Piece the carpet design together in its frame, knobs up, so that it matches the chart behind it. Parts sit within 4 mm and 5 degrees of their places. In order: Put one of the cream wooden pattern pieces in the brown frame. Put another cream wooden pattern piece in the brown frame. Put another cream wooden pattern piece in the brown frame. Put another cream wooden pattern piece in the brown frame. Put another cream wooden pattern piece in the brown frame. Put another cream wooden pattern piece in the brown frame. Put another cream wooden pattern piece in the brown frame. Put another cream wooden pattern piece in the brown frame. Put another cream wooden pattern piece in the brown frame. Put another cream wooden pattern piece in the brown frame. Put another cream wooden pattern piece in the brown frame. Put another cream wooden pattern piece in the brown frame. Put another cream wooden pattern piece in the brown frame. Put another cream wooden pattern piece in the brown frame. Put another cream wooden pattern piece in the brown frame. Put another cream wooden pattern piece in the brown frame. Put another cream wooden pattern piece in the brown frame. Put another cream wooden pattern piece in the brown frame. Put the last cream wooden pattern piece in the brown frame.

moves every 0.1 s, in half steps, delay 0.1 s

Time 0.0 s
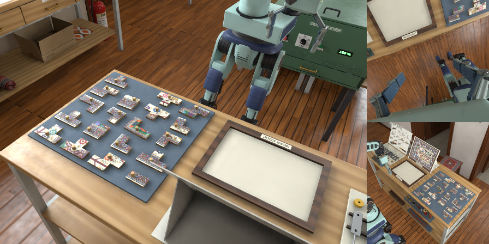C544 R592617466501600500417501556138e584510546

hold
B504499501
B516497505
B531494510
B545492514
B552491516
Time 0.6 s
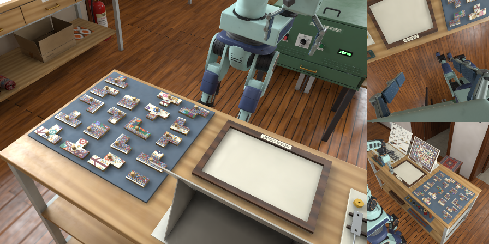C544 R587617458500600500416500554138e576510537

B555491516
B553491516
B545492514
B533494511
B519496506
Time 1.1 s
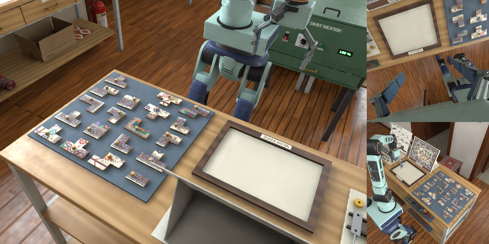C544 R575617439501600500413500550138e562510520

hold
hold
hold
hold
hold
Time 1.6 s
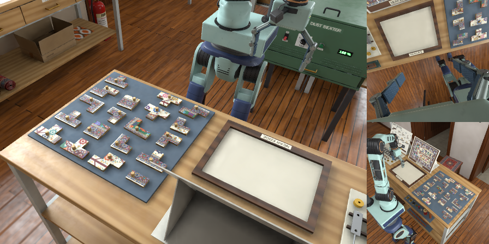C544 R574617438500600500413500549138e559510516

hold
hold
R479506501500500500460
R456514501498500500460
R429522503498500501460
R410528504498500501460
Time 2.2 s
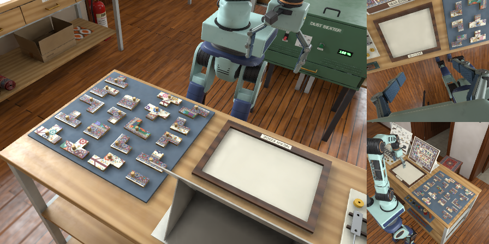C544 R570618438501600499413501549131e558510517

R396534505498500501460
R386536504497500503460
R384538504497500503460
R386538504495500503460
R383538506495500503465
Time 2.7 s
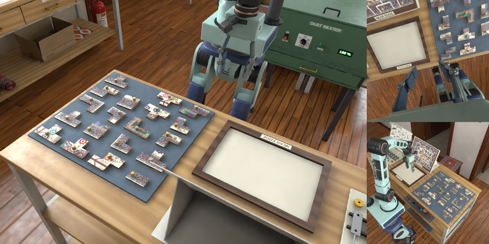C544 R541627438499600497413501549061e553510514

R384536504497500503500
R386536504497500503500
R384538504495500503500
R384538504495500503500
R384538504497500505500
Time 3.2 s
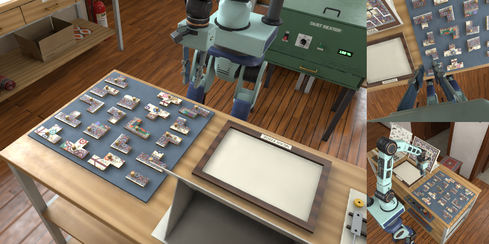C544 R509638440498600493413501548026e543514506

R384538504497500505500
R386538504495502503500
R386538504495500503500
R385540506497500503500
R384540504497500503500
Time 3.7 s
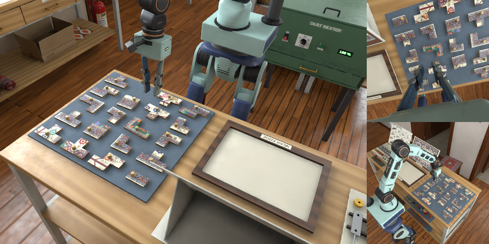C544 R477649441496599490413501549026e526523497

R384540502495500505500
R386540502
R384540504495500503500
R386542504495500503500
R386542504495500505500
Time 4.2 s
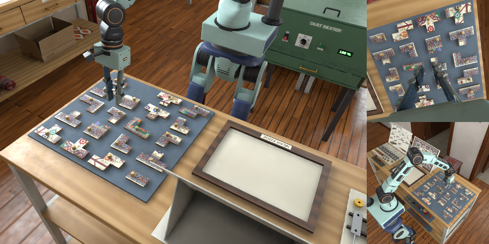C544 R444660442494599487413501549026e505538493

R385544500
R385544500495500505500
R399540501
R413534501
R433526497497500503500
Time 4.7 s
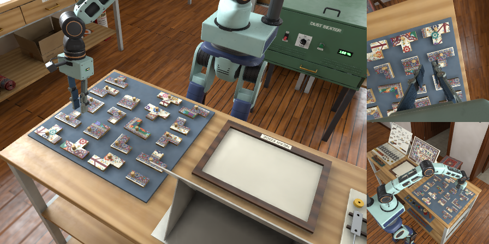C544 R413672443492598484413501548026e486561493

R453520497
R474512498497500503500
R486510499
hold
hold
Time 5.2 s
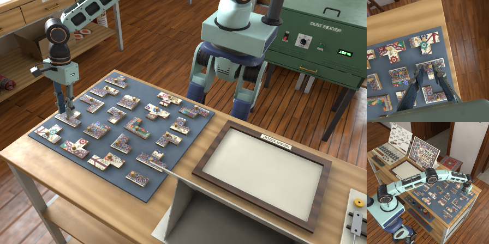C544 R402677443491598482412501548026e480575494

hold
hold
R495510503
R494518507498502500500
R497524505
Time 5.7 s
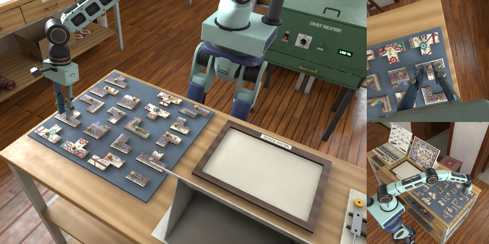C544 R401678443491598482413501548026e480576494

R500522502
R500518498
R500514500
R500508500
hold
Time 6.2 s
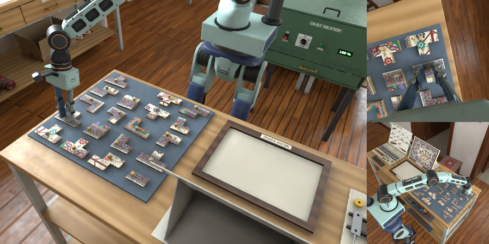C544 R401683444491598481413501549026e479579495

hold
R500500500500500500474
hold
hold
hold
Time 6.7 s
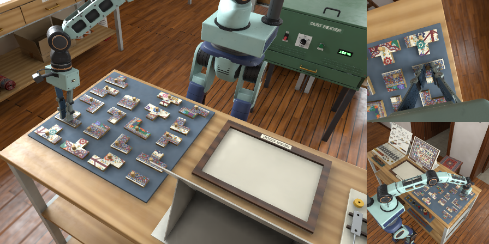C544 R401684444491598481413501549012e478579495

hold
hold
R500498500
R500488500
R500476500
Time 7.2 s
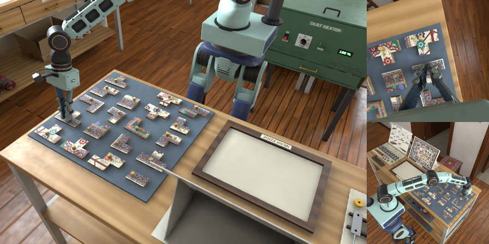C544 R401683444491598481413501549010e478579495

R500464500
R500462500
R500474500
hold
hold
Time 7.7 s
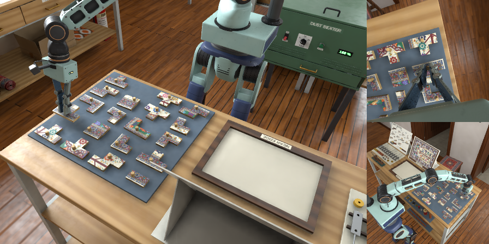C544 R401676444491598481413501549010e479574495

hold
R520492493
R544484482
R571482470
R592486463
R606490455
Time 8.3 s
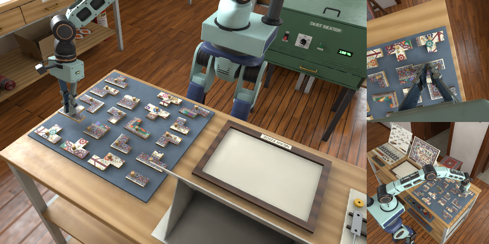C544 R410673440490598481413501549010e484565493

R613492452
R617496451
R617498451
R617500451e567466463
R617500451
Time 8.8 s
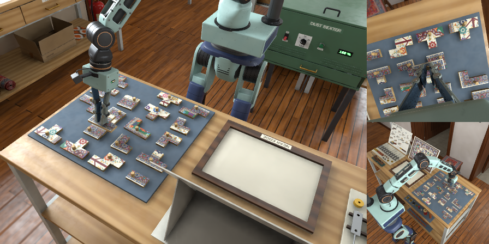C544 R440672427490598481413501549010e500549486

R616500451
R616500451
R616500451500502498500
R617500451
R616500451
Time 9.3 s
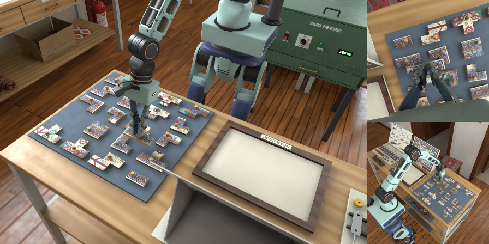C544 R473672414491598481413501550010e520542476

R616500451
R617500451
R618500449
R616500449
R613502452
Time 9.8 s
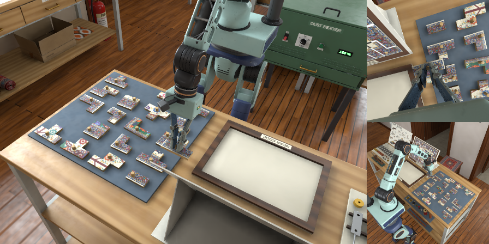C544 R505672400491598482413501550010e540541469

R603506458
R590514461
R567522471
R547524479
R528524488
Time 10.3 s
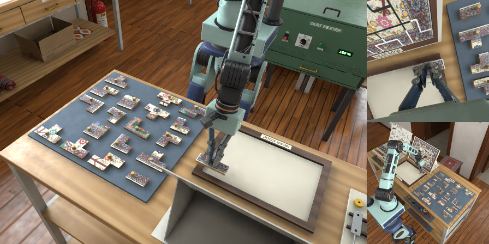C544 R533676389491598483413501550010e557547463

R514520493
R504516499
R502510500
R500506500
hold
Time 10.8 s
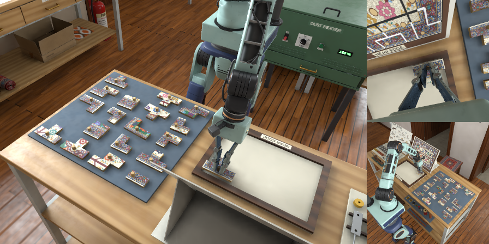C544 R536680388491598482413502550010e558550462

hold
hold
R500502500
R500506500
R500510500
R500510500
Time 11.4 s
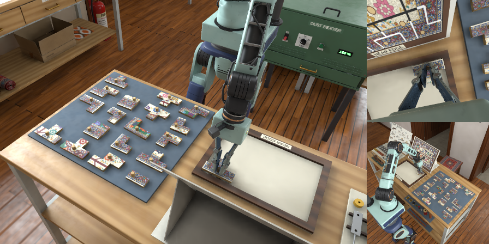C544 R536681388491598482413502550010e558550461

R498510500
R498510500
R498510500
R499506498
hold
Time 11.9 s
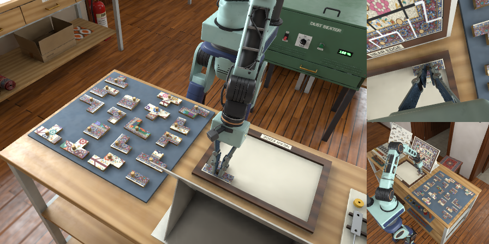C544 R535684388492598482413502550010e557552460

hold
R500500500500500502510
R500500500500500502508
R500500500500500500500
hold
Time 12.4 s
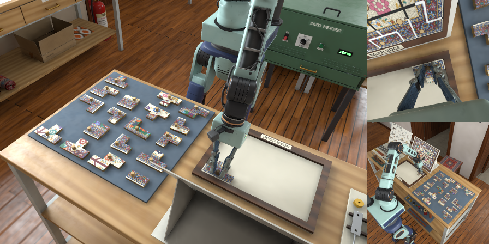C544 R535684387491598482413501550019e558553460

R500496500
R500484500
R493472502500496500507
R476466506502488499500
R452468509505480497500
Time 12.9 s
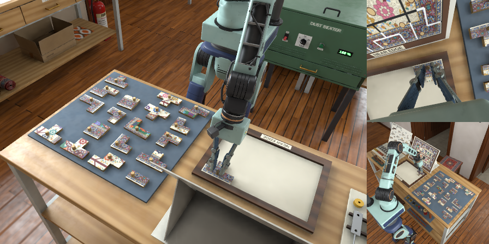C544 R534680388491598482412501548021e557550461

R427474513507468496500
R409482516509458496500
R398492520511452497500e412514507
R394498521513450497500
R392500520513448499500
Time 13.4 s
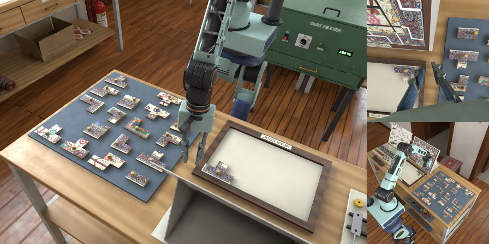C544 R511674392500599489401501513025e538549464

R394502519512450501500
R405508517510456500500
R424514514508462502500
R444516511505472503500
R463516507503482503500
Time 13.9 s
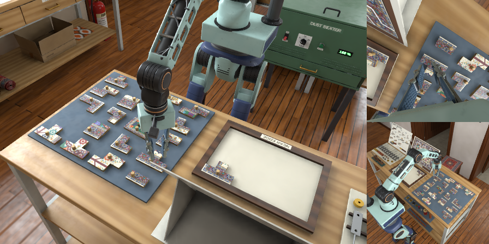C544 R486676396502600499404501472025e519559465

R479514503502490500500
R489508501
R496504501500498502500
hold
hold
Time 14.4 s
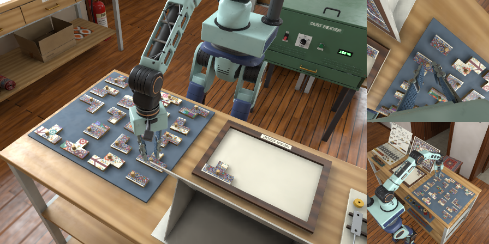C544 R481679397501600500406501465025e516564465

R500510500
R500522500
R500526498
R500522498
R502514500
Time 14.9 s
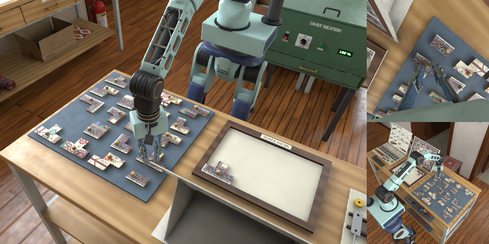C544 R481683397501600500406501465025e515566464

R500504500
hold
R500500500500500500474
R500500500
hold
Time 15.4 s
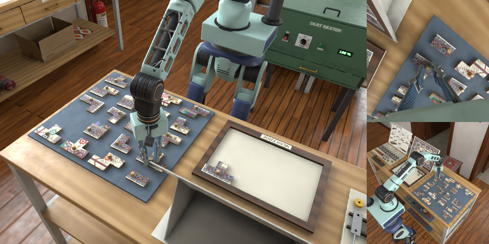C544 R482684397501600500406501465019e515567463

hold
hold
hold
R500498500
R500488500
R500476500
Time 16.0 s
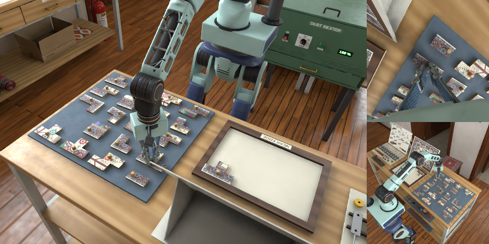C544 R482684397501600500406501465010e515567463

R500464500
R500462500
R500474500
hold
R500500500
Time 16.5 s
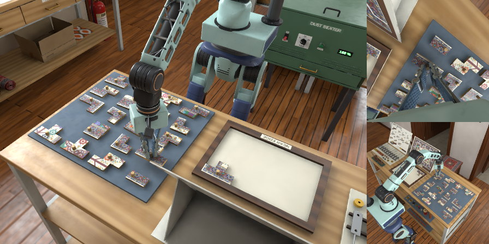C544 R482676397501600500406501465010e516562465

hold
hold
hold
R514492501500512500500
R528484505500524500500
R546482507500536500500
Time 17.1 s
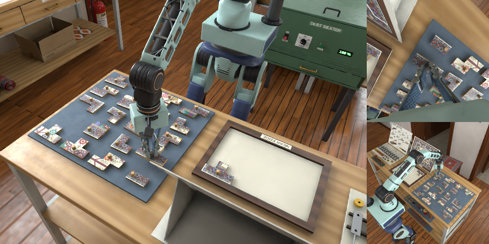C544 R483676397501600500405501469010e517561465

R561486511500548500500
R569492511502558500500
R576494511502562500500
R578498511502564500500
R577500513500564498500
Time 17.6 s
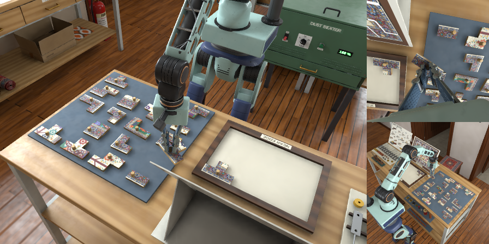C544 R499672400501600500401501515010e529551465

R577500515500564498500
R577500513500564500500
R578500511502564500500
R578500511502562500500
R569508511502556499500
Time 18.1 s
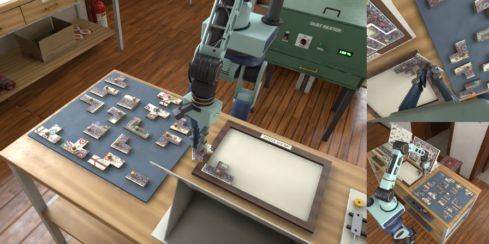C544 R521672404501600500428501569010e546545465

R559516511500550500500
R544522507500538500500
R532522504500526500500
R518522502500514498500
R510522502500508498500
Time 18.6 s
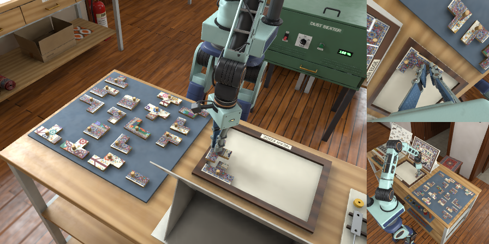C544 R535677406501600500462500593010e557545465

R502518500
R500510500
R500504500
hold
hold
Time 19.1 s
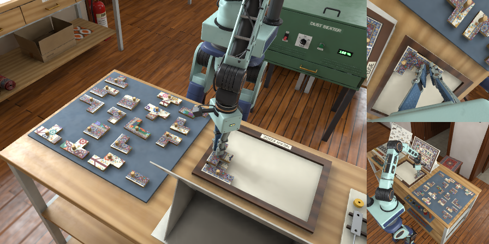C544 R536681406502600501465500594010e557547463

R500500500500500502500
R500502500
R500506502
R500510502
R500512500e505506495
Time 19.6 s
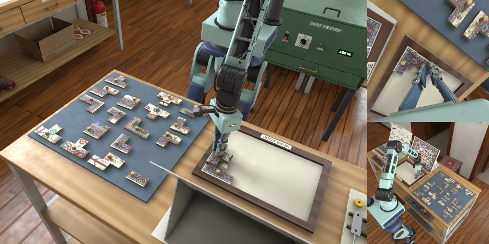C544 R536682407501600500465500594010e558547463

R500510500e505508495
R499510498
R499508498
hold
hold
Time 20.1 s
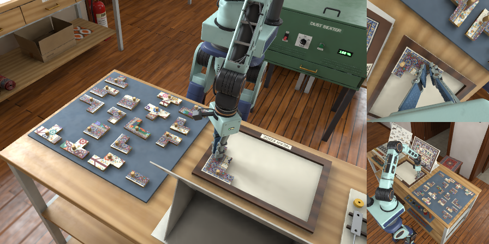C544 R536684406501600500465500594010e558550462

hold
hold
R500500500500500500510
R500500500500500500508
hold
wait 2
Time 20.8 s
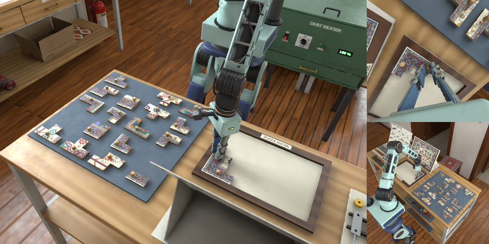C544 R536684406501600500465500594018e558550462

R500490500
R498476501500500500507
R484466513500494500500
R469466525500488500500
R446470542500482500500
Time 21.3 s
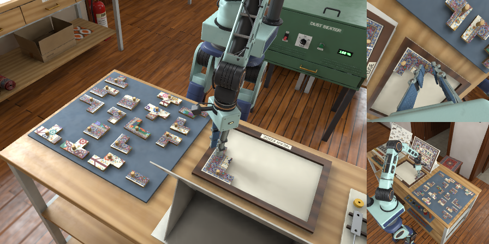C544 R534679408501600500462500593025e558546464

R428474556500474500500
R415484567500468500500
R410496572500466500500
R405500575500466500500
R407500574502466500500
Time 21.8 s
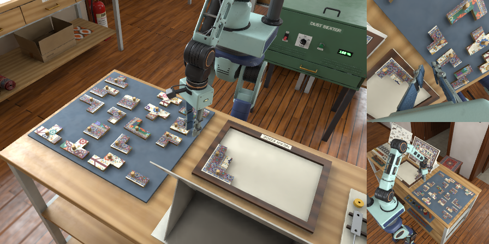C544 R510674427500600499436501577025e539536474

R407500574502466500500
R408500572500466500500
R407500574502466500500
R407500574502464500500
R409500574500464500500
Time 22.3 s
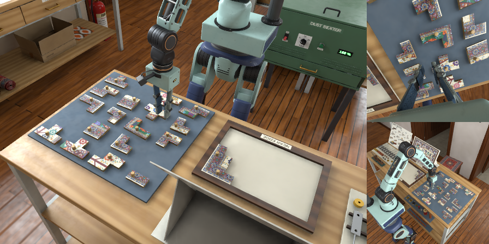C544 R486674445500600500416500555025e524534483

R407500574500466500500
R405498573500466500500
R405500573500466500500
R409500574502466500500
R410500572502466500500
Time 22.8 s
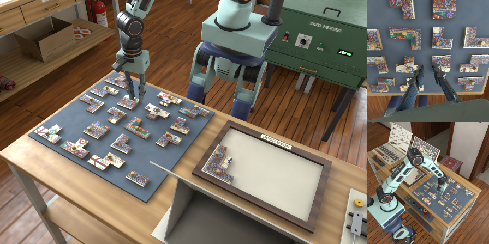C544 R460674465501600499403501524025e506535496

R407500574500466500500
R407502574500466502500
R415506567500468502500
R428510556500472500500e461528533
R444514544500478500500
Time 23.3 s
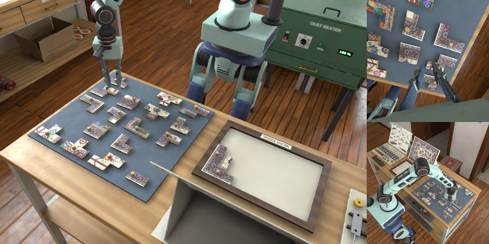C544 R436675485501600499400501493025e491540510

R460516529500486502500
R477514517500492502500
R489510510501496502500
R495506503
R498502501500500500500
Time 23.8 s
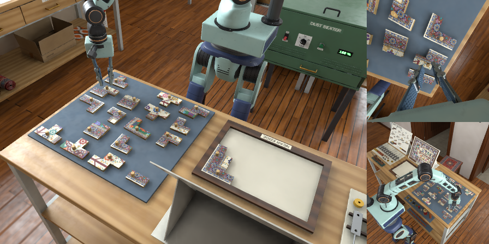C544 R428678491500600500402500483025e485546515

R500500500
hold
hold
hold
R500512500
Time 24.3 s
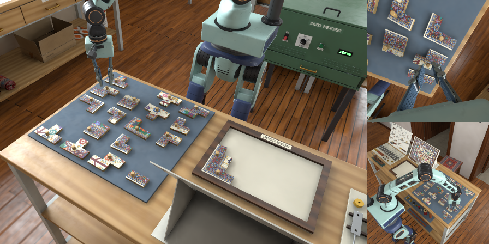C544 R428679491500600499401500483025e485546515

R500524500
R500526500
R500522500
hold
R500504500
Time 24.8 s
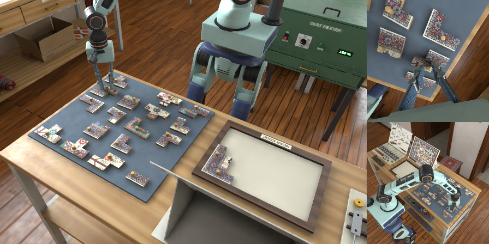C544 R428684491501600499401500483025e483549514

hold
R500500500500500500474
hold
hold
hold
hold
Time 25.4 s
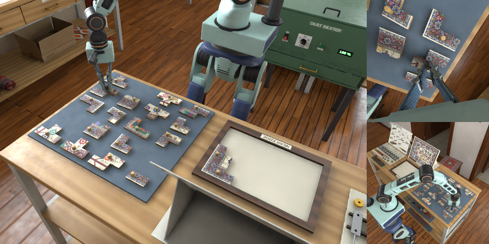C544 R428684491500600499401500483011e483549514

hold
R500494500
R500482500
R500470500
R500460500
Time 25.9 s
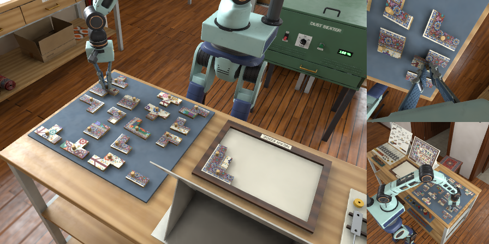C544 R428682491500600499401500483010e484548514

R500466500
hold
hold
hold
hold
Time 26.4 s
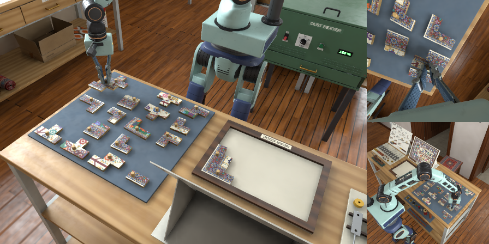C544 R428676491500600499401500483010e486545515

R519492490500506500500
R541484477500514500500
R566482461500524500500
R585488449500530500500
R598494440502534499500
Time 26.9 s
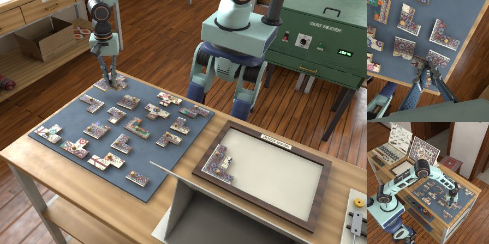C544 R436674486500600499400500493010e491540512

R605498436500538498500
R607500434500540498500
R606500438500540498500
R607500436500540500500
R607500436500538500500
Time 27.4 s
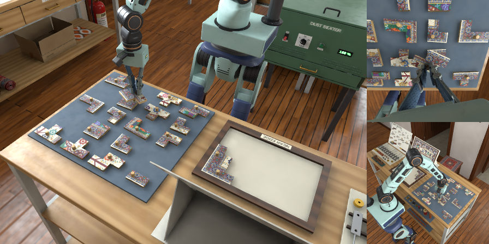C544 R465673469501600500404501529010e508532499

R607500436500538498500
R607500434500540498500
R607500434500540498500
R607500436500538500500
R609500437498538500500
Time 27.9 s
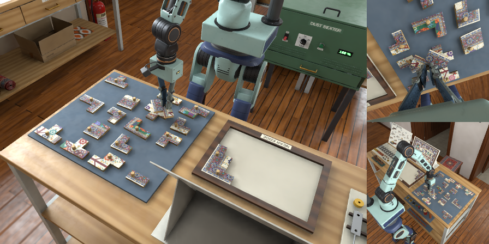C544 R494673451501600500422501562010e527529487

R609500435498540500500
R605500436500540500500
R605500436500538498500e586512470
R607500434498538500500e587514474
R606502438498538500500e580518479
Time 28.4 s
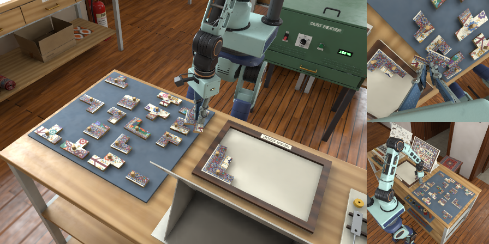C544 R524673433501600500450500586010e549531477

R595508441500536500500e569524478
R583514449500532500500
R561520462498522500500
R541522475498514500500
R524524485499510498500
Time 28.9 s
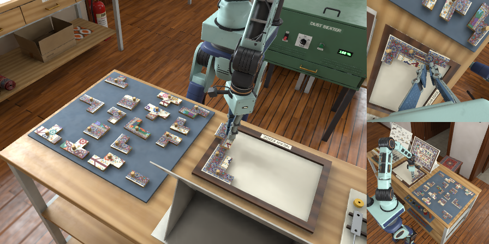C544 R548676419500600500478500598010e568538471

R512522493
R505516497
R502510500
R500506500
hold
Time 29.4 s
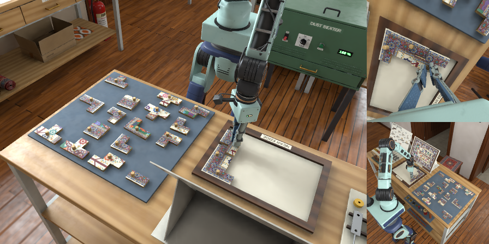C544 R552681417501600500482501598010e569541469

R500500500500502502500
R500498500
hold
hold
hold
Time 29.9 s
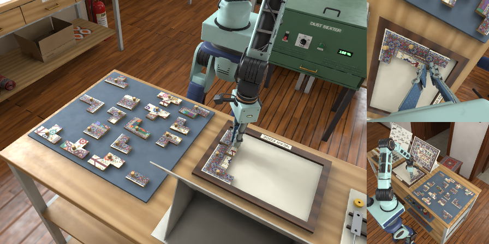C544 R552681417501600499483501599010e570542469

R500502500
R500506500
R500510500
R500510500
R498510500
R498510500
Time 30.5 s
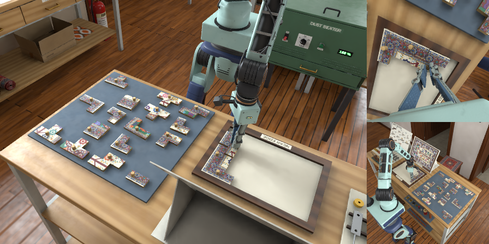C544 R552683417501600499483501599010e570543468

R498506500
hold
hold
R500500500500500500510
R500500500500500500508
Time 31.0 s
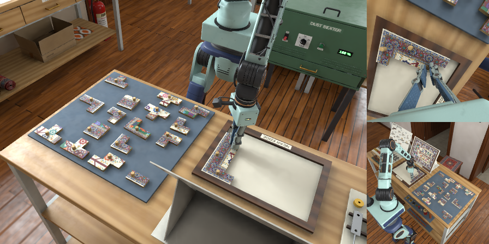C544 R552684417501600499483501599010e569544467

hold
hold
R500498500
R500490500
R500478500500498500507
R486468505500492500500
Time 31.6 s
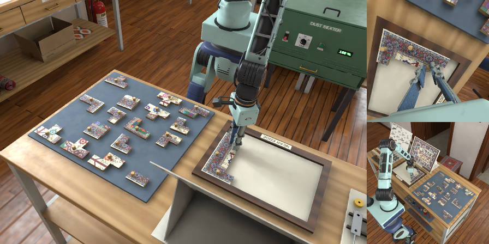C544 R552683417501600499483501599018e569542468

R466466514500486500500
R437468521500476500500
R415474528500466500500
R401484535502460499500
R391494539502454500500
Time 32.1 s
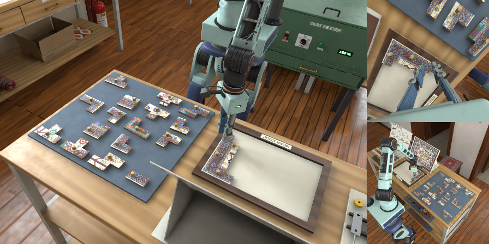C544 R539675421501600499465501594025e560536472

R387500540500452500500
R389500540500454500500
R389500540500454500500
R387500540500454500500
R387500540502454500500
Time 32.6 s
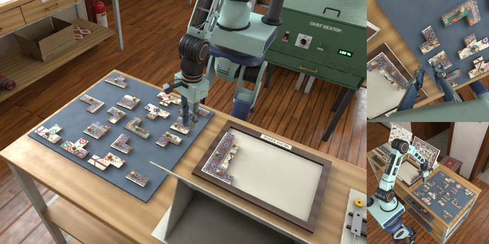C544 R509674432501600499428501570025e537534477

R387500540502452500500
R389500538500452500500
R389500540500454502500
R387500540500454502500
R389500538500454500500
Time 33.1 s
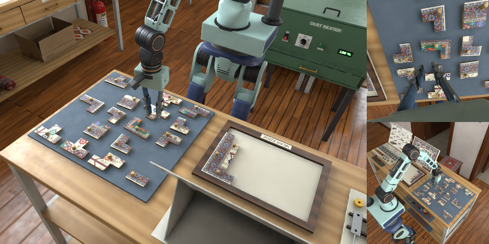C544 R475674443501600500404501528025e512538486

R396504536500456500500
R411512533500462502500
R430516526500470502500
R451516516500480500500
R471514509500488500500
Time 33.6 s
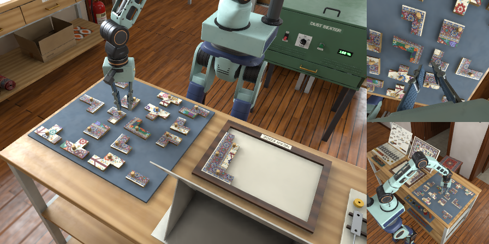C544 R452676451501600500400501495025e499544492

R486512505500494502500
R494506500
hold
R500500500
hold
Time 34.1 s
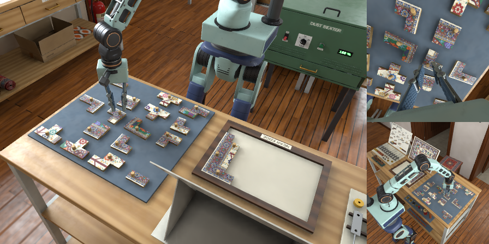C544 R447679453501600500401500489025e495547493

hold
R500510500
R502520500
R500526500
R500524500
R500514500
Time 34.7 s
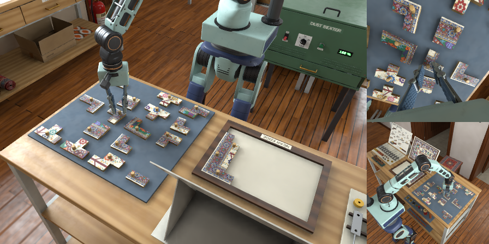C544 R447682453500600500401500489025e494549492

hold
hold
R500500500500498500474
hold
R500500500500500500500
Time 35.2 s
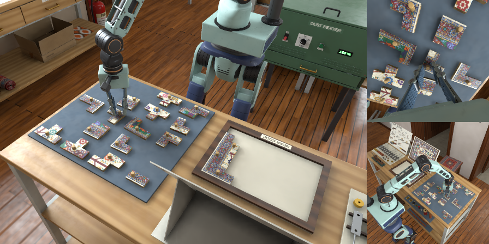C544 R447684453500600500401500488021e494550492

hold
hold
hold
R500496500
R500486500
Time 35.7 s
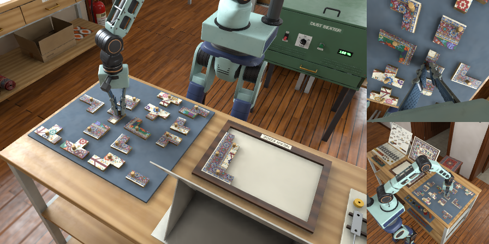C544 R447684453500600500401500488010e494550492

R500472500
R500462500
R500462500
R500480500
hold
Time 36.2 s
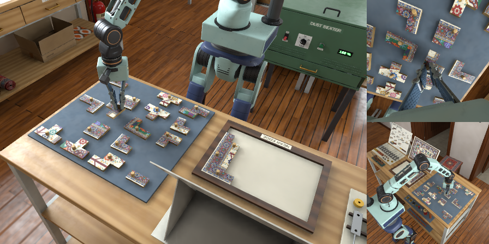C544 R447676453500600499401500488010e496546494

hold
R500500500
R509496498
R528490495
R552484490e535472490
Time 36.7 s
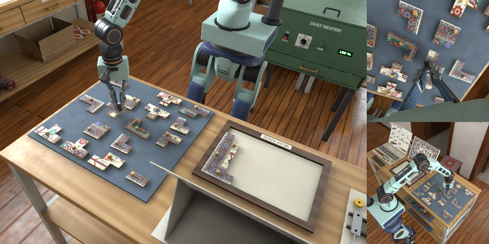C544 R449676452500600500401500488010e497545494

R580484485
R600490480
R613496477502498499500
R619498476500496498500
R621500477
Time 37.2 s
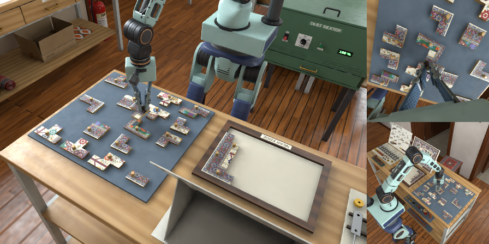C544 R474673448500600500401500487010e510536491

R621500477
R621500477500498498500
R622500475
R622500475
R621500477500498500500
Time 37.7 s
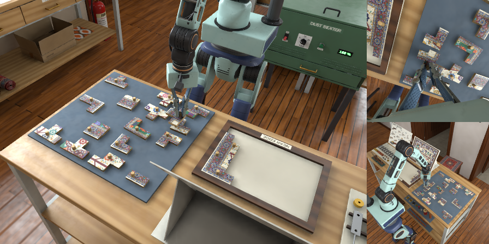C544 R508673441500600500401500486010e527530486

R621500477
R621500477500498498500
R622500475500498498500
R617502478
R604510479500498500500
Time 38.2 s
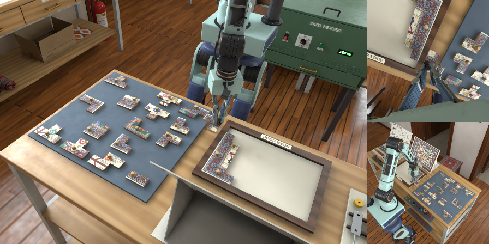C544 R541673435500600500401500484010e545528481

R587516483
R563522487500498498500
R541524492
R524524496
R511520497
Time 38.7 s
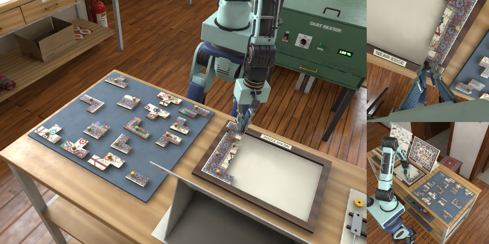C544 R560678432500600501402501483010e557532476

R504514499
R500508500
R500504500
hold
hold
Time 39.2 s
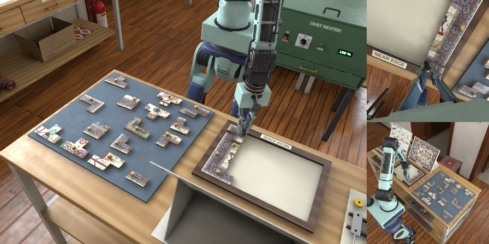C544 R561681431501600501402501483010e558534474

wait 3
R502504500
R502510500
R500512500
R500512502
R499508504
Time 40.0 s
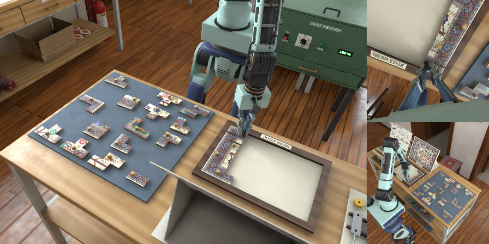C544 R561683431501600501402501483010e558535473

R500504502
hold
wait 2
R500500500500500500510
R500500500500500500508
hold
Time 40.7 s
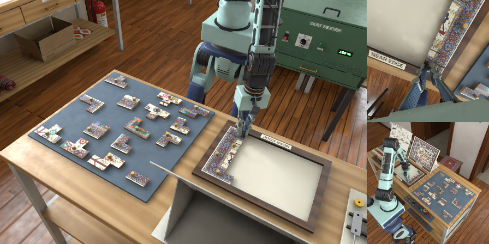C544 R561684432501600501402501483011e558536472

hold
R500496500
R500486500
R493474502500502500507
R474466504500506500500
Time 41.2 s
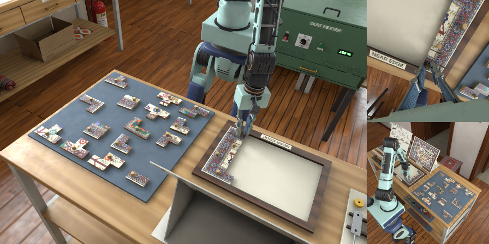C544 R561682432501600501401501483018e558534474

R451466506500510500500
R423472510500518500500
R402478512500524500500
R385488514500526500500
R379496515500528500500
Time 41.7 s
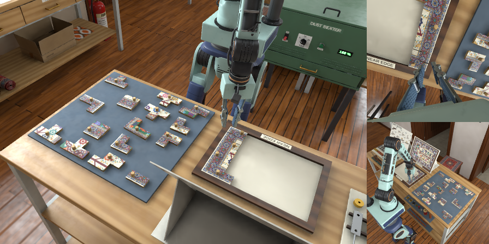C544 R545674434501600500400501496025e550529479

R377502514500528500500e446506503
R385502514500526500500
R395506515500524500500
R408512512500522502500
R432518510501516502500
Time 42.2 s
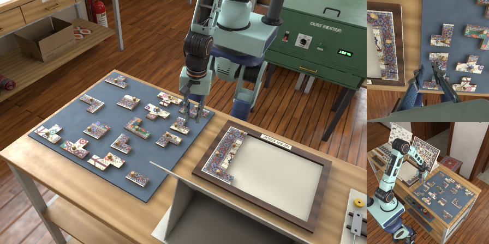C544 R513675437502600500402502521025e534531481

R455516505501510502500
R475514502500506500500
R487508501
R496504501
R500500500500500502500
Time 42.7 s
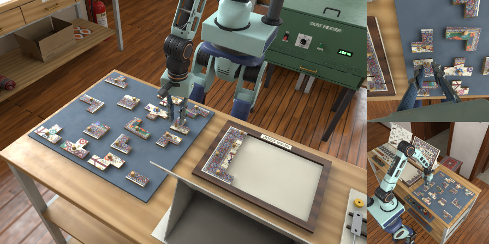C544 R501679439501600500405501530025e527535479

hold
hold
R500512500
R500524500
R500526498
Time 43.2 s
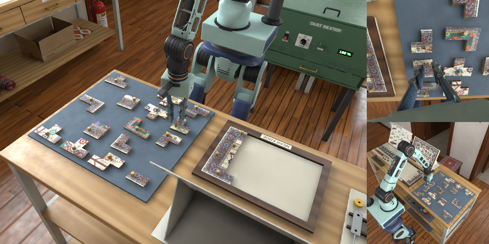C544 R501680439501600500405501530025e527535479

R500520498
R500512500
hold
hold
R500500500500500500474
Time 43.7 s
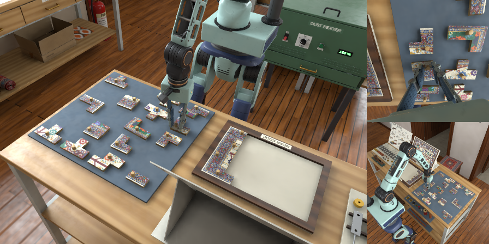C544 R501684439501600500405501530025e526538476

hold
hold
hold
hold
hold
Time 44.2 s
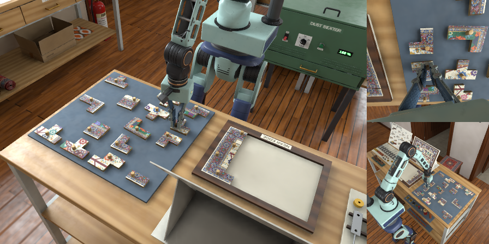C544 R501684439501600500405501530011e526538476

R500498500
R500488500
R500476500
R500464500
R500460500
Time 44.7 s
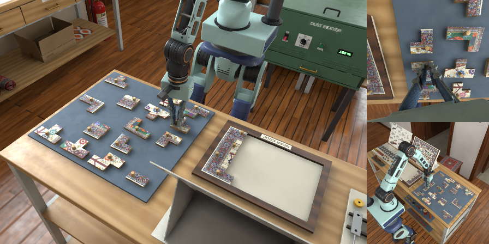C544 R501680439501600500405501530010e526537478

R500474500
hold
hold
R518492494
R540484487500502500500
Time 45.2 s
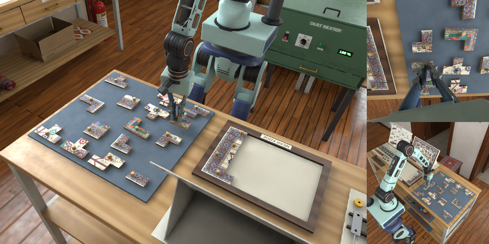C544 R501676439501600500405501530010e528533481

R565484481
R581490475
R594494470500502500500
R601496468
R605500469
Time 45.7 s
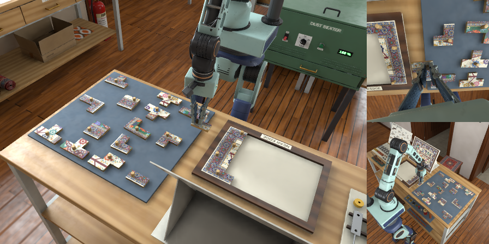C544 R522673432500600500405500532010e540531479

R605500469500502498500
R607500467
R603500466
R594508470498502500500
R578516476
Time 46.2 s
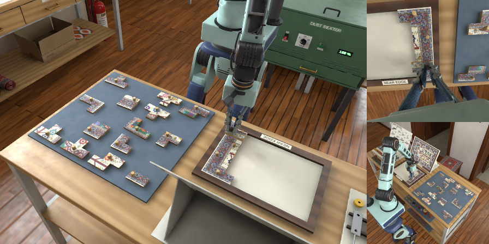C544 R551673423501600501406500533010e556532476

R560520482
R541522485500500498500
R525524492
R514522495
R504516499
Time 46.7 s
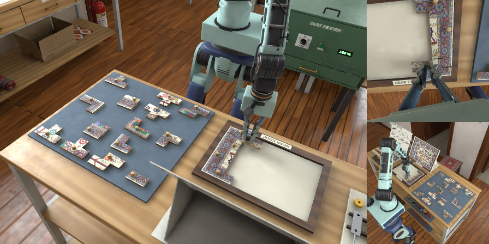C544 R564679420501600501406501534010e565538471

R500510500
R500506500
hold
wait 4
R500502502
R500508502
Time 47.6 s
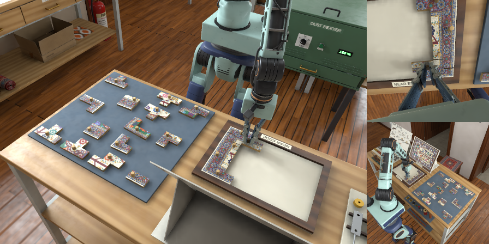C544 R564681420501600501406501534010e565539470

R500512500
R498510500
R498510501
R498508501
hold
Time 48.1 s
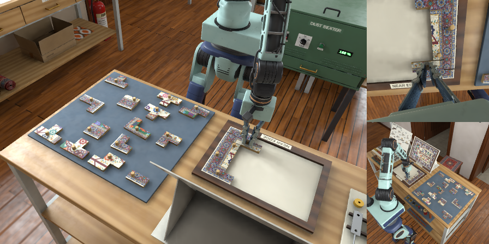C544 R564683420501600501406501534010e564540469

R500502500
hold
hold
R500500500500500502510
R500500500500500502508
hold
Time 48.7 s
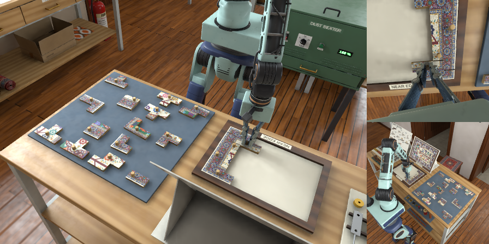C544 R564684420501600501406500534017e565541468

hold
R500494502
R500484502
R492474498500502500507
R476466490498506500500
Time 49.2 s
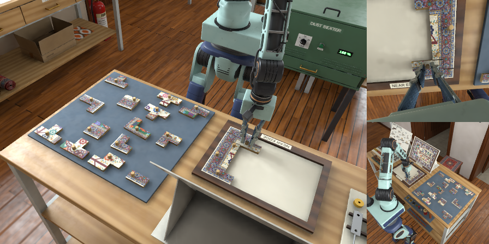C544 R564682420500600501406500534018e565540469

R452466480498510500500
R425470471498516500500
R402476463498520501500
R388488460498524501500
R385498457498524501500
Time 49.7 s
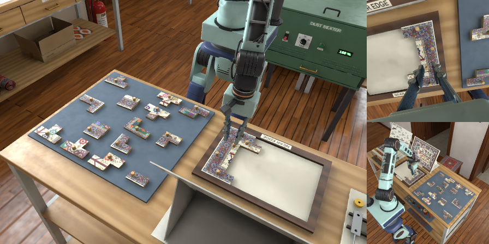C544 R545674413500600498411501547026e557537471

R386502455496524501500
R385500457495524503500
R383500456497524503500
R384500454497524503500e459546475
R383500456497524503500
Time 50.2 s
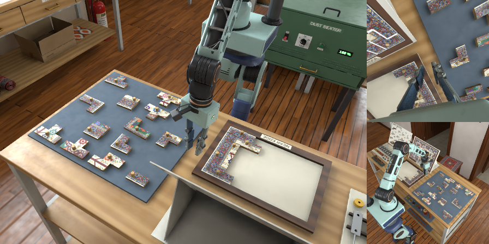C544 R512674400498600496425501566026e543546465

R385500457495524505500
R384500454495526505500
R389504456497524503500
R403508461497520503500
R418514467497516503500
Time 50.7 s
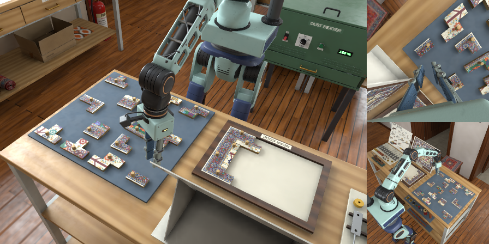C544 R479675388494600496443500582026e526568458

R440516475497512503500
R459516482497510503500
R478512488
R489508495498502501500
hold
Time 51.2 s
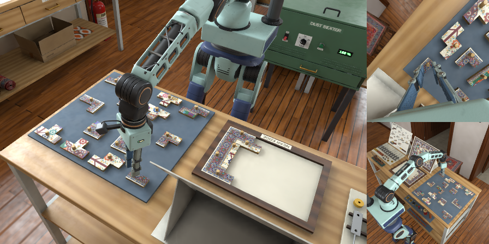C544 R469678384493600495450501586026e520580457

hold
R500500498
hold
hold
R500512500
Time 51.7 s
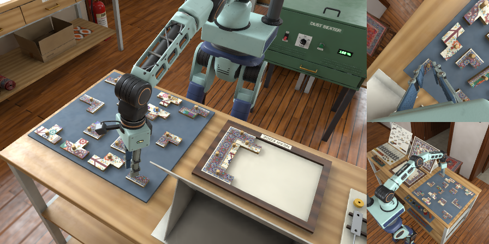C544 R468679383492600494450501587026e520581457

R500522500
R500528500
R500522498
R500512500
hold
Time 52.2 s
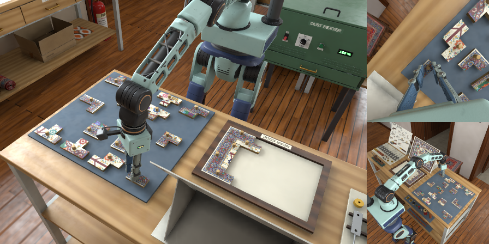C544 R468684383492600494450501587026e519584457

R500500500
R500500500500500500474
hold
hold
hold
hold
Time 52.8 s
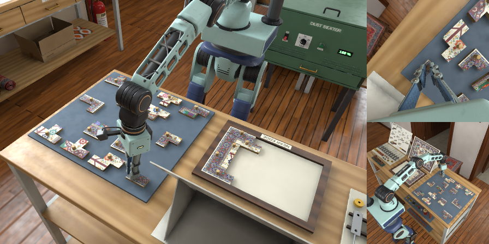C544 R468684383492600494450501587011e519585457

hold
R500498500
R500488500
R500476500
R502464500
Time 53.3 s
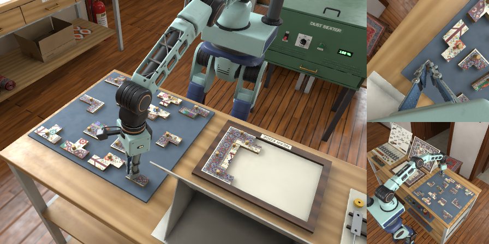C544 R468683383492600494450501587010e519584457

R502460500
R500474500
hold
hold
R500500500
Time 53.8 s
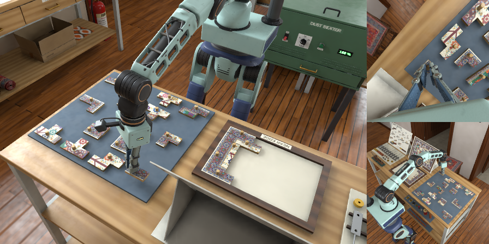C544 R468676383492600494450501586010e520579457

hold
hold
R514492503500488500500
R531484510500476500500
R551480517500462500500
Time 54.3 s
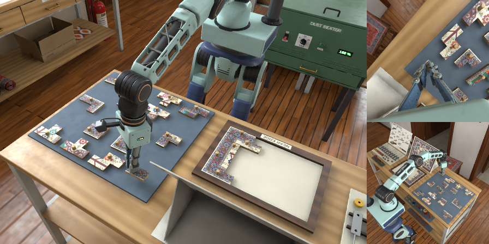C544 R470675384493600494445501583010e522574458

R564486522500450500500
R574492525500442500500
R581496529502436500500
R584498527502434499500
R584500525502434499500
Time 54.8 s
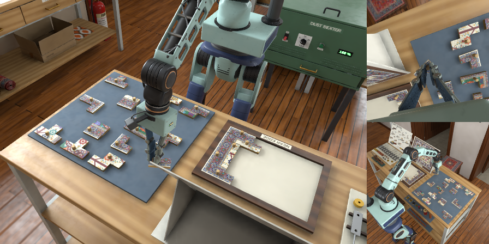C544 R487673390495599490413501550010e528557462

R582500527500434498500
R582500527500434498500
R582500527500434500500
R582500525500434500500
R584500525502434500500
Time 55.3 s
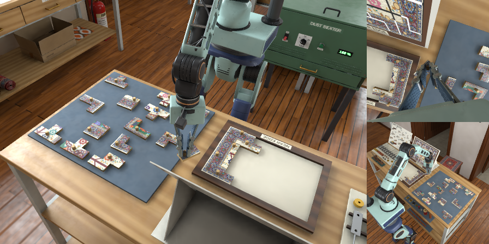C544 R513672398502599489402500482010e532544469

R582500527502434499500
R582500525502436499500
R584500525500434498500
R584500525500434500500
R584500527500434500500
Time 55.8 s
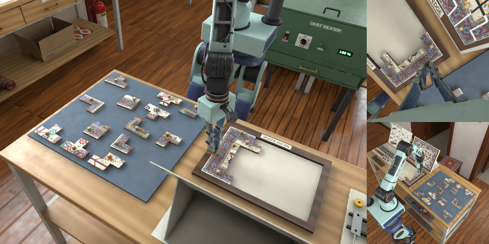C544 R534672404508599492427500432010e533540472

R582500525500436500500e518492501
R583500523502434499500e519496497
R583500523502436499500e517500496
R582500525500436500500e517500496
R584500525500434500500
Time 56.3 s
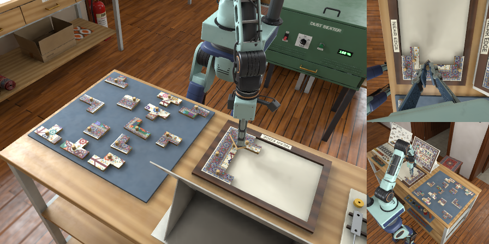C544 R557672411511599498481500402010e538538472

R582502525500436500500
R575508521500442498500
R564514518500450498500
R548520514500464500500
R532524510500476500500
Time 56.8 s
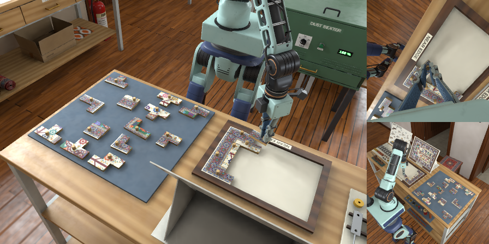C544 R578674417510599503537499407010e543540469

R519524507500484500500
R510522502500492500500
R502516500
R500510500
R500506500
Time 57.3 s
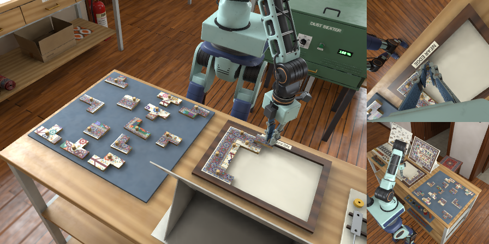C544 R583680419509599505550499413010e546545465

hold
hold
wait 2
R500502500
R500504500
R500508500
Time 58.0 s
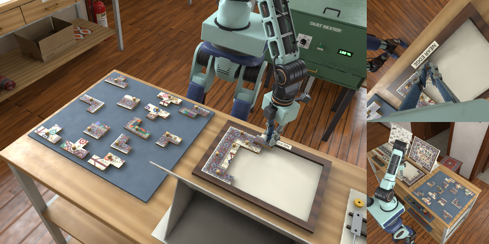C544 R583681419509599505549499413010e546545465

R500510500
R500512502
R500510502
R500506502
hold
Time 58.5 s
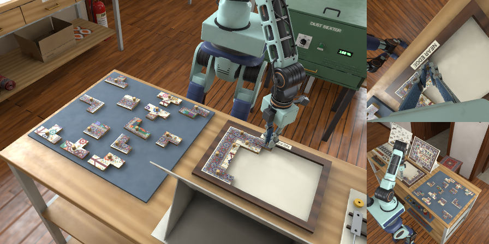C544 R583683419510599505549499413010e546546464

hold
R500502500
R500502500500500500510
R500502500500500500508
hold
hold
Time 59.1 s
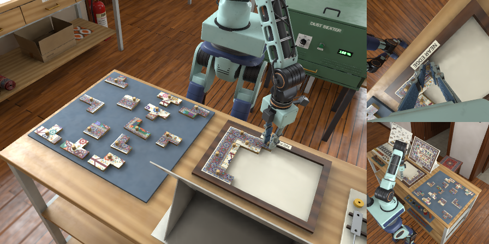C544 R583684419510599505549499413019e546547464

R500498500
R500488500
R498476500500500500507
R479466501500502500500
R455464505500504500500
R424470508500508502500
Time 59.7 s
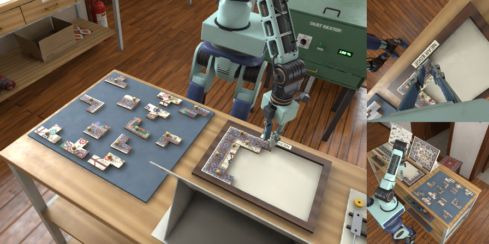C544 R581679419509599504549499413025e545544466

R401476508499512504500
R384486510499514504500
R378496511499514504500
R375500512499514504500
R376500510499514504500
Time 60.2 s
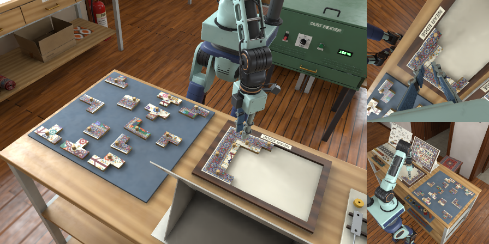C544 R554674421507600502539499408026e532537475

R375500512499516504500
R375500512499516504500
R374500510500514506500
R378502511500514506500
R390506510499514504500
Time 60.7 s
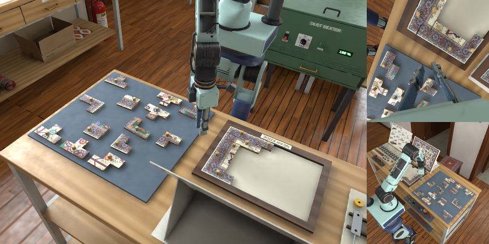C544 R519674424504600500526499403026e518538482

R403512509499512504500
R426516506499508504500
R450516504499506504500
R470514503
R487510501
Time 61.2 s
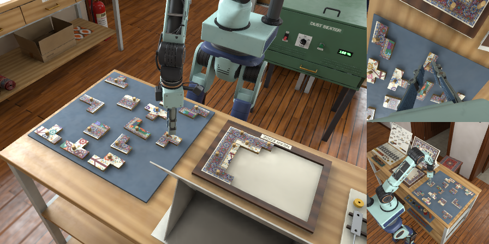C544 R496677426501600499516499401026e508542485

R496506499
hold
hold
hold
hold
R500510502
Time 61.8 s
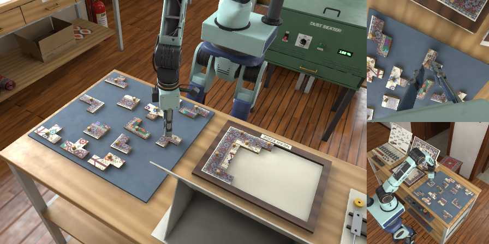C544 R494678426500600499516499401026e507543484

R500522502
R500526500
R500522500
R500512500
R500504500
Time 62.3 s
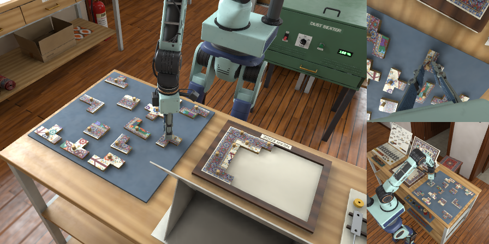C544 R494683426500600499516499401026e506546482

R500500500
R500500500500500500474
hold
hold
hold
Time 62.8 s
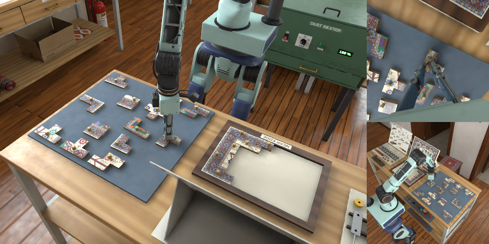C544 R494684426500600499516499401015e506546482

hold
hold
R500498500
R500488500e510490500
R500476500e513482505
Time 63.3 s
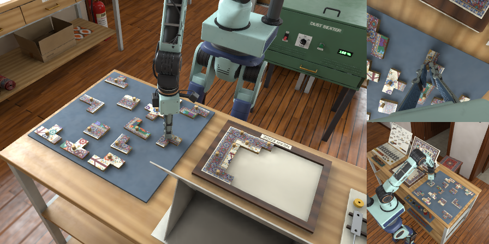C544 R494684426500600499516499401010e506546482

R500464500e509478513
R500462502e506478516
R500474500e503486511
Re501496504
hold
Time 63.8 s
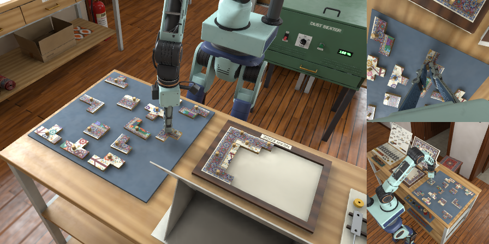C544 R494676427500600499516499401010e509541485

hold
R513492499500512500500
R526486496500526500500
R539484491500538500500
R552488488500550500500
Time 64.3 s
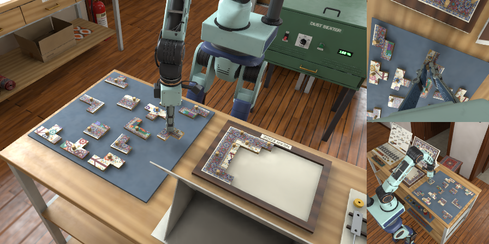C544 R498674426500600499503499400010e513539484

R561492486502558500500
R566496484500564500500
R568500484500566500500
R567500488500564500500
R567500486500564500500
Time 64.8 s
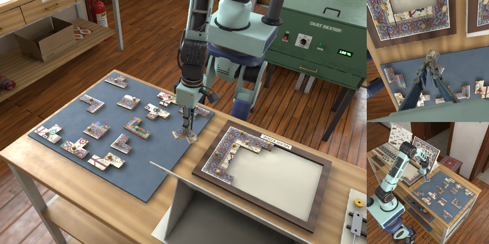C544 R513673422500600500453500412010e525536479

R566500484500564500500
R568500484500566500500
R567500486500566500500
R566500486498566500500
R567500486498566500500
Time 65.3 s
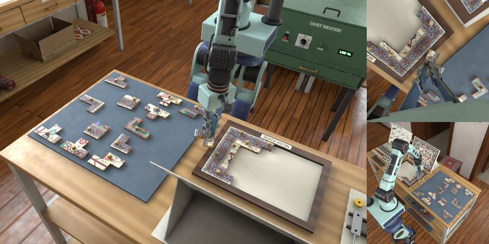C544 R532673419500600500410500456010e541535474

R567500486500566498500
R567500486500566498500
R566500486500564500500
R566498486500564500500
R567500486500566500500
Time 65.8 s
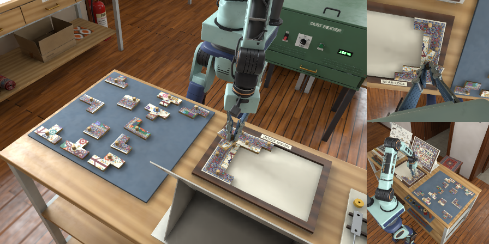C544 R550673415501600500402501517010e557536472

R567500486500566500500
R566500484500564500500
R567500486500564500500
R567500486498566500500
R566502486498564500500
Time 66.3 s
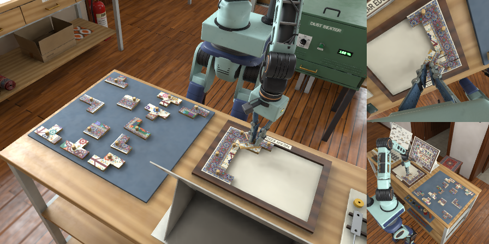C544 R569673411501600500430500572010e574539472

R559506486500558500500
R550516490500550500500e552528499
R539522491500538500500
R528524495500526500500
R515522498498516500500
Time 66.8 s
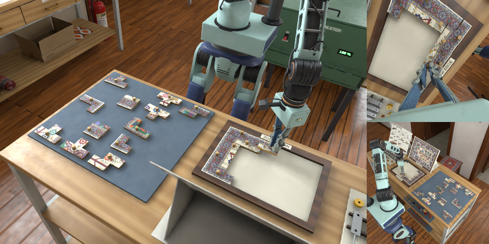C544 R584676408501600500474500597010e588545472

R507520498498508500500
R502516499
R500512498500502498500
hold
R500502502500500500500
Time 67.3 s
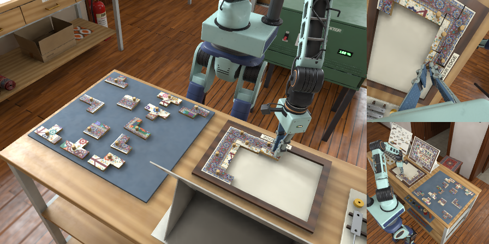C544 R586681407501600500483500598010e589549470

hold
hold
R500500500500498500500
R500498500500492500500
R500496500500486500500
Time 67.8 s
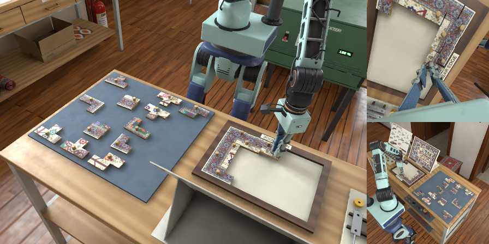C544 R586681407501600500482500598010e590549470

R500496500500490498500
hold
R498504500500498500500
R500510500
R500512500
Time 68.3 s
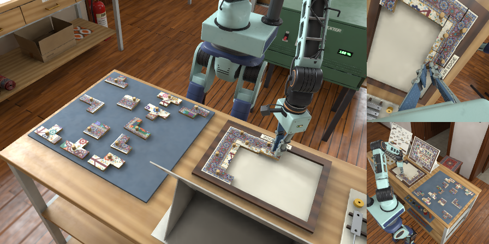C544 R586681407502600500475500597010e588548470

R500510502
R499508504
R500504502
hold
hold
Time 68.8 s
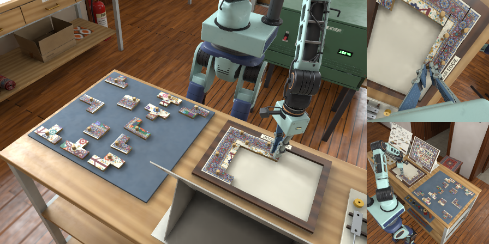C544 R586683408501600500475500597010e588550469

R500500500500500500510
R500500500500500500508
hold
hold
hold
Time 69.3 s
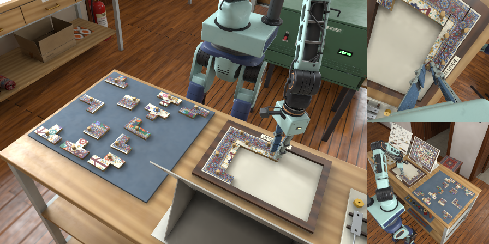C544 R586683408501600500475500597019e588550469

R500492500
R500480500500500500507
R487470503500502500500
R468466504500504500500
R440470508500506500500
R417480512500510500500
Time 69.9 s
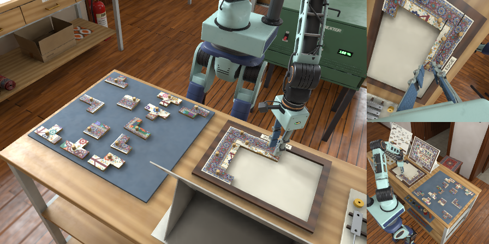C544 R582677408501600500476500597026e587546471

R397490515500512500500
R386496517500512500500
R384500518500512500500
R385500516500512500500
R380500517502512500500
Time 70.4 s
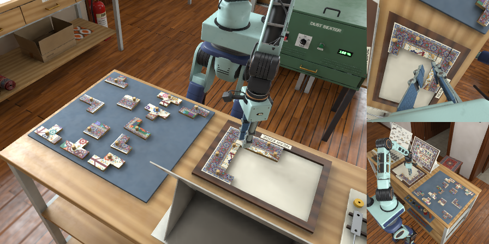C544 R555674412502600499487501599026e572540470

R383500516502512500500
R385500516500512502500
R382500518500512502500
R382500518500512500500
R385500516500512500500
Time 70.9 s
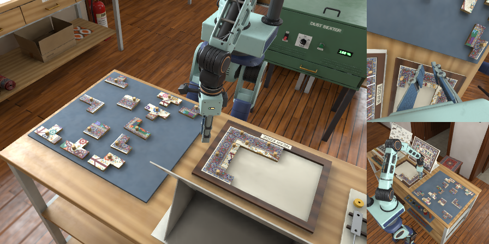C544 R522674417501600499498501600026e555541468

R383500516500512502500e444518492
R382500518500512502500
R384500518500512500500
R380500517500512500500
R383500516500512502500
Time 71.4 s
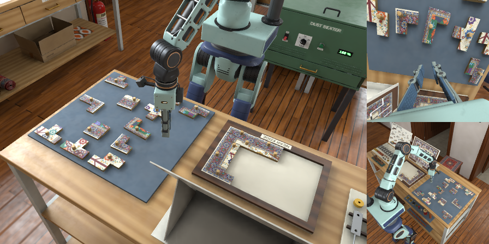C544 R486674422502600499511500599026e533547466

R385500516500512502500
R383500516500514502500
R383500516500514500500
R385500516500512500500
R382500518500512502500
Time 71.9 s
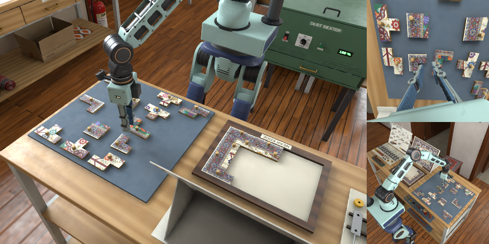C544 R457674426502600500522500598026e518557467

R389504515498512501500
R402510512498510501500
R423516510500508502500
R445518507
R466516504498502501500
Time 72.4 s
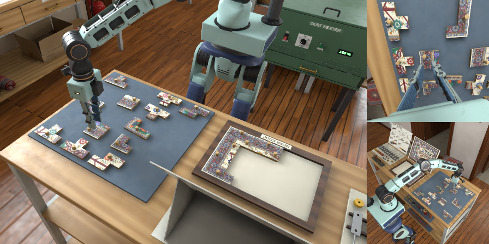C544 R429676430502600500532500595026e499574472

R481512501498502501500
R492506500500502502500
hold
hold
R500500500
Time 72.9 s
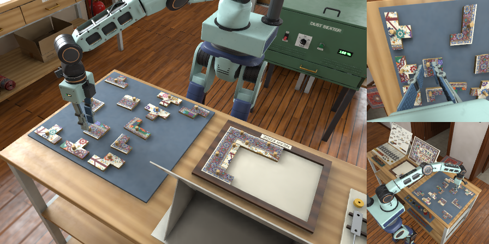C544 R424679430501600499533500594026e495580474

hold
R500508500
R500518500
R500524500
R500524500
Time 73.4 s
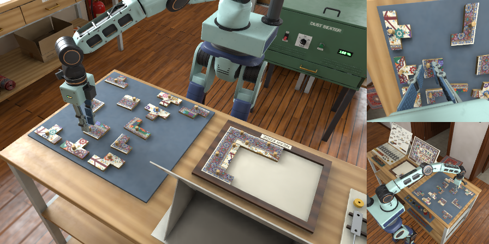C544 R424681431501600499533501594026e495581474

R500518500
hold
hold
R500500500500500500474
hold
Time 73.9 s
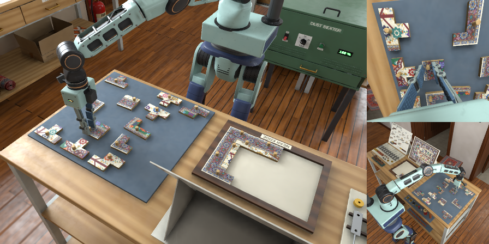C544 R424684431501600499533501594025e494583474

hold
hold
hold
hold
R500496500
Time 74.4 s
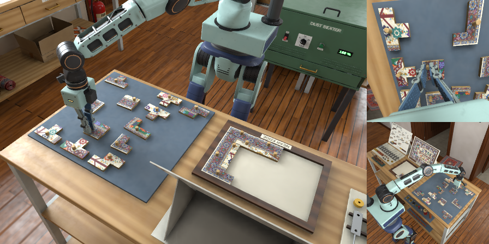C544 R424684431501600499533501594010e494583474

R500486500
R500476500
R500464500
R500460500
R500476500
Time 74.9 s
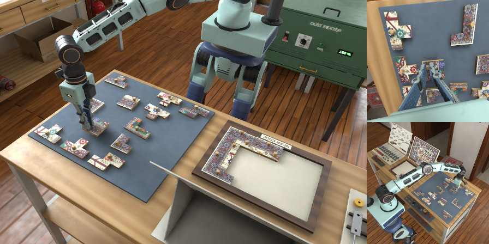C544 R424678430501600499533501594010e495580474

R500492500
hold
hold
R521492497500490500500
R545486493500478500500e542452482
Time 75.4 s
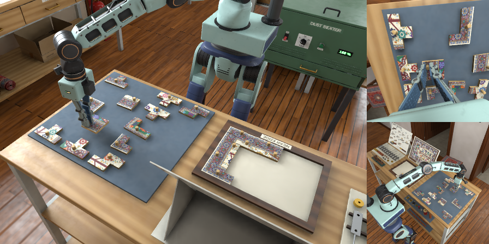C544 R424676431501600499532501595010e495578474

R575482490500464500500
R596486487500452500500
R611492487502446500500
R617496484502442499500
R622500483502440499500
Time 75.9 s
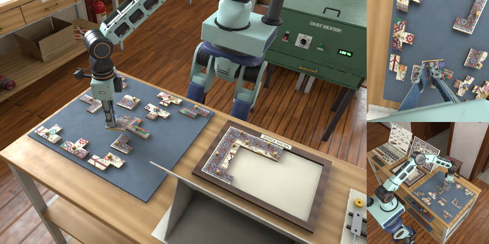C544 R449673427500600499491501600010e510560470

R621500485500440498500
R621500485500440498500
R619500485502440499500
R620500483502440500500
R622498481500440498500
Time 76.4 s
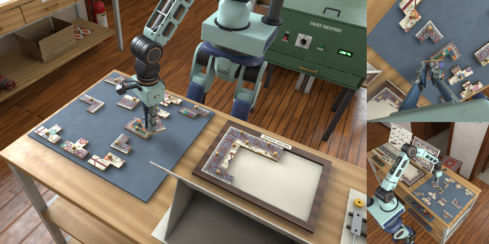C544 R482673423500600499437501578010e526545470

R622498483500440498500
R621500485500440498500
R622500483500440500500
R620500483500442500500
R622500483502440499500
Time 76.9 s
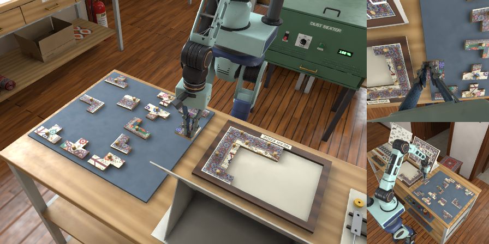C544 R520673418500600499403500525010e543537472

R620500483502440499500
R622500483500440498500e552496497
R622500483498440500500e552498497
R622500483500440500500
R620500483500440500500
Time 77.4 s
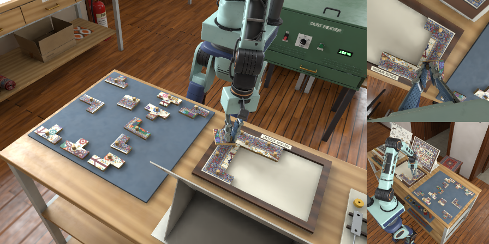C544 R550673414500600500404500473010e554536472

R620500483500440498500
R622500483500440498500
R620500483498442500500
R617502484498442500500
R609506484500446500500
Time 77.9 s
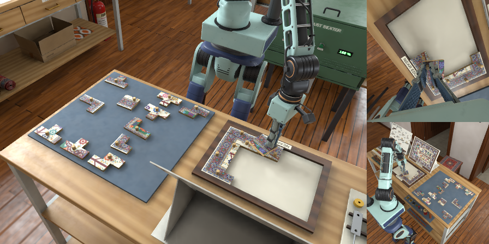C544 R583673409501600500433500425010e566540469

R594514487500454498500
R573522489499464498500
R549524494498476500500
R528524497500486500500
R515522498500492498500
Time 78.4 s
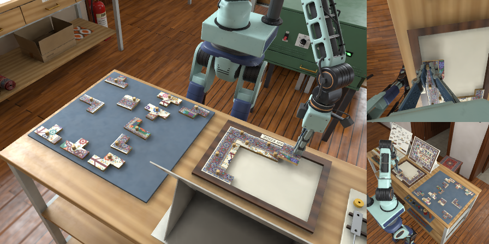C544 R604678406500600500464501407010e575549464

R504516499
R500510500498500500500
R500504500
hold
hold
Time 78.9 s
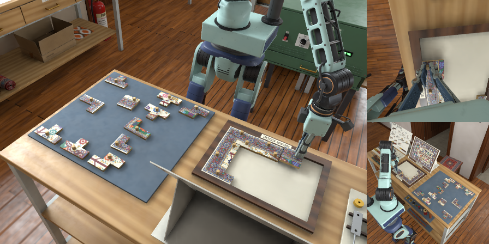C544 R605681406501600500466500406010e575550464

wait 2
R498502500
R498506500
R500510500
R500512500
R500512502
R500508502
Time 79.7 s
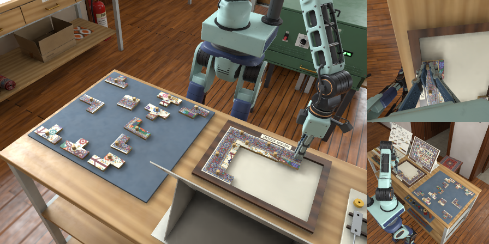C544 R605683406501600500466500406010e576551463

R500504502
hold
hold
R500500500502500500510
R500500500502500500508
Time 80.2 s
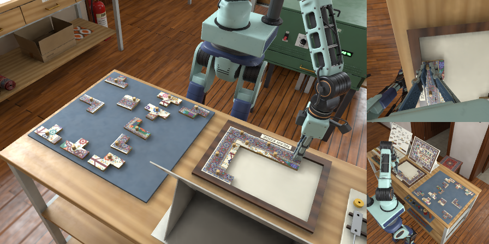C544 R605684407501600500466501406014e576552463

hold
hold
hold
R500490500
R498478500500500500507
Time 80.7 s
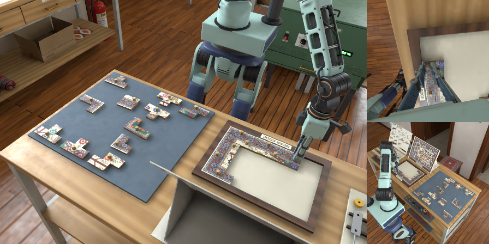C544 R605684407501600501466501406018e576552462

R483468502500508500500
R462464503500520500500
R435468504500534500500
R408474506500546500500
R389484507500556500500
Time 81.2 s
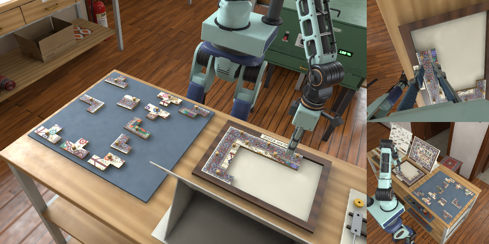C544 R594675407501600500448500414026e572545466

R381494505500562500500
R379500507500564500500
R381502507500562500500
R378500509501562502500e466494504
R377500506501562502500e467498502
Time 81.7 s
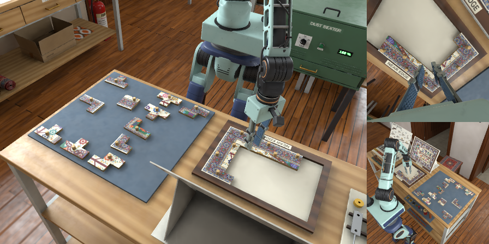C544 R561674409501600500409501458026e559539469

R379500507500562500500e461502500
R379500507500562500500
R379500507500562500500
R379500507500562500500
R379500507500562500500
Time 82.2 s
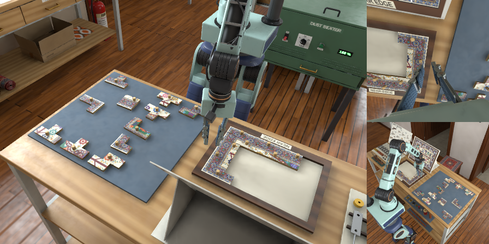C544 R528674411501600500401501516026e548540469

R379500507500562502500
R381500507500562502500
R379500507500562500500
R379500507500562500500
R379502507500562500500
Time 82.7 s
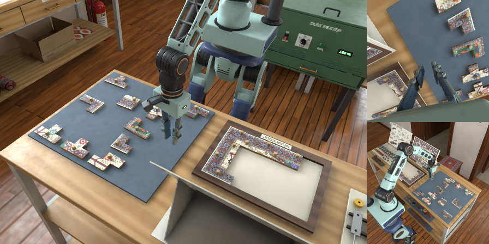C544 R494674412501600500428501569026e534546467

R379500507500562502500
R379500507500562502500
R391506506500556500500
R404512505500550500500
R425516504500538502500
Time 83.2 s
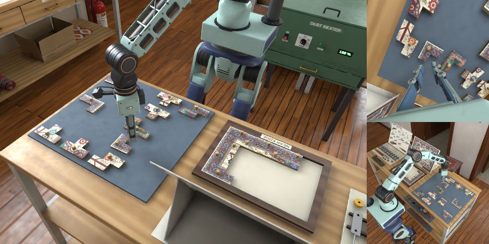C544 R462675414502600500477500597026e519559465

R448516501498526501500
R469514500498516501500
R481510501500508502500
R494506500500504502500
R498502500
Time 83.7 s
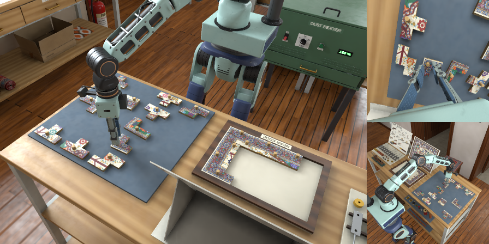C544 R451679415501600500496500600026e511569465

hold
hold
R500512500
R500522500
R500526500
R500524500
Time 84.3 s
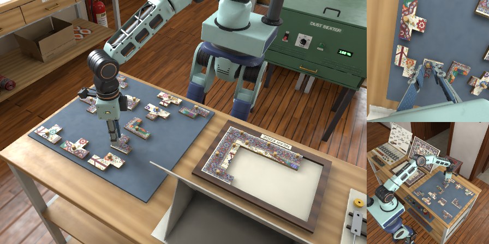C544 R451681415501600499496501600026e511570465

hold
R500504500
R500500500500500500474
hold
hold
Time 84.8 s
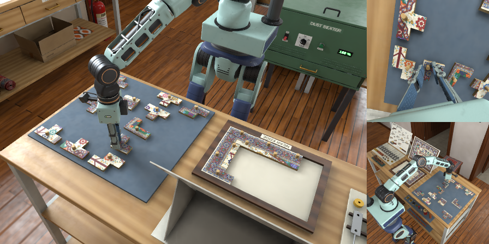C544 R451684415501600499496501600025e510572464

hold
hold
hold
R500498500
R500488500
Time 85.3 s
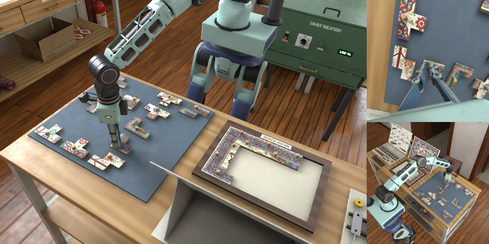C544 R451684415501600499496501600010e510572464

R500476500
R500464500
R502460500
R502474500
R500492500
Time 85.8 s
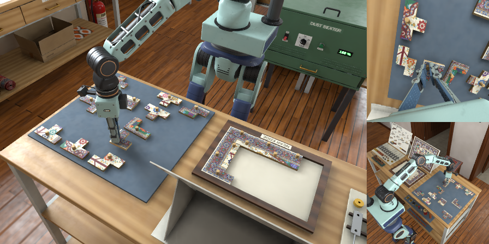C544 R451677415501600499496501600010e512568465

hold
hold
R521492497500488500500
R547484495500476500500
R574482492500462500500e549452496
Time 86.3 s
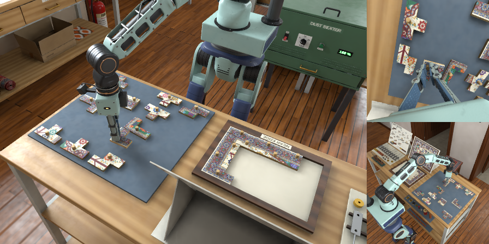C544 R453676415501600499493501600010e513566465

R595486491500450500500
R612494489500440500500
R621498487502436500500
R623500488502436500500
R621500487500436498500
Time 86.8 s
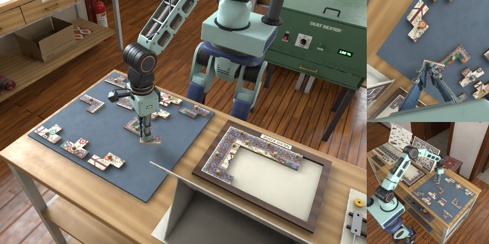C544 R479673412500600499447501585010e527552465

R621498487500436498500
R621498487500436498500
R625500488502434499500
R621500487502436500500
R623500486500436500500
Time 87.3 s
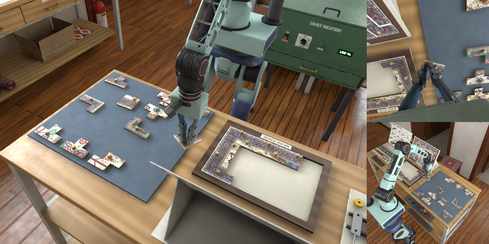C544 R513673409501600500407501538010e541543467

R623500488500436498500
R623500488500436498500
R621500487500436498500
R621500487500436500500
R623500488500436500500e552506497
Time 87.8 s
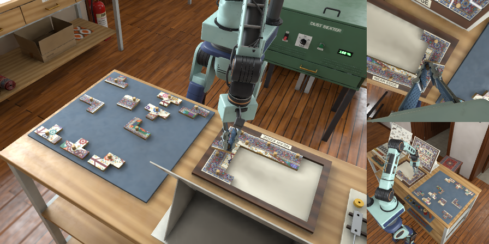C544 R547673405501600500403501477010e553541468

R623500488500436500500
R623500488499436498500
R621500487499436498500
R621500485500434500500
R621500487500436500500
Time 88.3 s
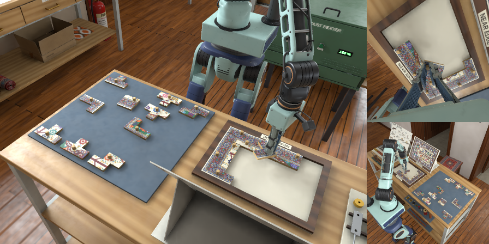C544 R581673402501600500435501424010e565544466

R621500487500438500500
R610506488498442500500
R593516490499450498500
R570522493499464498500
R549524494500474500500
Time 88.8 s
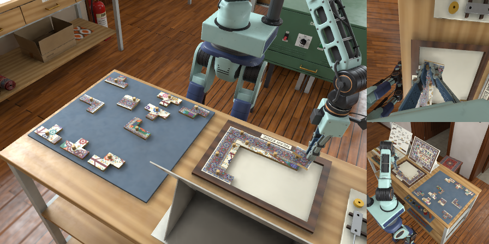C544 R612674399500600500486501401010e577554462

R530524497500484500500
R515522500499492498500
R506516500
R500510500
R500504500
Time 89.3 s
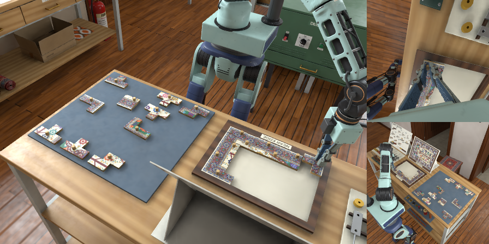C544 R620680398501600500500500400010e581560460

hold
R500500500
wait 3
R500502500
R500506500
R500510500
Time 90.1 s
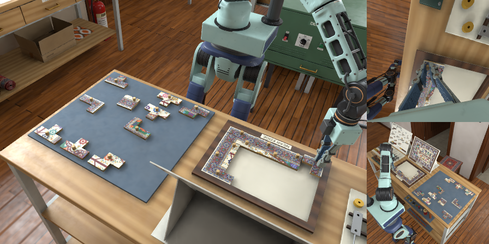C544 R620681398501600500500500400010e581561460

R500512500500500502500
R501512502
R503508503
hold
R502502500
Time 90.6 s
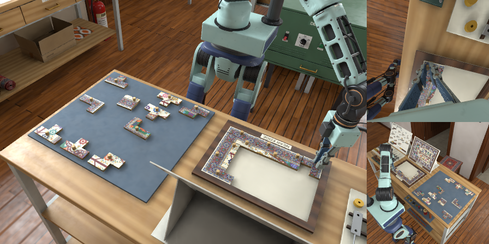C544 R620684398500600500500500400010e582562459

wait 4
R501500502
hold
hold
R501500502502500499510
R501500502502500499508
hold
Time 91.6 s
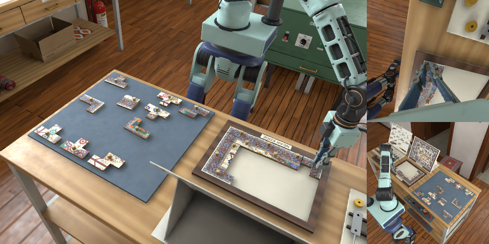C544 R620684398501600500500500400015e582563459

hold
R500496500
R500484500
R493472504500500500507
R476466515500502500500
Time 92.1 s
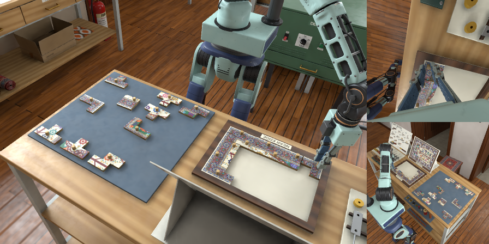C544 R620682399501600501500501400019e582562459

R453466530500506500500
R429468546500510500500
R411476558500510500500
R399488565502512500500
R396498571502512500500
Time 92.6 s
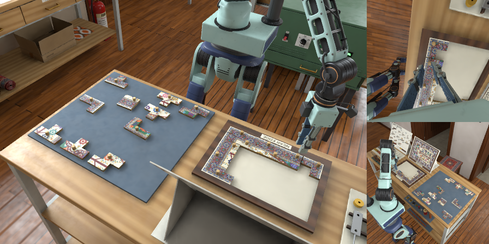C544 R603674410501600499493499400026e572546466

R394502570501512502500e458450535
R393500572501512502500e458456535
R393500572502512500500e452460533
R391500572502512500500
R394500570502514500500
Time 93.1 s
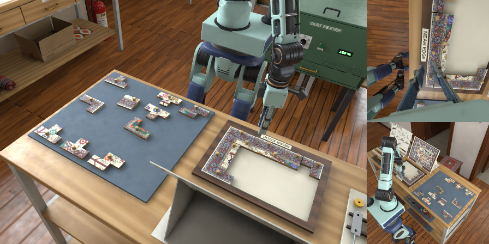C544 R573674430501600499481499402026e559532476

R396500571502514500500
R393500572502512500500
R393500572502512500500
R396500571502512500500
R398502569501512502500
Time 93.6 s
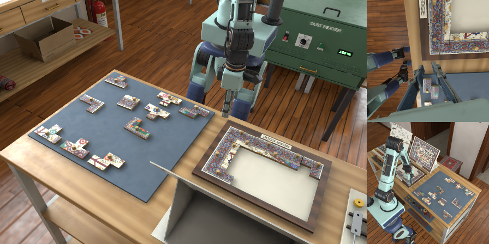C544 R544674449501600499469500405026e543525486

R408508561501510502500
R423514551502508500500
R443516537502508500500
R463516526
R480512514500502502500
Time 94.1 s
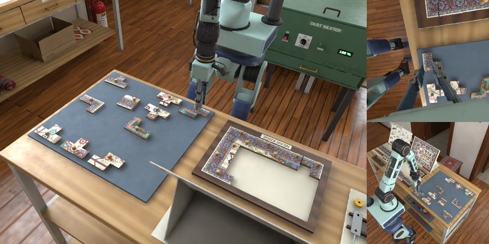C544 R523677463501600500461500408026e529524492

R490508506
hold
hold
R500500500
hold
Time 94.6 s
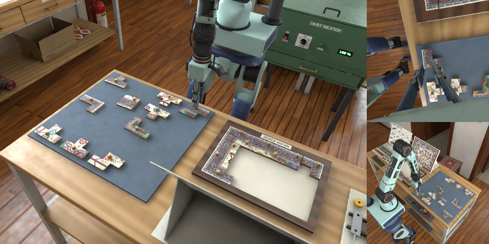C544 R521678464500600500461500408026e528525492

R500504500
R500516500
R500524500
R500524500
R500518500
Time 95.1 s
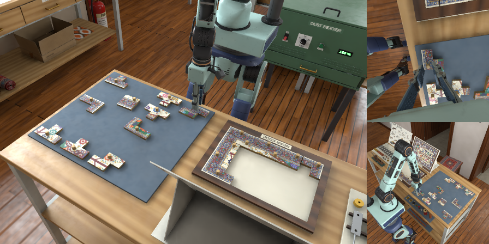C544 R521682464500600500461500408026e527527489

R500510500
hold
hold
R500498500500500500474
hold
hold
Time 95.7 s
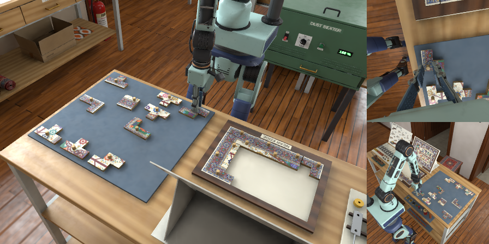C544 R521684464500600500461500408025e527529487

hold
hold
hold
R500496500
R500486500
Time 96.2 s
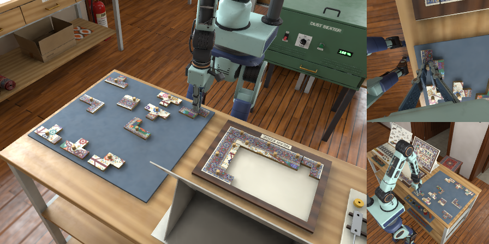C544 R521684464500600500461500408010e527529487

R500474500
R501462502
R500462500
R500480500
hold
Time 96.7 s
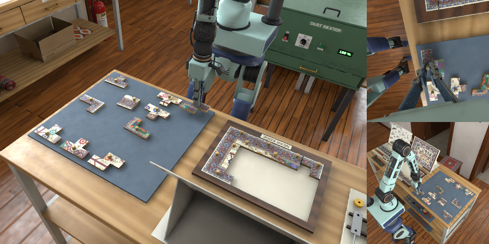C544 R521676464500600499461499408010e528524493

hold
hold
R514492485500508500500
R533484469500516500500
R553484453500524500500
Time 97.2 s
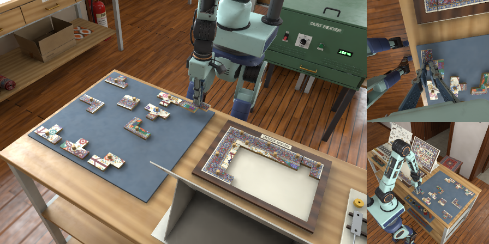C544 R522675463500600500459500409010e529523494

R567488440500532500500
R576492428500538500500
R583496424500540500500e567514461
R585500422498540500500e569518462
R588500421498542500500
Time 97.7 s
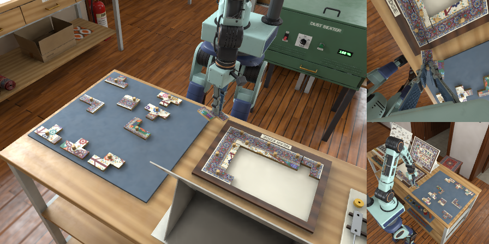C544 R541672446500600501433501426010e545524486

R585500422498542500500
R585500422498540500500
R585500422498542500500
R585500422498542500500
R585500422499540498500
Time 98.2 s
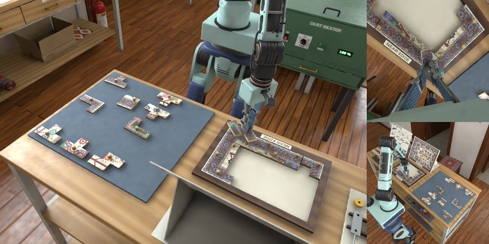C544 R565673425500600501409500458010e563531477

R586500421498542500500
R585500422498542500500
R585500422498540500500
R586500421498542500500
R585502422498542500500
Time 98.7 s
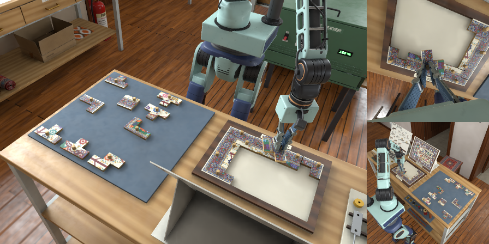C544 R588673404501600501400501497010e579544469

R579508431498536500500
R568516441498530500500
R549522453498524500500
R535524468499518498500
R519524480497510497500
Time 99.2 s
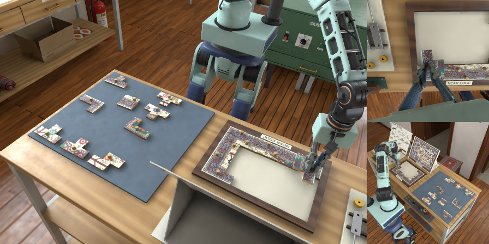C544 R608676386500600502404500529010e590565461

R509522490498504500500
R503516495
R500510498
R498504500498500500500
hold
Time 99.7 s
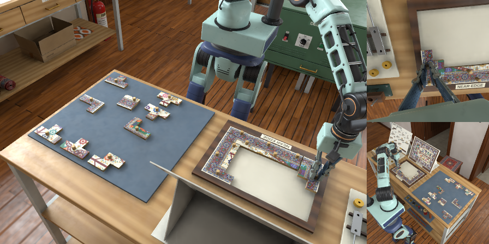C544 R611681383501600501406501534010e591571459

hold
hold
hold
R500502500
R500504500
R500506502
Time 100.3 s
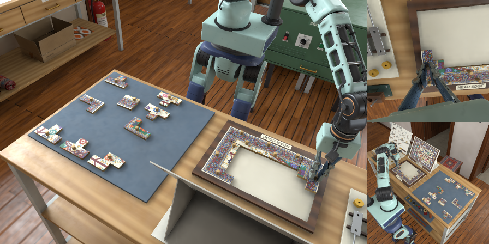C544 R611681383501600500406501534010e591571459

R500508500
R502510500
R502512500
R504510501
hold
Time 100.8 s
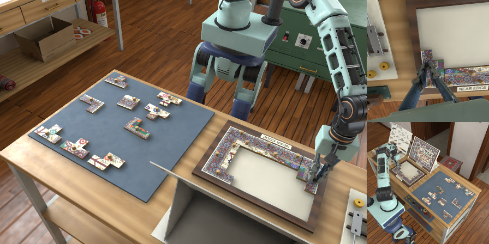C544 R611684384501600500406501534010e591572459

hold
R501500502502500500510
R501500502502500500508
R500500500
hold
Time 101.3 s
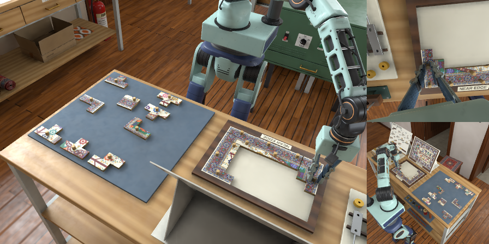C544 R612684384501600501406500534019e591573459

hold
R500492500
R500480500500500500507
R487468509
R472464522
R451466539e489428526
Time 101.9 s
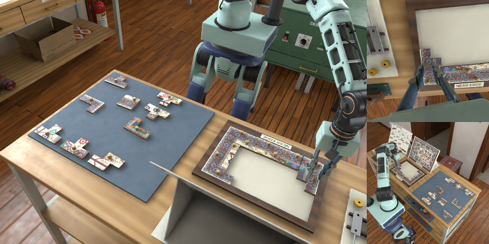C544 R610679385501600501406500534026e591570460

R430472557
R417482568
R409492574
R409500576
R406502577
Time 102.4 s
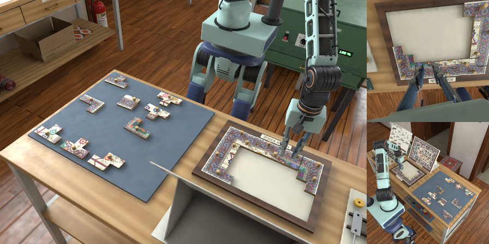C544 R589674402501600500406501533026e584548468

R406500577
R404500579
R406500577
R409500576
R409500576
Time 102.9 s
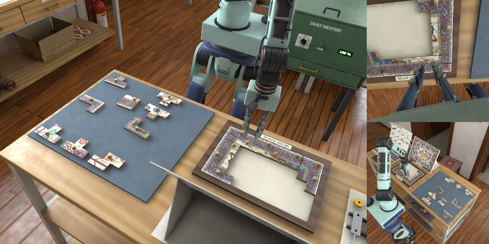C544 R563674423501600500406501533026e570534475

R406500577
R407500576
R406500577
R409500576
R409500576
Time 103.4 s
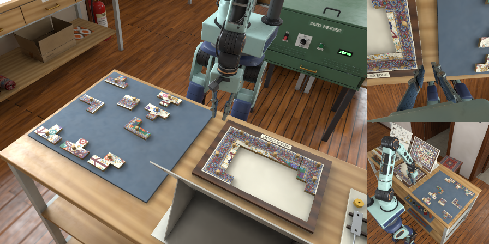C544 R537674444501600500406501533026e553527482

R406500577500500500500
R406500577
R406500577
R409500576
R416504572
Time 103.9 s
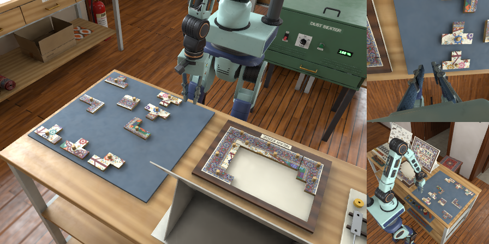C544 R511674465501600499406501533026e534523492

R424510563
R440514549
R456516534
R474516522
R487512511
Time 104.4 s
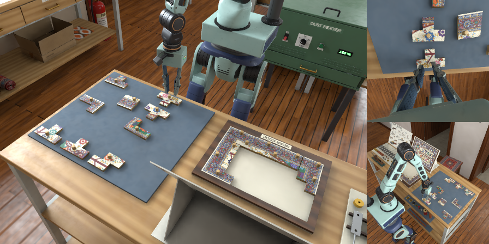C544 R495677479501600499406501533026e519524499

R495506505
R498502501
hold
hold
R500512498
R500524500
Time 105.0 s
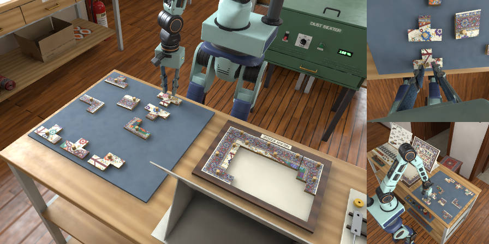C544 R493679480500600500406501533026e517526499

R500526500
R500520500
R502512500
hold
hold
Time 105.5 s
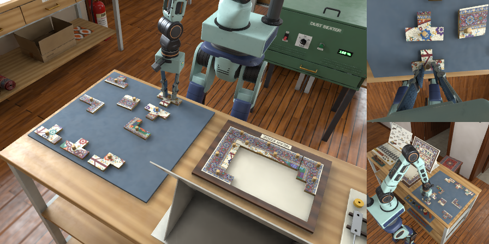C544 R494684480501600500406501533025e513530496

R500500500500500500474
hold
hold
hold
hold
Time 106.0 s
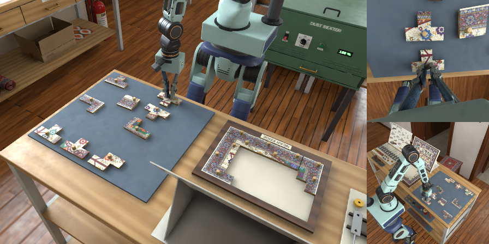C544 R494684480500600500406501533011e513530496

hold
R500498500
R500488500
R500476500
R500464500e531476510
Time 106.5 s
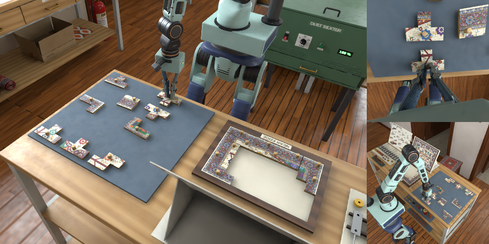C544 R493683480500600500406501533010e514529496

R500462500e534474513
R500476500
R500492500
hold
hold
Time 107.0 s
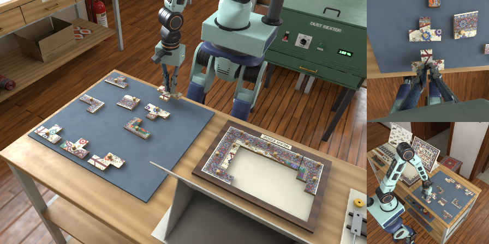C544 R494676480500600500406501533010e520524499

R516492485
R533484467
R554484448
R568488433
R580494421
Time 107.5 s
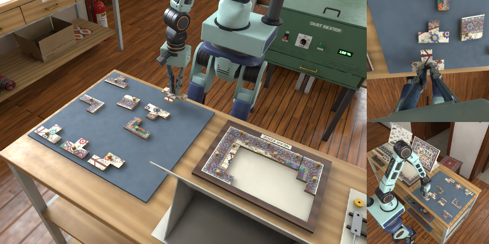C544 R501674473500600500406500533010e526523497

R588498413
R590500411
R590500413
R587500415
R588500413
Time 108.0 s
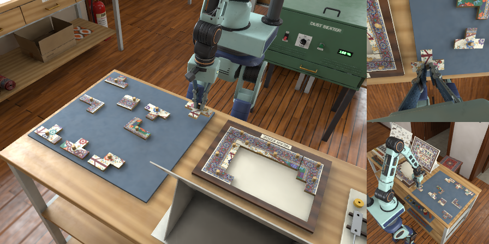C544 R524673450500600501406500533010e544525486

R590500411
R590500413
R590500411
R585502414
R579508423
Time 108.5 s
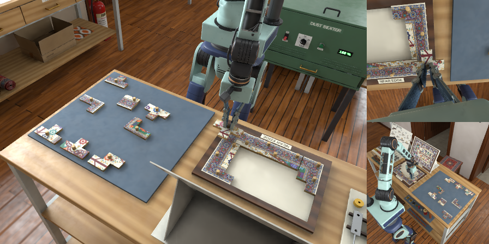C544 R549673426500600501406500533010e560532476

R568514433
R550520449
R534524465
R519524480
R511522490
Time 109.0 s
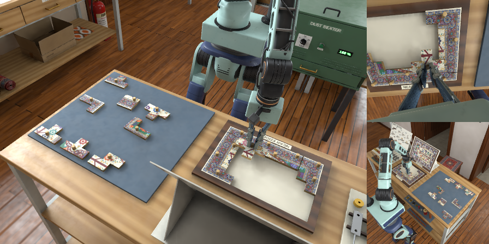C544 R566677410501600501406500533010e569542468

R505516495
R500510498
hold
hold
R500500500
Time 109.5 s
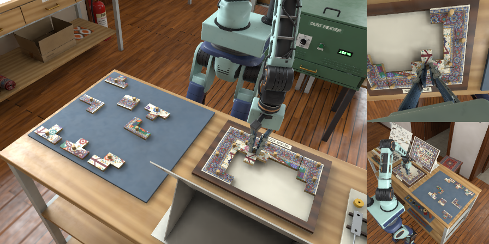C544 R567681409501600500406501533010e570545466

hold
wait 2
R500502500500502500500
R500508500
R500510500e507508496
R500512500
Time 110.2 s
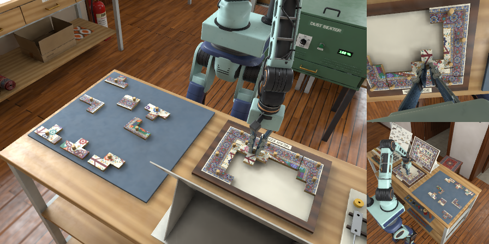C544 R567682409501600500406501534010e570545466

R501510502
R501508502
hold
hold
hold
hold
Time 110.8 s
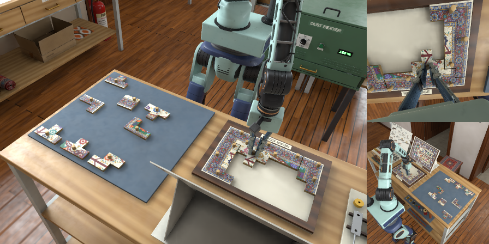C544 R568684409501600500406501534010e571546465

hold
R498500500
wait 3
R500500498500500500510
R500500498500500500508
R500500500
hold
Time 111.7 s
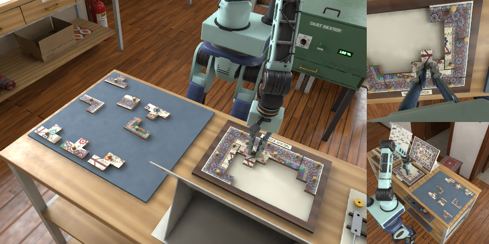C544 R567684409501600500406501534019e571547465

R500494500
R500482500
R489472501500500500507
R468466504498502501500
R440466508496506501500
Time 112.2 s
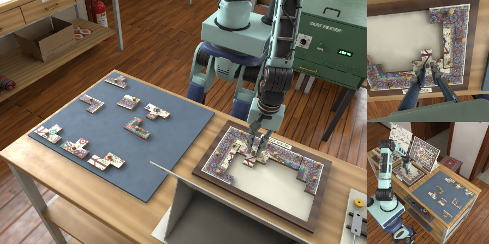C544 R567681409501600500406501534019e570544467

R415470510496508501500
R394476511495510503500
R380484511493510504500
R373492513493512504500
R369498512493512504500
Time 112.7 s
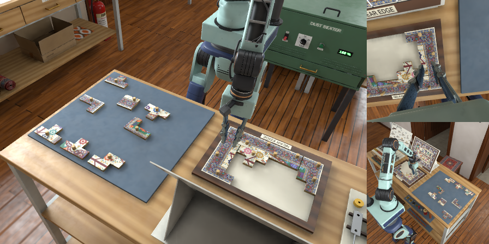C544 R542673411498600494409501541026e558537471

R373500513493512504500
R371500513493512504500
R373500513493510504500
R371502513493512504500
R373500511492512506500
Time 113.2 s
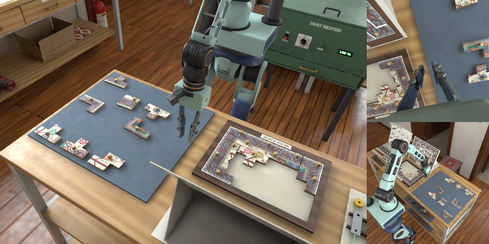C544 R503673415494599487415501552026e536538473

R371500513492512506500
R373500513492512506500
R369500512492512506500
R371500511492512506500e443528506
R373500511492512506500
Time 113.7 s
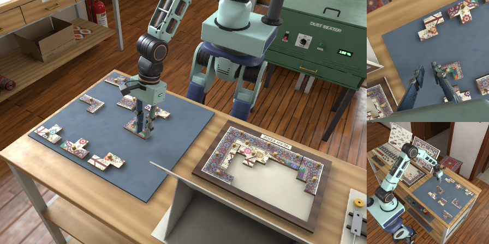C544 R470673418488598482420501561026e521542476

R371500511494512509500
R369500512494512509500
R371500511492510506500
R373500511492510506500
R371500511492512508500
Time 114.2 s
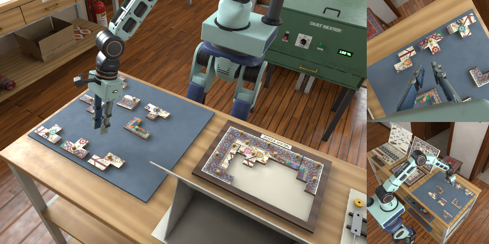C544 R435673421480596478427501569026e504553479

R372500509494512509500
R378504511494512509500
R390510510494510509500
R410514506494508507500
R434516502495506505500
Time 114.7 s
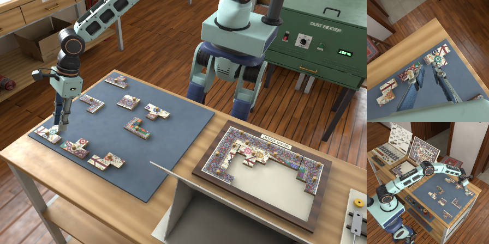C544 R401674424472593475435501576026e489572483

R457516499497504503500
R477512500499502504500
R490508500
hold
hold
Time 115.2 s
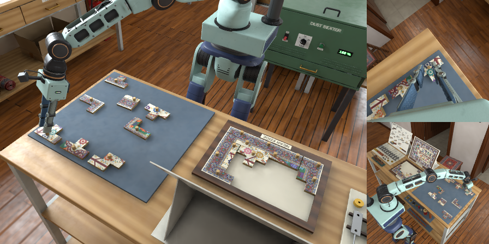C544 R390678425469592475438501578026e484585485

hold
hold
R500512500
R500524500
R500528500500502500500
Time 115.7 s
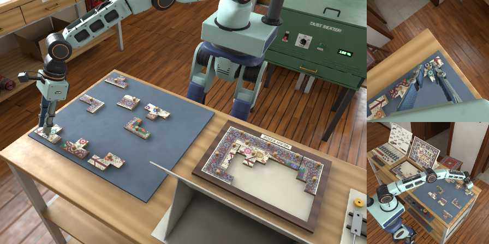C544 R390679425469592474438501578026e484586485

R498522500
R500512500
R500504500
hold
R500500500500500500474
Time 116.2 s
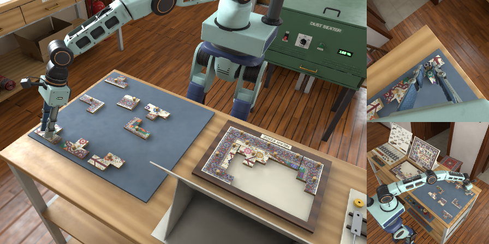C544 R390684425469592475438501579026e483589485

hold
hold
hold
hold
hold
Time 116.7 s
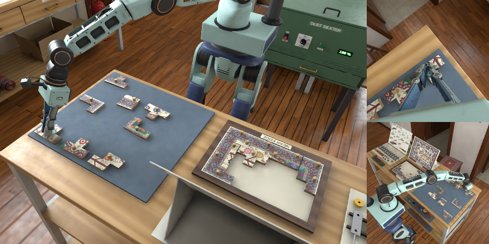C544 R390684425469592475438501579011e483589485

R500498500
R500488500
R500476500
R500464500
R500460500
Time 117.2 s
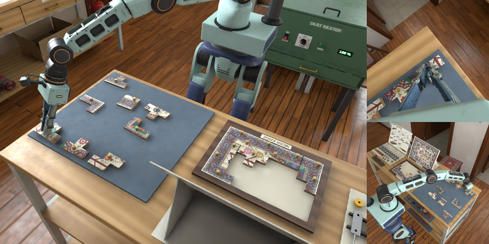C544 R390681425469591475438501579010e484587485

R500474500
hold
R500502500
hold
R504498499
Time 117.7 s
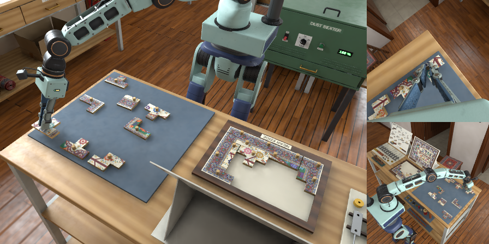C544 R390676425469592475438501579010e484584485

R519492497500504500500
R541484492500512500500
R569480487500520500500
R592486486500526500500
R605492483502528499500
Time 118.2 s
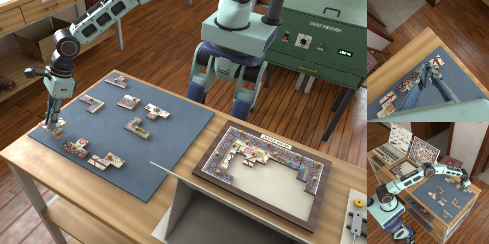C544 R399673423467591477445501584010e491572480

R614496481502532499500
R616498480502534499500
R616500480502532499500e614480442
R618500480502532499500
R619500478502534500500
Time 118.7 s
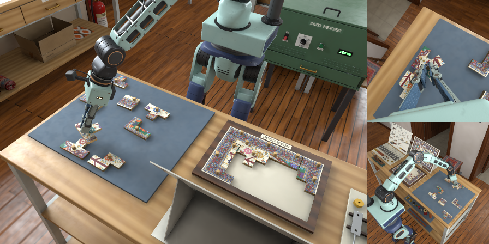C544 R430672418462592487471501596010e518558466

R619500478502534500500
R617502478502532499500
R617502478502532499500
R617500478502532500500
R617500478502532500500
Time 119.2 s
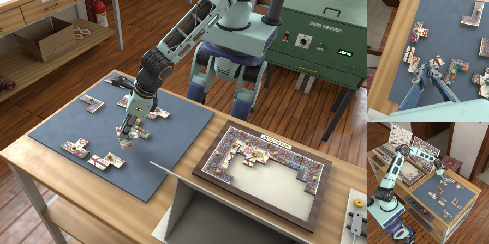C544 R462672413461592500502501600010e549559457

R619500478500532500500
R619502478500534498500
R617500478500534498500
R617502478502532499500
R619502478502532500500
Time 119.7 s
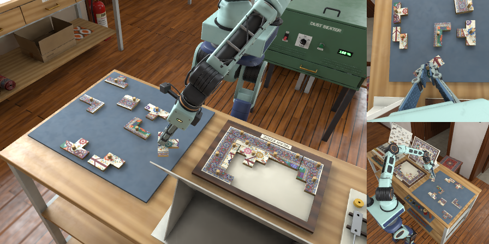C544 R495672407463592513532500595010e572565456

R616502480500532500500e555534503
R615500479500532500500
R616502480500532498500
R616504480500532498500
R606510481500530498500
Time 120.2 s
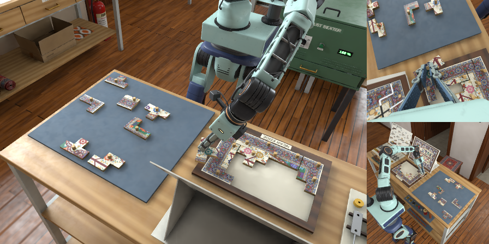C544 R528672401468592524560499580010e586573457

R593516484500526498500
R569522488500520498500
R546524491498514500500
R526526494499508498500
R515524498500504498500
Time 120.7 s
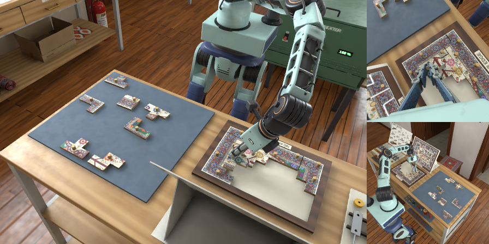C544 R551677398475592531576499565010e589583456

R504516499500502500500
R500510498
hold
hold
hold
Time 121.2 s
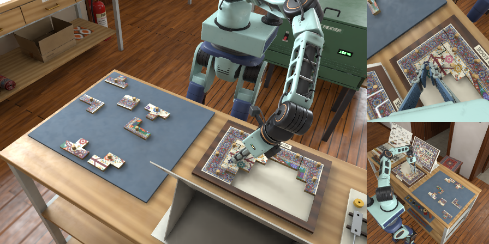C544 R552681397475592531577499564010e589584455

R500500500
R500502500
R500504500
R500508500
R500510500
R500510502
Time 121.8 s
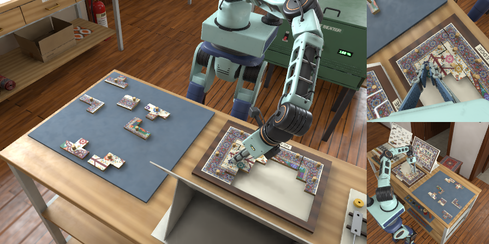C544 R552682397475592531577499564010e588585455

R500510502
R500508502
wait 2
R500500500
hold
R500500500500500500510
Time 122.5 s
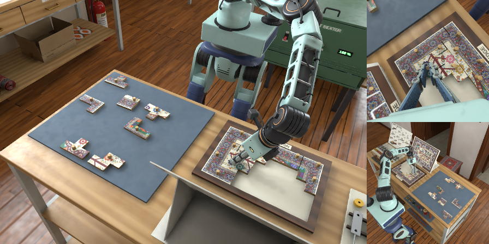C544 R551684398475592531577499564010e588586455

R500500500500500500508
hold
hold
R500494500
R500482500
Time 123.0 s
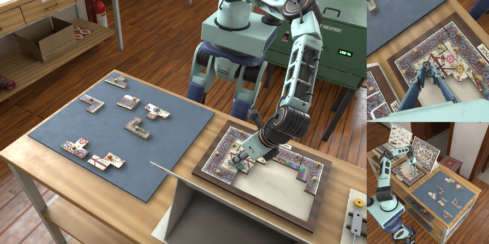C544 R551684398475592531577499564018e588586455

R489472501500496500507
R470466503499488498500
R444468502497478497500
R415474503493468494500e492454506
R392484504494460492500
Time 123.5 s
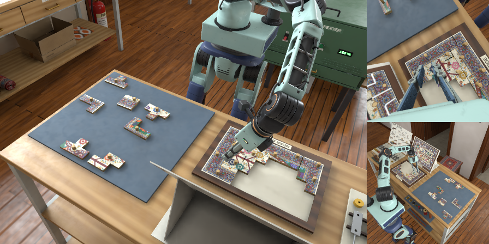C544 R542676398474593526568499573025e588579456

R379492505494454492500
R373496505494452492500
R373498505494450490500
R373498505496450491500
R373500505496452491500
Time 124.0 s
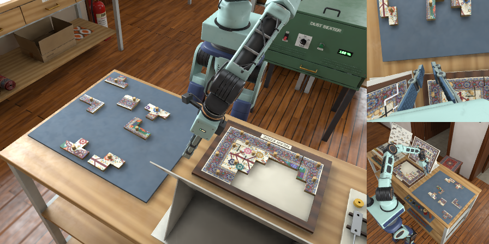C544 R509675399475596509530499595025e575566456

R373498503499452489500
R375498504499452489500
R373498503499450489500e380502509
R373500503500450490500
R380504503500454490500
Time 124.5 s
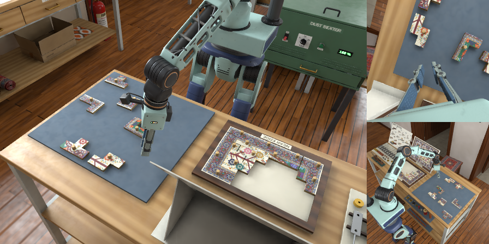C544 R474674400483599497485500599025e543562456

R390508501500458492500
R411512502501466494500
R436516500501476496500
R459518500500484498500
R477514500500490498500
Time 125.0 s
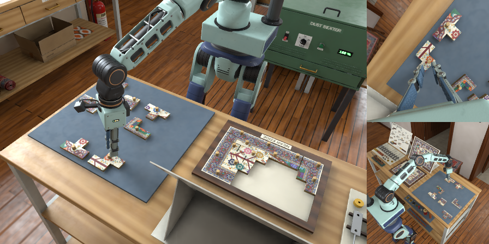C544 R450677401491599495455501589025e516574461

R490508500
hold
hold
hold
R500512500
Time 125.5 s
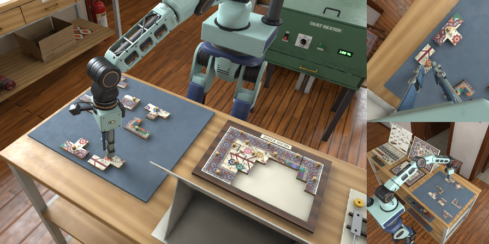C544 R447679401492600495452501588025e512578461

R500524500
R500528500
R498522500
R500512500
R500504500
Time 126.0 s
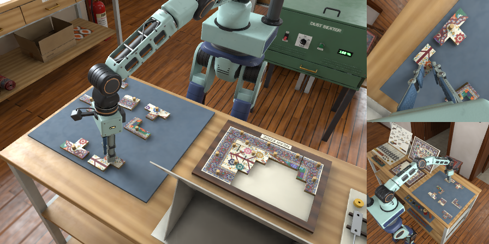C544 R447684401492600495452501588025e512581461

hold
R500500500500498500474
hold
hold
hold
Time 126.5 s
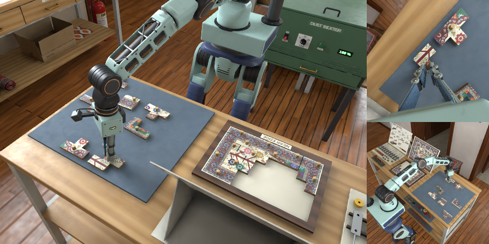C544 R447684400492600495451501587011e512581461

hold
hold
R500498500
R500488500
R500476500
R500464500
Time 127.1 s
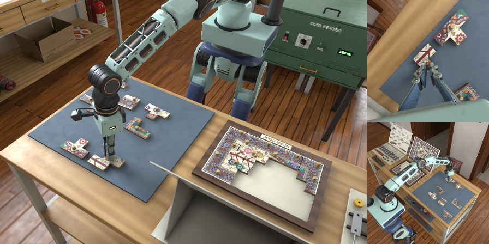C544 R447683400492600495451501587010e512580461

R500460500
R500472500
hold
hold
hold
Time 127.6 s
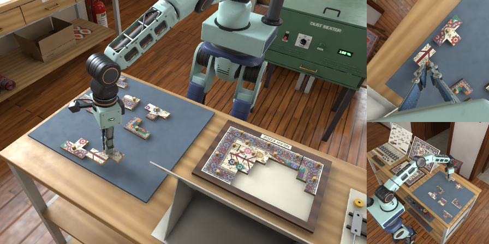C544 R447676401492600495451501587010e512576462

R523492500
R548484500
R579482499
R601486499
R620492499e589440491
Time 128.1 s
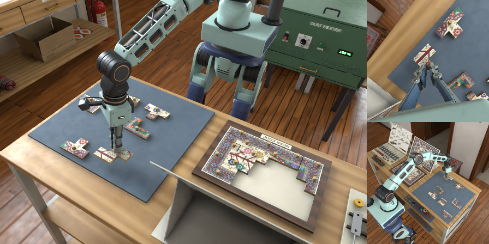C544 R457674400492600494451501587010e520568461

R628498499e588450493
R630500500e587456499
R628500499
R630500500
R630500500
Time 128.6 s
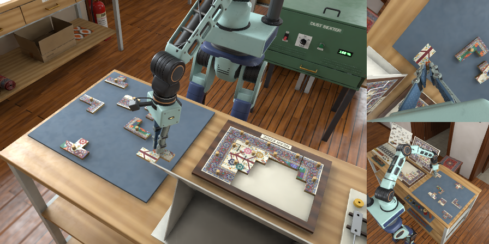C544 R491673400492599494451501587010e544553460

R630500500
R628500499
R628500499500498498500
R629500497
R628500499e581498516
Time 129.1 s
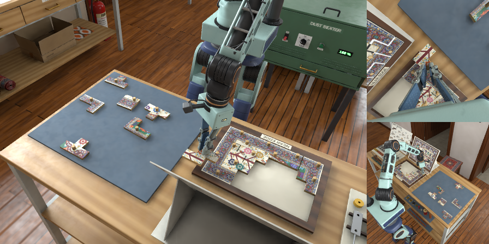C544 R527673400492600495451501587010e565547464

R630500500e580502518
R628500499
R626502499
R614508498502498500500
R601516499
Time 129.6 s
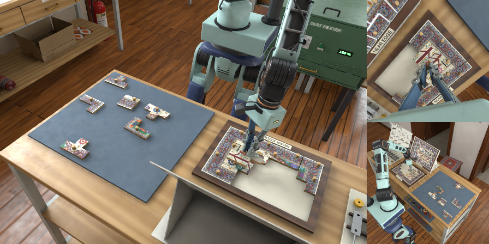C544 R563673400492600495450500587010e585547469

R575520498
R551524501
R529522499
R515522500
R506516500
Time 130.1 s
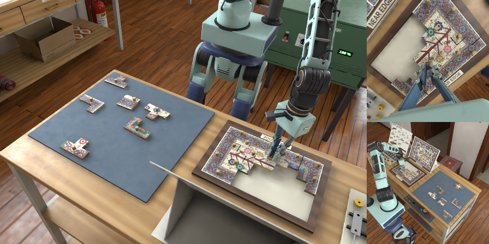C544 R581678400491600496450499586010e595553470

R502510499
hold
R500502500498500500500
hold
hold
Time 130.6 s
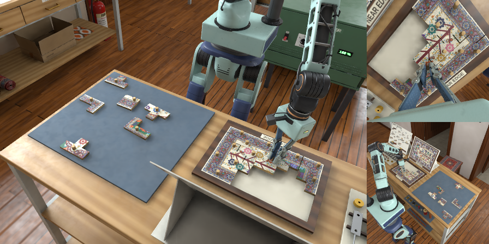C544 R582681400492600496450500586010e595554470

hold
R500502500
R498504500
R498508500
R500510500
R500510502
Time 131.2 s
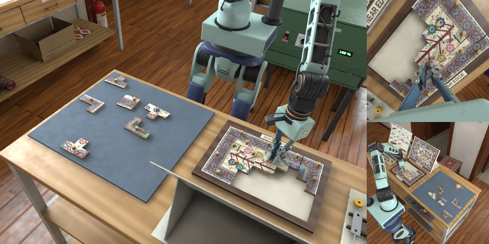C544 R582682400492600495450500586010e595554469

R499510504
R499508504
hold
hold
R500500500500500500510
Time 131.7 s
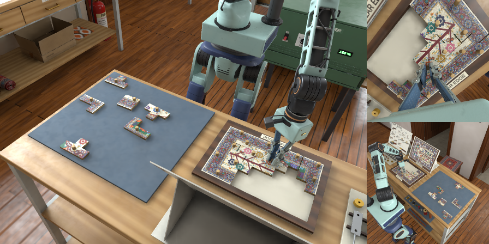C544 R582684400492600495450500586010e595555469

R500500500500500500508
hold
hold
hold
R500490500
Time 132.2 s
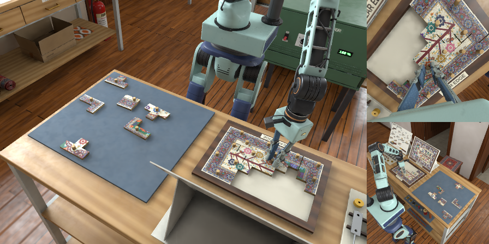C544 R582684400492600495450500586019e595555469

R498478500500500500507
R483468502
R462466503
R433466504498500501500
R410472506
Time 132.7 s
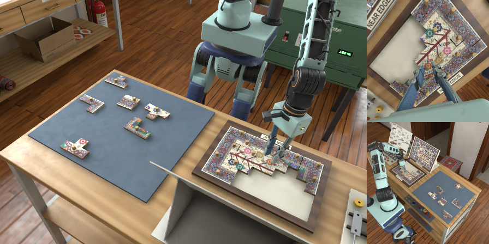C544 R578678401492600495450500586026e593551470

R393482506499500504500
R383492506499500506500
R381498507e450494485
R381498507497500503500
R381500507497500505500
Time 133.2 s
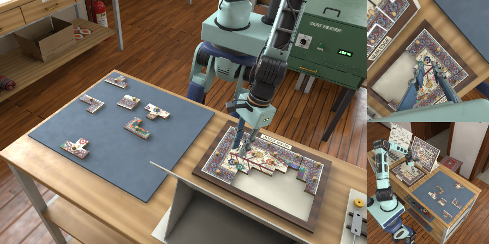C544 R549674402489599493449501586026e580545468

R379500507
R379500507499500504500
R379500505499500506500
R381500505497500505500
R383500508497500505500
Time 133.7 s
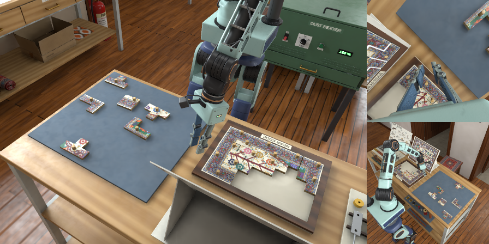C544 R515674404485598491449501586026e562545465

R379500507
R381500507497500503500
R381500507497500505500
R381498505497500505500
R379500507497500505500
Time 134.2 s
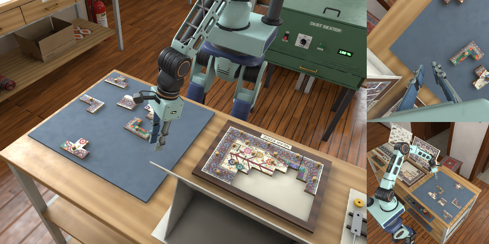C544 R482674406482598488449501586026e542549463

R379500507497500505500
R381500507e435538502
R383500506497500505500e435542502
R383500506497500505500
R381498507497500505500
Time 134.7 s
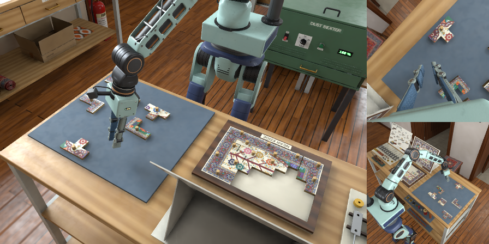C544 R449674407478597486449501586026e522559464

R391504506497500505500
R404512503
R425516502497500503500
R446518503
R469514500
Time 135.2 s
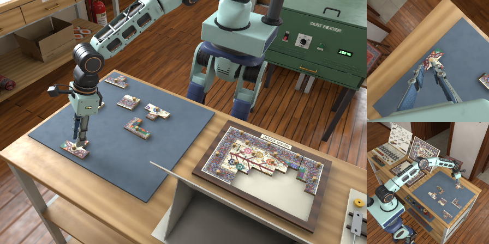C544 R421676409476596485450501586026e504575468

R484510500
R494506499
R498502500500500502500
hold
hold
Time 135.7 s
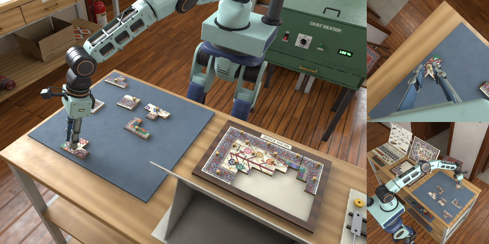C544 R417679409475595484450501586026e501580469

R500510500
R500522500
R498528500
R498522500
R500512502
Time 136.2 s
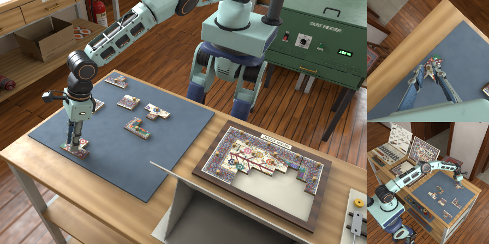C544 R417682409475595484450501586026e500582469

hold
hold
R500500500500500500474
hold
hold
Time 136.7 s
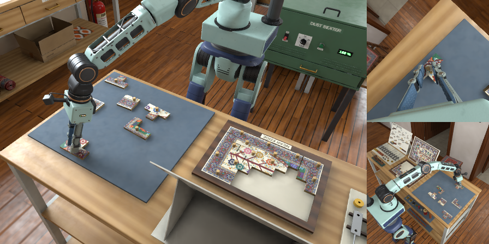C544 R417684409475595484450501586023e500583469

hold
hold
hold
R500498500
R500488500
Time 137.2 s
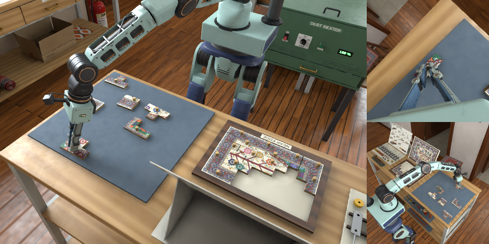C544 R417684409475595484450501586010e500583469

R500476500
R500464498
R500460498
R500476500
R500492502
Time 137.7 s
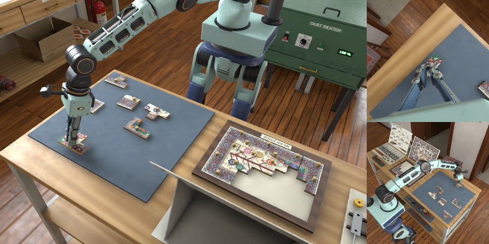C544 R417676409474595484450501586010e501579469

hold
hold
R522492495500494500500
R547484493500488500500
R579480489500482502500
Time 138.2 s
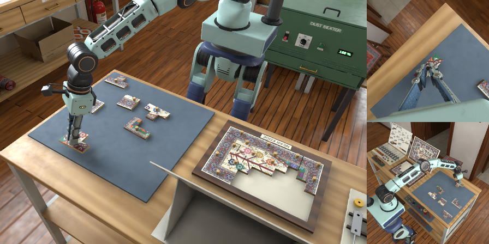C544 R419675409475595483447501585010e502576469

R602486487500474500500
R617492484502470499500
R624498484502468499500
R630500483502468499500e555444502
R628500485500468498500e550452504
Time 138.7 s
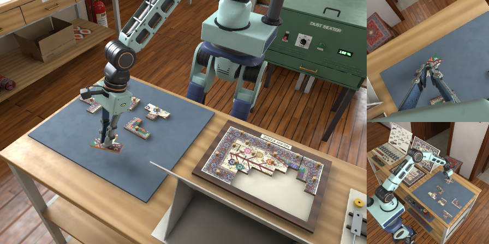C544 R453672404480595476425500566010e519553469

R628500483500468498500
R628500483500468498500
R626500482502468499500
R626500482502466499500
R629500481500466498500
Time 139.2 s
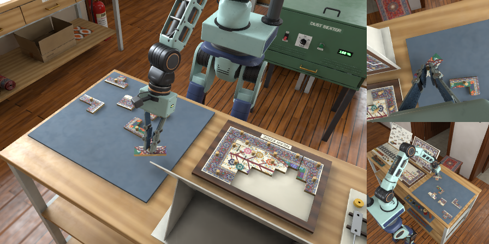C544 R488672399488595472408500539010e532543470

R628500483500468498500
R626500482500468498500
R626500482500466500500
R629500481500466500500
R629500481500468498500
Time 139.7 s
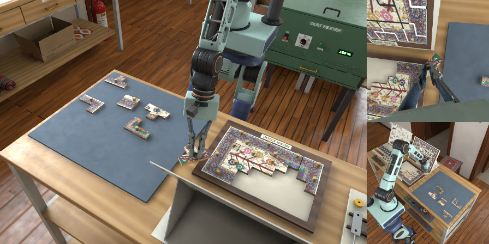C544 R520672395496595469401500512010e540539471

R629500481502468499500
R626500482500468500500
R626500482500466500500
R627500480500466498500
R627500478500468498500e550512490
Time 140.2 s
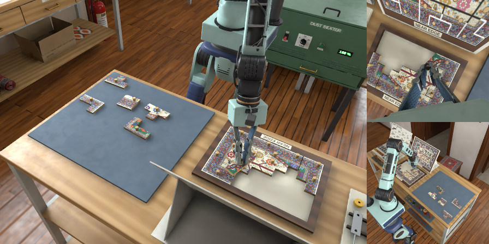C544 R556672390506595471402500480010e553539469

R624500482498468500500
R615506484498470500500
R598516486500476498500
R573520487500482498500
R551524492498486500500
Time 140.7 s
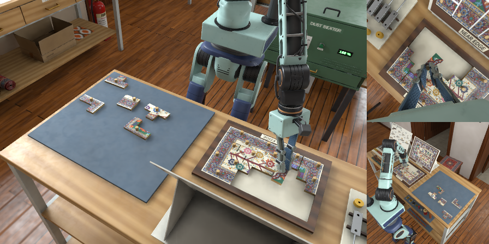C544 R586674385514595474411501455010e566544466

R530522495498492500500
R515522498
R504516499500498498500
R500510500
R498504500
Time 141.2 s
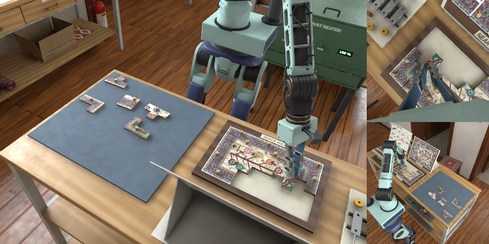C544 R592680384516595474413501450010e568549463

hold
R500500500500500502500
hold
hold
hold
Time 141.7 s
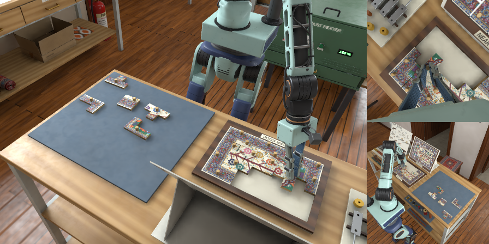C544 R592680384515595474413500450010e568550462

R500502500
hold
R500506500
R500510500
R500512500
R500510502
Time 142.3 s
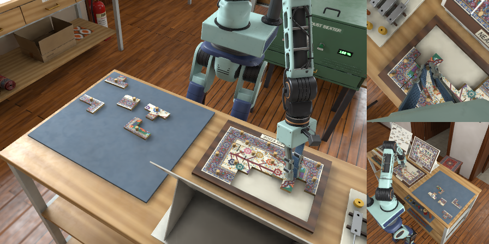C544 R592682384515595474413500450010e569551462

R501508504
hold
hold
hold
R500500500500500500510
R500500500500500500508
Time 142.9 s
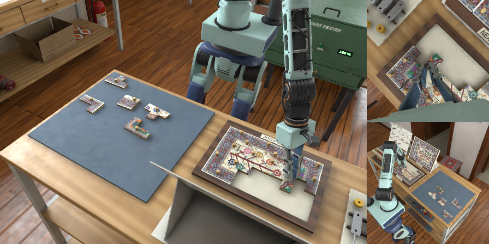C544 R592683385515595474413500450010e569551461

hold
hold
R500496500
R500484500
R493472502500500500507
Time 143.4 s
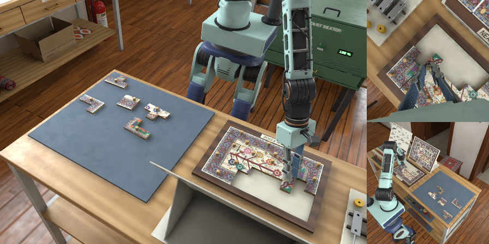C544 R592683385515595474413500450018e569551462

R474466512500498500500
R452468525500494500500
R427472535502492500500
R408480545502490500500
R397492550502488500500
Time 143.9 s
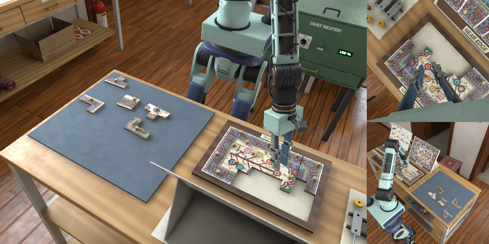C544 R580674391516595474416500446026e560543466

R392498553504486501500
R392500553504486501500
R389502555502488500500
R389502555502488500500
R391500555504488501500e427492537
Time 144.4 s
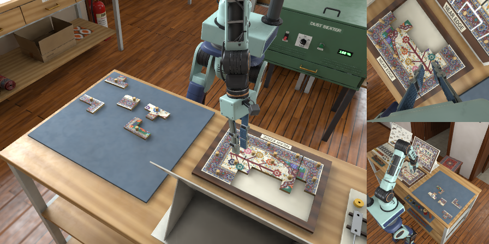C544 R549674406518596477423499436026e536537474

R391500555504488501500e431496538
R392500553502486500500e432500541
R390500553501486502500e434502541
R389502557501488502500e435504544
R391502555502488500500
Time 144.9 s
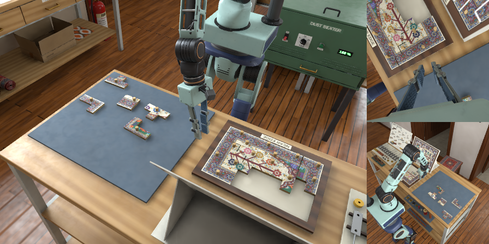C544 R519673420519596481432499427026e516536485

R391500555504488501500
R390500553503488503500
R392500553501488502500
R392500553501488502500
R389500555501488502500
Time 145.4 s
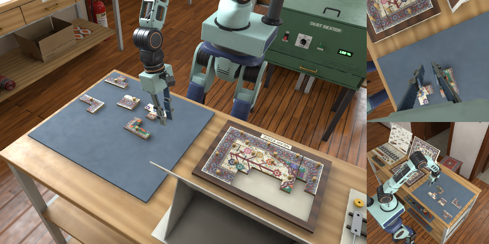C544 R489673435520597485441499420026e500539498

R389500555501488502500
R389500555501486502500
R392500553501486502500
R390500553501488502500
R392500553501488502500
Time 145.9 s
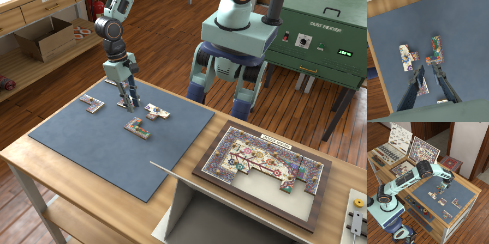C544 R458673450520597488451499413026e488546508

R389502555501488502500
R389502555501488502500
R397502550501488502500
R406506545501490502500
R422514538500492502500
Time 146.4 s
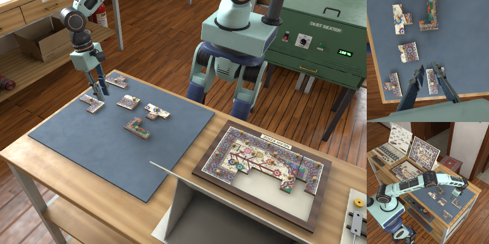C544 R428673465520598491462500408026e477559515

R443518529500494502500
R463516517501494502500
R477512509
R489510503
R496504501500500502500
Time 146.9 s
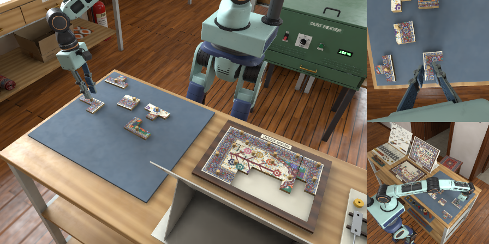C544 R416677471520598493466500406026e472572516

hold
hold
hold
R502512500
R502524500
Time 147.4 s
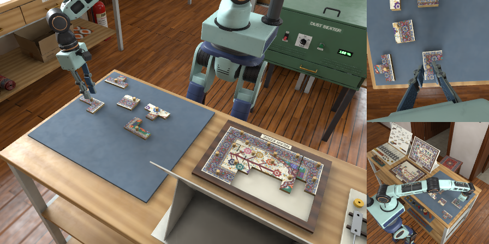C544 R416678471519598492466499406026e472572516

R500528500
R499522498
R500512498
R500504500
hold
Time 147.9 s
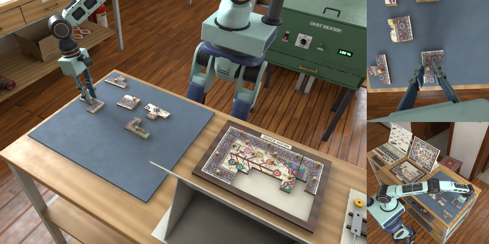C544 R416683471519598492466499406026e471576515

R500500500500500500474
hold
hold
hold
hold
hold
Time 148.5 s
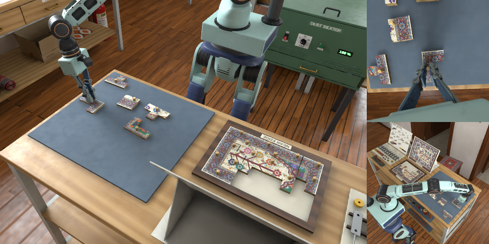C544 R416683471519598492466499406011e471576515

R500498500
R500488500
R500476500
R500464500
R500460500
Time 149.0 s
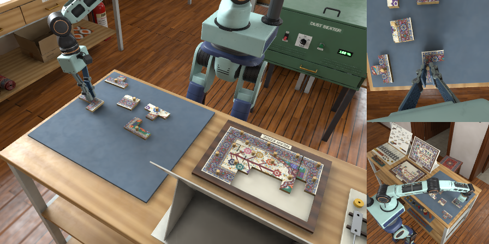C544 R416680471519598492466499406010e471574516

R500474500
hold
hold
hold
R519492490500504500500
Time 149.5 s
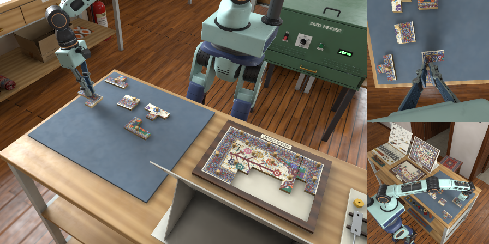C544 R416675471519598492466499406010e472571516

R541484477500510500500
R563482462500516500500
R583488451500520500500
R595494441500524500500e540436473
R602498437500526498500
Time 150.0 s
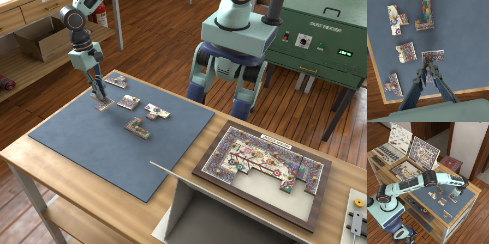C544 R432672461518598490454499411010e477559515

R607500436500526498500
R607500436500528498500
R607498436500528498500
R607498436500526500500
R607500436498526500500
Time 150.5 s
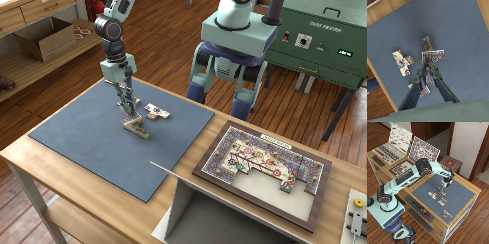C544 R461672444515598486432500426010e490545505

R605500436499526498500
R607500436500526498500
R605500436500526500500
R605498436500526500500
R605498436500526500500
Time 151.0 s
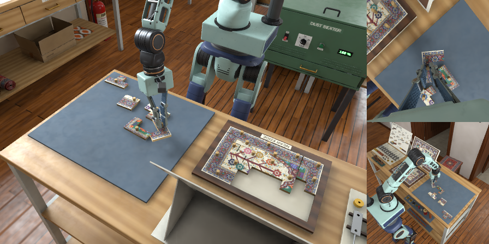C544 R491672426512598483416500446010e505538492

R605500436500526500500
R607500434500526500500
R607500436498526500500
R605498436498526500500e592504455
R605498436500526500500e598508455
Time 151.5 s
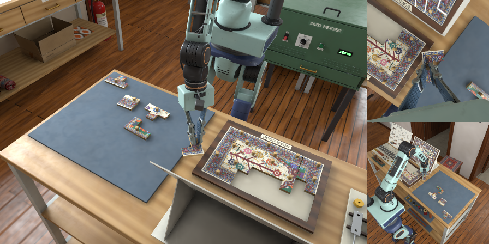C544 R520672409508598480405501468010e526536479

R607500434500526500500
R605500434500528500500
R607500436498528500500
R609498435498526500500
R607498434500526500500
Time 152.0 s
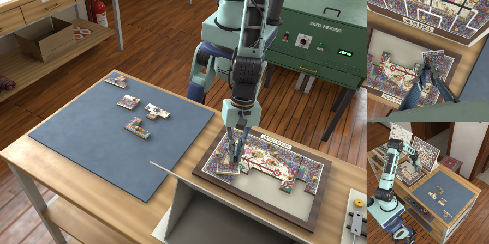C544 R550673391503598480400502493010e552541468

R605500434500526500500
R605500436498526501500
R607500436498526501500
R605500436498526500500
R595508441498524500500
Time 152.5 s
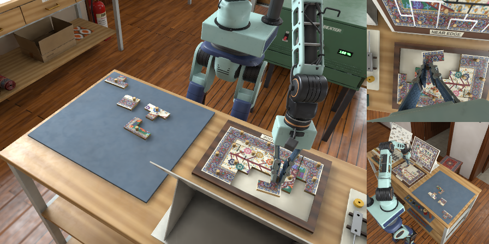C544 R579672373497598481402501518010e576554461

R583516451498520500500
R561520462498514500500
R542522471498510500500
R525524484496506499500
R513522491
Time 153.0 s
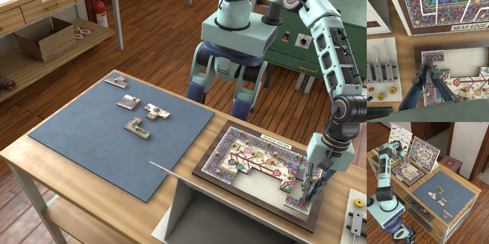C544 R597677362494598481406501533010e587575456

R505516497
R500510498500502498500
hold
R498502500500500500500
R500500500
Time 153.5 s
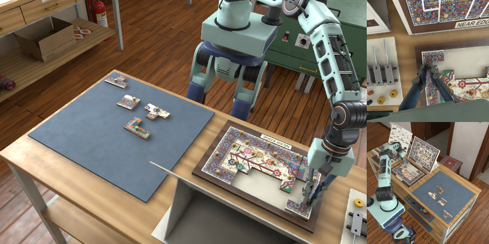C544 R598681362495598481406502535010e587579456

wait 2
R500500500
R500504500
R500508500
R500510500
R500510498
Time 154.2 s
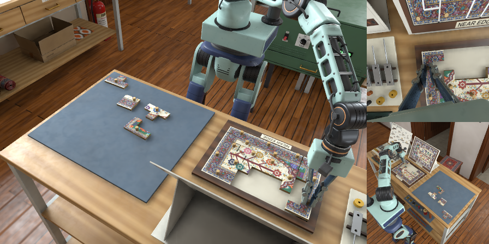C544 R598682362495598481406502534010e588580456

R501510496
R500510498
hold
hold
R500500500500500500510
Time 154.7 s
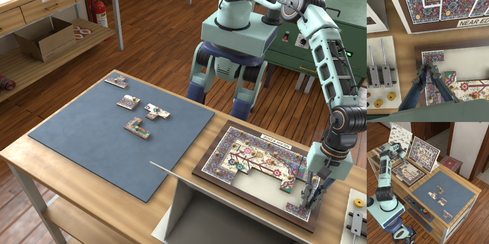C544 R598684361495598481406502534010e587582455

R500500498500500500508
hold
R500500500
hold
R500490500
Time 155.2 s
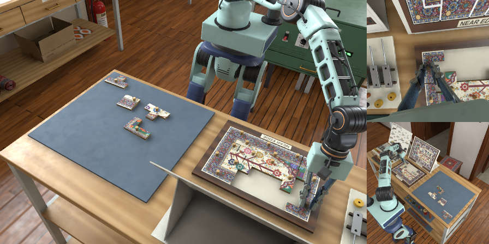C544 R598684361495598481406502534019e587582455

R500478502500500500507
R487468511
R469466523502498500500
R447468540502496500500
R428474556504494499500
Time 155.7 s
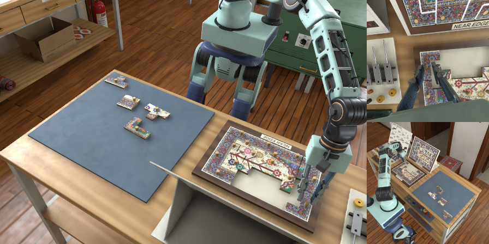C544 R595678364495598481406502534026e587574457

R416484570504492499500e469416525
R409496576504492499500
R406502577506492500500
R404500577506492500500
R404500577506492500500
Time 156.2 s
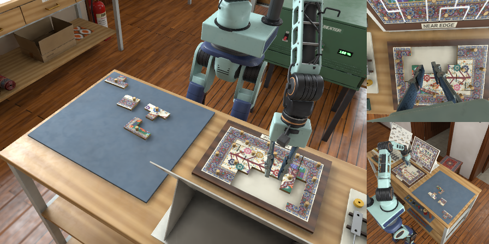C544 R573674382497598483404502527026e577551463

R404500577506492500500
R407500576506494500500
R407500576506494500500
R407500576506492500500
R404500577506492500500
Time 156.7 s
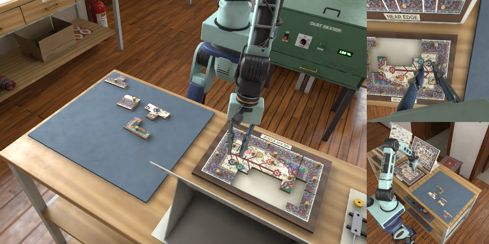C544 R547674403499599486402501520026e559539470

R407500576506492500500
R409502576506492500500
R407500576504492499500
R407500576504492499500
R407500576506492501500
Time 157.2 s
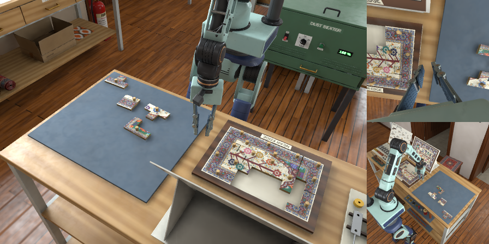C544 R520674424500600490401501512026e540532478

R407500576506492501500
R406500577506492500500e447494530
R406500577504494499500
R407500576504494501500
R404500577506492501500
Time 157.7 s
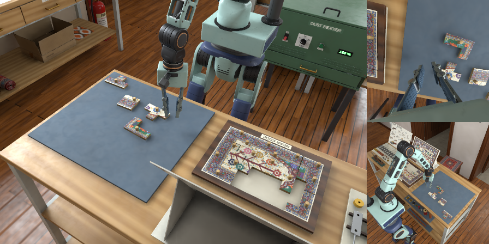C544 R494674444501600494400501504026e523530487

R407500576506492501500
R409500574504492499500
R415504569504492501500
R424510563504494501500
R443514546504496501500
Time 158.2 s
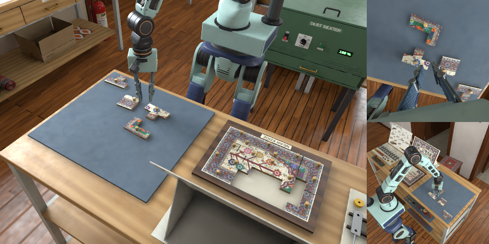C544 R469674465501600498400501496026e508532497

R459516533
R474514520501498502500
R487512511
R495506503
hold
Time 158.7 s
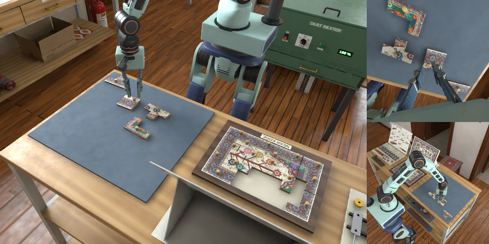C544 R459678473501600499400501494026e501536500

hold
R500512500
R500524500
R500526500
R500520500
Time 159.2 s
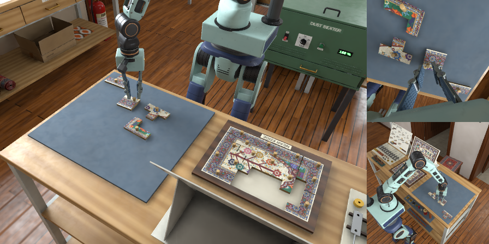C544 R459681473500600500400500494026e500538499

R500512500
hold
hold
R500500500500500500474
hold
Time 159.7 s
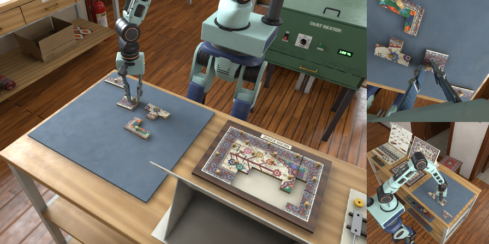C544 R458684473500600500400500494026e499540498

hold
hold
hold
hold
R500498500
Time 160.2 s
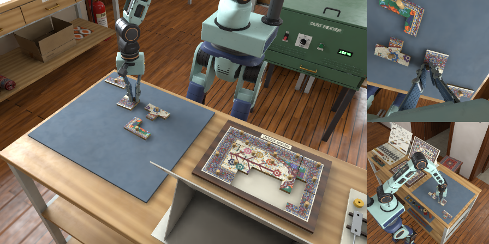C544 R458684473500600500400500494010e499540498

R500488500
R500476500
R500464500
R500462500
R500474500
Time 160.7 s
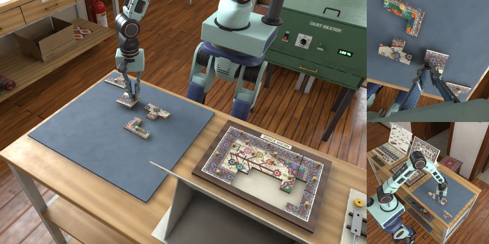C544 R458679473500600499400500494010e501537500

R500492500
hold
hold
R516492487
R534484471
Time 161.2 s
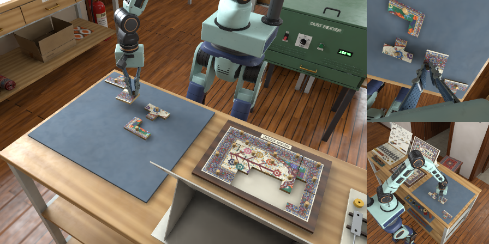C544 R458676473500600500400500494010e502535501

R553484452
R569488437
R580494427500502498500
R585498422e553498452
R590500420500502500500e558500451
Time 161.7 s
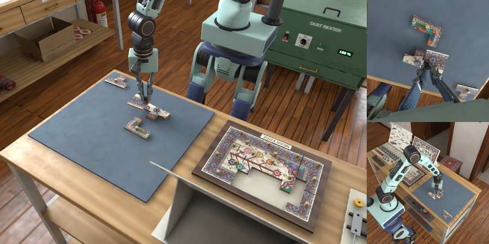C544 R474673460500600500400500494010e512531494

R590500420500502500500
R588500421
R588500419
R591500418498502500500
R590500420
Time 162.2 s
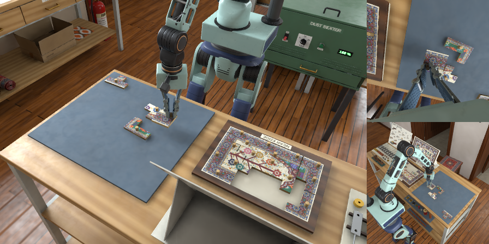C544 R499673438501600500400501496010e527532482

R588500419
R588500419500502500500
R588500421
R590500420498502500500
R590500420
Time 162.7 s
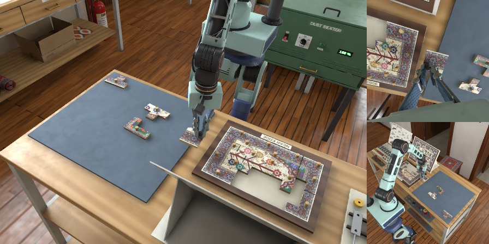C544 R524673416500600501400500498010e542538472

R587500423
R588500421
R588500421498502500500
R580508429
R567516438e540552471
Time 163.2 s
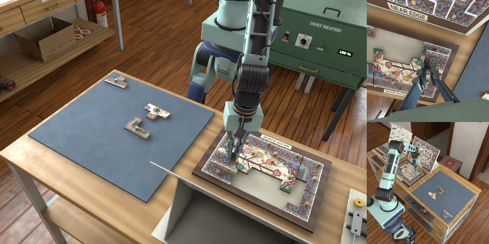C544 R548673394501600501400501499010e555548462

R551520453
R537522468
R521524483
R509522490
R503516495
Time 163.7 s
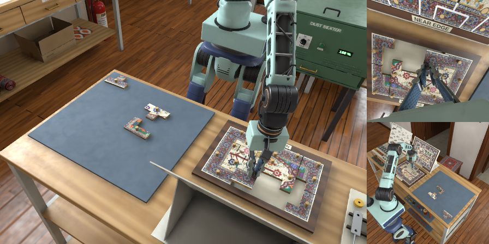C544 R561678383501600500400501499010e563560456

R500510498
R500506500500502500500
R500502502
hold
hold
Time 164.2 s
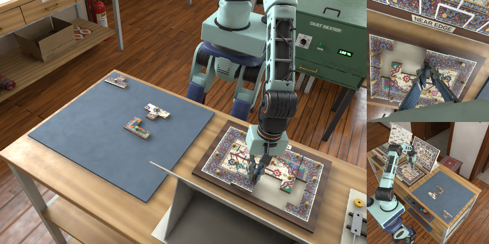C544 R562681382501600500400501500010e563562455

hold
R500502500
R500504500
R500508500
R500510500
R500510500
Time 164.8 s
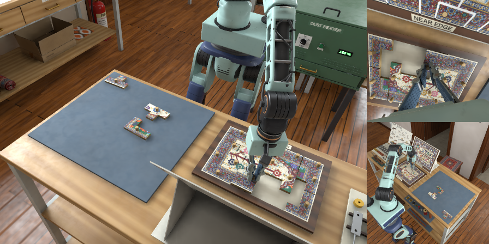C544 R562682382501600500400501500010e563563455

R498510500
R496508499
R498504500
hold
hold
R500500500500500500510
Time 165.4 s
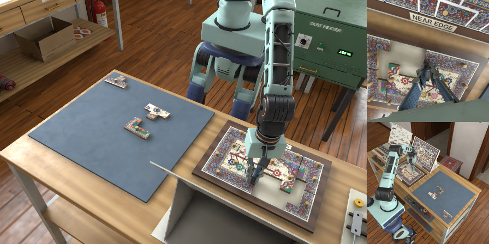C544 R561684382501600500400501500010e563564454

R500500500500500500508
hold
hold
R500494500
R500484500
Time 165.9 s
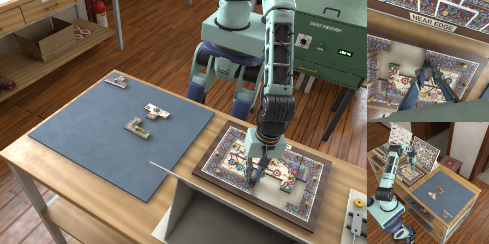C544 R561684382501600500400501500019e563564454

R492472508500500500507
R478466521
R457464539500502500500
R437468561498504500500
R423478576498506500500
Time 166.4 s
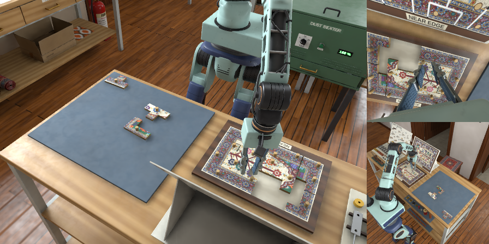C544 R556677387501600500400501501026e560556458

R413490585500506500500
R410498587500506500500
R410500589500508500500
R409498591500508502500
R407500590500506502500
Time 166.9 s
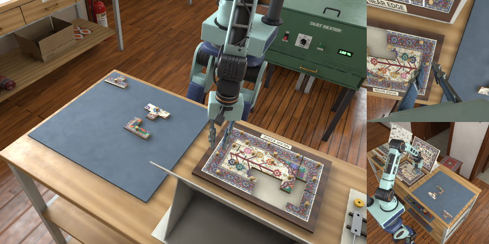C544 R533674409501600497400501507026e548540469

R408500588500506500500
R407500590500506500500
R410500589500506500500
R410500589500506502500
R410500587498506501500
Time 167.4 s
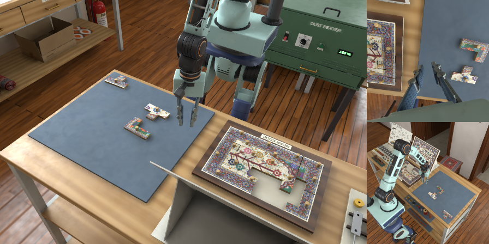C544 R505674436500600495401501513026e529531484

R410500587498506500500
R410500589500506500500
R410500589500506502500
R409500591500508502500e451498547
R410500589500508500500e453502548
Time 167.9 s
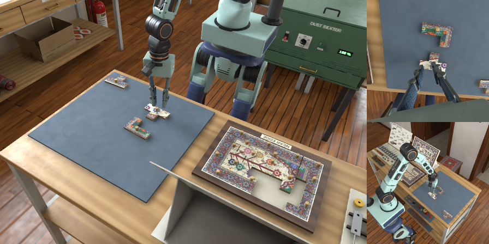C544 R482674458499600493402501518026e515529495

R410500587498506500500e452506552
R409500591498506501500e451508556
R410500589500506502500
R408500588500506502500
R415502582498506501500
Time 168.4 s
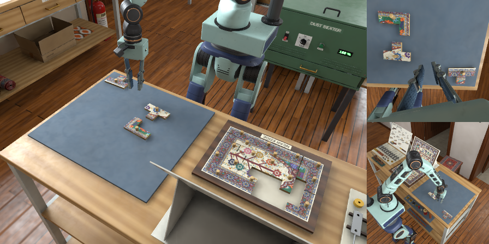C544 R457674483499600491403501525026e502530510

R423508576498506501500
R437514562500506502500
R454516544
R470516530
R483512516
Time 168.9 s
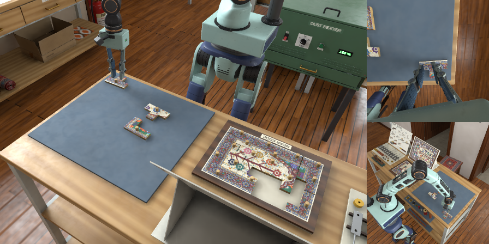C544 R438676501498599490404501529026e491536522

R492508506
hold
R500500500500502500500
hold
hold
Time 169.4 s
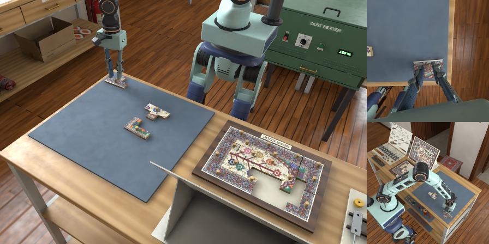C544 R435678503497599490405501530026e489538523

R500512500
R500524500
R500526500
R500522500
hold
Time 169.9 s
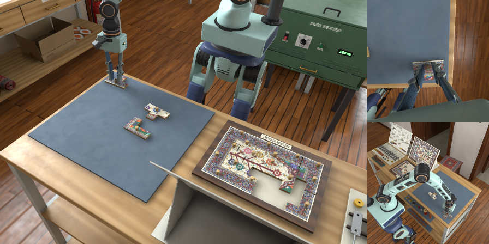C544 R435682503498599490405501530026e487541523

R500504500
hold
R500500500500500500474
hold
hold
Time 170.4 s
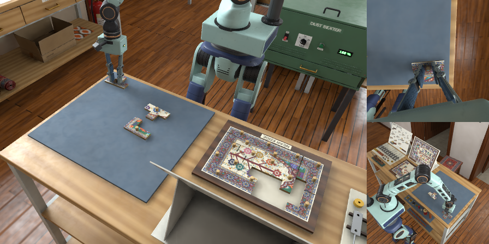C544 R435684503497599490405501530020e486542523

hold
hold
hold
R500494500
R500482500
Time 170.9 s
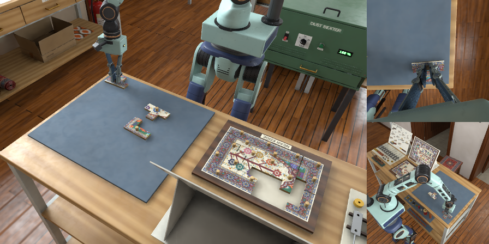C544 R435684503497599490405501530010e486542523

R500470500
R500460500
R500466500
R502484500
hold
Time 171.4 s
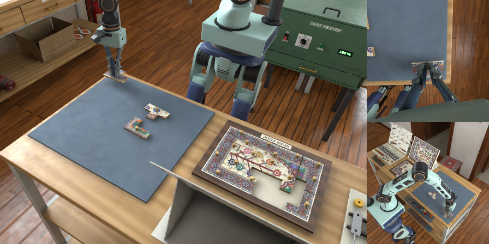C544 R435676503497599490405500530010e490537523

hold
hold
R514492485
R531486469
R551484447
R567488432
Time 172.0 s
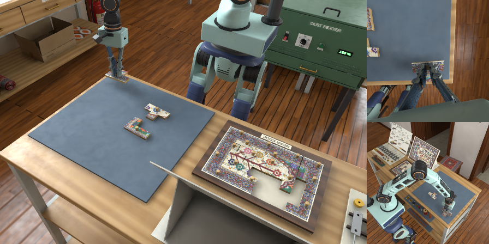C544 R439674500497599490405501530010e493535521

R577492422
R583498418500502500500
R584500414
R586500412
R584500414499500498500
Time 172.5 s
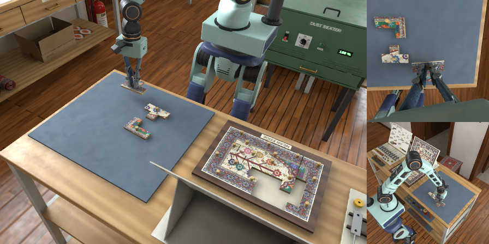C544 R460673479497599490405500531010e504529509

R585500414
R585500414
R585500414500502500500
R585500414
R584498414
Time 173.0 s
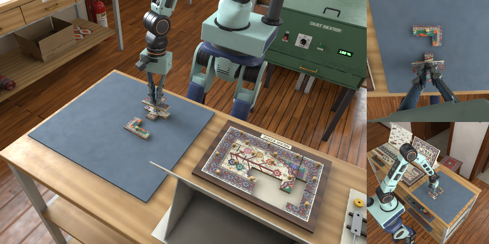C544 R486673453497599490405501532010e521528492

R584498414e562508450
R585500414
R586502412
R584500414498502500500
R584500414
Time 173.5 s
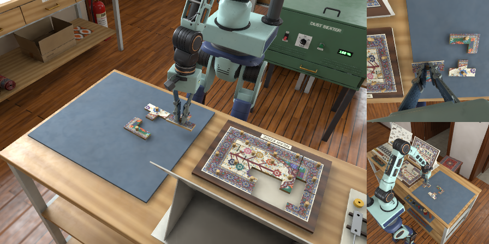C544 R507673431498600491405501532010e535530481

R584498414
R585500414
R585500414
R585500414
R586498412
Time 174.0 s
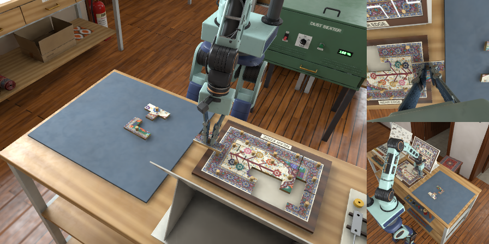C544 R531673408498600491406501533010e551537471

R584500414498502500500
R585500414
R585500414
R583500416
R575508422
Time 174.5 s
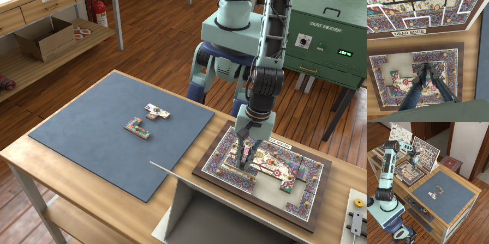C544 R555672384498600491406501534010e565551461

R566516434
R550522451
R534524465498500500500
R520524478
R509522488
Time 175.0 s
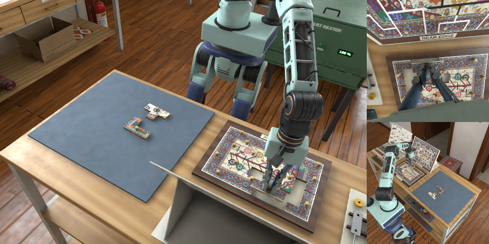C544 R571677368498600491406501534010e571569454

R503516495
R500510498
hold
hold
hold
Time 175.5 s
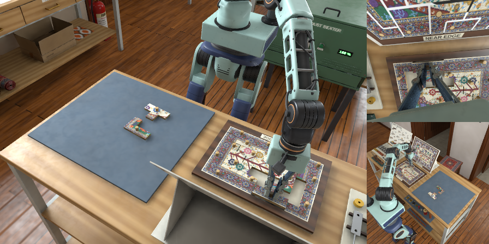C544 R572681367498600490406501534010e572573453

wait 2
R498502500
R498508500
R500512500
R500512500
R500510498
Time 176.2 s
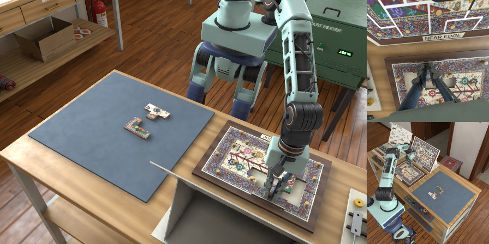C544 R572683367498600491406501534010e572574452

R499508498
hold
hold
hold
R500500500500500500510
R500500500500500500508
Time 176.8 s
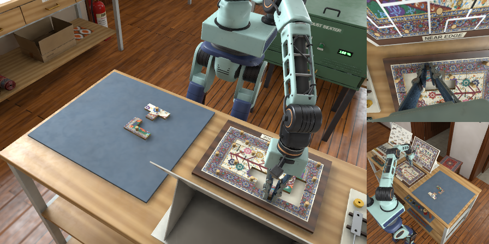C544 R572684366498600490406501534010e571575452

hold
hold
R500494500
R500482500
R494472507500500500507
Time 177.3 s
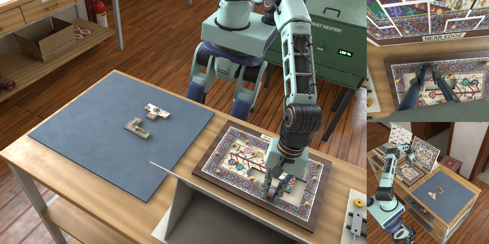C544 R572682366498600490406502534018e571574452

R480466522e504454516
R461466540502502500500e495438521
R442470560e479424526
R425480576502502499500e468422529
R418492587504502499500
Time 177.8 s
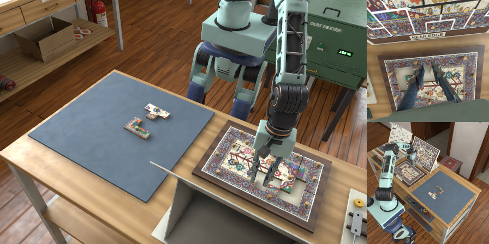C544 R562675377498600491406501535026e570561457

R416498588504502499500
R414500590504502499500
R413500592504502499500
R413500592506502500500
R415500590
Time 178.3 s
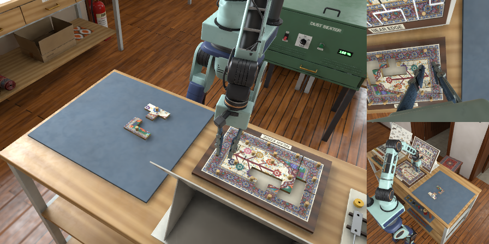C544 R538674401499600493407502537026e557543466

R415502590504502499500
R415500590504502499500
R414500590504502499500
R414500590504502499500
R415500590504502499500
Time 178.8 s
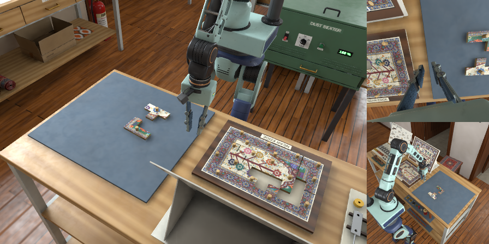C544 R514674426500600496408502538026e542534475

R415500590
R415500590504502499500
R419502585
R428508575504500501500
R441514563504500501500e466506512
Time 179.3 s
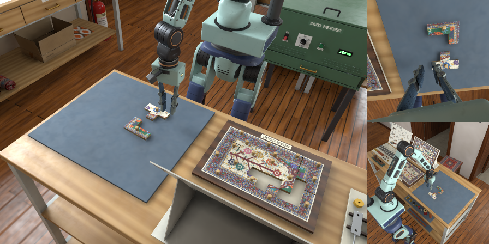C544 R491674450501600498408501539026e526531485

R458516545
R472516530502502500500
R483512516
R492508508502500500500
R498504501
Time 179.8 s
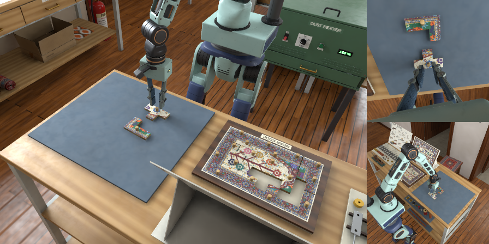C544 R482678460501600499408501540026e518532488

hold
hold
R500512500
R500522500
R500526500
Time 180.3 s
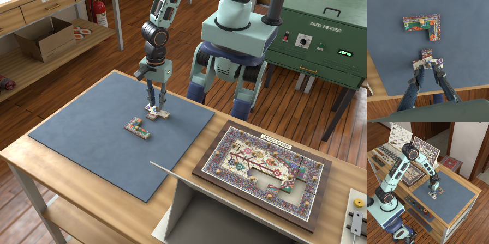C544 R482680460501600500408501540026e517534487

R500522500
R500512500
hold
hold
R502500500500500500474
hold
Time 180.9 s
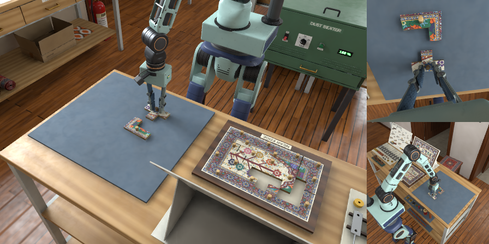C544 R482684460501600500408501540026e515536485

R500500500
hold
hold
hold
R500498500
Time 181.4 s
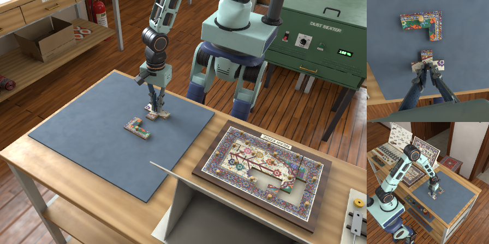C544 R482684460501600500408501540010e515536485

R500488500
R500476500
R500466500
R500462500
R500474500
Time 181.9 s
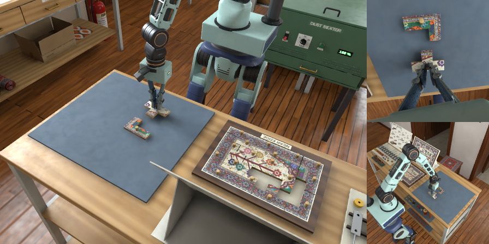C544 R482679460501600500408501540010e517533487

R500490500
hold
hold
R516492485
R536486470
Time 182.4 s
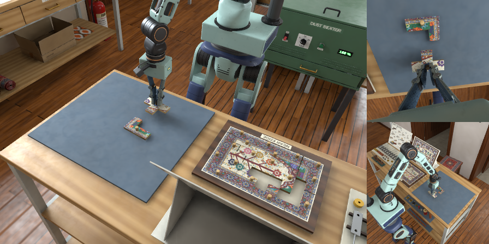C544 R482676460501600500408501540010e519531488

R560484451
R576486437500498500500
R586492427
R594498423500498500500
R596500421
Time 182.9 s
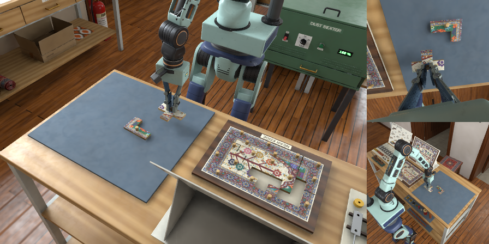C544 R499673445500600500408500539010e531530483

R597500419499498498500
R597500419499496498500
R596500421
R596500421
R596500421498498500500e561528470
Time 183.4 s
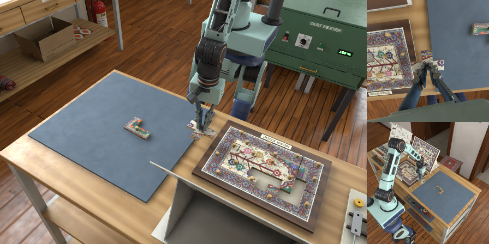C544 R526673423501600501407501537010e547534474

R597500419
R597500419500498500500
R597500419500496500500
R594502423
R588508427
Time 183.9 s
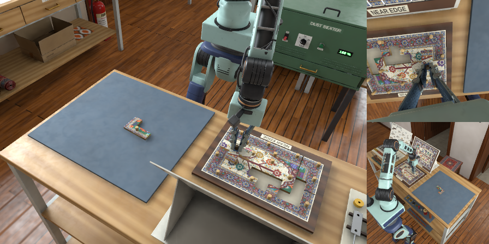C544 R553673402501600501406500535010e563544466

R578516437498498500500
R557522453
R539524469
R521522481
R511522490
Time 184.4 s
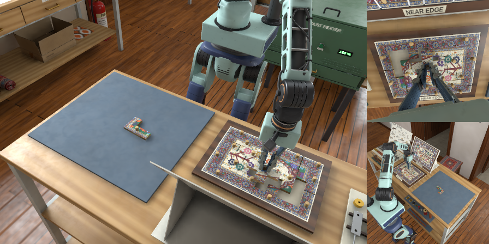C544 R572677387501600501406500534010e572558459

R503516497
R500510500498498500500
R500504500
R500502500500500500500
hold
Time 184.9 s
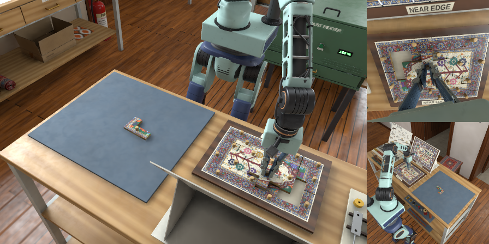C544 R573681385501600500406501533010e572560458

hold
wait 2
R500504500
R500508500
R500510500
R500510500
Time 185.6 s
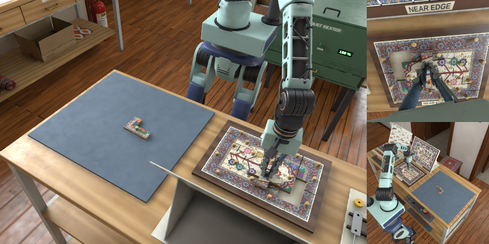C544 R573682385501600501406501533010e572561457

R500510500
R498510500
hold
hold
hold
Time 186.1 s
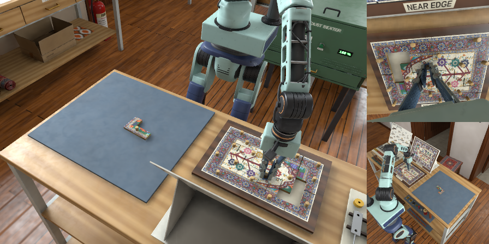C544 R573684385501600501406501533010e572563456

R500500500500500500510
R500500500500500500508
hold
hold
R500494500
R500482500
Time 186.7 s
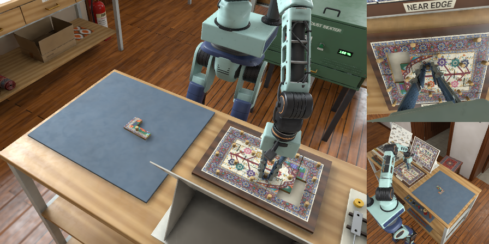C544 R573684385501600501406501533019e572563456

R491472504500502500507
R474466514500504500500
R449466524500508500500
R423470534500512500500
R405480542500516500500
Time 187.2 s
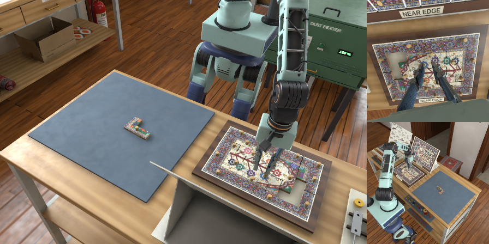C544 R567677388501600500407501536026e569555460

R391490549502518500500
R386498552502518499500
R386500550500518498500e450478512
R386500552500518500500e453482513
R386500552501518502500e447486514
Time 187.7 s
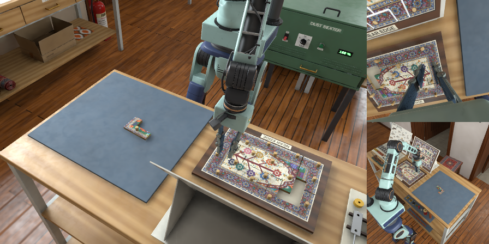C544 R538674401502600500414502551026e555546464

R386500552502518500500e443490513
R384500549500518500500
R386500552500518500500
R388500552502518500500
R386500552501518502500
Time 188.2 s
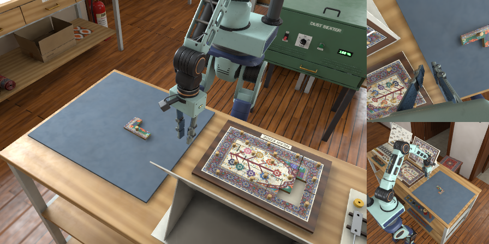C544 R506674415502600499424502565026e539543468

R386500550500518502500
R391502549500518500500
R402508544500516500500
R421514534500514502500
R444516525500510502500
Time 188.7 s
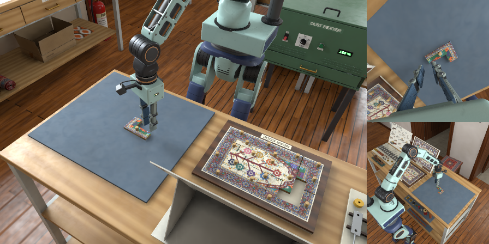C544 R476675428502600499436501577026e523545472

R463516517500506502500
R479512509
R491508504
hold
hold
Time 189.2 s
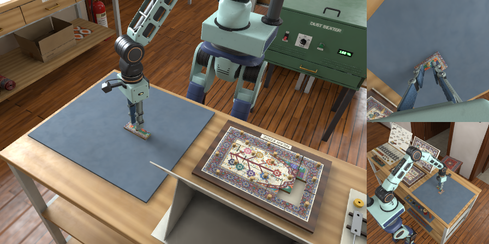C544 R466679433501600499440501580026e517549473

R498500500
hold
R500506500
R500516500
R500524500
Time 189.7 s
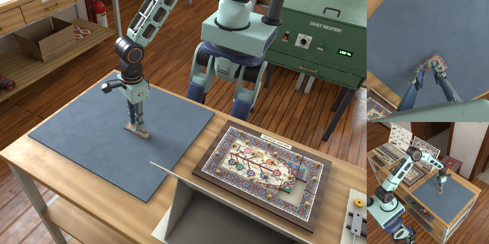C544 R466680433501600499440501580026e516550472

R500526500
R500518500
R500508500
hold
hold
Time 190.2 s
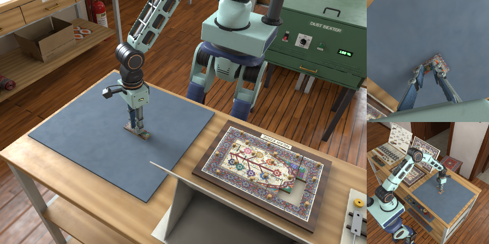C544 R466684433501600499440501580026e515552471

R500500500500500500474
hold
hold
hold
hold
hold
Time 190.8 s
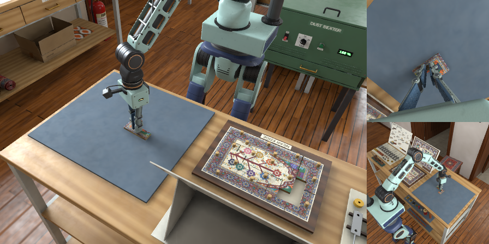C544 R466684433501600499440501580010e515552471

R500494500
R500484500
R500472500
R500462500
R500464500
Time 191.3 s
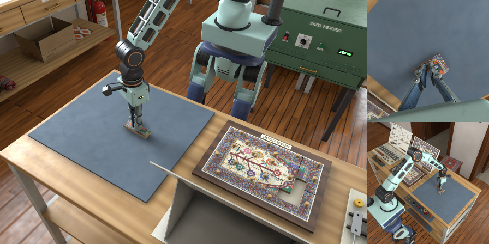C544 R466681433500600499440501580010e516550472

R500480500
R500496500502500499500
hold
hold
R519492490500494500500
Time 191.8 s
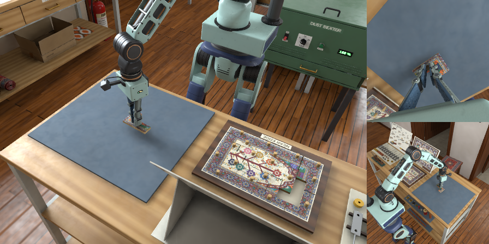C544 R466676433501600500440501580010e517548473

R542484480500486500500
R568484468500476502500
R586488460500468500500
R602494455500464500500e555486487
R608496449500460500500
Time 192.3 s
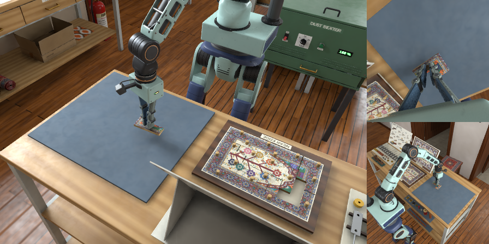C544 R480673426501600500427501569010e525543473

R613500446500458498500
R613500446500460498500
R612500448500460500500
R612498448498460500500
R612500448499460498500
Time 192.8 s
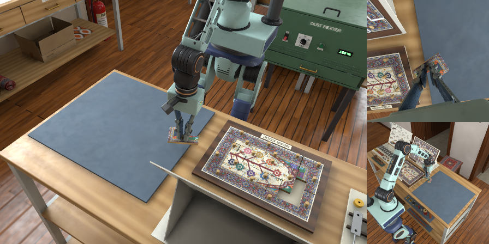C544 R510673412501600500407501536010e540542469

R610500447500458500500
R612500448500460500500
R614500448498460500500
R610500447498460500500
R610500447500460500500
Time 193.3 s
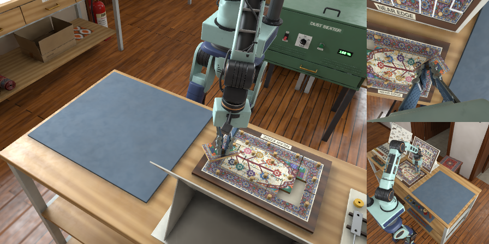C544 R542673398501600500400501498010e552546464

R610500447500460500500
R612500448499458498500e551542478
R615500446499458498500e551548478
R612502448498460500500
R600508453498464500500
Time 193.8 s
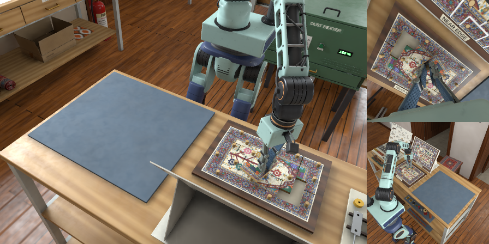C544 R572673383501600501408501460010e566557458

R586516460498470500500
R566522469498476500500
R545524478498484500500
R526522486499490498500
R514522493
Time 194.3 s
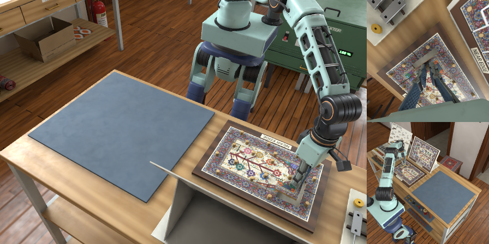C544 R594677374501600500422501437010e575574453

R505518497
R502510499
R500504500
hold
hold
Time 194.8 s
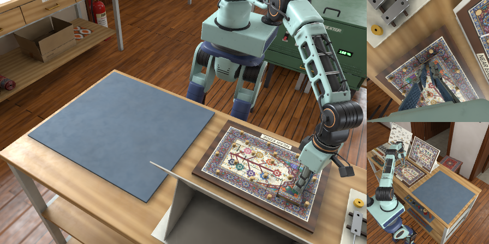C544 R595681373502600500423501436010e575578452

hold
hold
R499502498
R499506498
R500510500
R500510500
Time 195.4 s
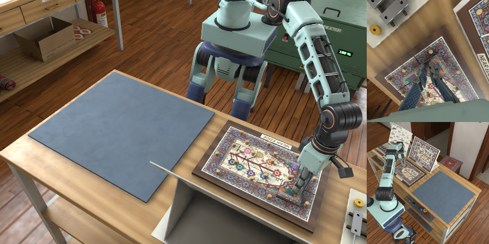C544 R595682372502600500423501436010e575579452

R500510500
R498510500
hold
hold
R500500500
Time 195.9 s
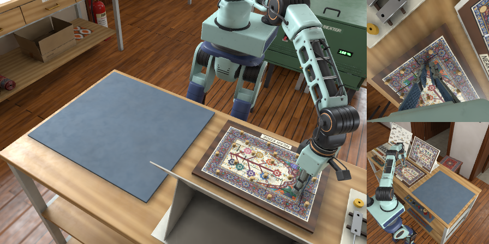C544 R595684373502600500423501436010e575581452

hold
R500500500500498500510
R500500500500498500508
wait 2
R500498500
R500488500
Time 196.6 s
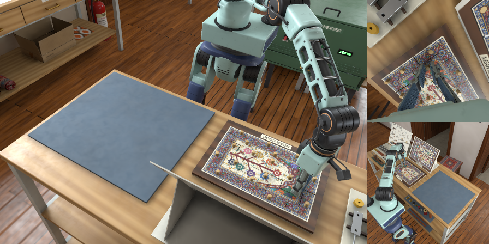C544 R595684373502600500424501435018e575581452

R500476500500500500507
R500466500
R500464502500500500540
R497472514500502500540
R493480529500502500540
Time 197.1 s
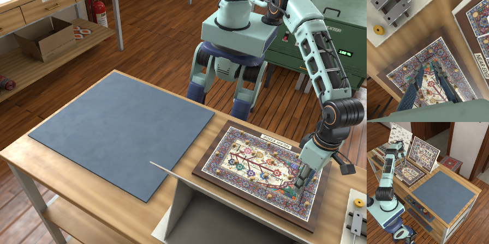C544 R595677373502600500424501435040e575573453

R485480552500500500540
R480474571502500500540
R479468583502500500540
R479468585502500500540
R479470583502500500535
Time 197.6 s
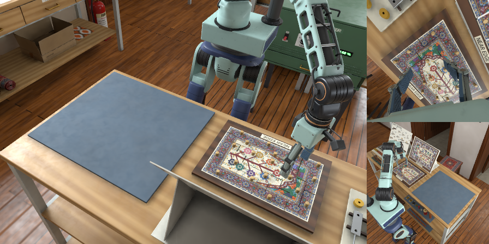C544 R591671388501600499423501436103e573554461

R479470585
R480468590
R478466596
R479466594
R478468587
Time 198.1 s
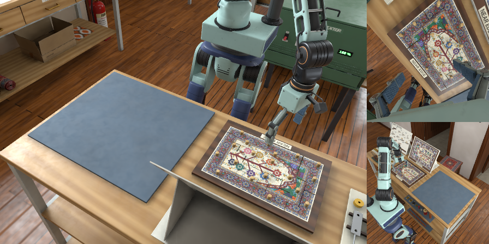C544 R585662412501600499424500436138e569533476

R477468591
R478466596
R480468586
R484474572
R489482553
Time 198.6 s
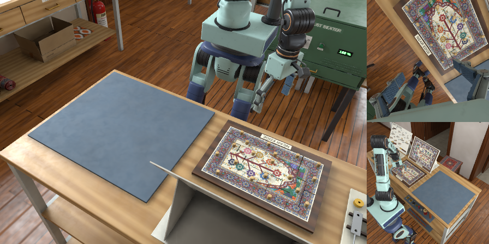C544 R579653437501600499424500435138e564518496

R491486537
R495492519
hold
hold
hold
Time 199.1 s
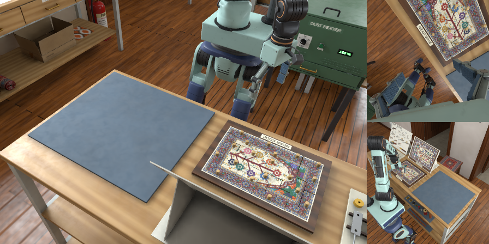C544 R577650446501600500424501436138e562514503

R500500500
hold
hold
hold
hold
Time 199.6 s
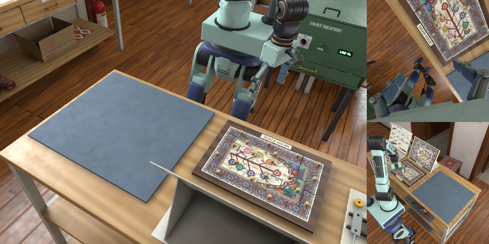C544 R577650446501600500424501435138e562514503

hold
hold
hold
hold
hold
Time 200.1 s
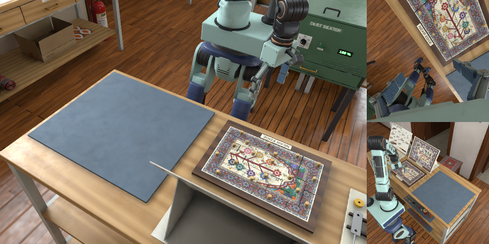C544 R577650446501600500424501435138e562514503

done
